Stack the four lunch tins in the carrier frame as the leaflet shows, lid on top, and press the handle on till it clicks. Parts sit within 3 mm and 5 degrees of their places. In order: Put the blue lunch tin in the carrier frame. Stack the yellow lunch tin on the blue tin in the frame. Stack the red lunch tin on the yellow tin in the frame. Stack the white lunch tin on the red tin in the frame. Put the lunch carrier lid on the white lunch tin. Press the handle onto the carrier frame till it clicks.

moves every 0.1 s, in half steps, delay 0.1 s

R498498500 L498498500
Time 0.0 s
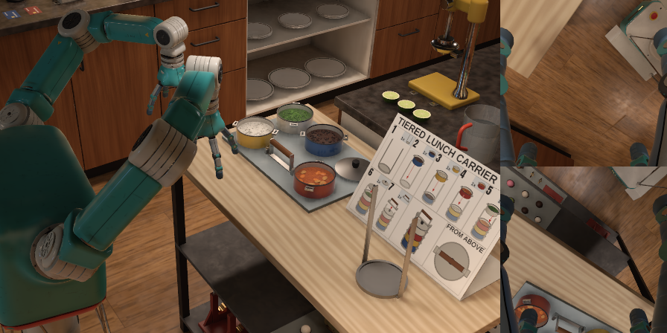C535 R484714571500600499455501589126t500427623i572500623m500572623r428500623e470663499 L459729658499600500544501410126t500573623i573500623m500427623r427500623e394688686

B501500497
B503500491
B506500480
R498496496 L500496496 B509499469
B512498461
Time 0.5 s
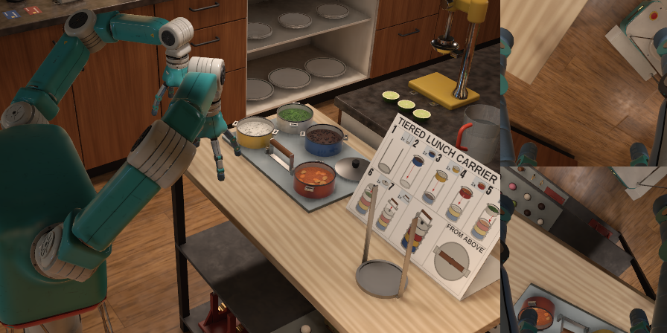C535 R485714568500600499459501591126t500427623i572500623m500572623r428500623e470663498 L464729656499600500541501409126t500573623i573500623m500427623r427500623e398688687

B515497455
R502500500 B518495449
B520494446
B522492447
B524489448
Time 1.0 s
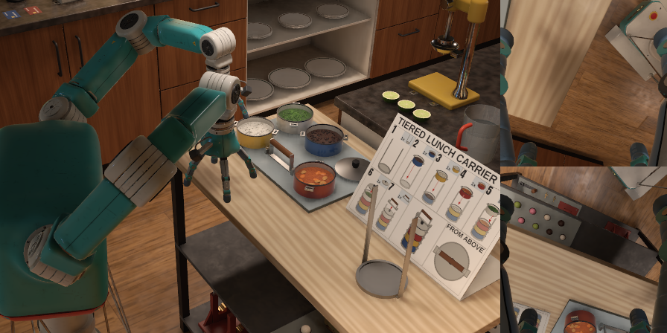C535 R493714549500600499480501598126t500427623i572500623m500572623r428500623e462663485 L493729639499600501519501402126t500573623i573500623m500427623r427500623e433688685

L500498500 B525487446
R500498498 B527485445
B528483443
B529481442
B530479443
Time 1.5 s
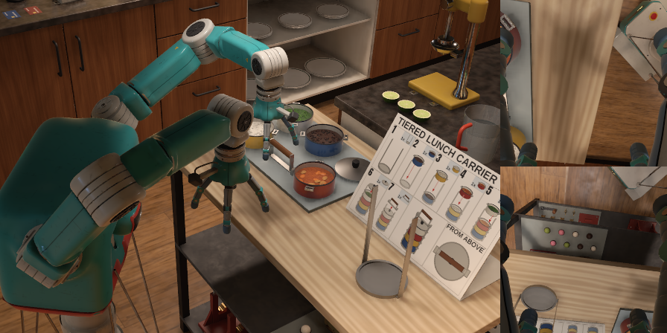C535 R499714524499600499509501600126t500427623i572500623m500572623r428500623e451663472 L524729611499600501490501400126t500573623i573500623m500427623r427500623e479688672

B529476445
B527475449
B525472455
B523470460
B521468466
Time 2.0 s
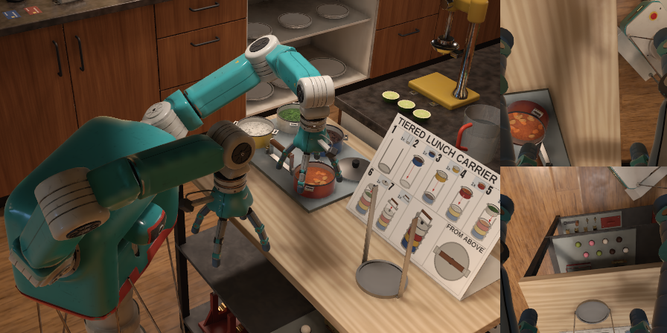C535 R499714500499600499536501593126t500427623i572500623m500572623r428500623e438663463 L547729577500600501464501407126t500573623i573500623m500427623r427500623e521688647

L498498500 B518466474
B515465482
B511463490
B507462499
L496496504 B504461509
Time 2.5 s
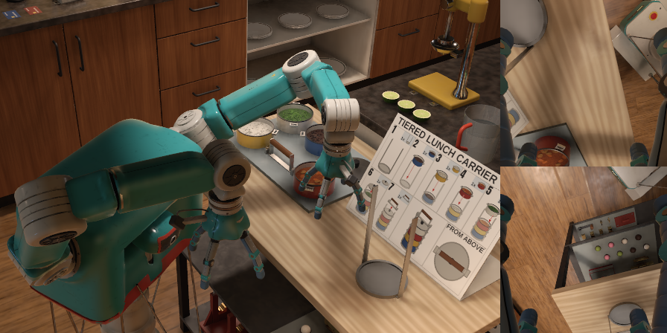C535 R497714486499600500550501587126t500427623i572500623m500572623r428500623e431663459 L557729554500600501450501414126t500573623i573500623m500427623r427500623e543688626

hold
L498496504
hold
hold
hold
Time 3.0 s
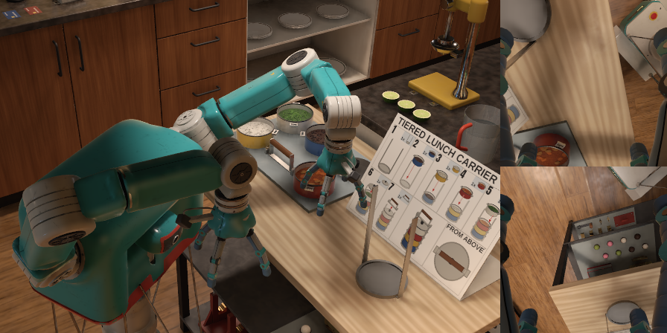C535 R500714488499600499547501588126t500427623i572500623m500572623r428500623e434663458 L557729558500600501452501412126t500573623i573500623m500427623r427500623e543688628

hold
hold
hold
hold
hold
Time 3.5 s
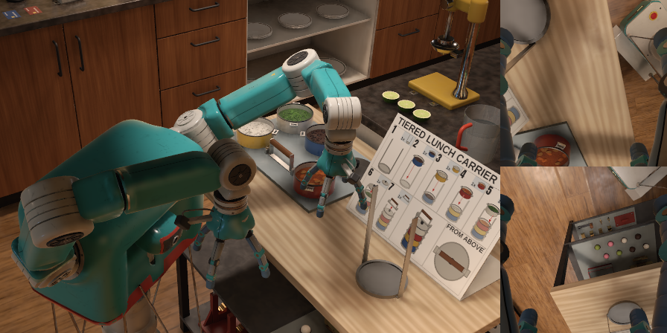C535 R500714487499600500548501588126t500427623i572500623m500572623r428500623e433663458 L557729557500600501452501412126t500573623i573500623m500427623r427500623e543688627

R500496500 L500496500 B500500500
R498488500e502496494 L498486500e506504498
R498474502e505486488 L498472502e510498499
R492458503e503474490 L496458500e510486497
R494448504e505468492 L494448502e506478494
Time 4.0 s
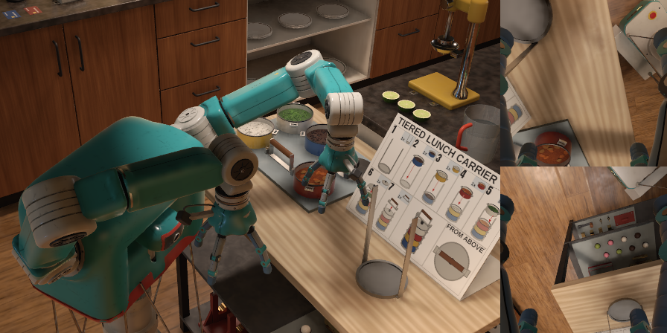C535 R500710487499600500548501588126t500427623i572500623m500572623r428500623e434662457 L558725557500600501452501412126t500573623i573500623m500427623r427500623e545688627

R500444500e506468496 L498444502e504474494
R504450500e506468496 L502450500e502474496
R500456502e504468496 L500456500e502472496
R496458502e502466496 L498458502e502470498
R498458500e502466496 L498458502e502470498
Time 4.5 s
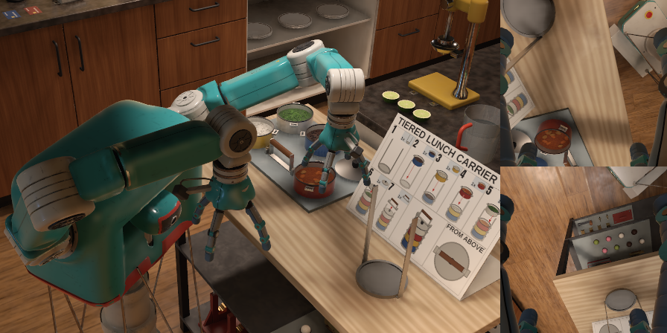C535 R500696488499600500548501588126t500427623i572500623m500572623r428500623e435653456 L557712557499600501452501412126t500573623i573500623m500427623r427500623e546681625

R500458500e502466496 L498458500e502470498
R500460500e502466496 L498460500e502470498
R498458500e502466496 L498458500e502470498
R498458502e502466496 L498458500e502470498
R498458502e504468494 L500458500e502472498
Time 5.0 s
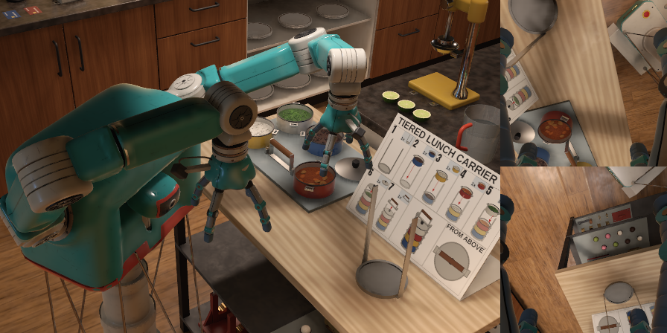C535 R500685487499600500548501588126t500427623i572500623m500572623r428500623e436643455 L557701557499600501452500412126t500573623i573500623m500427623r427500623e546672624

R498460500e507470492 L500460502e504474496
R498468500e507472490 L498466502e504476498
R498480500e507482490 L498478500e504486498
Re507496492 L498492500e504500498
hold
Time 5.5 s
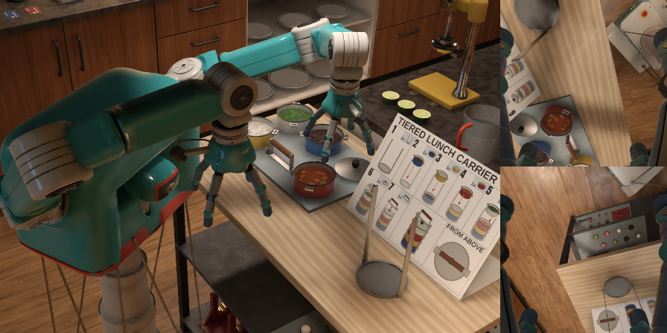C535 R500678487499600500548501588126t500427623i572500623m500572623r428500623e437636453 L557693557499600501452501412126t500573623i573500623m500427623r427500623e547665624

hold
hold
hold
R498496502 L504500500500492500500e496490504
L510504501500482500500e494484506
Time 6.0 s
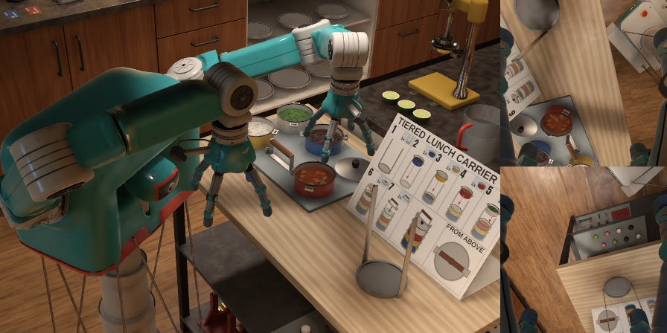C535 R500678487499600500548501588126t500427623i572500623m500572623r428500623e437636452 L557693557499600501452501412126t500573623i573500623m500427623r427500623e547666624

L516506501500474500500e494484506
L520508499500468500500e494484502
L522510500498464500500e496490502
L524510500498462498500
L524510500500462498500
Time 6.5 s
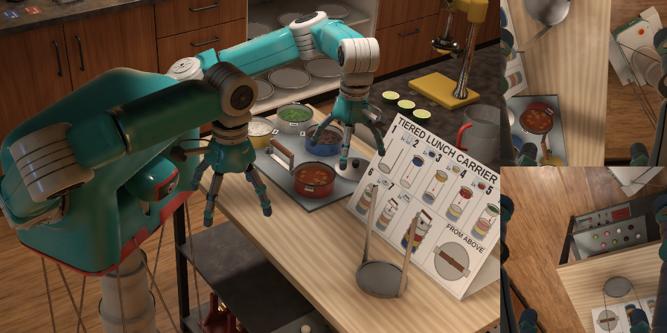C535 R500678487499600500548501588126t500427623i572500623m500572623r428500623e437636452 L563697557499600501479500402126t500573623i573500623m500427623r427500623e546662624

L522512500500464500500
L522512500498464500500
L522510500498462500500
L522512500500462500500
L524512498500462500500
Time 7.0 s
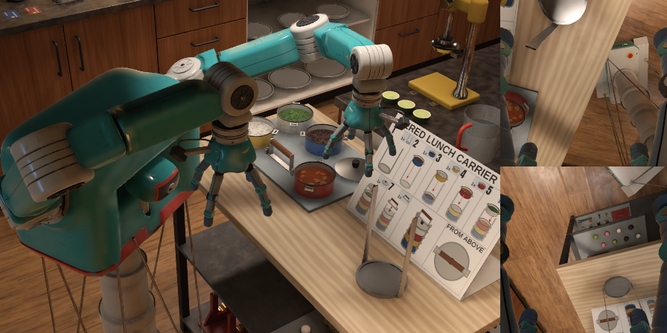C535 R500678487499600500548501588126t500427623i572500623m500572623r428500623e437636452 L570700557499600500515500401126t500573623i573500623m500427623r427500623e546663623

L524512498500464500500
L522510500500464500500
L522510502500462498500
L522510500500462498500
L524512500498464500500
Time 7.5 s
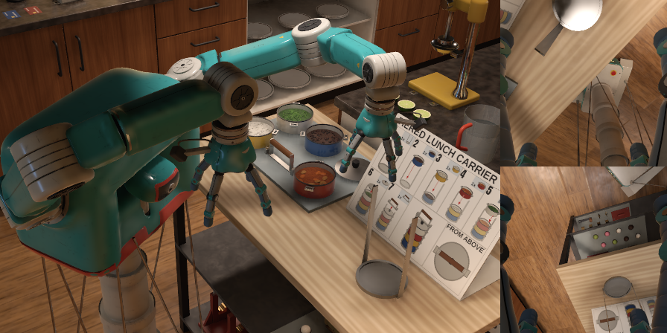C535 R500678487499600500548501588126t500427623i572500623m500572623r428500623e437636452 L576704556500600500549500413126t500573623i573500623m500427623r427500623e547665621

L524512500498464500500
L522510500500462500500
L522510500500462500500
L522512498500464500500
L524512500500464498500
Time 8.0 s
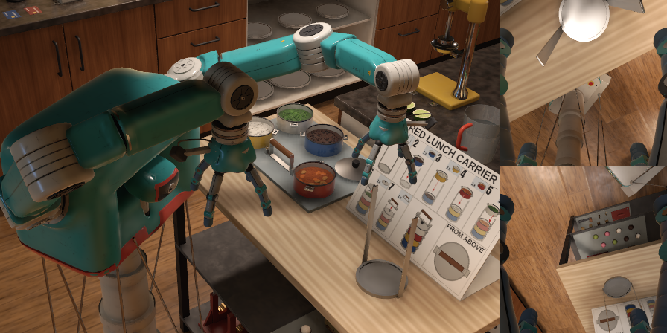C535 R500678487499600500548501588126t500427623i572500623m500572623r428500623e437636452 L583708555500600500576500436126t500573623i573500623m500427623r427500623e548667618

L524510500500462498500
L522510500500462500500
L520510499500466500500
L520510499500468500500
L516506501500476500500
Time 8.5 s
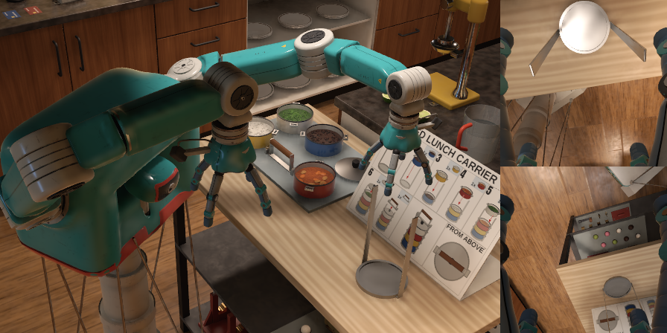C535 R500678487499600500548501588126t500427623i572500623m500572623r428500623e437636452 L590712555500600500594500465126t500573623i573500623m500427623r427500623e548669614

L510502501498484498500
L504500500498490498500
hold
hold
hold
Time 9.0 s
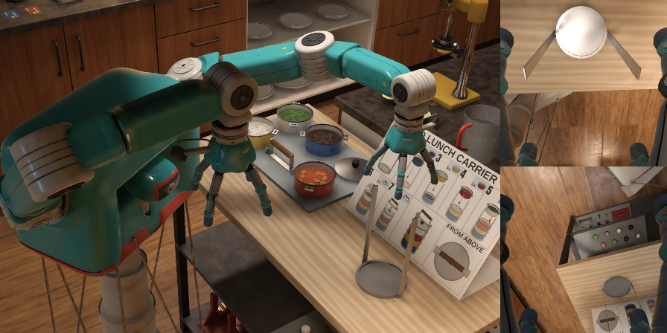C535 R500678487499600500548501588126t500427623i572500623m500572623r428500623e437636452 L592714555501600500597499476126t500573623i573500623m500427623r427500623e548670613

hold
hold
L496492502
hold
L496494502
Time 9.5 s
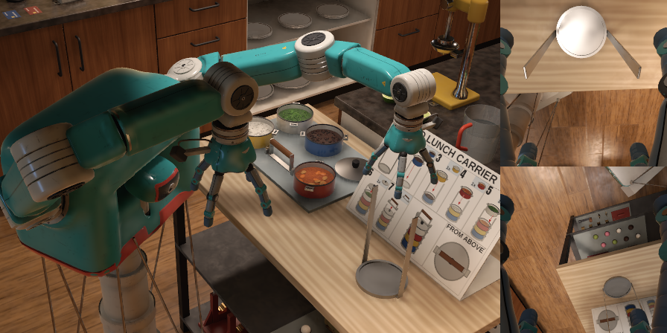C535 R500678487499600500548501588126t500427623i572500623m500572623r428500623e437636452 L592713555501600500597499476126t500573623i573500623m500427623r427500623e548670613

hold
hold
L494502524500496500500
L488508549500492500500
L484514577500488500500
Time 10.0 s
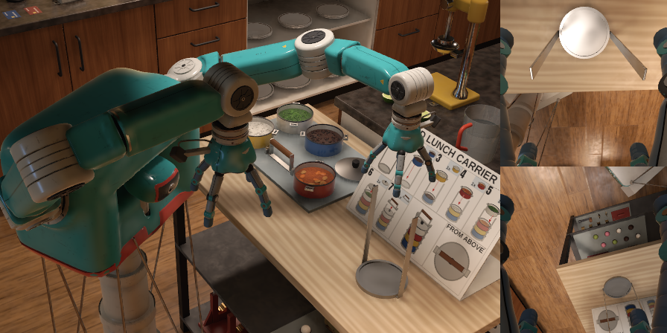C535 R500678487499600500548501588126t500427623i572500623m500572623r428500623e437636452 L591714558501600500598499478126t500573623i573500623m500427623r427500623e548669615

L481518593500484502500e491498598
L479520601500482502500e483494601
L478520603500480502500e474500602
L476522603500480502500
L474524602500482500500
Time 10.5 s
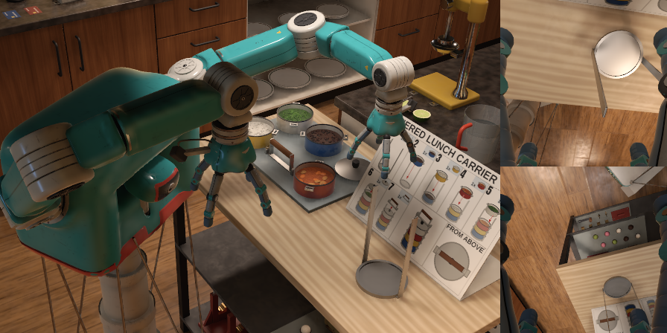C535 R500678487499600500548501588126t500427623i572500623m500572623r428500623e437636452 L587719584500600500600500494126t500573623i573500623m500427623r427500623e546669641

L471526600500482500500
L471528598500482500500
L469530598500482502500
L469532598500482502500
L471532598500482500500
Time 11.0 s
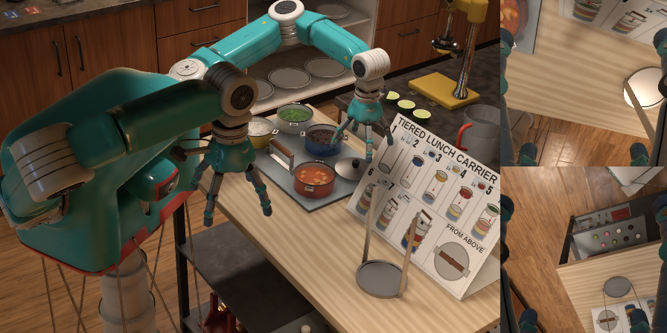C535 R500678487499600500548501588126t500427623i572500623m500572623r428500623e437636452 L579728612500600500599500511126t500573623i573500623m500427623r427500623e534671665

L471530598500482500500
L473530598500480500500
L475532598500480500500
L479532599500482502500
L483532599500482500500
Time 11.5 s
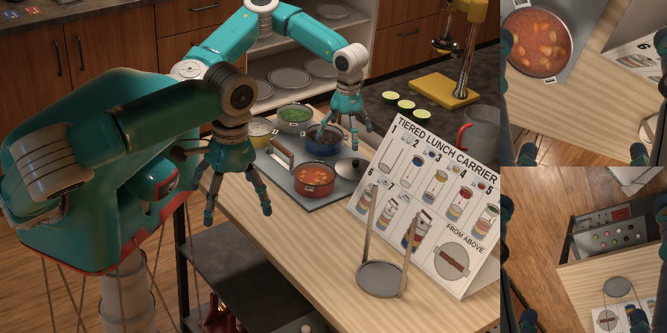C535 R500678487499600500548501588126t500427623i572500623m500572623r428500623e437636452 L573737639501600500596499529126t500573623i573500623m500427623r427500623e517671682

L485532601500482500500
L489530601500480500500
L491532602500480500500
L493532602500482500500
L497532602500482500500
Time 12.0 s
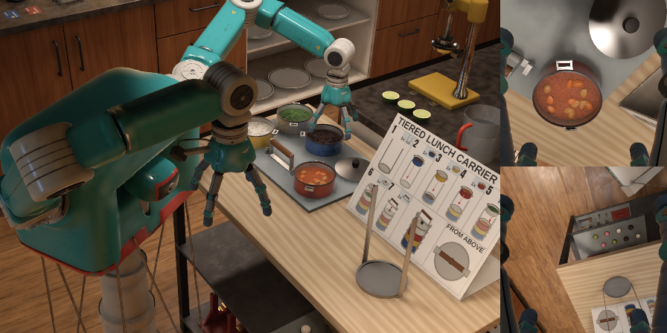C535 R500678487499600500548501588126t500427623i572500623m500572623r428500623e437636452 L570747667500600499589500546126t500573623i573500623m500427623r427500623e505669688

L497532602500482500500
L497530602502482500500
L497528596502482498500
L498524578500484498500
L498516558500490500500
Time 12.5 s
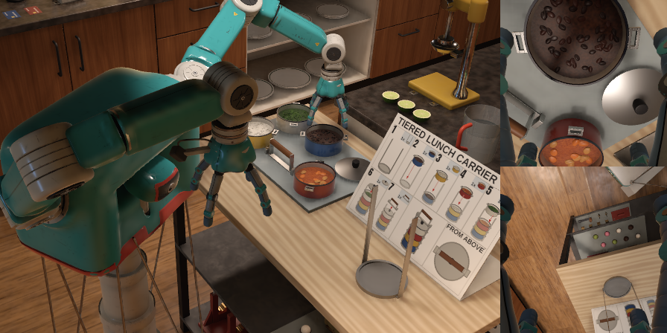C535 R500678487499600500548501588126t500427623i572500623m500572623r428500623e437636452 L569756694500600500580500560126t500573623i573500623m500427623r427500623e503670689

L498508530502496500500
L499502510502498500500
hold
hold
hold
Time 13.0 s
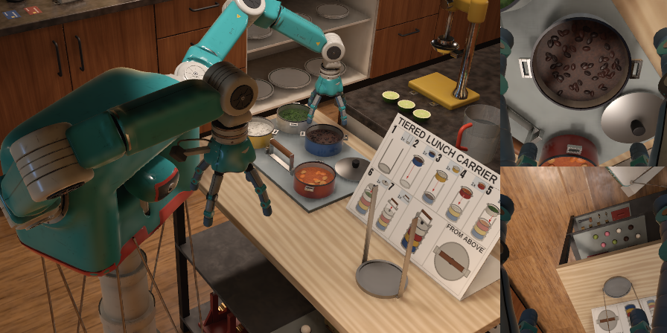C535 R500678487499600500548501588126t500427623i572500623m500572623r428500623e437636452 L569758699500600500578500563126t500573623i573500623m500427623r427500623e505671689

hold
hold
L500498498
hold
hold
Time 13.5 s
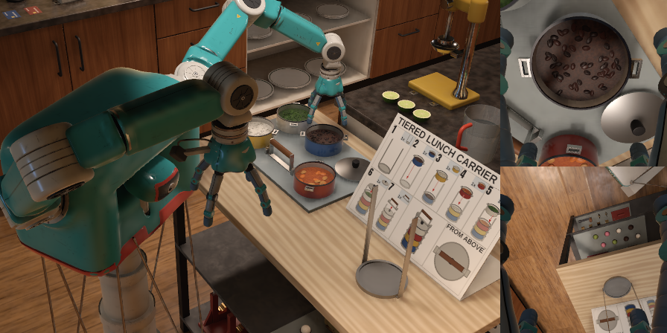C535 R500678487499600500548501588126t500427623i572500623m500572623r428500623e437636452 L569758699500600500578500563126t500573623i573500623m500427623r427500623e505671689

hold
L496524500
L494552500500502500500
L496572502
L498576502
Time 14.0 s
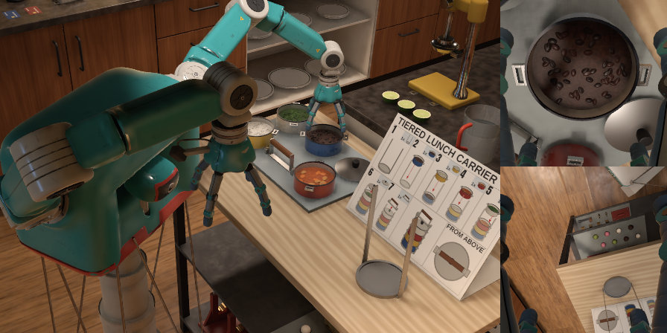C535 R500678487499600500548501588126t500427623i572500623m500572623r428500623e437636452 L569765699500600500578500562126t500573623i573500623m500427623r427500623e507672688

L496564502
L496544502
L498520502
L500504500
hold
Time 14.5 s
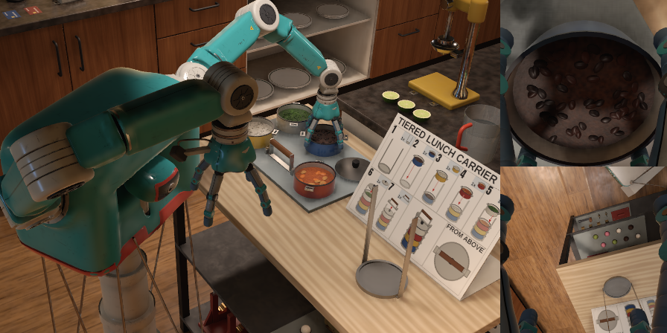C535 R500678487499600500548501588126t500427623i572500623m500572623r428500623e437636452 L569778699500600500579500562126t500573623i573500623m500427623r427500623e514678686

hold
Lt500492500i491500500m500509500r509500500
Lt500492501i495500501m500505501r505500501
Lt500492502i488500503m500512503r512500503
Lt500498499i497500499m500503499r503500499
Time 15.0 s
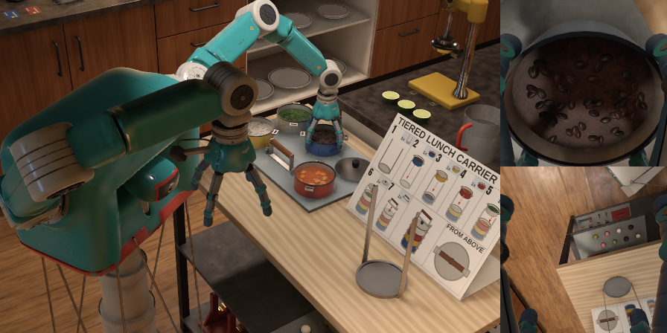C535 R500678487499600500548501588126t500427623i572500623m500572623r428500623e437636452 L569778699500600500579500562119t500566624i567500624m500433624r433500624e514678686

Lt500502499i498500499m500502499r502500499
Lt500498501i496500501m500504501r505500501
Lt500489503i484500504m500516504r517500504
Lt500481503i472500503m500528503r528500503
L498488500i472500502m500528502r528500502
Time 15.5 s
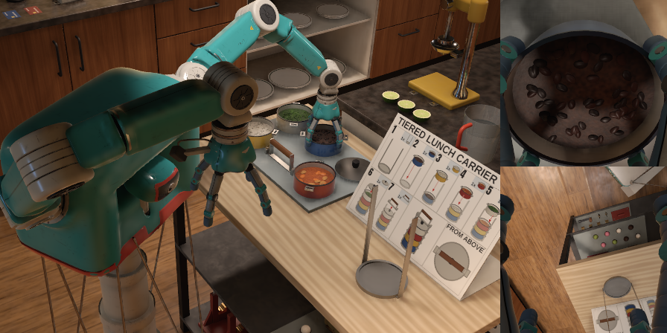C535 R500678487499600500548501588126t500427623i572500623m500572623r428500623e437636452 L569778699500600500578500562115t500565624i564500625m500436625r436500624e514678686

L498472500
L500446498r527500502
L501420492500502498500
L500412472498506500500
L500420442498512500500
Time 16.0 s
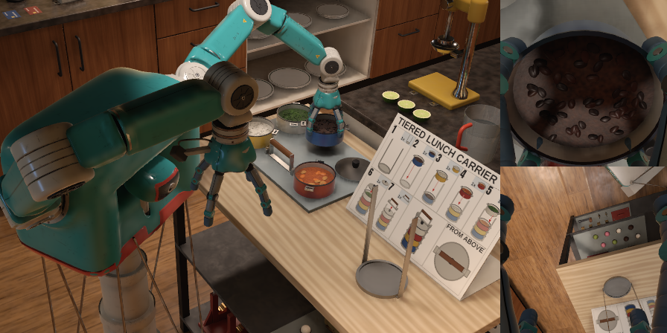C535 R500678488499600500548501588126t500427623i572500623m500572623r428500623e437636452 L569766698501600500579499561113t500564624i563500625m500437625r437500625e509673688

L500432418500516500500
L501442406500516500500
L501448402500518500500
L501452404500518500500
L503452404498518500500
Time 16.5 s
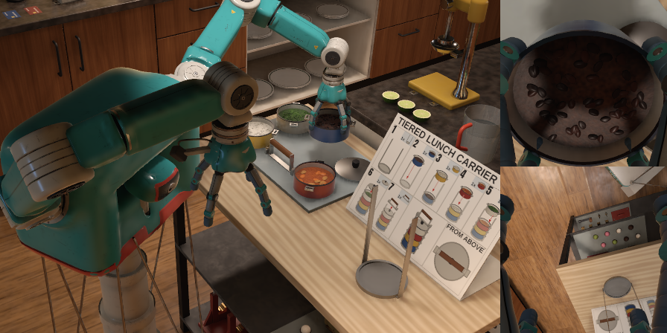C535 R500678487499600500548501588126t500427623i572500623m500572623r428500623e437636452 L569750674501600501588499548113t500564624i563500625m500437625r437500625e503668689

L505454402498518500500
L507452402500518500500
L511452403500518502500
L513452403500518502500
L515454405500518500500
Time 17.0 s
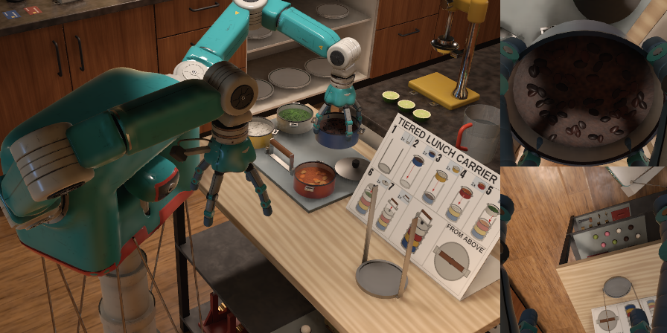C535 R500678488499600500548501588126t500427623i572500623m500572623r428500623e437636452 L571738647500600500594500533113t500564624i563500625m500437625r437500625e509670686

L519452405498518500500
L523452405498518500500e559502458
L525452408500518498500
L527450408500518498500
L527454408500518500500
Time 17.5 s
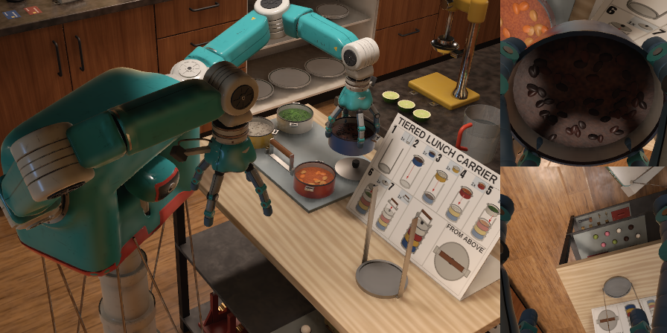C535 R500678487499600500548501588126t500427623i572500623m500572623r428500623e437636452 L577726621501600500599499516113t500564624i563500625m500437625r437500625e525671676

L529456406500518500500
L527458404500518500500
L525462404500518500500
L523470401500518498500
L521480399498518498500
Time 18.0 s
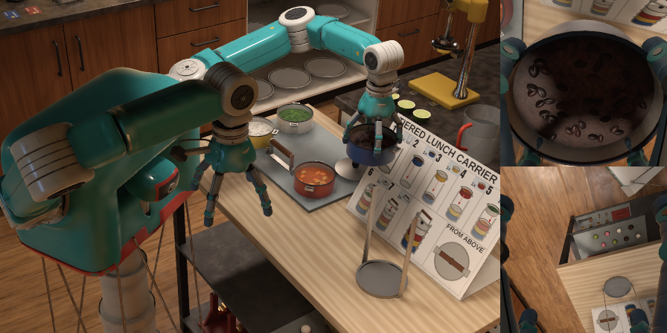C535 R500678487499600500548501588126t500427623i572500623m500572623r428500623e437636452 L585716595500600500600500499113t500564624i563500625m500437625r437500625e541671655

L520488397498518500500
L518492395500518500500
L515494399500518498500
L515494405500518498500
L512494423498514500500
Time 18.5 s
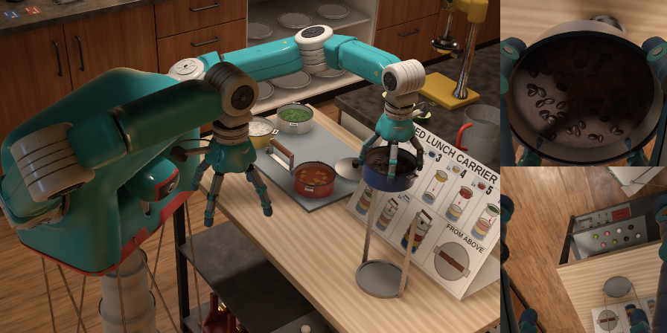C535 R500678487499600500548501588126t500427623i572500623m500572623r428500623e437636452 L590715566499600500598501482113t500564624i563500625m500437625r437500625e549672628

L508494442498510500500
L504496466500506498500
L501494486
hold
hold
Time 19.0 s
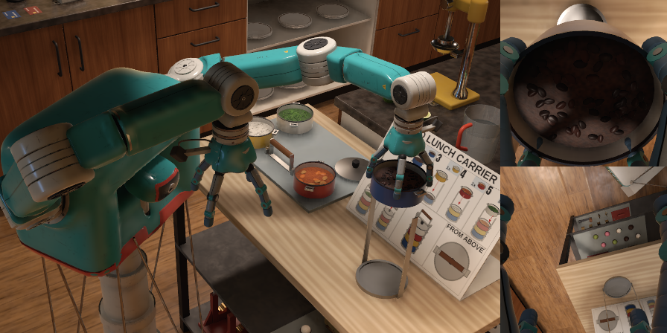C535 R500678487499600500548501588126t500427623i572500623m500572623r428500623e437636452 L592715555499600500597501475113t500564624i563500625m500437625r437500625e549673612

hold
hold
hold
hold
L496494504
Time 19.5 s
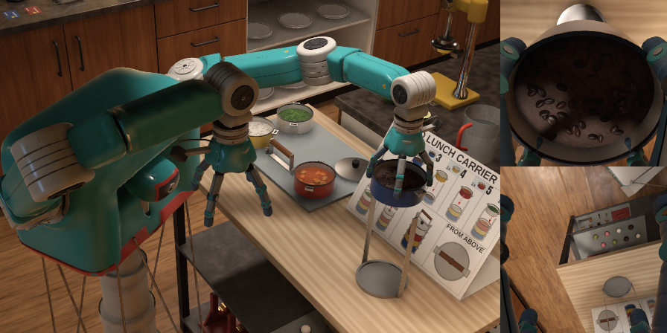C535 R500678487499600500548501588126t500427623i572500623m500572623r428500623e437636452 L592715555499600500597500475113t500564624i563500625m500437625r437500625e549673613

hold
hold
hold
Le496488502
L498496500e492474499
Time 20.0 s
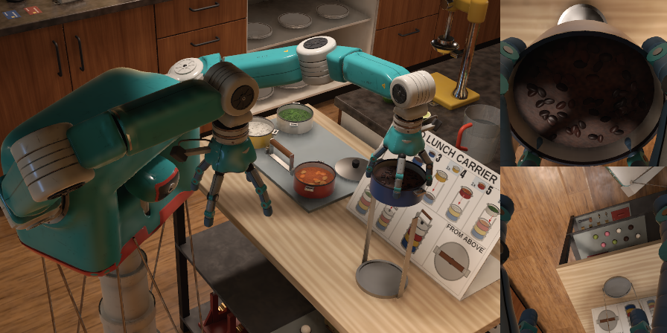C535 R500678487499600500548501588126t500427623i572500623m500572623r428500623e437636452 L591715555499600500597501475113t500564624i563500625m500437625r437500625e549673613

Le490468497
Le490470497
L498494502t500483502i474499502m500526502r527499502e490470495
Li474499502r527499502e488468493
Li474499502r527499502e487468491
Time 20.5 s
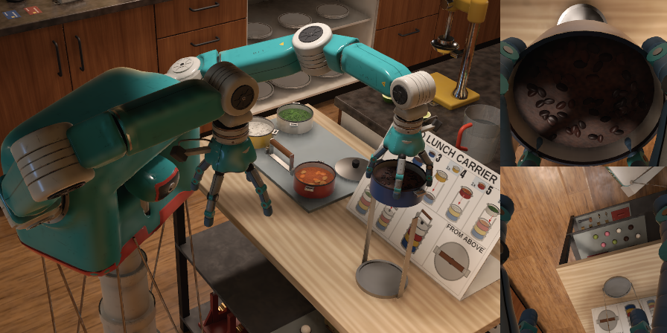C535 R500678487499600500548501588126t500427623i572500623m500572623r428500623e437636452 L591715555500600500597500475113t500564624i563500625m500437625r437500625e547665612

L498494502i474499502r527499502e487470491
Li474499502r527499502e487474489
Li474499502r527499502
Li474499502r527499502
Li474499502r527499502
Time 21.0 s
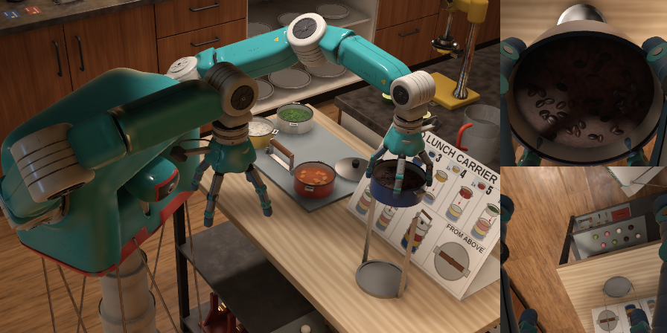C535 R500678487499600500548501588126t500427623i572500623m500572623r428500623e437636452 L591714555500600500597500475113t500564624i563500625m500437625r437500625e544659610

Li474499502r527499502
Li474499502r527499502
L496498502500498502500t500482502i474499502r527499502
L496520502i474498502r527498502
L496546502500498502500i474498502r527498502
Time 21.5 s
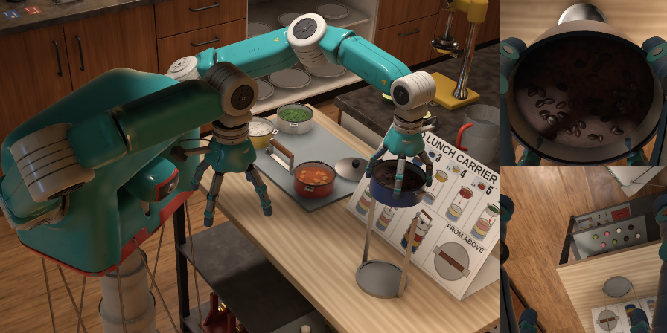C535 R500678487499600500548501588126t500427623i572500623m500572623r428500623e437636452 L591715555499600499597501476113t500564624i563500625m500437625r437500625e544659610

L498556502i474498502r527498502
L498552502i474498502r527498502e508516499
L496538500i474498502r527498502
L496524500i474498502r527498502
L498514502i474498502r527498502
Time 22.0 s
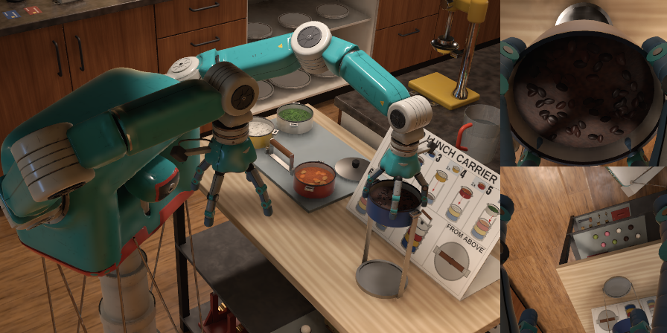C535 R500678487499600500548501588126t500427623i572500623m500572623r428500623e437636452 L591729555498600500597502476113t500564624i563500625m500437625r437500625e546663610

L498508502i474498502r527498502
L498502502i474498502r527498502
Li474498502r527498502
Li474498502r527498502
Li474498502r527498502
L498496502i474498502r527498502
L498510502i474498502r527498502
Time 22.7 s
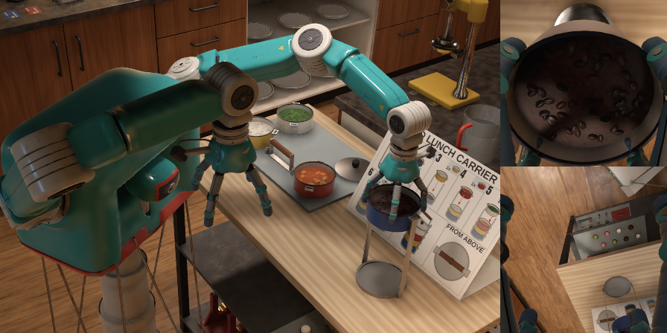C535 R500678487499600500548501588126t500427623i572500623m500572623r428500623e437636452 L591732555498600500597501476113t500564624i563500625m500437625r437500625e546665611

L498530502i474498502r527498502
L496554502i474498502r527498502
L498570500i474498502r527498502
L498582502i474498502r527498502
L498586502i474498502r527498502
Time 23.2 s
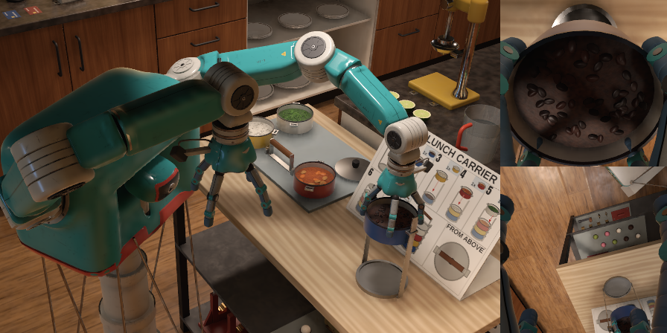C535 R500678487499600500548501588126t500427623i572500623m500572623r428500623e437636452 L591744555498600500597502476113t500564624i563500625m500437625r437500625e548671610

L498588500i474498502r527498502
L498588500i474498502r527498502
L498580500i474498502r527498502
L498572500i474498502r527498502
L500554502i474498502r527498502
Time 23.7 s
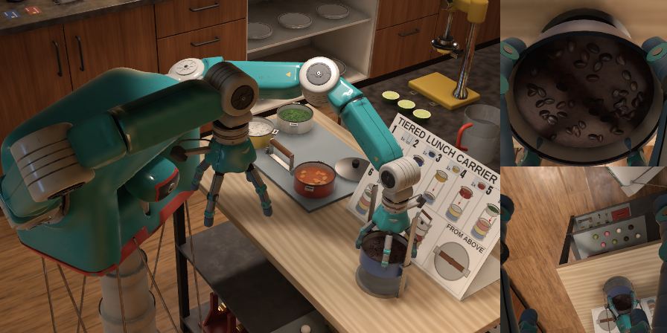C535 R500678487499600500548501588126t500427623i572500623m500572623r428500623e437636452 L591769555498600500597502476113t500564624i563500625m500437625r437500625e550685606

L498536502i474498502r527498502
L498520500i474498502r527498502
L498510500i474498502r527498502
Li474498502r527498502
Li474498502r527498502
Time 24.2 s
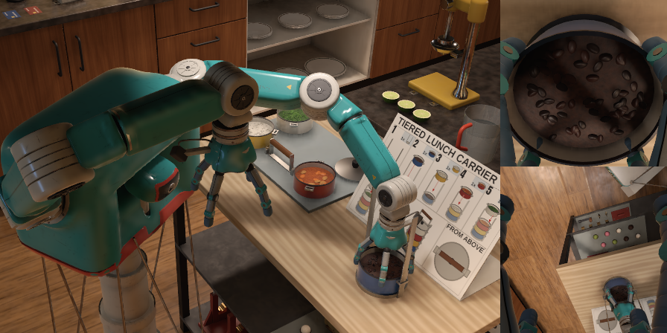C535 R500678487499600500548501588126t500427623i572500623m500572623r428500623e437636452 L591780555498600500597502476113t500564624i563500625m500437625r437500625e550692604

Li474497502r527497502
Li474497502r527497502
L498498502t500486502i479498502m500521502r521498502
Lt500495501i492499501m500508501r508499501
Lt500501500i501500500m500499500r499500500
Lt500502500i502500500m500498500r498500500
Lt500503501i503500501m500497501r497500501
Lt500503500i503500501m500497501r497500501
Lt500506499i504500500m500496500r496500500
Li504500499m500496499r496500499
L498494500
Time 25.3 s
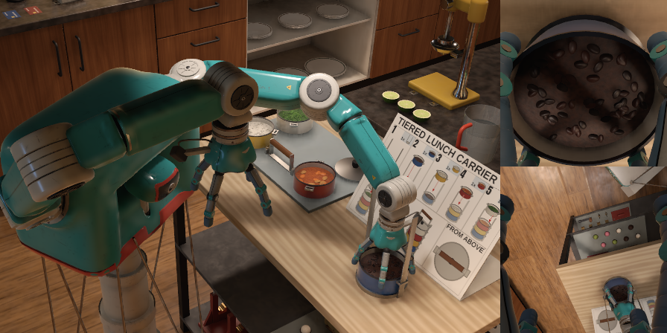C535 R500678487499600500548501588126t500427623i572500623m500572623r428500623e437636452 L591780555499600500597501476124t500569624i569500625m500431625r431500625e550692604

L498484500i503500499m500497499
L498468500i502500499m500498499r498500499
L498446502
L498426502e497446510
L498408500
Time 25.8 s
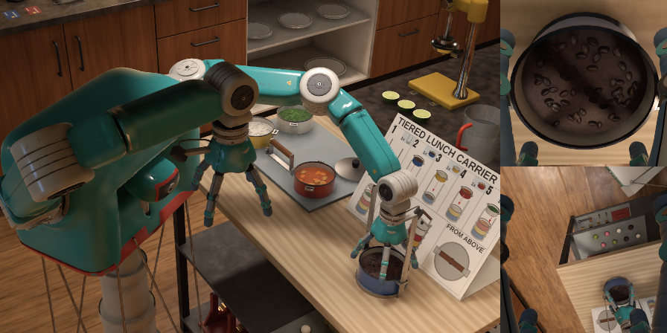C535 R500678487499600500548501588126t500427623i572500623m500572623r428500623e437636452 L591774555499600500597501476126t500573623i572500624m500428624r428500623e550688606

L498396500
L498390502
L498390502
L498390502
L498390500502500500500
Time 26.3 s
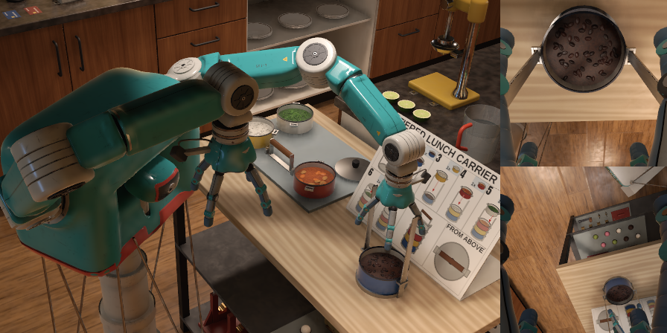C535 R500678487499600500548501588126t500427623i572500623m500572623r428500623e437636452 L591746555499600499597501476126t500573623i572500623m500428623r427500623e548671610

L498392500
L498396502
L498414502
L498434500
L498464500
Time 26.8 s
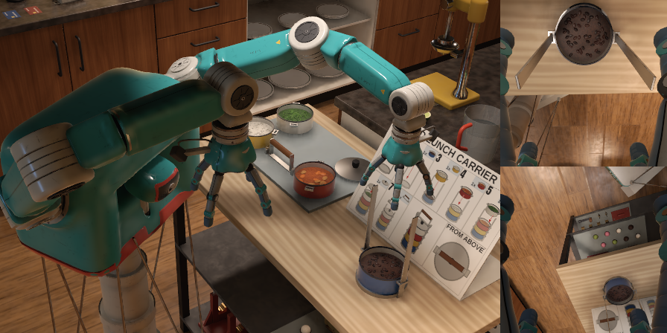C535 R500678487499600500548501588126t500427623i572500623m500572623r428500623e437636452 L591719555499600500597501477126t500573623i572500623m500428623r427500623e545660610

hold
hold
L500498502
hold
L493498510
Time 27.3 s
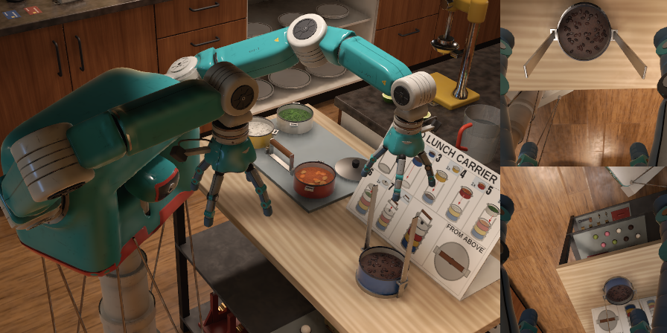C535 R500678487499600500548501588126t500427623i572500623m500572623r428500623e437636452 L591715555498600500597502477126t500573623i572500623m500428623r427500623e544659610

L484502529500496500500
L472506554500492500500
L458510577498492498500e487472593
L451512591498490498500e478472605
L447514594500488500500
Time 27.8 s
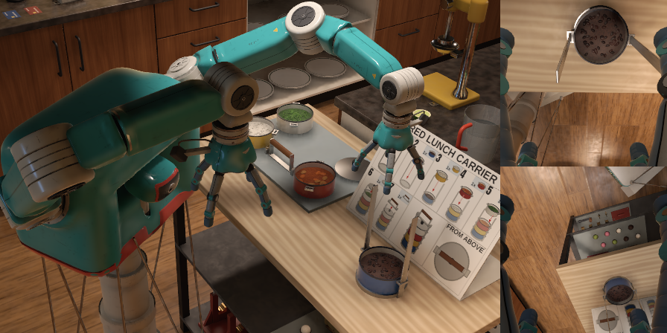C535 R500678487499600500548501588126t500427623i572500623m500572623r428500623e437636452 L586717566499600500598501481126t500573623i572500623m500428623r427500623e543655624

L449518595500490500500
L451520593500490500500
L449520593500490500500
L449522593500488502500
L451522593500488502500
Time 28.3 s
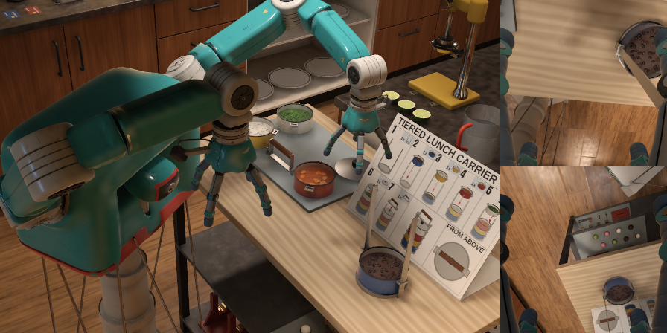C535 R500678487499600500548501588126t500427623i572500623m500572623r428500623e437636452 L573722592501600500600499491126t500573623i572500623m500428623r427500623e534654652

L451524593500490500500
L451526591500490500500
L451526591502490502500
L451526591502490502500
L453526591500488500500
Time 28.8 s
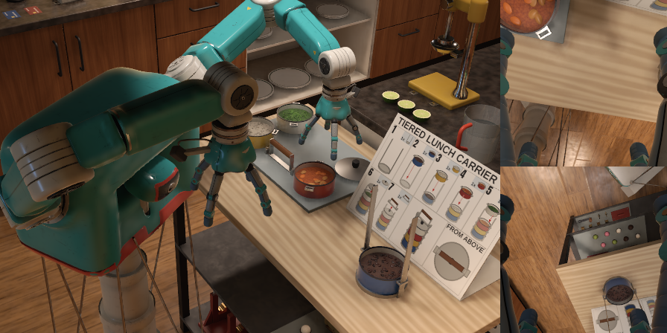C535 R500678487499600500548501588126t500427623i572500623m500572623r428500623e437636452 L560730617500600500600500502126t500573623i572500623m500428623r427500623e520664677

L453526593500488500500
L453526593500490500500
L453526591500490500500
L453526591502490500500e403556535
L453526591502490500500e404544523
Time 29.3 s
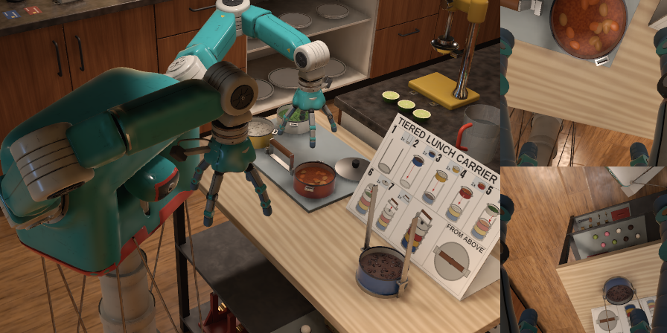C535 R500678487499600500548501588126t500427623i572500623m500572623r428500623e437636452 L548738643501600499599499513126t500573623i572500623m500428623r427500623e496679694

L453526591500488500500e399514515
L453526591500488500500e408484503
L455526591500488500500e414464496
L458524585500490500500e431442487
L465520572500492500500e462414477
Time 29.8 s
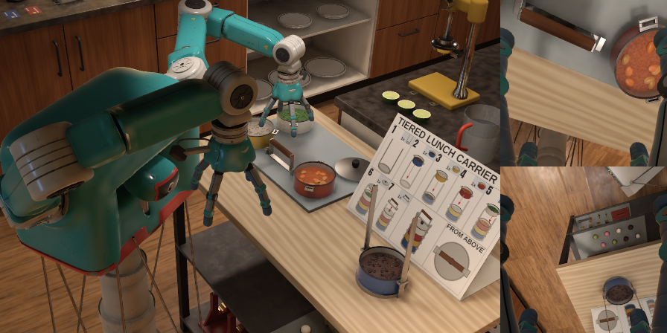C535 R500678488499600500548501588126t500427623i572500623m500572623r428500623e437636452 L535745669500600499597500523126t500573623i572500623m500428623r427500623e469681698

L469516562502492500500e490398469
L469518562502492500500e509400465
L463522571500490500500e517414461
L458522583500488500500e516440469
L455524589502488500500e515466481
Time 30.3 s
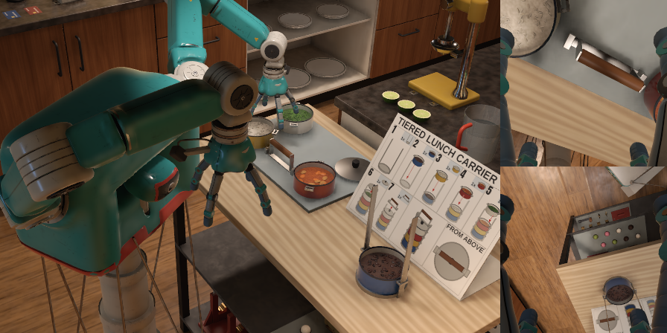C535 R500678487499600500548501588126t500427623i572500623m500572623r428500623e437636452 L526751688500600499595500530126t500573623i572500623m500428623r427500623e466657689

L456524587502490500500e517482491
L463520571500492500500e516492497
L472514554500494500500e514498499
L484508529502496500500
hold
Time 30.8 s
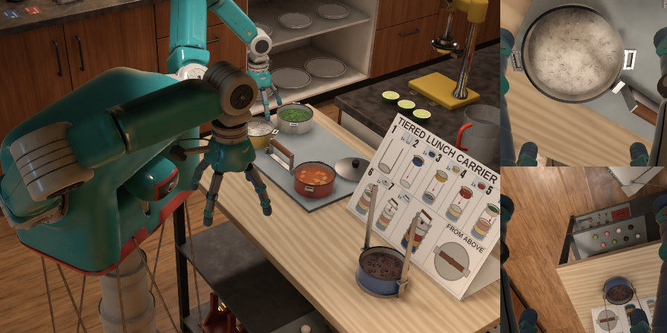C535 R500678488499600500548501588126t500427623i572500623m500572623r428500623e437636452 L516757708501600499592500538126t500573623i572500623m500428623r427500623e470652687

hold
hold
hold
hold
L500498500
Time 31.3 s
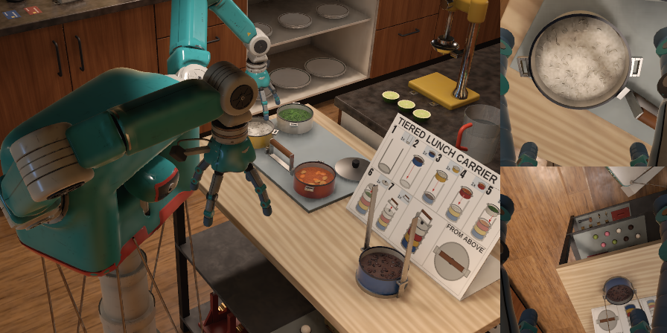C535 R500678487499600500548501588126t500427623i572500623m500572623r428500623e437636452 L516758709501600500592499539126t500573623i572500623m500428623r427500623e470652687

L502498500
hold
hold
hold
L498524502e526504504
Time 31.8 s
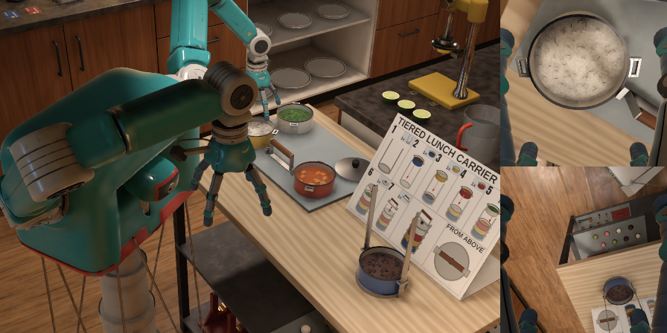C535 R500678487499600500548501588126t500427623i572500623m500572623r428500623e437636452 L516758709500600500592500539126t500573623i572500623m500428623r427500623e470652687

L496550504e545514511
L496570504
L496576502
L496562502
L498542502
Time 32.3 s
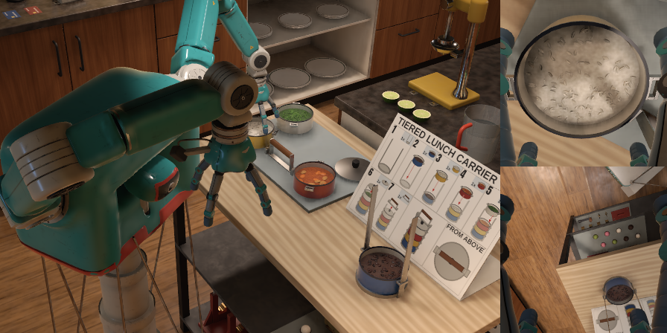C535 R500678488499600500548501588126t500427623i572500623m500572623r428500623e437636452 L515772710500600500592500539126t500573623i572500623m500428623r427500623e481658690

L500520500
L500504500
hold
hold
hold
Lt500496500i496500500m500504500r504500500
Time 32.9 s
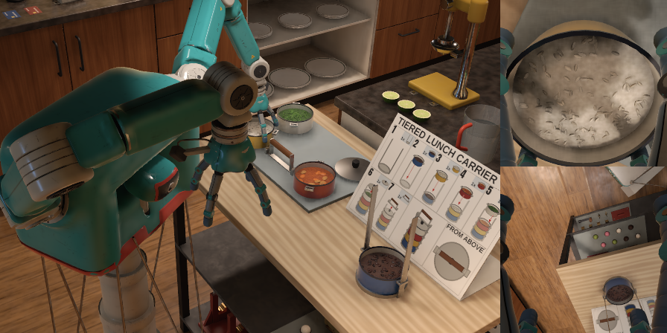C535 R500678487499600500548501588126t500427623i572500623m500572623r428500623e437636452 L515778710501600500592499539126t500573623i572500623m500428623r427500623e485661691

Lt500488500i489500500m500511500r511500500
Lt500495501i493500502m500507502r507500502
Lt500499499i500500499m500500499r501500499
Lt500500501i497500500m500502500r503500500
Lt500491502i485500502m500515502r515500502
Lt500483503i473500502m500526502r527500502
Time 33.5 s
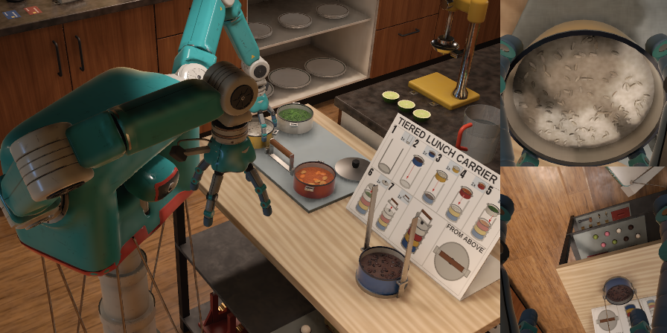C535 R500678487499600500548501588126t500427623i572500623m500572623r428500623e437636452 L515778710501600500592500539118t500566624i565500624m500435624r435500624e485661691

Lt500481502i470500502m500529502r530500502
L500496500
L500480500
L500458500i471500501
L500432496500502500500m500528501
L507416486
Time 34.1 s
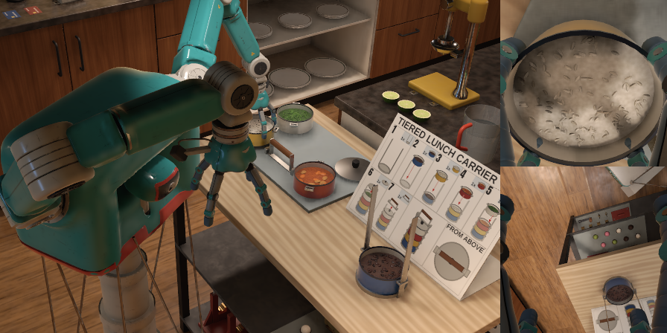C535 R500678488499600500548501588126t500427623i572500623m500572623r428500623e437636452 L515774710500600500592500539113t500564624i563500624m500437624r437500624e483659690

L523420462500506500500e464460475
L537434435500508500500
L546446419500510500500
L550454413498510500500
L550460413498510500500
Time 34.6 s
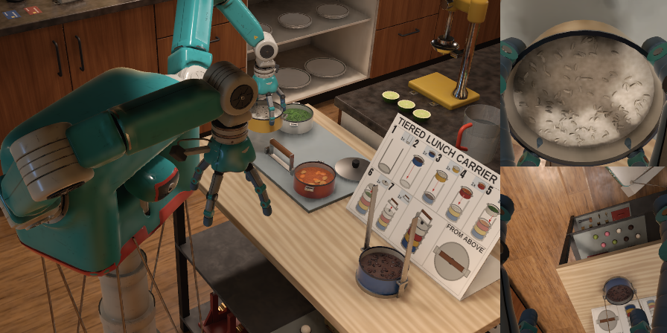C535 R500678488499600500548501588126t500427623i572500623m500572623r428500623e437636452 L523756697500600501594500533113t500564624i563500624m500437624r437500624e476648684

L550462413498512500500e514494495
L550462413500512500500e518502499
L550460413500510500500
L550462413498510500500
L551462411498512500500
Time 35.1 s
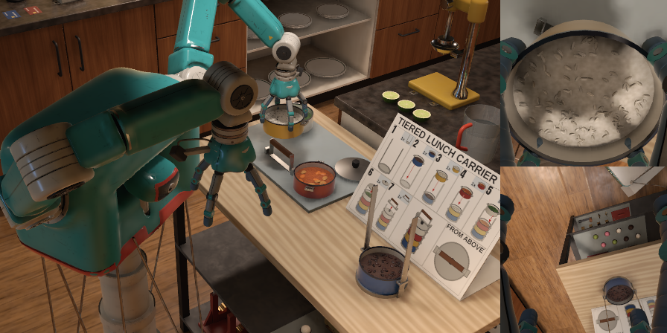C535 R500678488499600500548501588126t500427623i572500623m500572623r428500623e437636452 L537746673500600501597500524113t500564624i563500624m500437624r437500624e481646682

L550462413500512500500
L550462413500512500500
L550460413498510500500
L552460414498510500500
L552462414500512498500
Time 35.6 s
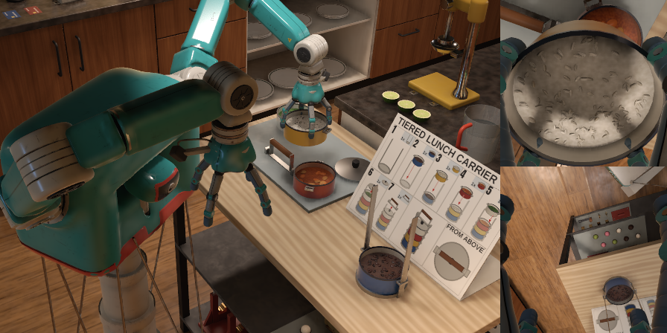C535 R500678487499600500548501588126t500427623i572500623m500572623r428500623e437636452 L551736648500600500599500514113t500564624i563500624m500437624r437500624e494653684

L550462413500512498500
L550460413500512500500
L552458414500512500500e608606470
L553460412500510498500
L551460409500510498500
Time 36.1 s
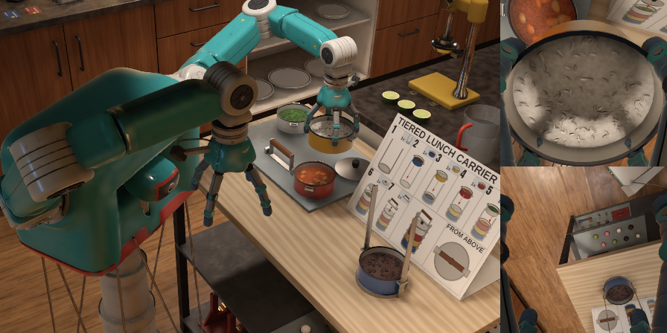C535 R500678488499600500548501588126t500427623i572500623m500572623r428500623e437636452 L565726625500600500600500503113t500564624i563500624m500437624r437500624e520678681

L549462411500512500500e584536416
L547464411500512500500e569502413
L545468409498512498500e554478414
L543470407498510498500e547476411
L537478404498510498500e539472411
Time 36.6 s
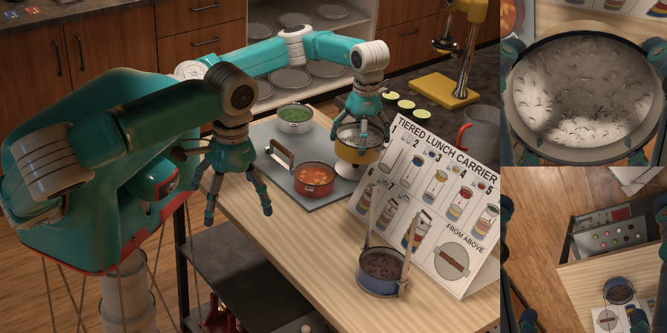C535 R500678487499600500548501588126t500427623i572500623m500572623r428500623e437636452 L578718599500600500600500493113t500564624i563500624m500437624r437500624e542684658

L531486400500512498500e535482402
L528490398500512500500e530494398
L526494398498510500500
L525494404498510498500
L522494413498510498500
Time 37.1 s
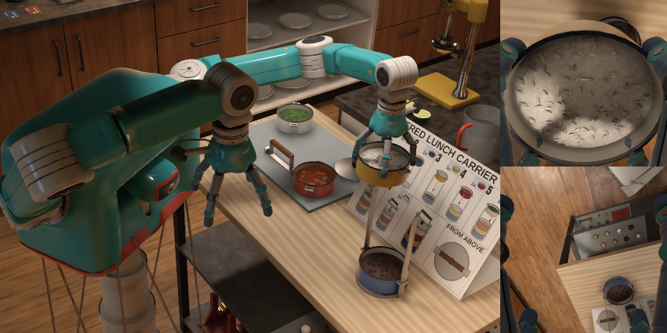C535 R500678487499600500548501588126t500427623i572500623m500572623r428500623e437636452 L587715571499600500598501483113t500564624i563500624m500437624r437500624e550681631

L517494433
L511496455500504498500
L504496476
hold
L498494502
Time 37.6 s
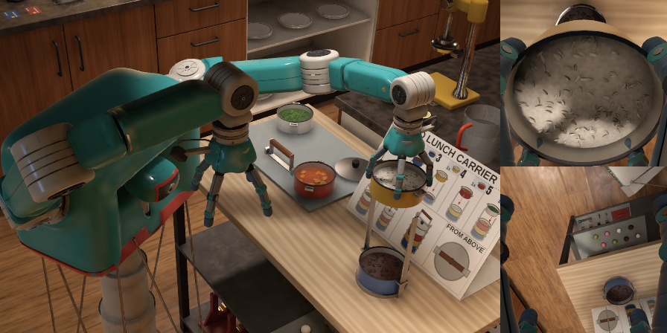C535 R500678487499600500548501588126t500427623i572500623m500572623r428500623e437636452 L591715555500600500597500477113t500564624i563500624m500437624r437500624e550680612

hold
hold
hold
L496494502
hold
hold
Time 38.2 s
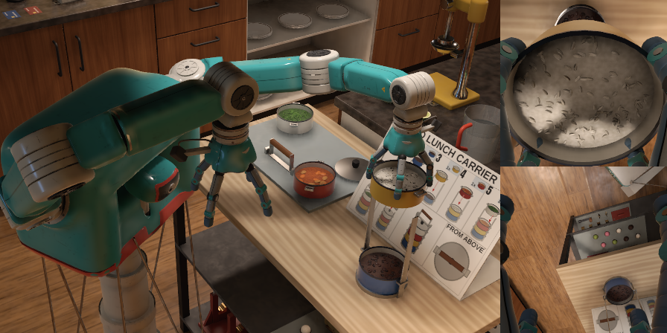C535 R500678487499600500548501588126t500427623i572500623m500572623r428500623e437636452 L591715555500600500597500477113t500564624i563500624m500437624r437500624e550680612

hold
L498522500500502500500
L498548500
L498556500
L498548500500500502500
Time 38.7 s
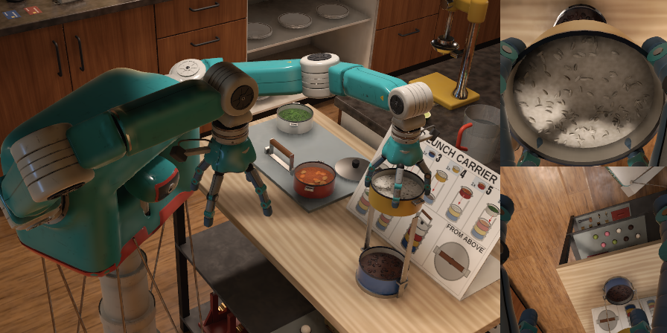C535 R500678487499600500548501588126t500427623i572500623m500572623r428500623e437636452 L591722555500600500597500476113t500564624i563500624m500437624r437500624e551683613

L496536502
L498522502i471499501r529499501
L498512502i471499501r529499501
L498506500i471499501r529499501
L498500500i471499501r529499501
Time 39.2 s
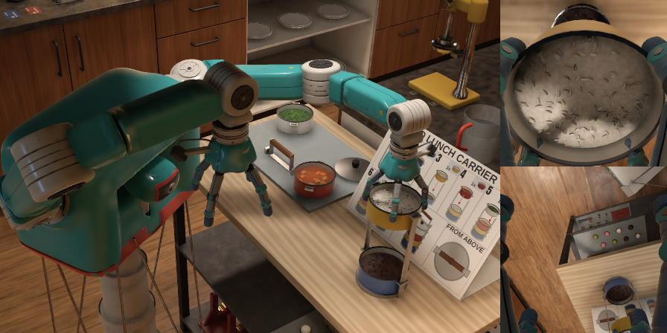C535 R500678487499600500548501588126t500427623i572500623m500572623r428500623e437636452 L591731555499600500597501476113t500564624i563500624m500437624r437500624e552688614

Li471499501r529499501
Li471499501r529499501
Li471499501r529499501
L498498502i471499501r529499501
L498514502i471499501r529499501
L498532500i471499501r529499501
L498552500i471498501r529498501
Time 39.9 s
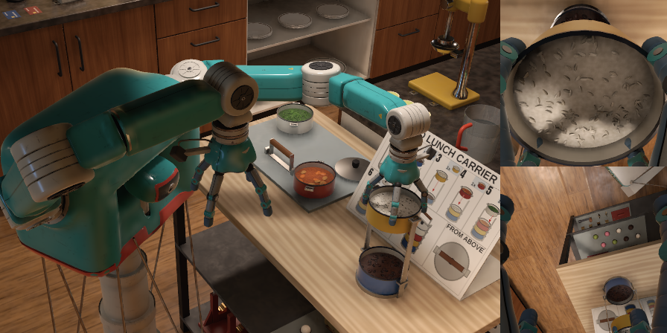C535 R500678487499600500548501588126t500427623i572500623m500572623r428500623e437636452 L591734555499600500597501476113t500564624i563500624m500437624r437500624e552689615

L498570500i471498501r529498501
L498580500i471498501r529498501
L498582500i471498501r529498501
L498578500i471498501r529498501
L498570500i471498501r529498501
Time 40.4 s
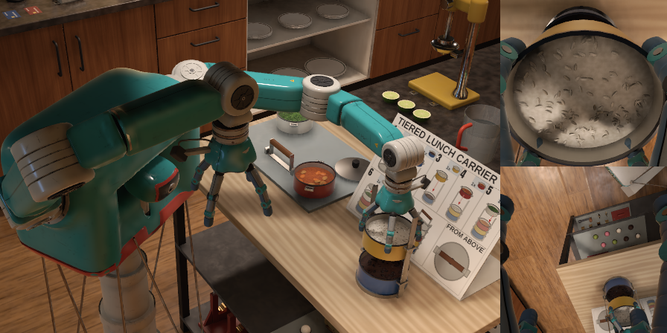C535 R500678487499600500548501588126t500427623i572500623m500572623r428500623e437636452 L591756555499600500597501476113t500564624i563500624m500437624r437500624e552699615

L498552500i471498501r529498501
L498534500i471498501r529498501
L498518500i471498501r529498501
L498508500i471498501r529498501
L498502500i471498501r529498501
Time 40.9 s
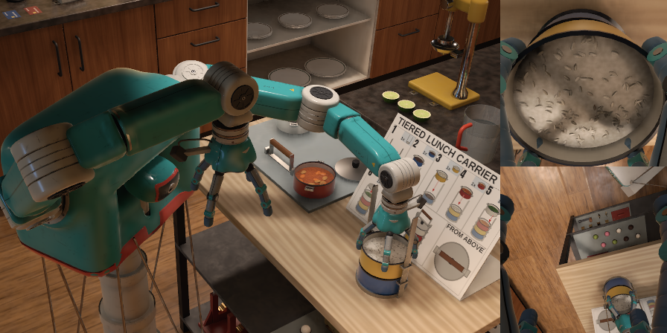C535 R500678487499600500548501588126t500427623i572500623m500572623r428500623e437636452 L591768555499600500597501476113t500564624i563500624m500437624r437500624e551706614

Li471498501r529498501
Li471498501r529498501
Li471498501r529498501
L498496500t500487502i478499502m500521502r522499502
Lt500496501i493500501m500507501r507500501
Lt500501500i501500500m500499500r499500500
Lt500502500i502500500m500498500r498500500
Lt500503500i503500500m500497500r497500500
Lt500504500i503500501m500496501r496500501
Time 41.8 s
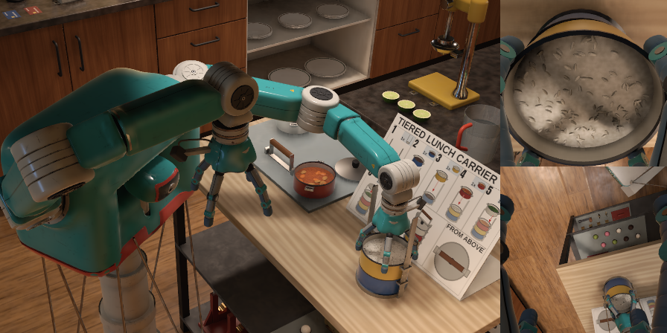C535 R500678487499600500548501588126t500427623i572500623m500572623r428500623e437636452 L591768555499600500597501476117t500566624i566500624m500435624r435500624e551706614

Lt500506499i505500500m500495500r494500500
Li505500500m500496500
Li503500499m500497499r497500499
hold
L498496502
L498484502i501500500
L498466502i501500500
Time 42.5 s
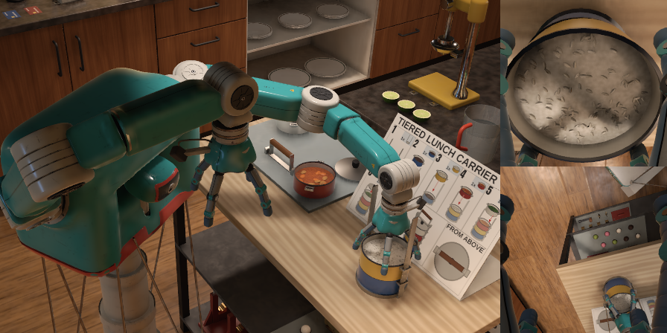C535 R500678487499600500548501588126t500427623i572500623m500572623r428500623e437636452 L591768555499600500597501476126t500573623i572500623m500428623r428500623e551706614

L498442502
L498422502
L498406500
L498394502
L498390502
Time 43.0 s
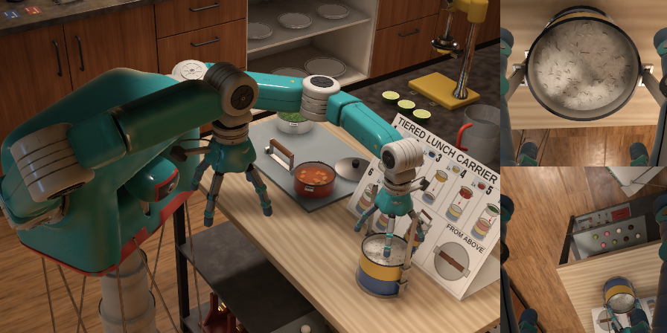C535 R500678487499600500548501588126t500427623i572500623m500572623r428500623e437636452 L591752555499600500597501476126t500573623i573500623m500428623r428500623e552698616

L498390502
L498390500
L498396500
L498416500
L498438502
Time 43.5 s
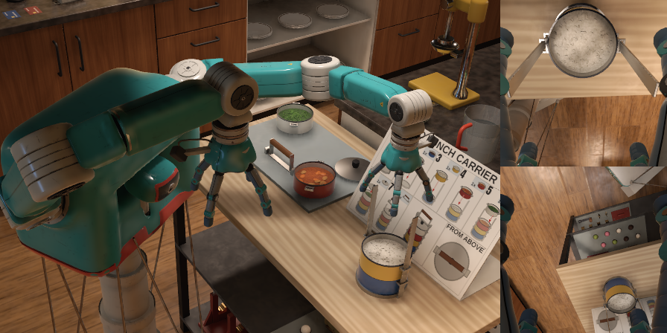C535 R500678487499600500548501588126t500427623i572500623m500572623r428500623e437636452 L591723555499600499597501476126t500573623i573500623m500428623r428500623e551683613

L498466502
hold
L498496500
hold
L498498506
L490502523500506498500
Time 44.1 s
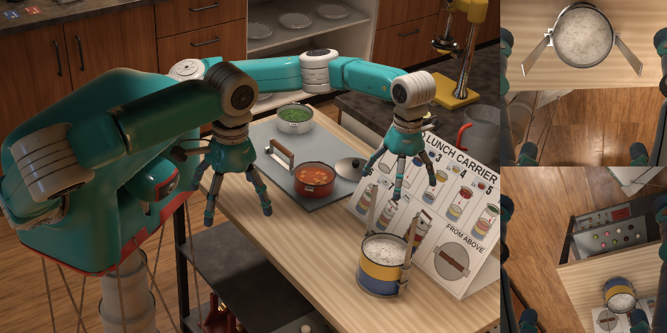C535 R500678487499600500548501588126t500427623i572500623m500572623r428500623e437636452 L591714555499600500597501476126t500573623i573500623m500428623r428500623e550679612

L481506547500512498500
L471512572500516500500
L463516590500520500500
L459518599500524500500
L457518601500524500500
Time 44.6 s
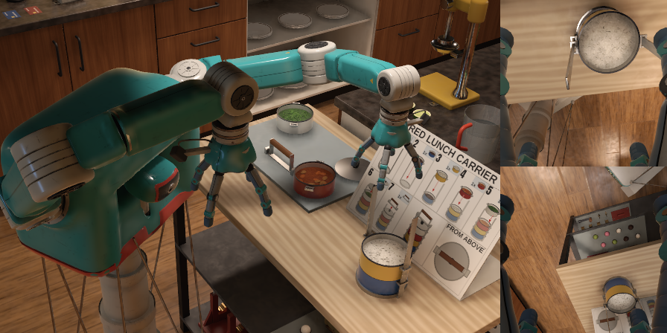C535 R500678487499600500548501588126t500427623i572500623m500572623r428500623e437636452 L586717569500600500594500465126t500573623i573500623m500428623r428500623e551681630

L459524599500524500500
L461532597500524500500
L461542593502524502500
L463546592502524502500
L465550590500524500500
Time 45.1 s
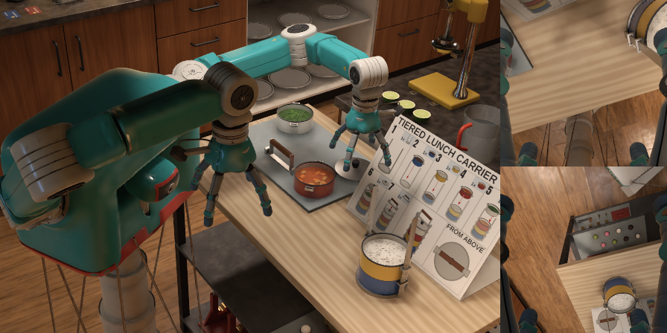C535 R500678487499600500548501588126t500427623i572500623m500572623r428500623e437636452 L576726596501600500583499444126t500573623i573500623m500428623r428500623e541683659

L464552588500524500500
L464554588500524500500
L466554588500524500500
L466554588500524500500
L466554588500522500500
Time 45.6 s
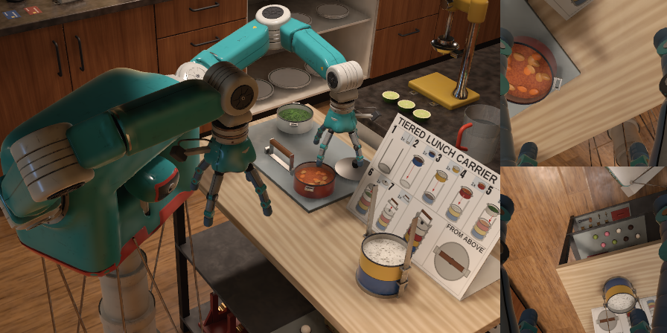C535 R500678487499600500548501588126t500427623i572500623m500572623r428500623e437636452 L567741621501600500568499426126t500573623i573500623m500428623r428500623e524679679

L466552586500522500500
L468550582500522500500
L473540566500518500500
L480528549500514500500
L490514525
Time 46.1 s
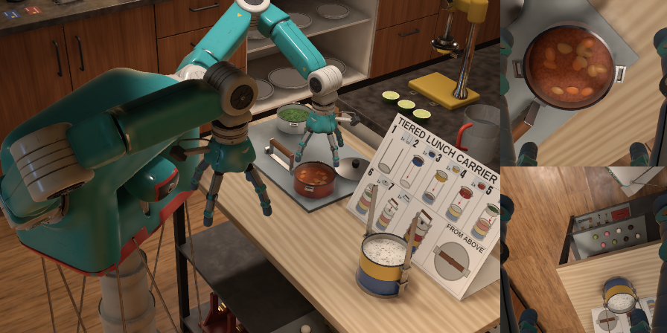C535 R500678488499600500548501588126t500427623i572500623m500572623r428500623e437636452 L558755643501600500551500414126t500573623i573500623m500428623r428500623e509669686

hold
L500498502
hold
L498502500
L498524500
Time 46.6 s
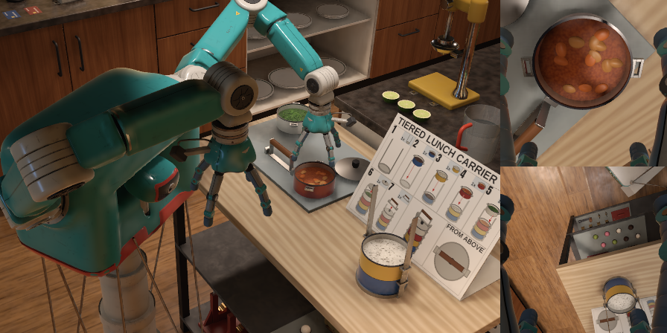C535 R500678487499600500548501588126t500427623i572500623m500572623r428500623e437636452 L557757646500600500548500413126t500573623i573500623m500428623r428500623e508668686

L500550500500502500500
L502572502
L500580500500502500500
L498564500
L500542500
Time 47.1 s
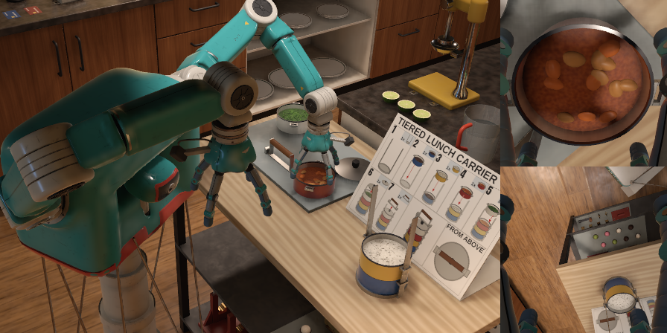C535 R500678487499600500548501588126t500427623i572500623m500572623r428500623e437636452 L557774646500600500547500412126t500573623i573500623m500428623r428500623e514676686

L500520500
hold
L498498502
hold
Lt500495500i496500500m500504500r504500500
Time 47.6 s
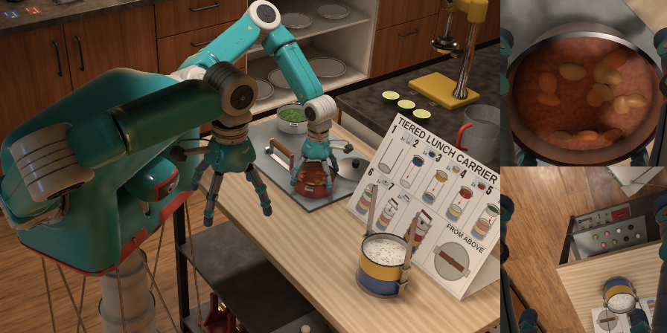C535 R500678487499600500548501588126t500427623i572500623m500572623r428500623e437636452 L558779646500600500547500412126t500573623i573500623m500428623r428500623e516680685

Lt500489500i489500500m500511500r511500500
Lt500495501i493500502m500507502r508500502
Lt500499500i499500500m500501500r501500500
Li499500500m500502500r502500500
Lt500492502i486500502m500514502r514500502
Lt500484503i475500502m500526502r526500502
Lt500481502i470500501m500530501r531500501
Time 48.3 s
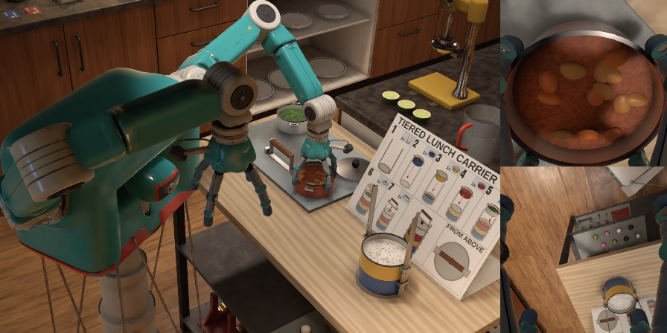C535 R500678487499600500548501588126t500427623i572500623m500572623r428500623e437636452 L557779647500600500547500412116t500566624i565500624m500436624r436500624e516680685

L500494500
L500480500t500483502
L500460500
L500434498
L505414492500498500500
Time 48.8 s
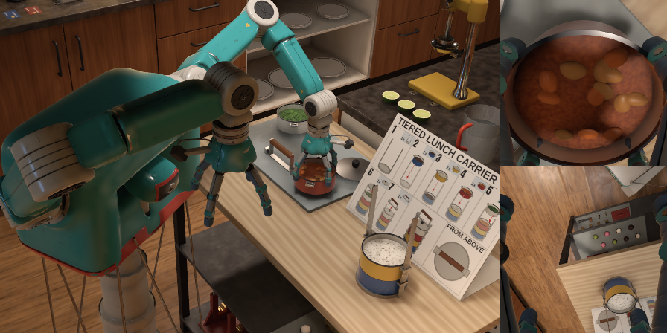C535 R500678487499600500548501588126t500427623i572500623m500572623r428500623e437636452 L558773646500600500547500412113t500564624i563500624m500437624r437500624e515678686

L518410473500492500500
L533414454500486500500
L544422443500482500500
L549428437500480500500
L549432435500480500500
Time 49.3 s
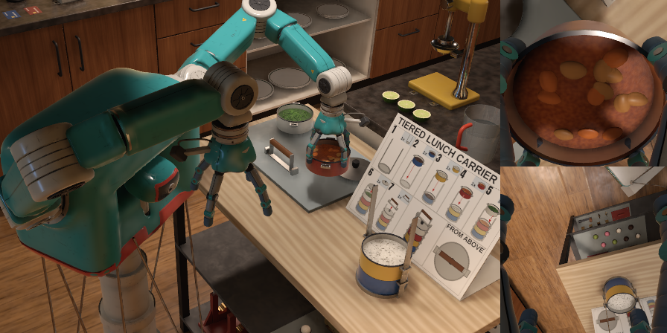C535 R500678487499600500548501588126t500427623i572500623m500572623r428500623e437636452 L566751636500600500557500418113t500564624i563500624m500437624r437500624e515674684

L549434435500480500500e557530466
L551434434500478500500e559522456
L551432434500478498500
L549432433500480498500
L549434433500480500500
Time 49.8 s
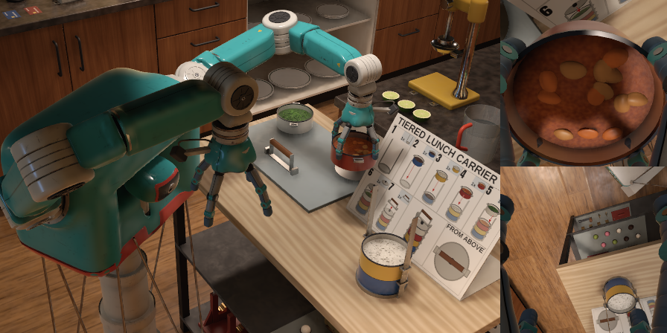C535 R500678487499600500548501588126t500427623i572500623m500572623r428500623e437636452 L579734617500600500573500431113t500564624i563500624m500437624r437500624e530682674

L547436431500478500500
L545436427500478498500
L540442421500478498500
L532450416498478498500
L519466407498478500500
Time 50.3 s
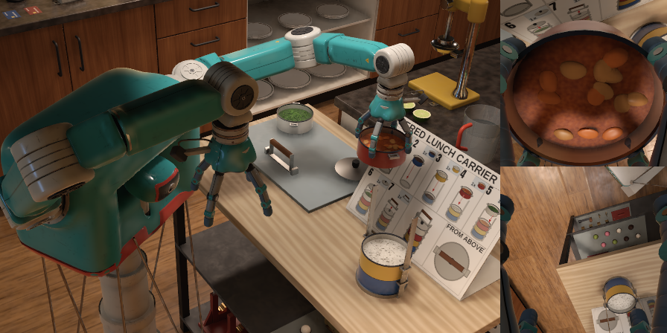C535 R500678487499600500548501588126t500427623i572500623m500572623r428500623e437636452 L591718596500600500585500448113t500564624i563500624m500437624r437500624e545683652

L505482400500478500500
L495492397500480500500
L493494399500480498500
L493494403500480498500
L492494411498482500500
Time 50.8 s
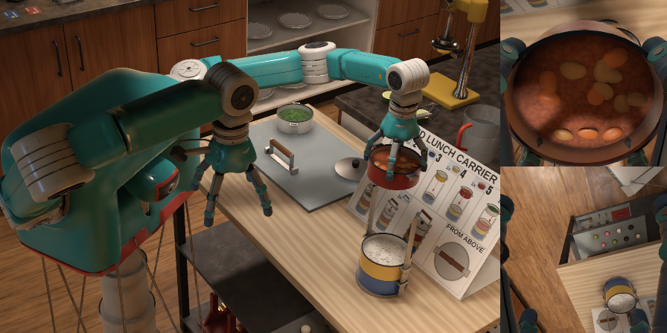C535 R500678487499600500548501588126t500427623i572500623m500572623r428500623e437636452 L592716569500600500594500466113t500564624i563500624m500437624r437500624e551682628

L495494431498486500500
L495494454498490498500
L496494478
L498494494
hold
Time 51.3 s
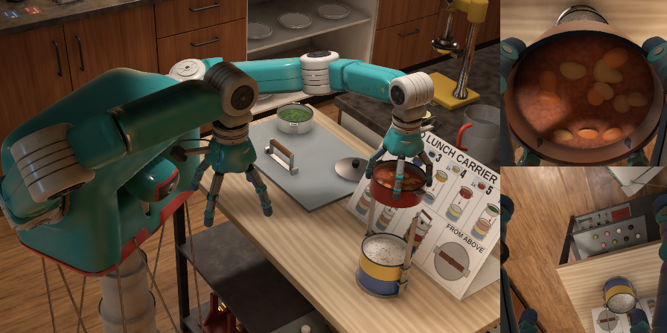C535 R500678487499600500548501588126t500427623i572500623m500572623r428500623e437636452 L591715555500600500597499476113t500564624i563500624m500437624r437500624e551681613

L498496502
L496500502
L496522502502500500500
L496546502
L496556502
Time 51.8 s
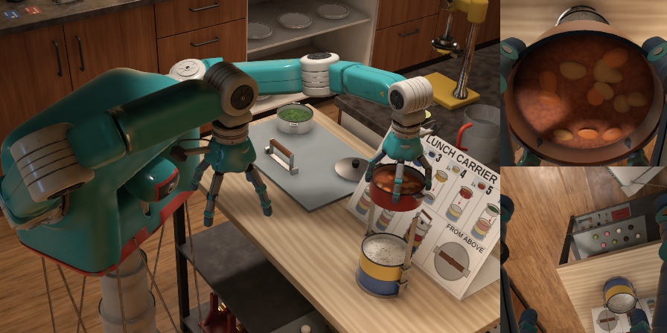C535 R500678487499600500548501588126t500427623i572500623m500572623r428500623e437636452 L591719555500600500597500476113t500564624i563500624m500437624r437500624e551682613

L498550502
L498536502
L496522500
L498512500
L498506500
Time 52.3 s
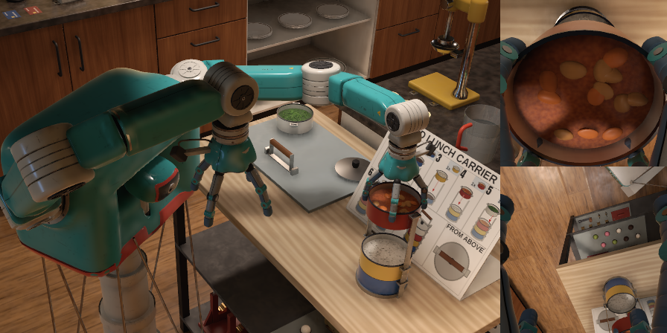C535 R500678487499600500548501588126t500427623i572500623m500572623r428500623e437636452 L591731555501600501597500476113t500564624i563500624m500437624r437500624e552688615

hold
hold
hold
L498510502
L498530502
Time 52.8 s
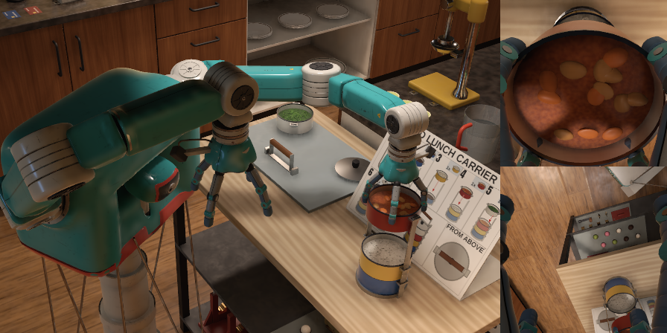C535 R500678487499600500548501588126t500427623i572500623m500572623r428500623e437636452 L591732555501600501597500476113t500564624i563500624m500437624r437500624e552689615

L498552502
L498564500
L498568500500500502500
L498564500
L498548500
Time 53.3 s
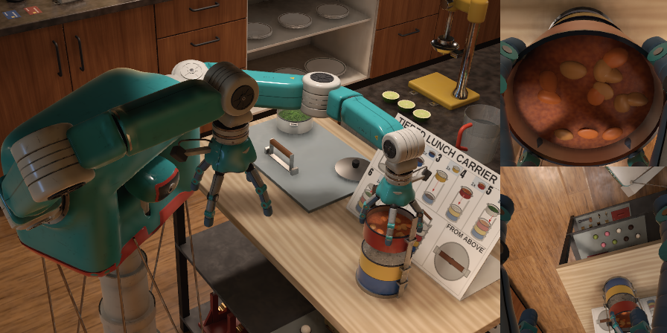C535 R500678487499600500548501588126t500427623i572500623m500572623r428500623e437636452 L591749555500600501597501476113t500564624i563500624m500437624r437500624e552697616

L498532502
L498518502
L498508502
L498500500
hold
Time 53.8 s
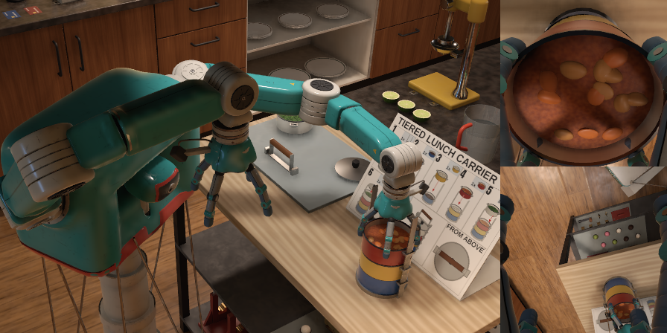C535 R500678487499600500548501588126t500427623i572500623m500572623r428500623e437636452 L591757555500600501597501476113t500564624i563500624m500437624r437500624e551702615

hold
Lt500492502i485500502m500515502r515500502
L498496500t500499500i500500501m500500501r500500501
Lt500501500i502500500m500498500r498500500
Lt500503500i502500500m500497500r497500500
Lt500504500i503500500m500497500r497500500
Lt500507500i505500500m500495500r494500500
L498498502i505500500m500495500
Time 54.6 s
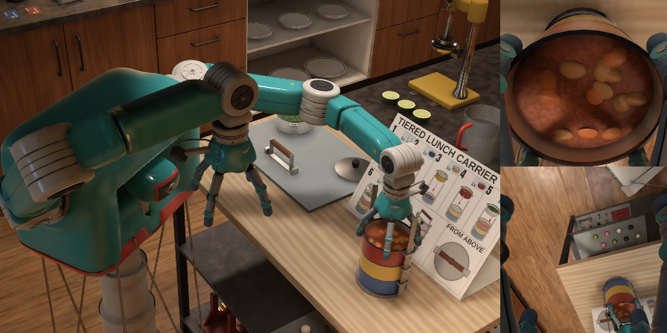C535 R500678487499600500548501588126t500427623i572500623m500572623r428500623e437636452 L591757555500600501597500476122t500568624i567500624m500433624r433500624e551702615

Lt500503499i504500499m500496499r496500499
hold
hold
L498488502
L498476502m500499500
L498454500
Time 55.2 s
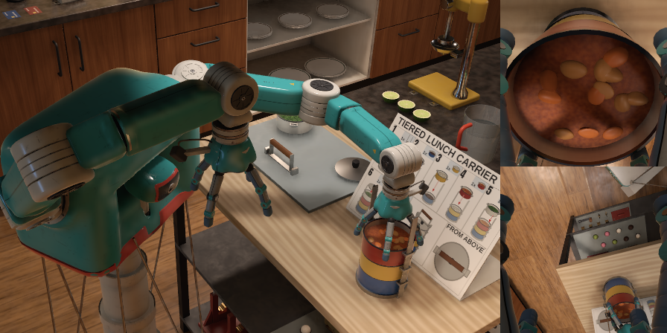C535 R500678487499600500548501588126t500427623i572500623m500572623r428500623e437636452 L591757555500600501597501476126t500573623i572500623m500428623r428500623e551701615

L498432502
L498412502
L498396500
L498390500
L498392502
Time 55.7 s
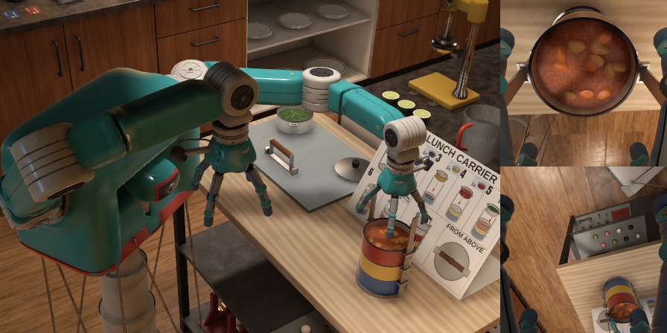C535 R500678487499600500548501588126t500427623i572500623m500572623r428500623e437636452 L591738555500600500597500476126t500573623i572500623m500427623r428500623e552692615

L498404502
L498422502
L498450500
L498478500
hold
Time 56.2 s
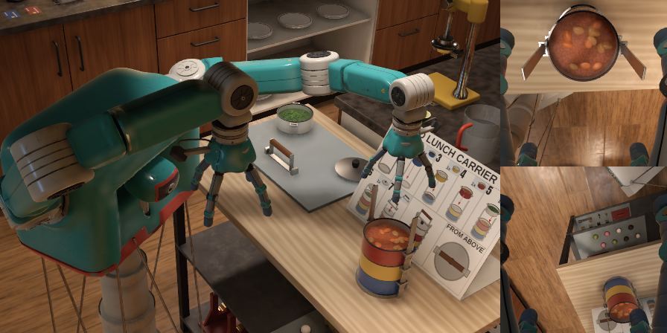C535 R500678487499600500548501588126t500427623i572500623m500572623r428500623e437636452 L591715555500600500597501476126t500573623i572500623m500427623r428500623e551680612

L498498502500500498500
L498498502
hold
L495500514500502500500
L490504533500504500500
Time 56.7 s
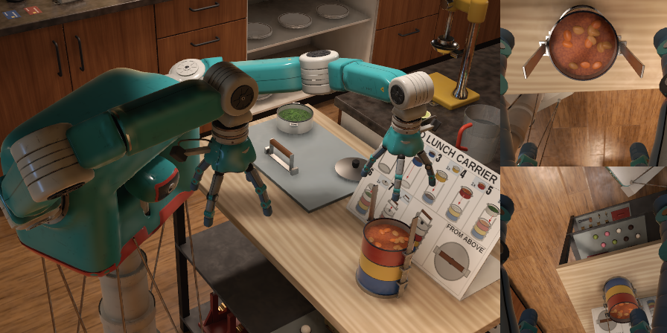C535 R500678487499600500548501588126t500427623i572500623m500572623r428500623e437636452 L591715555500600500597500476126t500573623i572500623m500427623r428500623e551680612

L484508561500506500500e501496572
L476510584500508500500e495494598
L471514598500510502500
L471516600500512502500
L473516600500512500500
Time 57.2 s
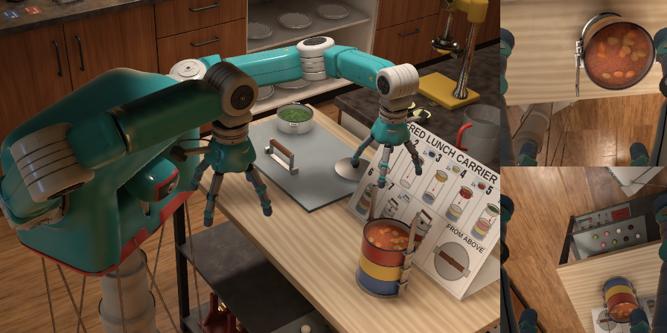C535 R500678487499600500548501588126t500427623i572500623m500572623r428500623e437636452 L587718573501600501595500469126t500573623i572500623m500427623r428500623e550680633

L472516602500510500500
L472518602500510502500
L473520600500512502500
L473522600500512500500
L473524600500510500500
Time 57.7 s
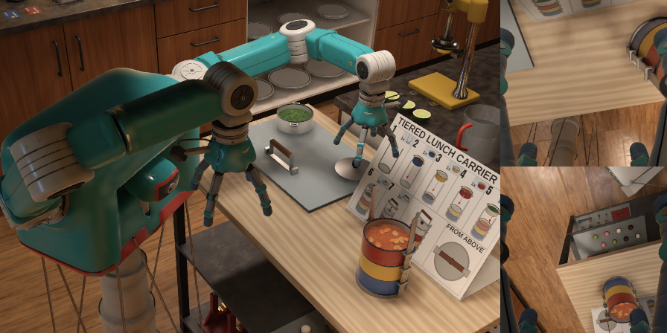C535 R500678487499600500548501588126t500427623i572500623m500572623r428500623e437636452 L580724601500600500591500459126t500573623i572500623m500427623r428500623e540681660

L473524600500510500500
L473522600500512500500
L475522600500512500500
L475524600500510500500
L473524600500510500500
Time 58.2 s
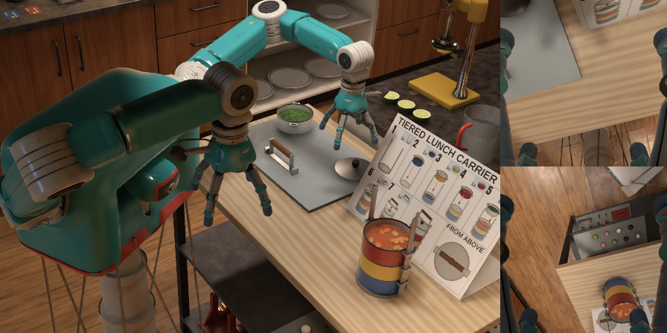C535 R500678487499600500548501588126t500427623i572500623m500572623r428500623e437636452 L573731628501600500586499449126t500573623i572500623m500427623r428500623e522675680

L473524600500510500500
L473524600500510500500
L475524600500512500500
L475524600500512500500
L475524600502510500500
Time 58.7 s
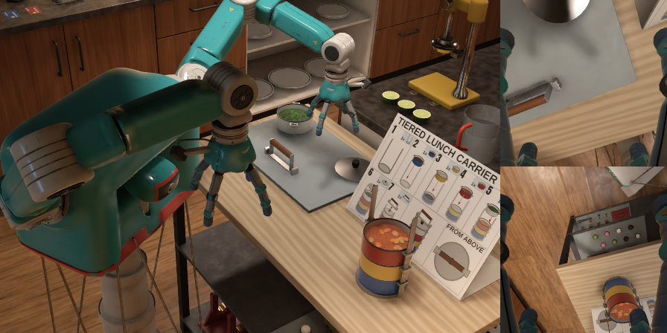C535 R500678487499600500548501588126t500427623i572500623m500572623r428500623e437636452 L567738656501600500580499441126t500573623i572500623m500427623r428500623e503665687

L475524600502510500500
L475524600500510500500
L475524600500512500500
L475522600500512500500
L473524600502510498500
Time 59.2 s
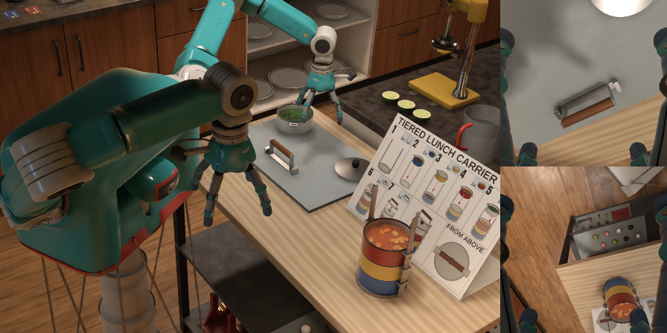C535 R500678487499600500548501588126t500427623i572500623m500572623r428500623e437636452 L560745683500600500574500433126t500573623i572500623m500427623r428500623e495660688

L472524602502510498500
L475524600500512500500
L475524600500512500500
L475524600502512500500
L475524598502512500500
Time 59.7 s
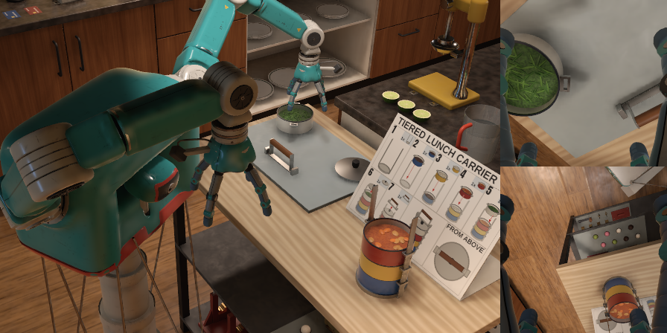C535 R500678487499600500548501588126t500427623i572500623m500572623r428500623e437636452 L553752711500600499567499425126t500573623i572500623m500427623r428500623e494662689

L478520587502510500500
L481516567502508500500
L487510543
L495502518
L498498504
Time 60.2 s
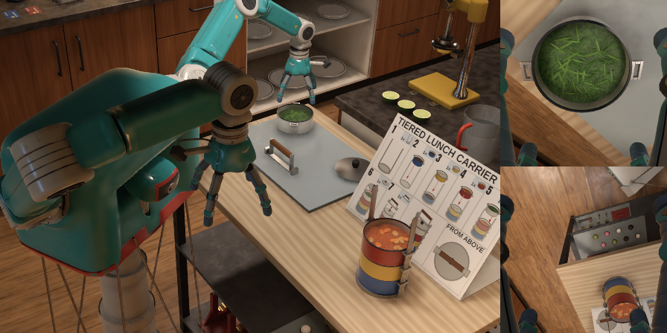C535 R500678488499600500548501588126t500427623i572500623m500572623r428500623e437636452 L549758732500600500560500420126t500573623i572500623m500427623r428500623e500669690

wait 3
L500498500
hold
hold
L500524498
L498552496
L496570498500498500500
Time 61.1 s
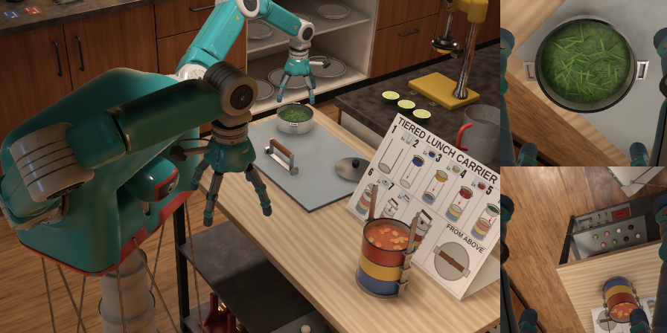C535 R499678487499600500548501588126t500427623i572500623m500572623r428500623e437636452 L548760732500600500560500420126t500573623i572500623m500427623r428500623e502670690

L496576500
L498562500
L498542500
L498520502
hold
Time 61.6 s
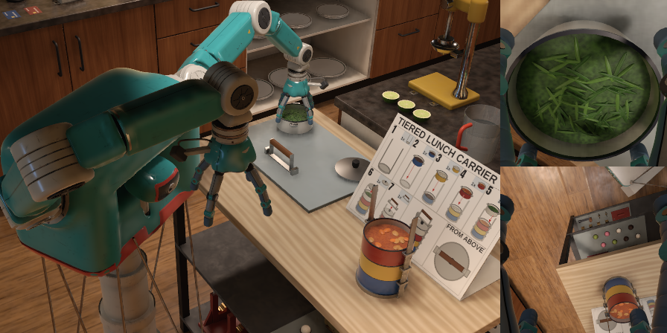C535 R500678487499600500548501588126t500427623i572500623m500572623r428500623e437636452 L548777731500600500561500421126t500573623i572500623m500427623r428500623e510679689

hold
L498498498
hold
L500498500
hold
Lt500495500i496500500m500504500r505500500
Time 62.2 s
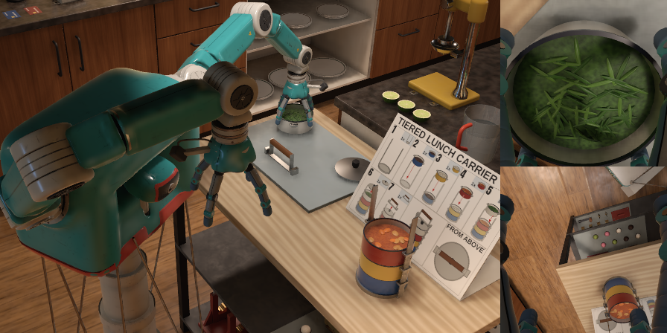C535 R500678487499600500548501588126t500427623i572500623m500572623r428500623e437636452 L548778731500600500561500421126t500573623i572500623m500427623r428500623e511679689

Lt500489500i489500500m500511500r511500500
Lt500495501i493500502m500508502r508500502
Lt500499500i499500500m500501500r501500500
Li498500500m500501500r503500500
Lt500492502i486500502m500513502r515500502
Lt500484503i474500502m500525502r526500502
Lt500481502i469500501m500530501r531500501
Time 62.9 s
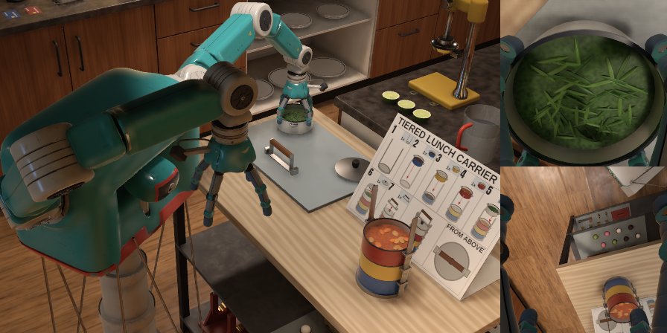C535 R500678487499600500548501588126t500427623i572500623m500572623r428500623e437636452 L548778731500600500561500421117t500566624i564500624m500436624r436500623e511679689

L500496500t500482502
L500480500
L500458498
L498432494
L501418484500498500500
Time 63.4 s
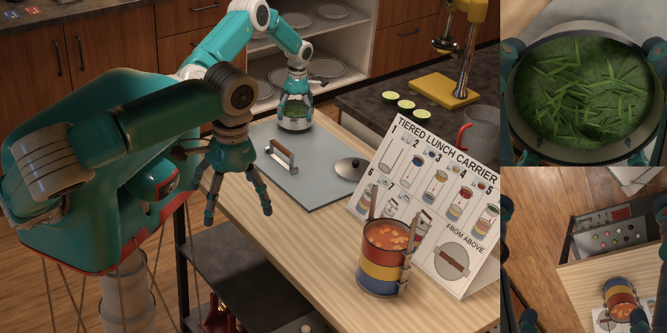C535 R500678488499600500548501588126t500427623i572500623m500572623r428500623e437636452 L548773731500600500561500421113t500564624i563500624m500437624r437500624e508677689

L503422456498494500500
L508436424498492500500
L509448406500492500500
L509456400500490500500
L509462398498490500500
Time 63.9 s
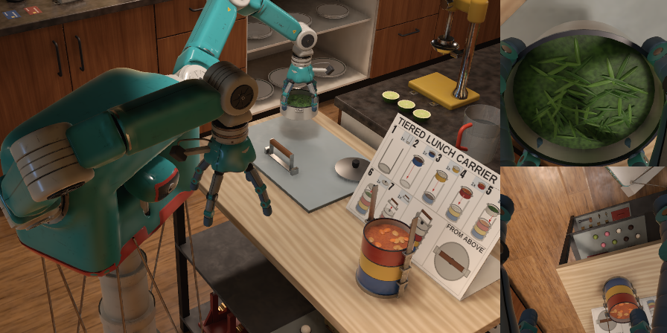C535 R500678487499600500548501588126t500427623i572500623m500572623r428500623e437636452 L550755714500600500566500425113t500564624i563500624m500437624r437500624e495663689

L509464398498490500500
L509464398498488500500e482480495
L510464396498488500500
L513464399498490500500
L513466401498490502500
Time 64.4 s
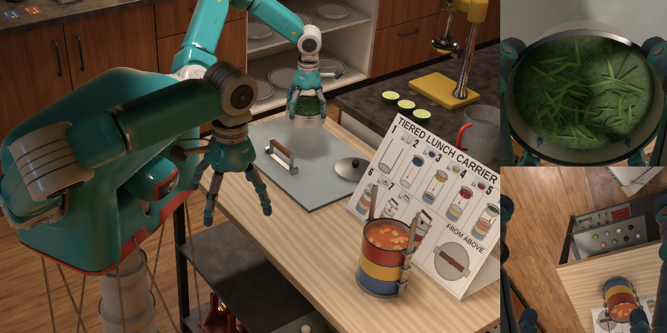C535 R500678488499600500548501588126t500427623i572500623m500572623r428500623e437636452 L552746686501600500573500432113t500564624i563500624m500437624r437500624e490655687

L519464401498488500500
L523464401500488500500
L525464402500490500500
L529466404498490500500
L535464406498490500500
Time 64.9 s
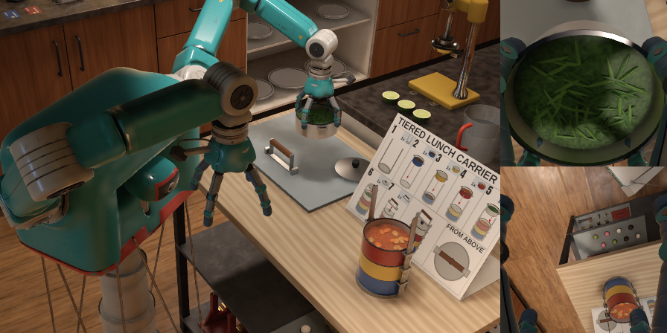C535 R500678487499600500548501588126t500427623i572500623m500572623r428500623e437636452 L558737658501600501580500439113t500564624i563500624m500437624r437500624e495656686

L541464409500490502500
L545464409500488500500
L547464409498488500500
L549464411498490500500
L548466413500490500500e592562451
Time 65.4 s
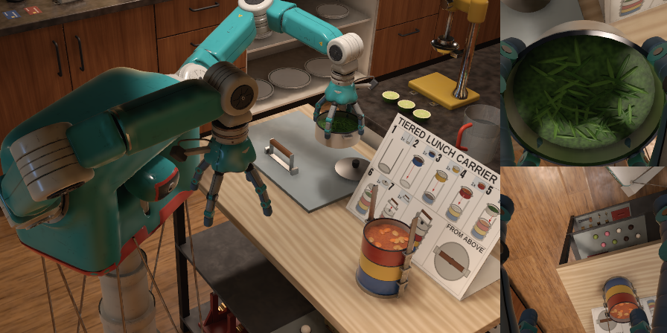C535 R500678487499600500548501588126t500427623i572500623m500572623r428500623e437636452 L570728633500600500586500448113t500564624i563500624m500437624r437500624e514671684

L551466411500490498500
L551464411500490498500
L547466411500490500500
L545466409500490500500
L541470407500490498500e555492408
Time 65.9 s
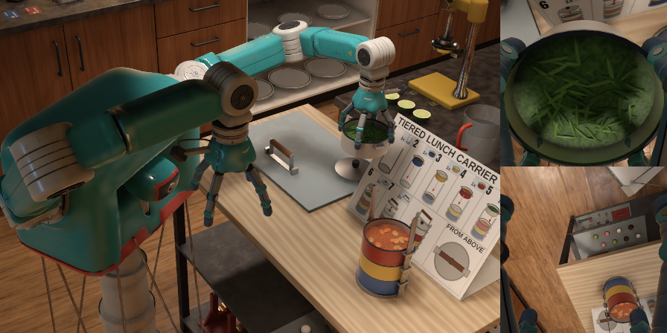C535 R500678487499600500548501588126t500427623i572500623m500572623r428500623e437636452 L583720608500600500590500457113t500564624i563500624m500437624r437500624e537685665

L535474404500490498500e543474409
L523480401500490498500e535478410
L512488397500488500500e529486408
L506494394500488500500
L504494396500490498500
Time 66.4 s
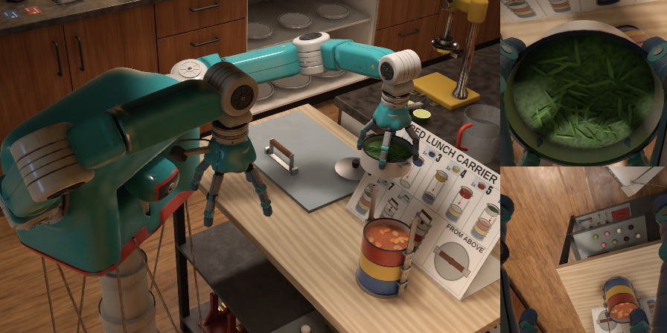C535 R500678487499600500548501588126t500427623i572500623m500572623r428500623e437636452 L590716581500600501594501467113t500564624i563500624m500437624r437500624e549681639

L501496402500492498500
L503496410500492500500
L501496430500492500500
L500494452
L500494478500498498500
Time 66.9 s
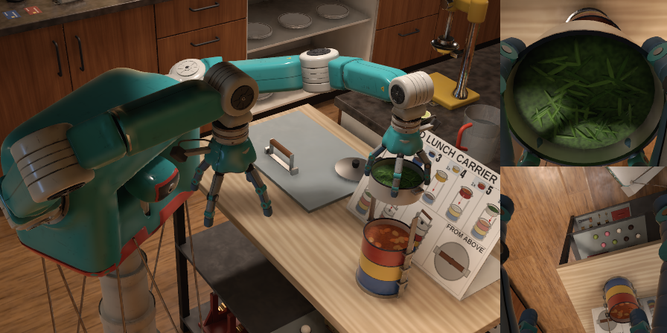C535 R500678487499600500548501588126t500427623i572500623m500572623r428500623e437636452 L591716557499600502597501474113t500564624i563500624m500437624r437500624e551680615

L498496496
L498496502
hold
hold
hold
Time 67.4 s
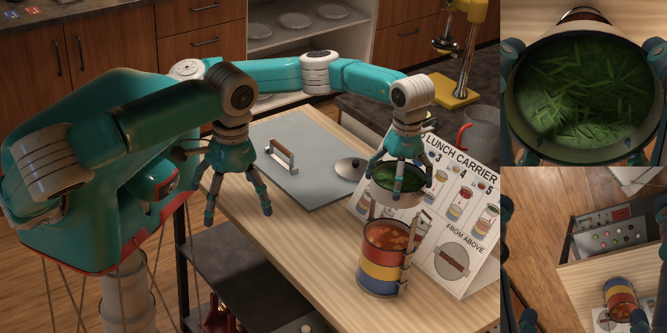C535 R500678487499600500548501588126t500427623i572500623m500572623r428500623e437636452 L591716555500600502597500475113t500564624i563500624m500437624r437500624e550680611

hold
L496494502
hold
hold
L498496502
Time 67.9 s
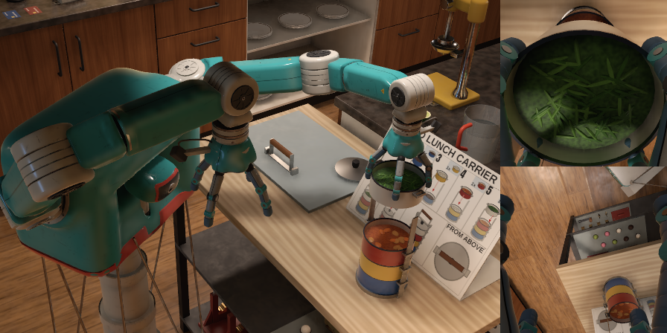C535 R500678487499600500548501588126t500427623i572500623m500572623r428500623e437636452 L591716555500600502597500475113t500564624i563500624m500437624r437500624e550680612

hold
L498510502
L500536502
L500552502500500502500
L500554500
L498544500
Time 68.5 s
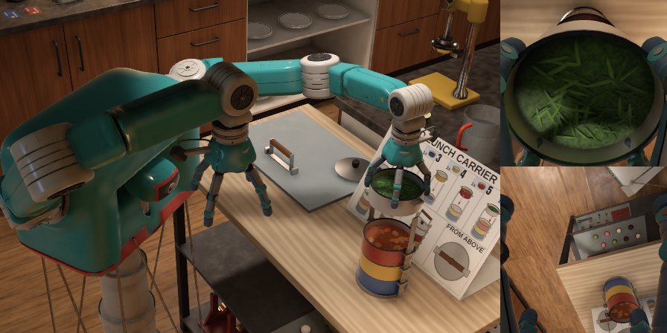C535 R500678487499600500548501588126t500427623i572500623m500572623r428500623e437636452 L591723555499600502597501475113t500564624i563500624m500437624r437500624e551683613

L496528500
L498516502
L498510502
L498504502
hold
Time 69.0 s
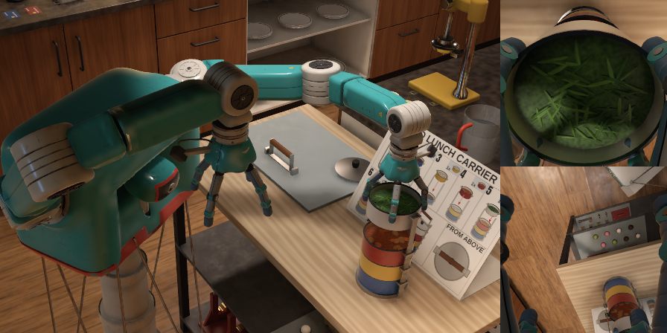C535 R500678487499600500548501588126t500427623i572500623m500572623r428500623e437636452 L591732555499600502597501475113t500564624i563500624m500437624r437500624e552688614

L498496500
hold
hold
L498508502
L498524502
L498538500
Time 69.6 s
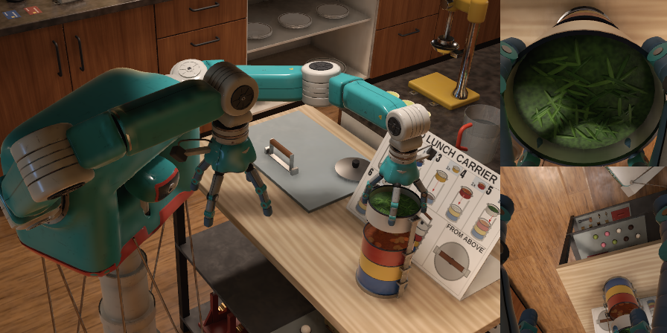C535 R500678487499600500548501588126t500427623i572500623m500572623r428500623e437636452 L591734555499600502597501475113t500564624i563500624m500437624r437500624e552689614

L498544500
L498538500
L498526502t500484502i470499501m499529501r530499501
L498516502
L498508500i470499501m499529501r530499501
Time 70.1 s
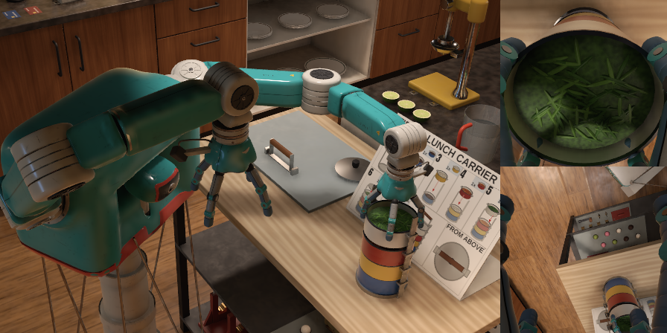C535 R500678487499600500548501588126t500427623i572500623m500572623r428500623e437636452 L591745555499600502597501475113t500564624i563500624m500437624r437500624e552694615

L498502500i470499501m499529501r530499501
Li470499501m499529501r530499501
Li470499501m499529501r530499501
Li470499501m499529501r530499501
L498496502t500488502i477499502m499522502r523499502
Lt500496501i492500502m500507502r508500502
Lt500501500i501500500m500499500r499500500
L498496500t500502500i502500500m500498500r498500500
Lt500503500i503500500m500497500r497500500
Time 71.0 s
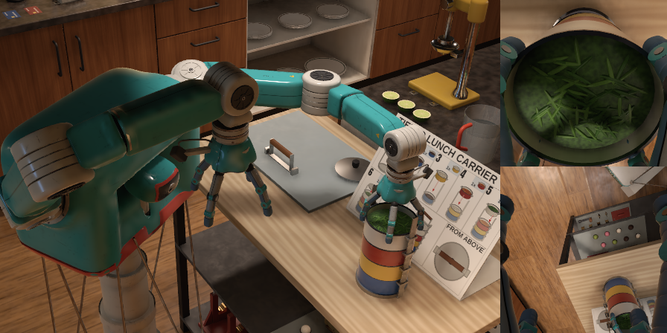C535 R500678487499600500548501588126t500427623i572500623m500572623r428500623e437636452 L591746555499600502597501475117t500566624i565500624m500435624r435500624e552695615

Lt500504500i504500500m500496500r496500500
Lt500506500i505500500m500495500r494500500
Li505500500m500495500r495500500
Lt500502499m500497499
Li501500499
L498494502t500500499m500499499
L498482502
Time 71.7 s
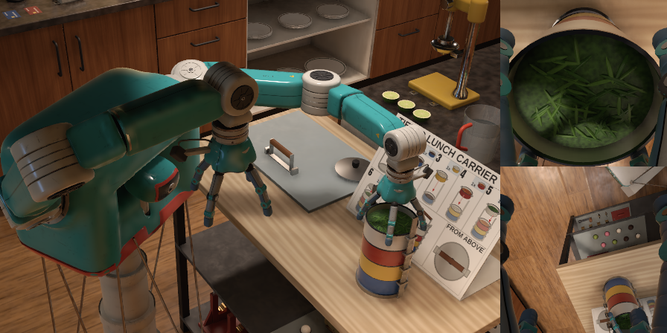C535 R500678487499600500548501588126t500427623i572500623m500572623r428500623e437636452 L591746555499600502597501475126t500572623i572500624m500429624r428500624e552695615

L498466502i501500500
L498442500i501500500
L498420500
L498404502
L498398502
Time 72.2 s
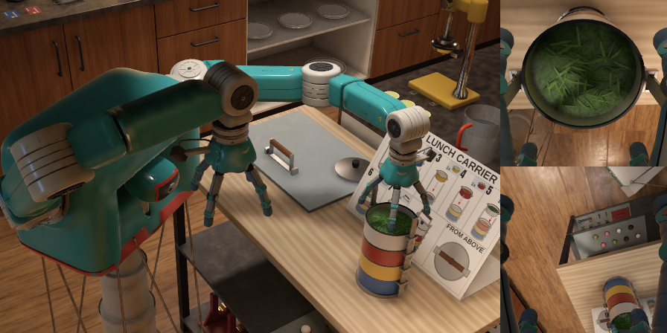C535 R500678487499600500548501588126t500427623i572500623m500572623r428500623e437636452 L591732555499600502597501475126t500572623i573500623m500428623r428500624e552689614

L498412502
L498436502
L498464502
hold
hold
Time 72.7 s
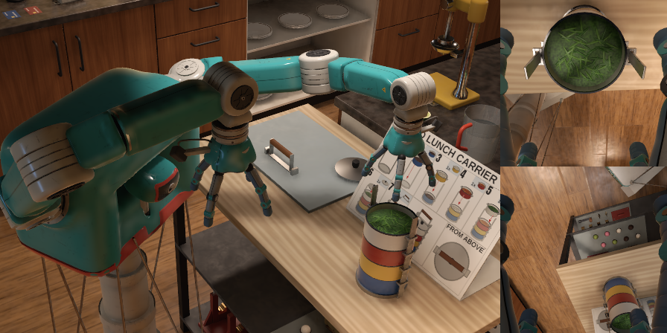C535 R500678487499600500548501588126t500427623i572500623m500572623r428500623e437636452 L591715555499600502597501475126t500572623i573500623m500427623r428500624e550679611

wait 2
L485502519t500495500i496500500m500504500r504500499
L469506540t500487500i488500500m500512500r512500499e503502564
L451510561498500500500i488500500m500512500e499498594
L438514576498498500500t500490500i489500500m500511500r511500500e492500610
L434516581t500494500i489500500m500511500r512500500
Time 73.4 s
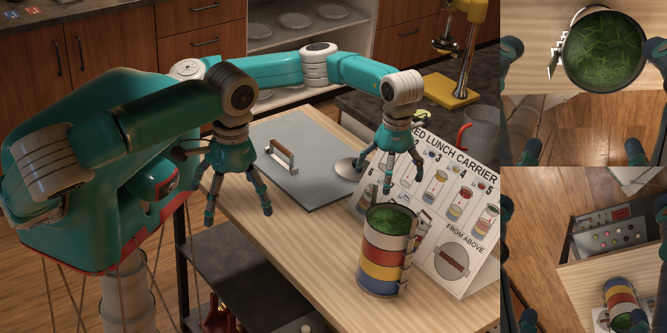C535 R500678487499600500548501588126t500427623i572500623m500572623r428500623e437636452 L586717563500600501597500475111t500562623i563500624m500437624r438500623e551679624

L436516584t500495500i489500500m500511500r512500500
L444522586498500502500t500496500i489500500m500511500r512500500
L451528591t500495500i489500500m500511500r512500500
L461534593t500493500i489500500m500511500r512500500
L471540592t500492500i488500500m500512500r512500500
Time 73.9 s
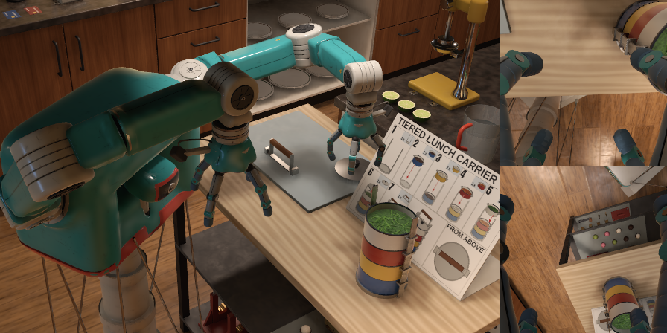C535 R500678487499600500548501588126t500427623i572500623m500572623r428500623e437636452 L571723586501600500597499476088t500554623i548500624m500452623r454500623e544680653

L479542591t500491500i488500500m500512500r512500500
L483544593500498500500t500491500i488500500m500512500r512500500
L485546593t500489500i487500500m500513500r512500500
L487548593t500488500i494500500m500508500r505500500
L489548591t500488500i494500500m500506500r505500500
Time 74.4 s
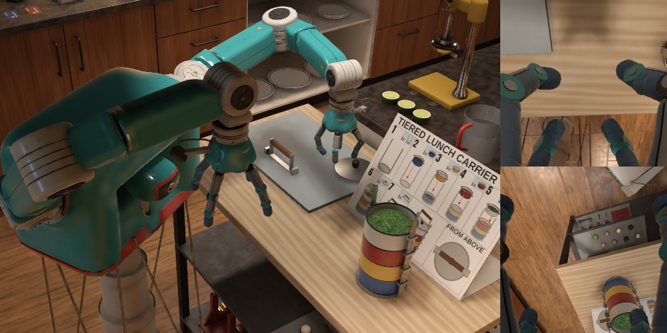C535 R500678487499600500548501588126t500427623i572500623m500572623r428500623e437636452 L565735612501600500597499477058t500540623i531500624m500469624r471500623e528678675

L495546592t500488500i496500500m500504500r503500500
L505546593t500497499i491500498m500508498r508500498
L515546593500498500500t500497500i498500500m500502500r502500500
L527544590t500496499i494500498m500506498r506500498
L538542587t500488496i487500494m500513494r513500494
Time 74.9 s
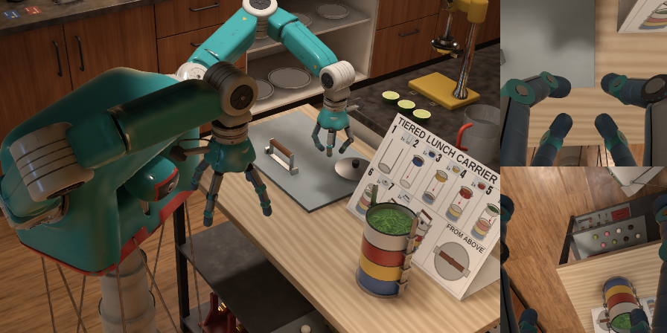C535 R500678487499600500548501588126t500427623i572500623m500572623r428500623e437636452 L566749637500600500597500477036t500528623i522500623m500478623r478500622e515673684

L548540584t500499500i500500499m500500499r501500500
L556538578t500501501i505500502m500495502r495500502
L565536573500498498500
L565532565i505500502
L556524550
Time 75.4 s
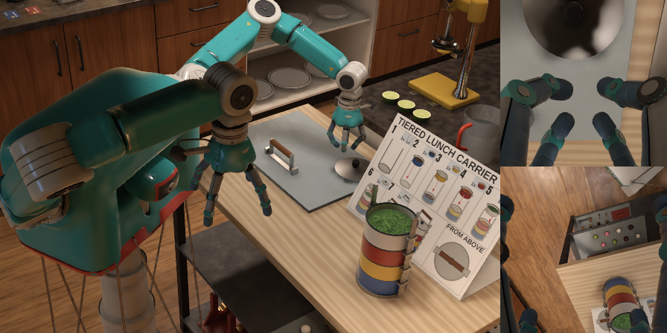C535 R500678487499600500548501588126t500427623i572500623m500572623r428500623e437636452 L580761659500600499597500478032t500524623i522500623m500478623r479500623e518678684

L541516537m500499500
L523506520
hold
hold
L498496500
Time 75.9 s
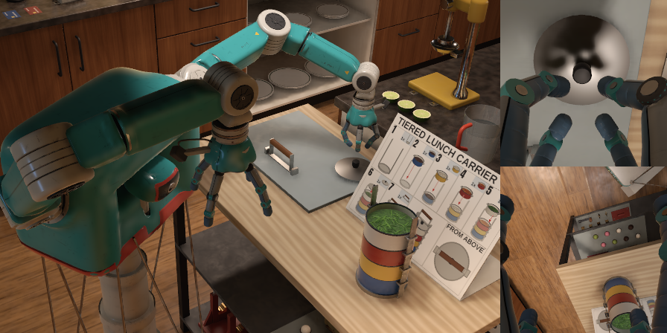C535 R500678487499600500548501588126t500427623i572500623m500572623r428500623e437636452 L590765668500600499598500478034t500524623i524500623m500476623r477500623e523685681

hold
hold
L500498500
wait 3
L498518500
L498540500
L498558502
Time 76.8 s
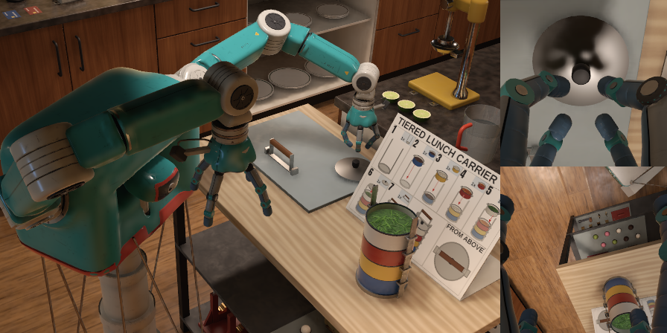C535 R500678487499600500548501588126t500427623i572500623m500572623r428500623e437636452 L590767667500600500598499478034t500524623i524500623m500476623r477500623e524686681

L498562502
L496552500
L498534500
L500516502
hold
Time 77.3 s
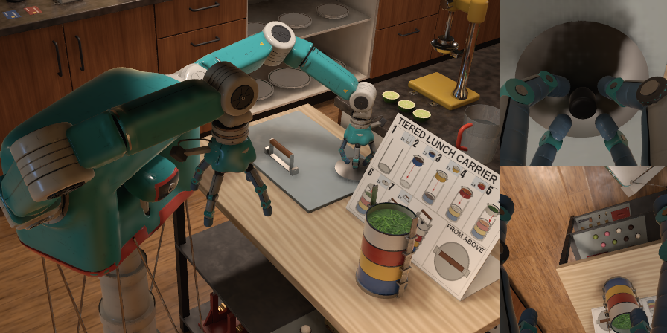C535 R500678487499600500548501588126t500427623i572500623m500572623r428500623e437636452 L590781667500600500598500478034t500524623i524500623m500476623r477500623e526693679

hold
L498496500
Lt500496500i496500500m500504500r504500500
Lt500488500i489500500m500511500r511500500
Lt500496499i494500498m500506498r506500498
Lt500498500i497500500m500503500r503500500
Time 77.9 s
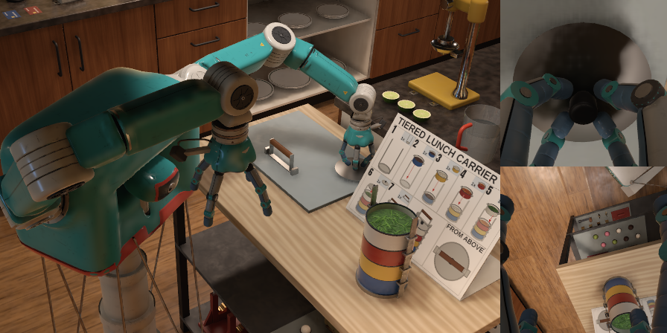C535 R500678487499600500548501588126t500427623i572500623m500572623r428500623e437636452 L589782668500600500598500478023t500518623i519500624m500481624r482500624e526693679

Lt500499499i498500499m500502499r501500499
Lt500493498i492500497m500508497r508500497
Lt500489496i486500494m500514494r514500494
Lt500488495i483500492m500517492r517500492
L500494500m500516492
L498480500r515500492
L498460500i485500492
L492436495
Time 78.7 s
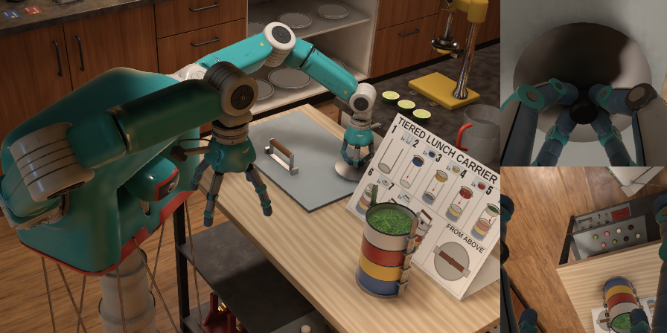C535 R500678487499600500548501588126t500427623i572500623m500572623r428500623e437636452 L589780668500600500598500478016t500515623i515500623m500485622r485500622e526692679

L483420491
L460426475
L437436457
L424448448
L424454444
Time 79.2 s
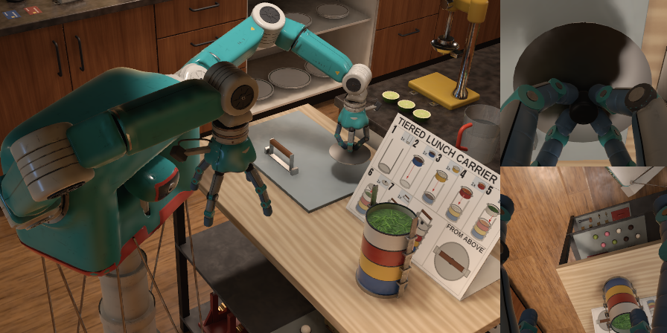C535 R500678487499600500548501588126t500427623i572500623m500572623r428500623e437636452 L581763662501600500598499478016t500515623i515500623m500485622r485500622e518679684

L437454435500502502500
L455448425
L480444418
L500442418
L518442417
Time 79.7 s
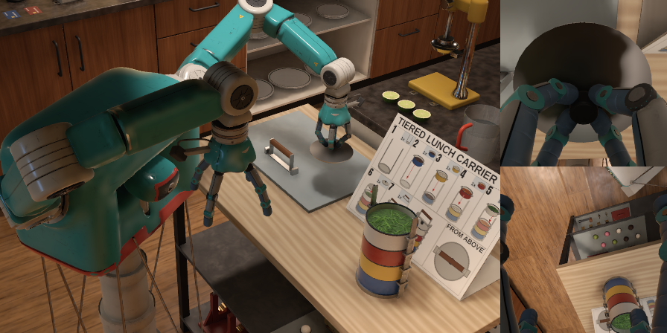C535 R500678487499600500548501588126t500427623i572500623m500572623r428500623e437636452 L567749643501600500597499477016t500515623i515500623m500485622r485500622e513672685

L532442420
L542444423e563526459
L546446423500502500500
L546444423
L546446425
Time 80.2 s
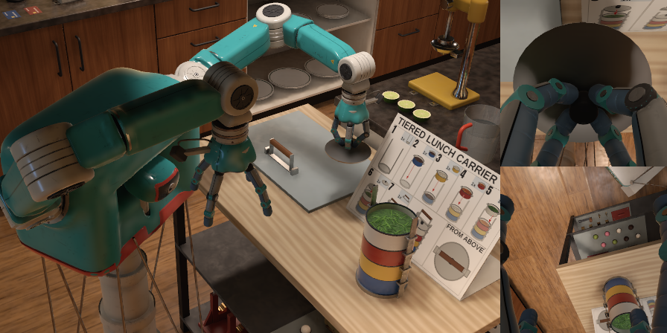C535 R500678487499600500548501588126t500427623i572500623m500572623r428500623e437636452 L576735621500600500597500477016t500515623i515500623m500485622r485500622e528679675

L546448423
L544450419
L538456417
L532462412
L521474405
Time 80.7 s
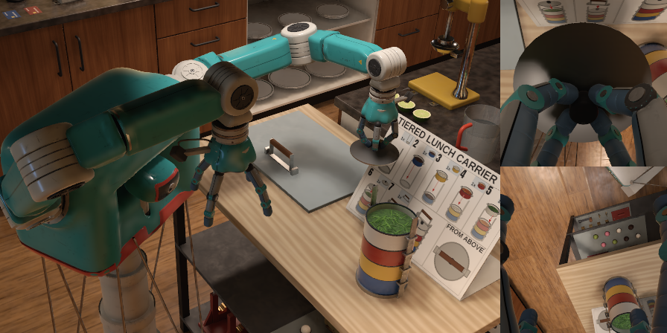C535 R500678487499600500548501588126t500427623i572500623m500572623r428500623e437636452 L588722599500600500597500477016t500515623i515500623m500485622r485500622e543682654

L511486399
L503494398
L503496400498502500500
L503496404
L502496414
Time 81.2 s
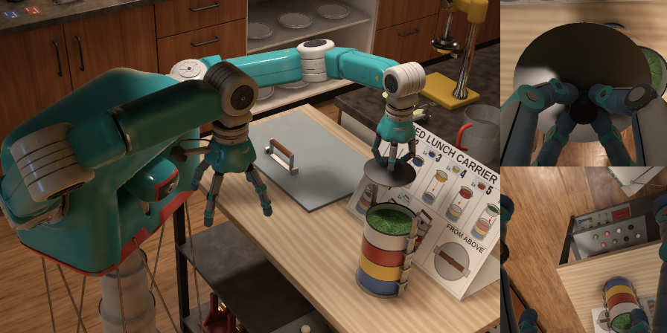C535 R500678487499600500548501588126t500427623i572500623m500572623r428500623e437636452 L591719571499600500597501476016t500515623i515500623m500485622r485500622e551682629

L501496432
L499496454
L498496478
hold
hold
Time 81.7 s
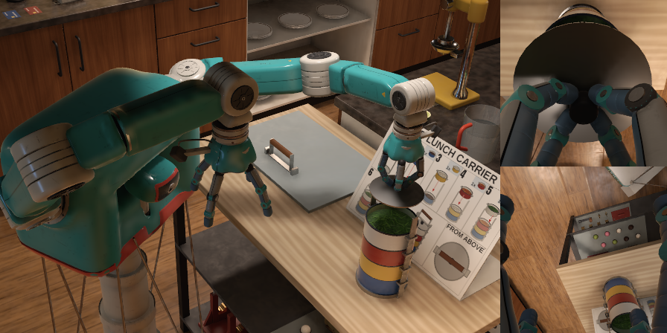C535 R500678487499600500548501588126t500427623i572500623m500572623r428500623e437636452 L592719555499600499597501476016t500515623i515500623m500485622r485500622e551681613

hold
L498518502500500498500
L496542502500500496500
L498562502
L498566502
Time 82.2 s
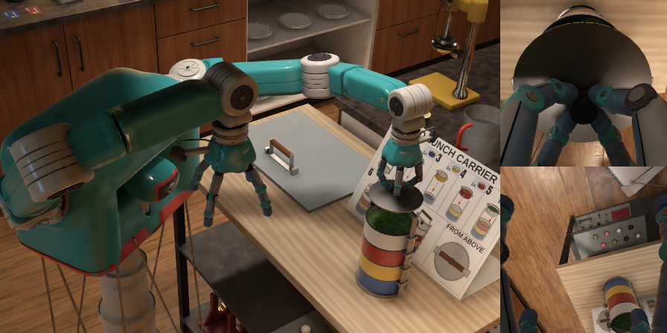C535 R500678487499600500548501588126t500427623i572500623m500572623r428500623e437636452 L591724555501600500597499476016t500515623i515500623m500485622r485500622e551684614

L498554500
L498536500
L498520500
L498512502
L498504502
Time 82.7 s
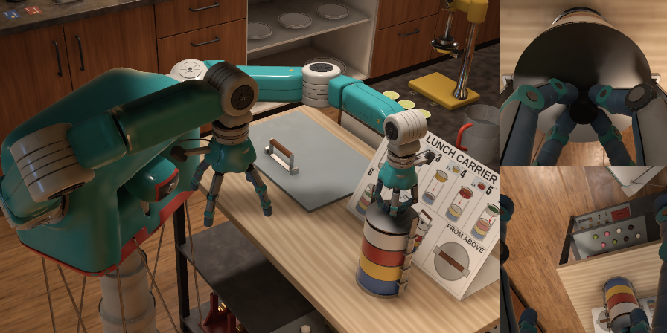C535 R500678487499600500548501588126t500427623i572500623m500572623r428500623e437636452 L592737555501600500597499476016t500515623i515500623m500485622r485500622e552691616

hold
hold
Lt500494497i492500496m500508496r507500496
Lt500500501i499500500m500501500r501500500
Lt500502500i501500500m500499500r499500500
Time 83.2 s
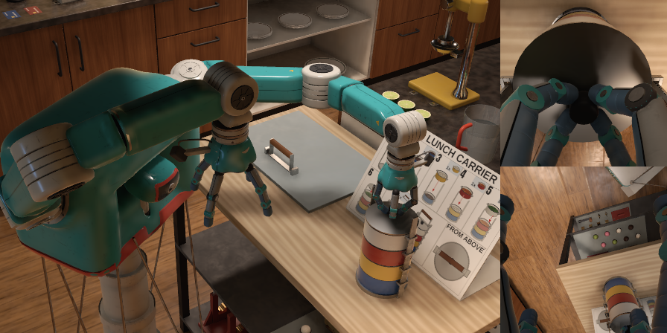C535 R500678487499600500548501588126t500427623i572500623m500572623r428500623e437636452 L592738555501600500597499476016t500515623i515500623m500485622r485500622e552691616

Lt500503500i503500500m500497500r498500500
Lt500504499i504500499m500496499r496500499
Lt500505500i505500500m500495500r495500500
L498498500r495500500
Li503500501m500497501r497500501
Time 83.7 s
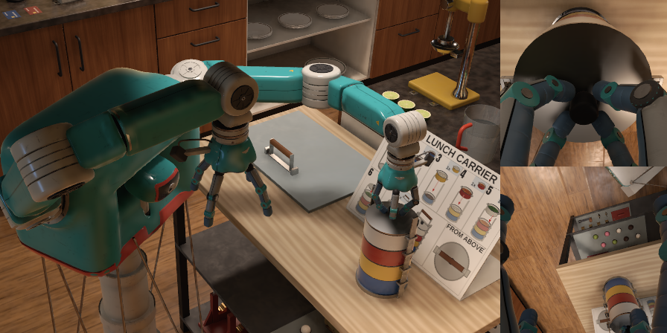C535 R500678487499600500548501588126t500427623i572500623m500572623r428500623e437636452 L592738555501600500597499476025t500520623i519500622m500481622r481500622e552691616

L498490500
L498478502
L498458502i501500500m500499500r499500500
L498440502
L498426500
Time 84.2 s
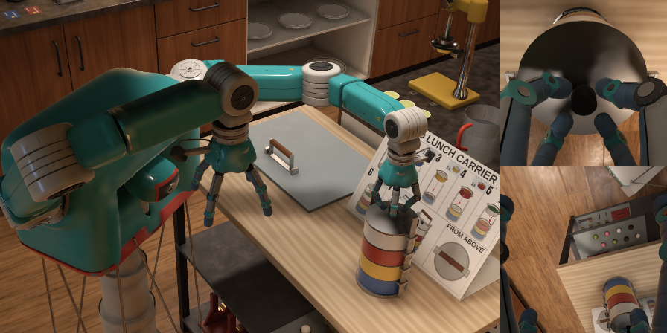C535 R500678487499600500548501588126t500427623i572500623m500572623r428500623e437636452 L592734555501600500597499476030t500522623i522500623m500478623r478500623e552689616

L498418500
L498422502
L498436502
L498458502
L498480500
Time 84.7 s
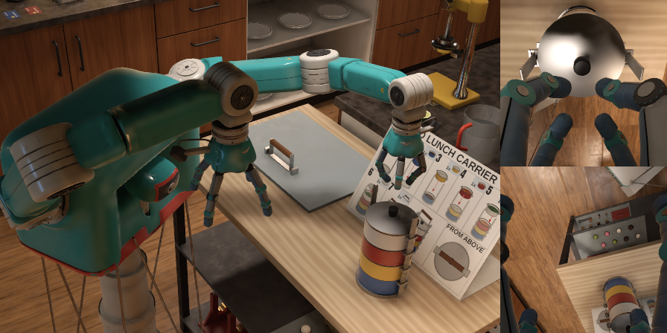C535 R500678487499600500548501588126t500427623i572500623m500572623r428500623e437636452 L591715555501600499597499476031t500522623i522500623m500478623r477500623e550679613

hold
hold
hold
L488504523t500508500i507500500m500493500r493500500
L477510546
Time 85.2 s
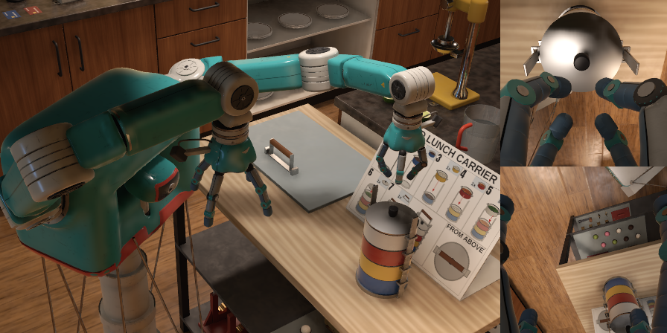C535 R500678487499600500548501588126t500427623i572500623m500572623r428500623e437636452 L591712555501600499597499476031t500522623i522500623m500478623r477500623e550678612

L465514572
L456520585500500502500
L453522593
L453522595i501500500m500499500
L453526595
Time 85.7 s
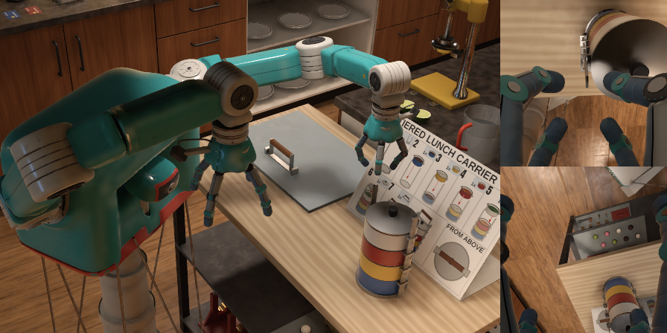C535 R500678487499600500548501588126t500427623i572500623m500572623r428500623e437636452 L583717574501600499597499476046t500530623i529500623m500471623r470500623e549682637

L453530593502498502500
L451532593
L453534593500500502500
L455536593
L455536591
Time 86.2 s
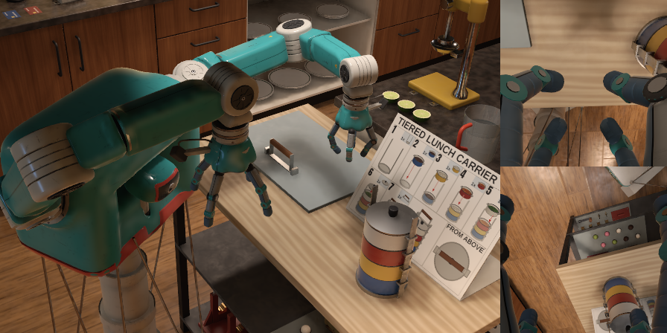C535 R500678487499600500548501588126t500427623i572500623m500572623r428500623e437636452 L571726600501600500597499477046t500530623i530500623m500470623r470500623e538682664

L455536591
L455538591500498500500
L455538591
L455538591
L457538589
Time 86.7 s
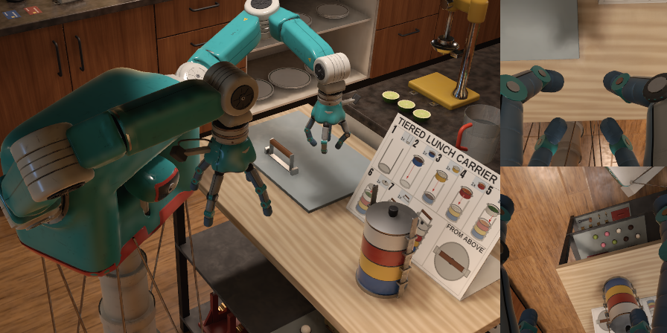C535 R500678487499600500548501588126t500427623i572500623m500572623r428500623e437636452 L559737625501600500597499477046t500530623i530500623m500470623r470500623e516673683

L457538589
L457538589500498500500
L457536591e437464505
L457536591
L457538589
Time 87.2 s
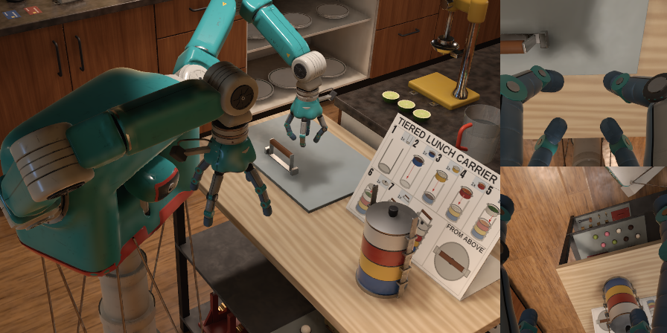C535 R500678487499600500548501588126t500427623i572500623m500572623r428500623e437636452 L548748650501600500597499477046t500530623i530500623m500470623r470500623e496659687

L457538589500498500500
L460534585
L467528570
L476520550
L488510527
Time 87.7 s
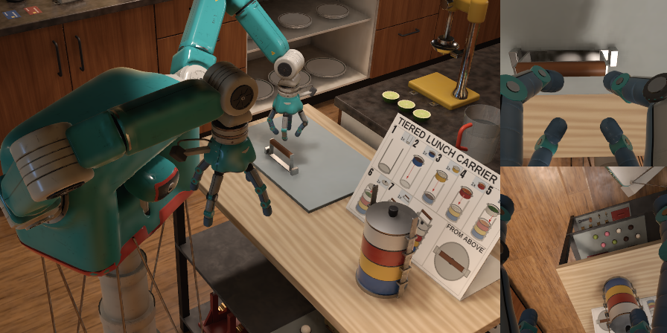C535 R500678487499600500548501588126t500427623i572500623m500572623r428500623e437636452 L537759673500600500598499478046t500530623i530500623m500470623r470500623e487654687

L495502510
hold
hold
L496514498
L494534498500498500500
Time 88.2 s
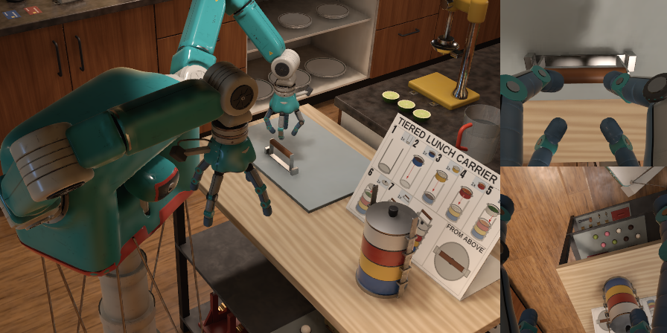C535 R500678487499600500548501588126t500427623i572500623m500572623r428500623e437636452 L536760677500600500598500478046t500530623i530500623m500470623r470500623e486654687

L496546500
L498550502
L498542500
L496528500
L498514500
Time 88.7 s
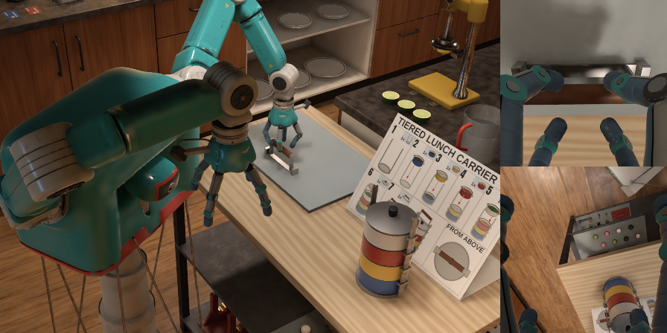C535 R500678487499600500548501588126t500427623i572500623m500572623r428500623e437636452 L535772677500600500598500479046t500530623i530500623m500470623r470500623e494659688

hold
hold
hold
Lt500491500i491500500m500508500r508500500
Lt500488500i488500500m500512500r512500500
Lt500488500i488500500m500512500r512500500
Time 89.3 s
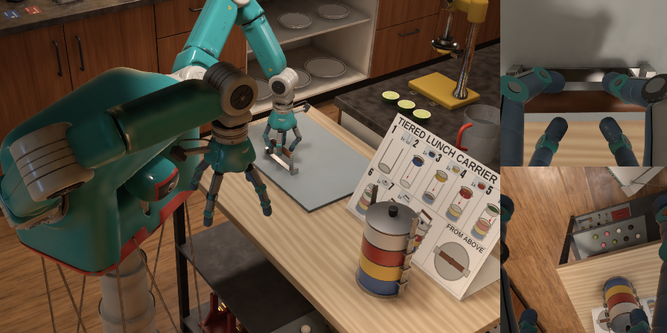C535 R500678487499600500548501588126t500427623i572500623m500572623r428500623e437636452 L535774677500600500598500479039t500526623i527500623m500473623r473500623e496660688

Lt500497498i495500498m500505498r505500498
Lt500489495i484500493m500515493r515500493
Lt500483490i475500485m500524486r524500486
Lt500481490i473500484m500526485r526500485
hold
L500488500t500485492m500525485
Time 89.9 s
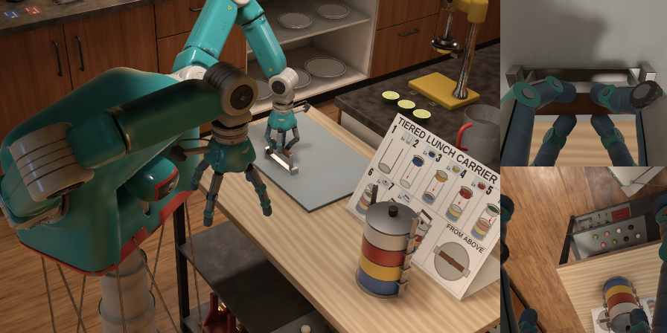C535 R500678487499600500548501588126t500427623i572500623m500572623r428500623e437636452 L535774677500600500598500479020t500516621i517500622m500482622r482500622e496660688

L500470500
L502448496r525500484e462480499
L505426488t500487493i478500487m500522487r522500487
L512420469t500486492i476500485m500524485r524500485
L524428444t500485492i475500484m500525485r525500484
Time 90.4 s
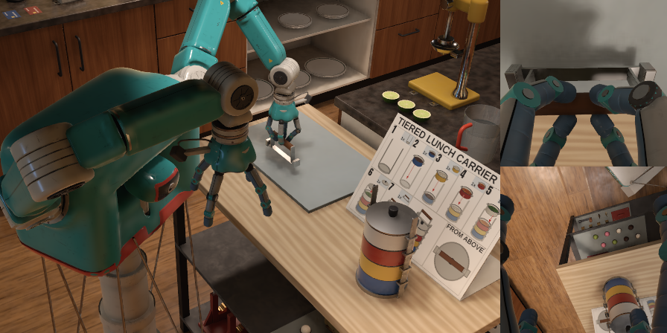C535 R500678487499600500548501588126t500427623i572500623m500572623r428500623e437636452 L536764676501600500598499479020t500516621i517500622m500482622r482500622e488656687

L535436426
L540442419
L538448417500502502500
L538450417
L540448417
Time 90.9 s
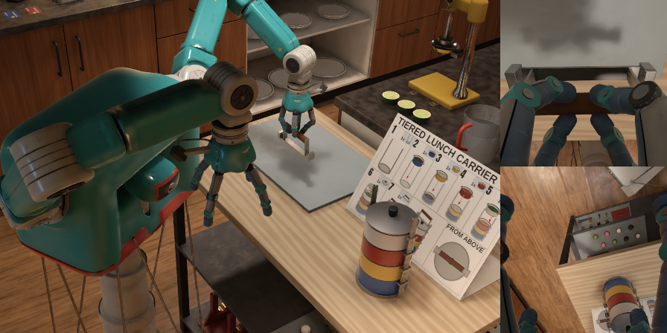C535 R500678487499600500548501588126t500427623i572500623m500572623r428500623e437636452 L544747656500600500598500478020t500516621i517500622m500482622r482500622e490656687

L540448415
L540450415
L540450417500502500500
L540448417
L540448415
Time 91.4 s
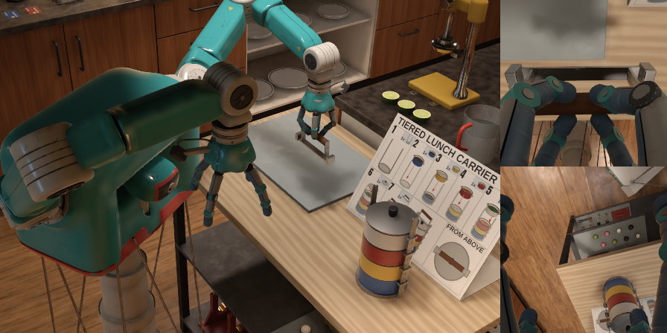C535 R500678487499600500548501588126t500427623i572500623m500572623r428500623e437636452 L555733632500600500598500478020t500516621i517500622m500482622r482500622e508667686

L540450415e588544454
L540450417500502498500e587536438
L540448415e581528430
L540452415e576526421
L540454413e569516413
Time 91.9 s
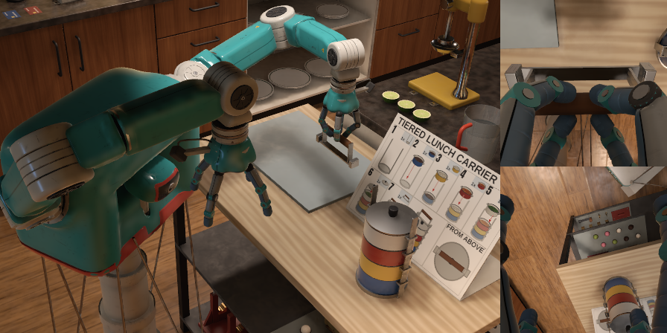C535 R500678487499600500548501588126t500427623i572500623m500572623r428500623e437636452 L567720608500600500597500477020t500516621i517500622m500482622r482500622e532679671

L541460411e557498410
L541470409e545488411
L543482407498502498500e537482408
L543490405e529482406
L545494405t500486493i475499484m500525484r526499483e523488401
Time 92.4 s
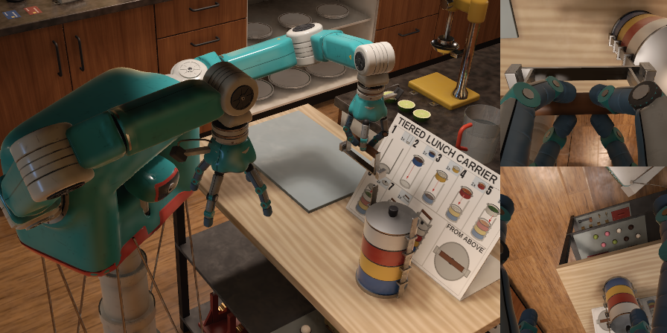C535 R500678487499600500548501588126t500427623i572500623m500572623r428500623e437636452 L578712583500600500597500477020t500516621i517500622m500482622r482500622e546678645

L543496409
L540494415498500498500
L533496428
L526496448
L514496469
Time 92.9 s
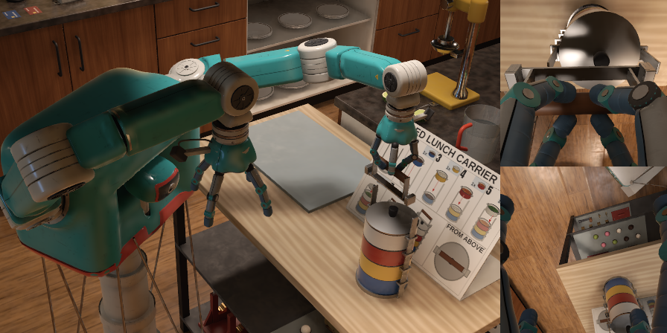C535 R500678487499600500548501588126t500427623i572500623m500572623r428500623e437636452 L589711559500600499597500476020t500516621i517500622m500482622r482500622e550676618

L505496488
hold
L498496502498500500500
hold
L500502502496502504500
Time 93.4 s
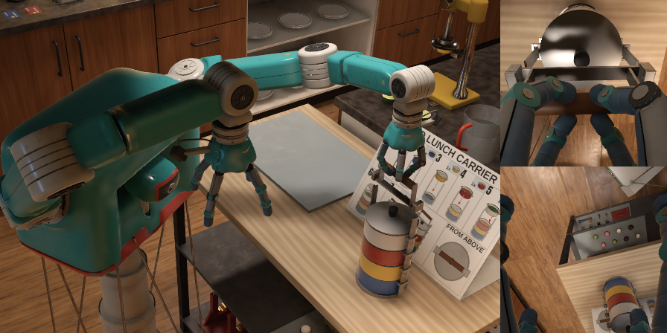C535 R500678487499600500548501588126t500427623i572500623m500572623r428500623e437636452 L591711555500600499597500476020t500516621i517500622m500482622r482500622e550676612

L504514504491502509500
L506518506491502509500
L502516502496502506500
L498512500
L496508500i475499484r526499483
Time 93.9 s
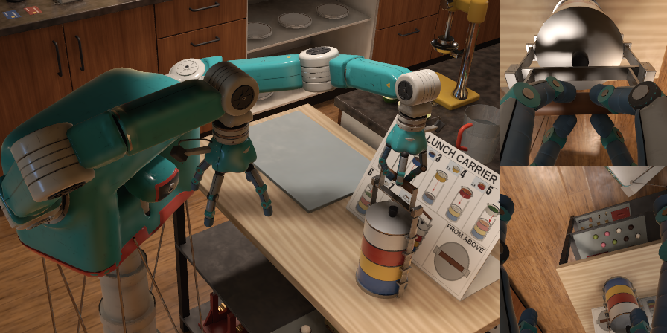C535 R500678487499600500548501588126t500427623i572500623m500572623r428500623e437636452 L592715555494600494597504475020t500516621i517500622m500482622r482500622e550679613

L498504502i475499484r526499483
L500502502i475499484r526499483
L498500502i475499484r526499483
Li475499484r526499483
Li475499484r526499483
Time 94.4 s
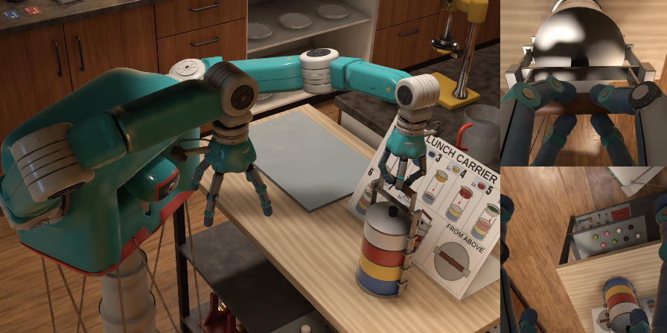C535 R500678487499600500548501588126t500427623i572500623m500572623r428500623e437636452 L592718555494600494597504475020t500516621i517500622m500482622r482500622e551680614

Li475499484r526499483
Li475499484r526499482
Lt500487493i475498484r526499482
Li475498484r526498482
Li475498484r526498482
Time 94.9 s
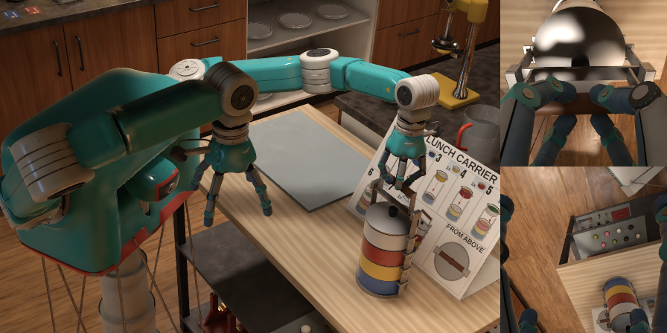C535 R500678487499600500548501588126t500427623i572500623m500572623r428500623e437636452 L592718555494600494597504475020t500516621i517500622m500482622r482500622e551680614

L496496502i475498484r526498482
Li475498484r526498482
Li475498484r526498482
Li475498484r526498482
Li475498484r526498482
L498502500i475498484r526498482
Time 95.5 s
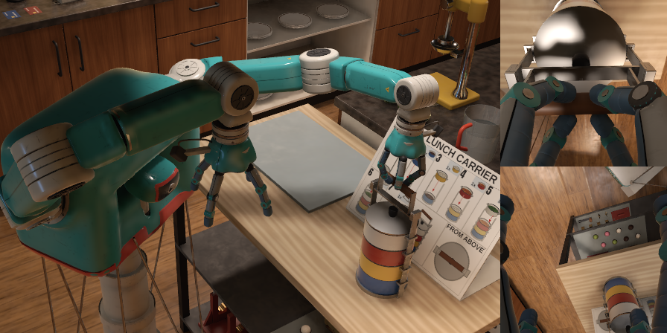C535 R500678487499600500548501588126t500427623i572500623m500572623r428500623e437636452 L592718555494600494597504475020t500516621i517500622m500482622r482500622e551680614

L498506500i475498484r526498482
L498510502i475498484r526498482
L498508502i475498484r526498482
L498508500i475498484r526498482
L498510500i475498484r526498482
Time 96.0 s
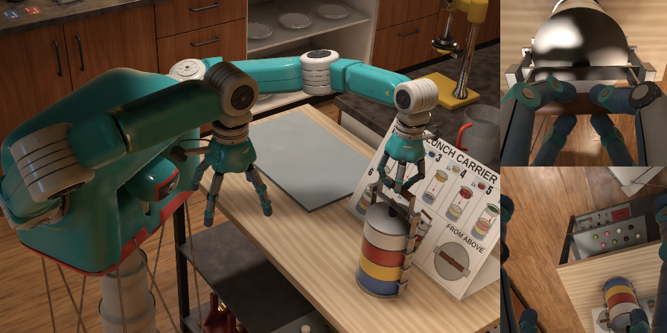C535 R500678487499600500548501588126t500427623i572500623m500572623r428500623e437636452 L592720555494600494597504475020t500516621i517500622m500482622r482500622e551681614

L498514502i475498484r526498482
L498518502i475498484r526498482
L498522502i475498484r526498482
L498524502i475498484r526498482
L500524502t500484491m500525485r525500485
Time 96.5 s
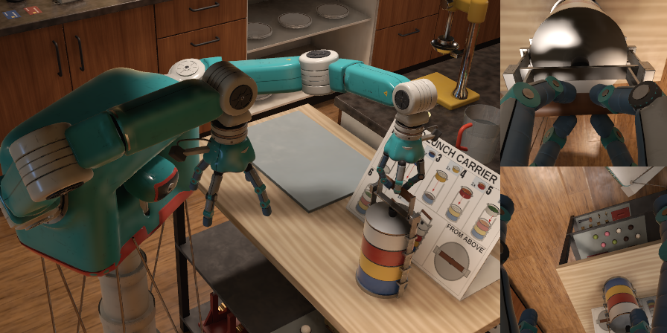C535 R499678487500600500548501588126t500427623i572500623m500572623r428500623e437636452 L592720555495600493597503475020t500516621i517500622m500483622r483500622e551682615

hold
hold
L498516502
L498510502
L498504502
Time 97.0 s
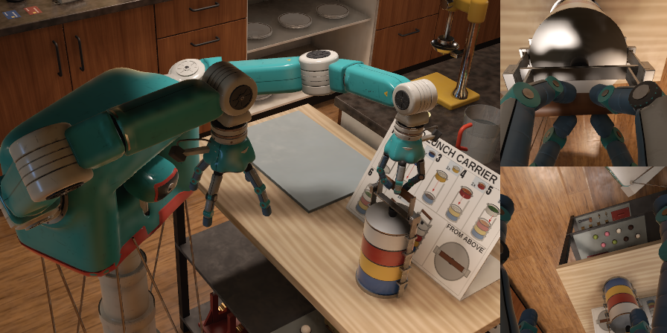C535 R499678487499600500548501588126t500427623i572500623m500572623r428500623e437636452 L592721555495600493597503475020t500516621i517500622m500483622r483500622e551682615

L498498502
L498494502
L498490502
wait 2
L498496502
hold
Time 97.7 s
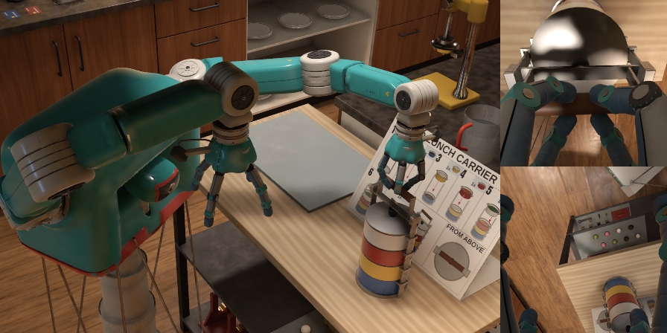C535 R500678487499600500548501588126t500427623i572500623m500572623r428500623e437636452 L592720555494600493597504475020t500516621i517500622m500483622r483500622e551681614

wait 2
Lt500490495i484500492m500516492r516500492
Lt500498499i497500499m500503499r503500499
Lt500501500i501500500m500499500r499500500
Lt500503500i503500500m500497500r497500500
Lt500503500i504500500m500497500r496500500
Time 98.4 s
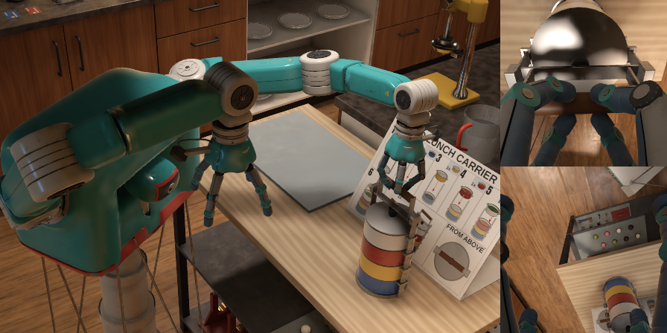C535 R500678487499600500548501588126t500427623i572500623m500572623r428500623e437636452 L592720555494600493597504475023t500517622i519500622m500481623r481500623e551681614

Lt500507500i507500500m500493500r493500500
Lt500511501i510500500m500490500r490500500
Lt500509501i507500500r493500500
Lt500505501
Li502500501m500498501
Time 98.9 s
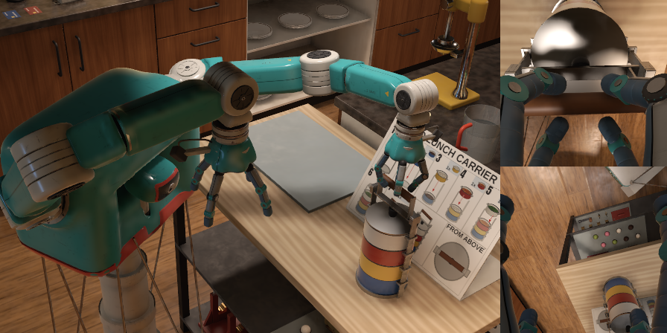C535 R500678487499600500548501588126t500427623i572500623m500572623r428500623e437636452 L592720555494600494597504475043t500528622i528500622m500472622r472500623e551681614

L498490500
L498472502
L494452500
L490434497502500498500
L477424488504500496500
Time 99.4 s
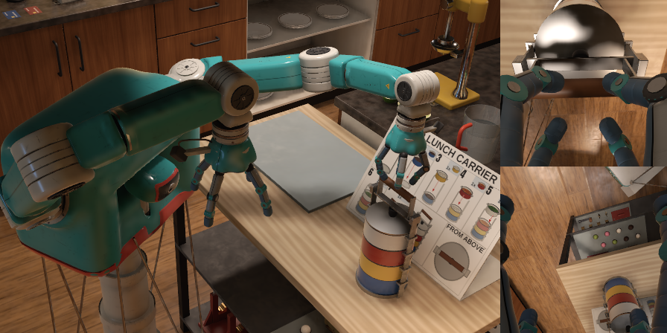C535 R500678487499600500548501588126t500427623i572500623m500572623r428500623e437636452 L591713555494600494597504475045t500529623i529500623m500470623r472500623e550679613

L456428473506500494500
L442440464507500492500e485452483
L448456468506500494500e483450489
L463472481504498496500e489466491
L481488491e494484496
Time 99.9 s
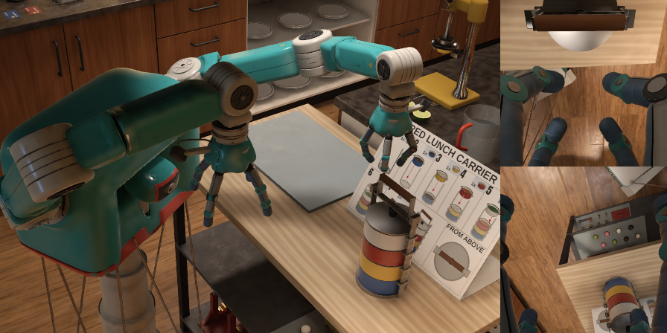C535 R500678487499600500548501588126t500427623i572500623m500572623r428500623e437636452 L580698548500600499597500475045t500529623i529500623m500470623r471500623e547666609

hold
hold
hold
L498496502
hold
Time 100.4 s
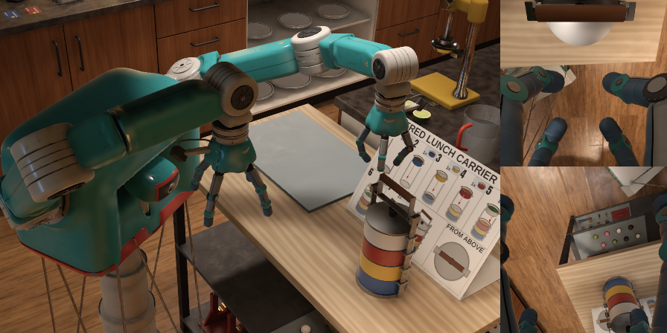C535 R500678487499600500548501588126t500427623i572500623m500572623r428500623e437636452 L579697547500600500597500475045t500529623i529500623m500470623r471500623e546664608

hold
hold
hold
hold
hold
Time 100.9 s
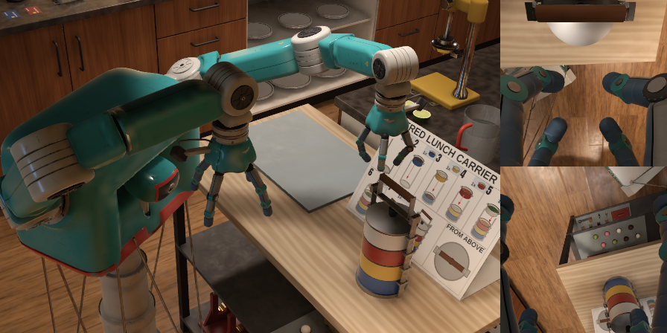C535 R500678487499600500548501588126t500427623i572500623m500572623r428500623e437636452 L579697547500600499597500475045t500529623i529500623m500470623r471500623e546664608

done
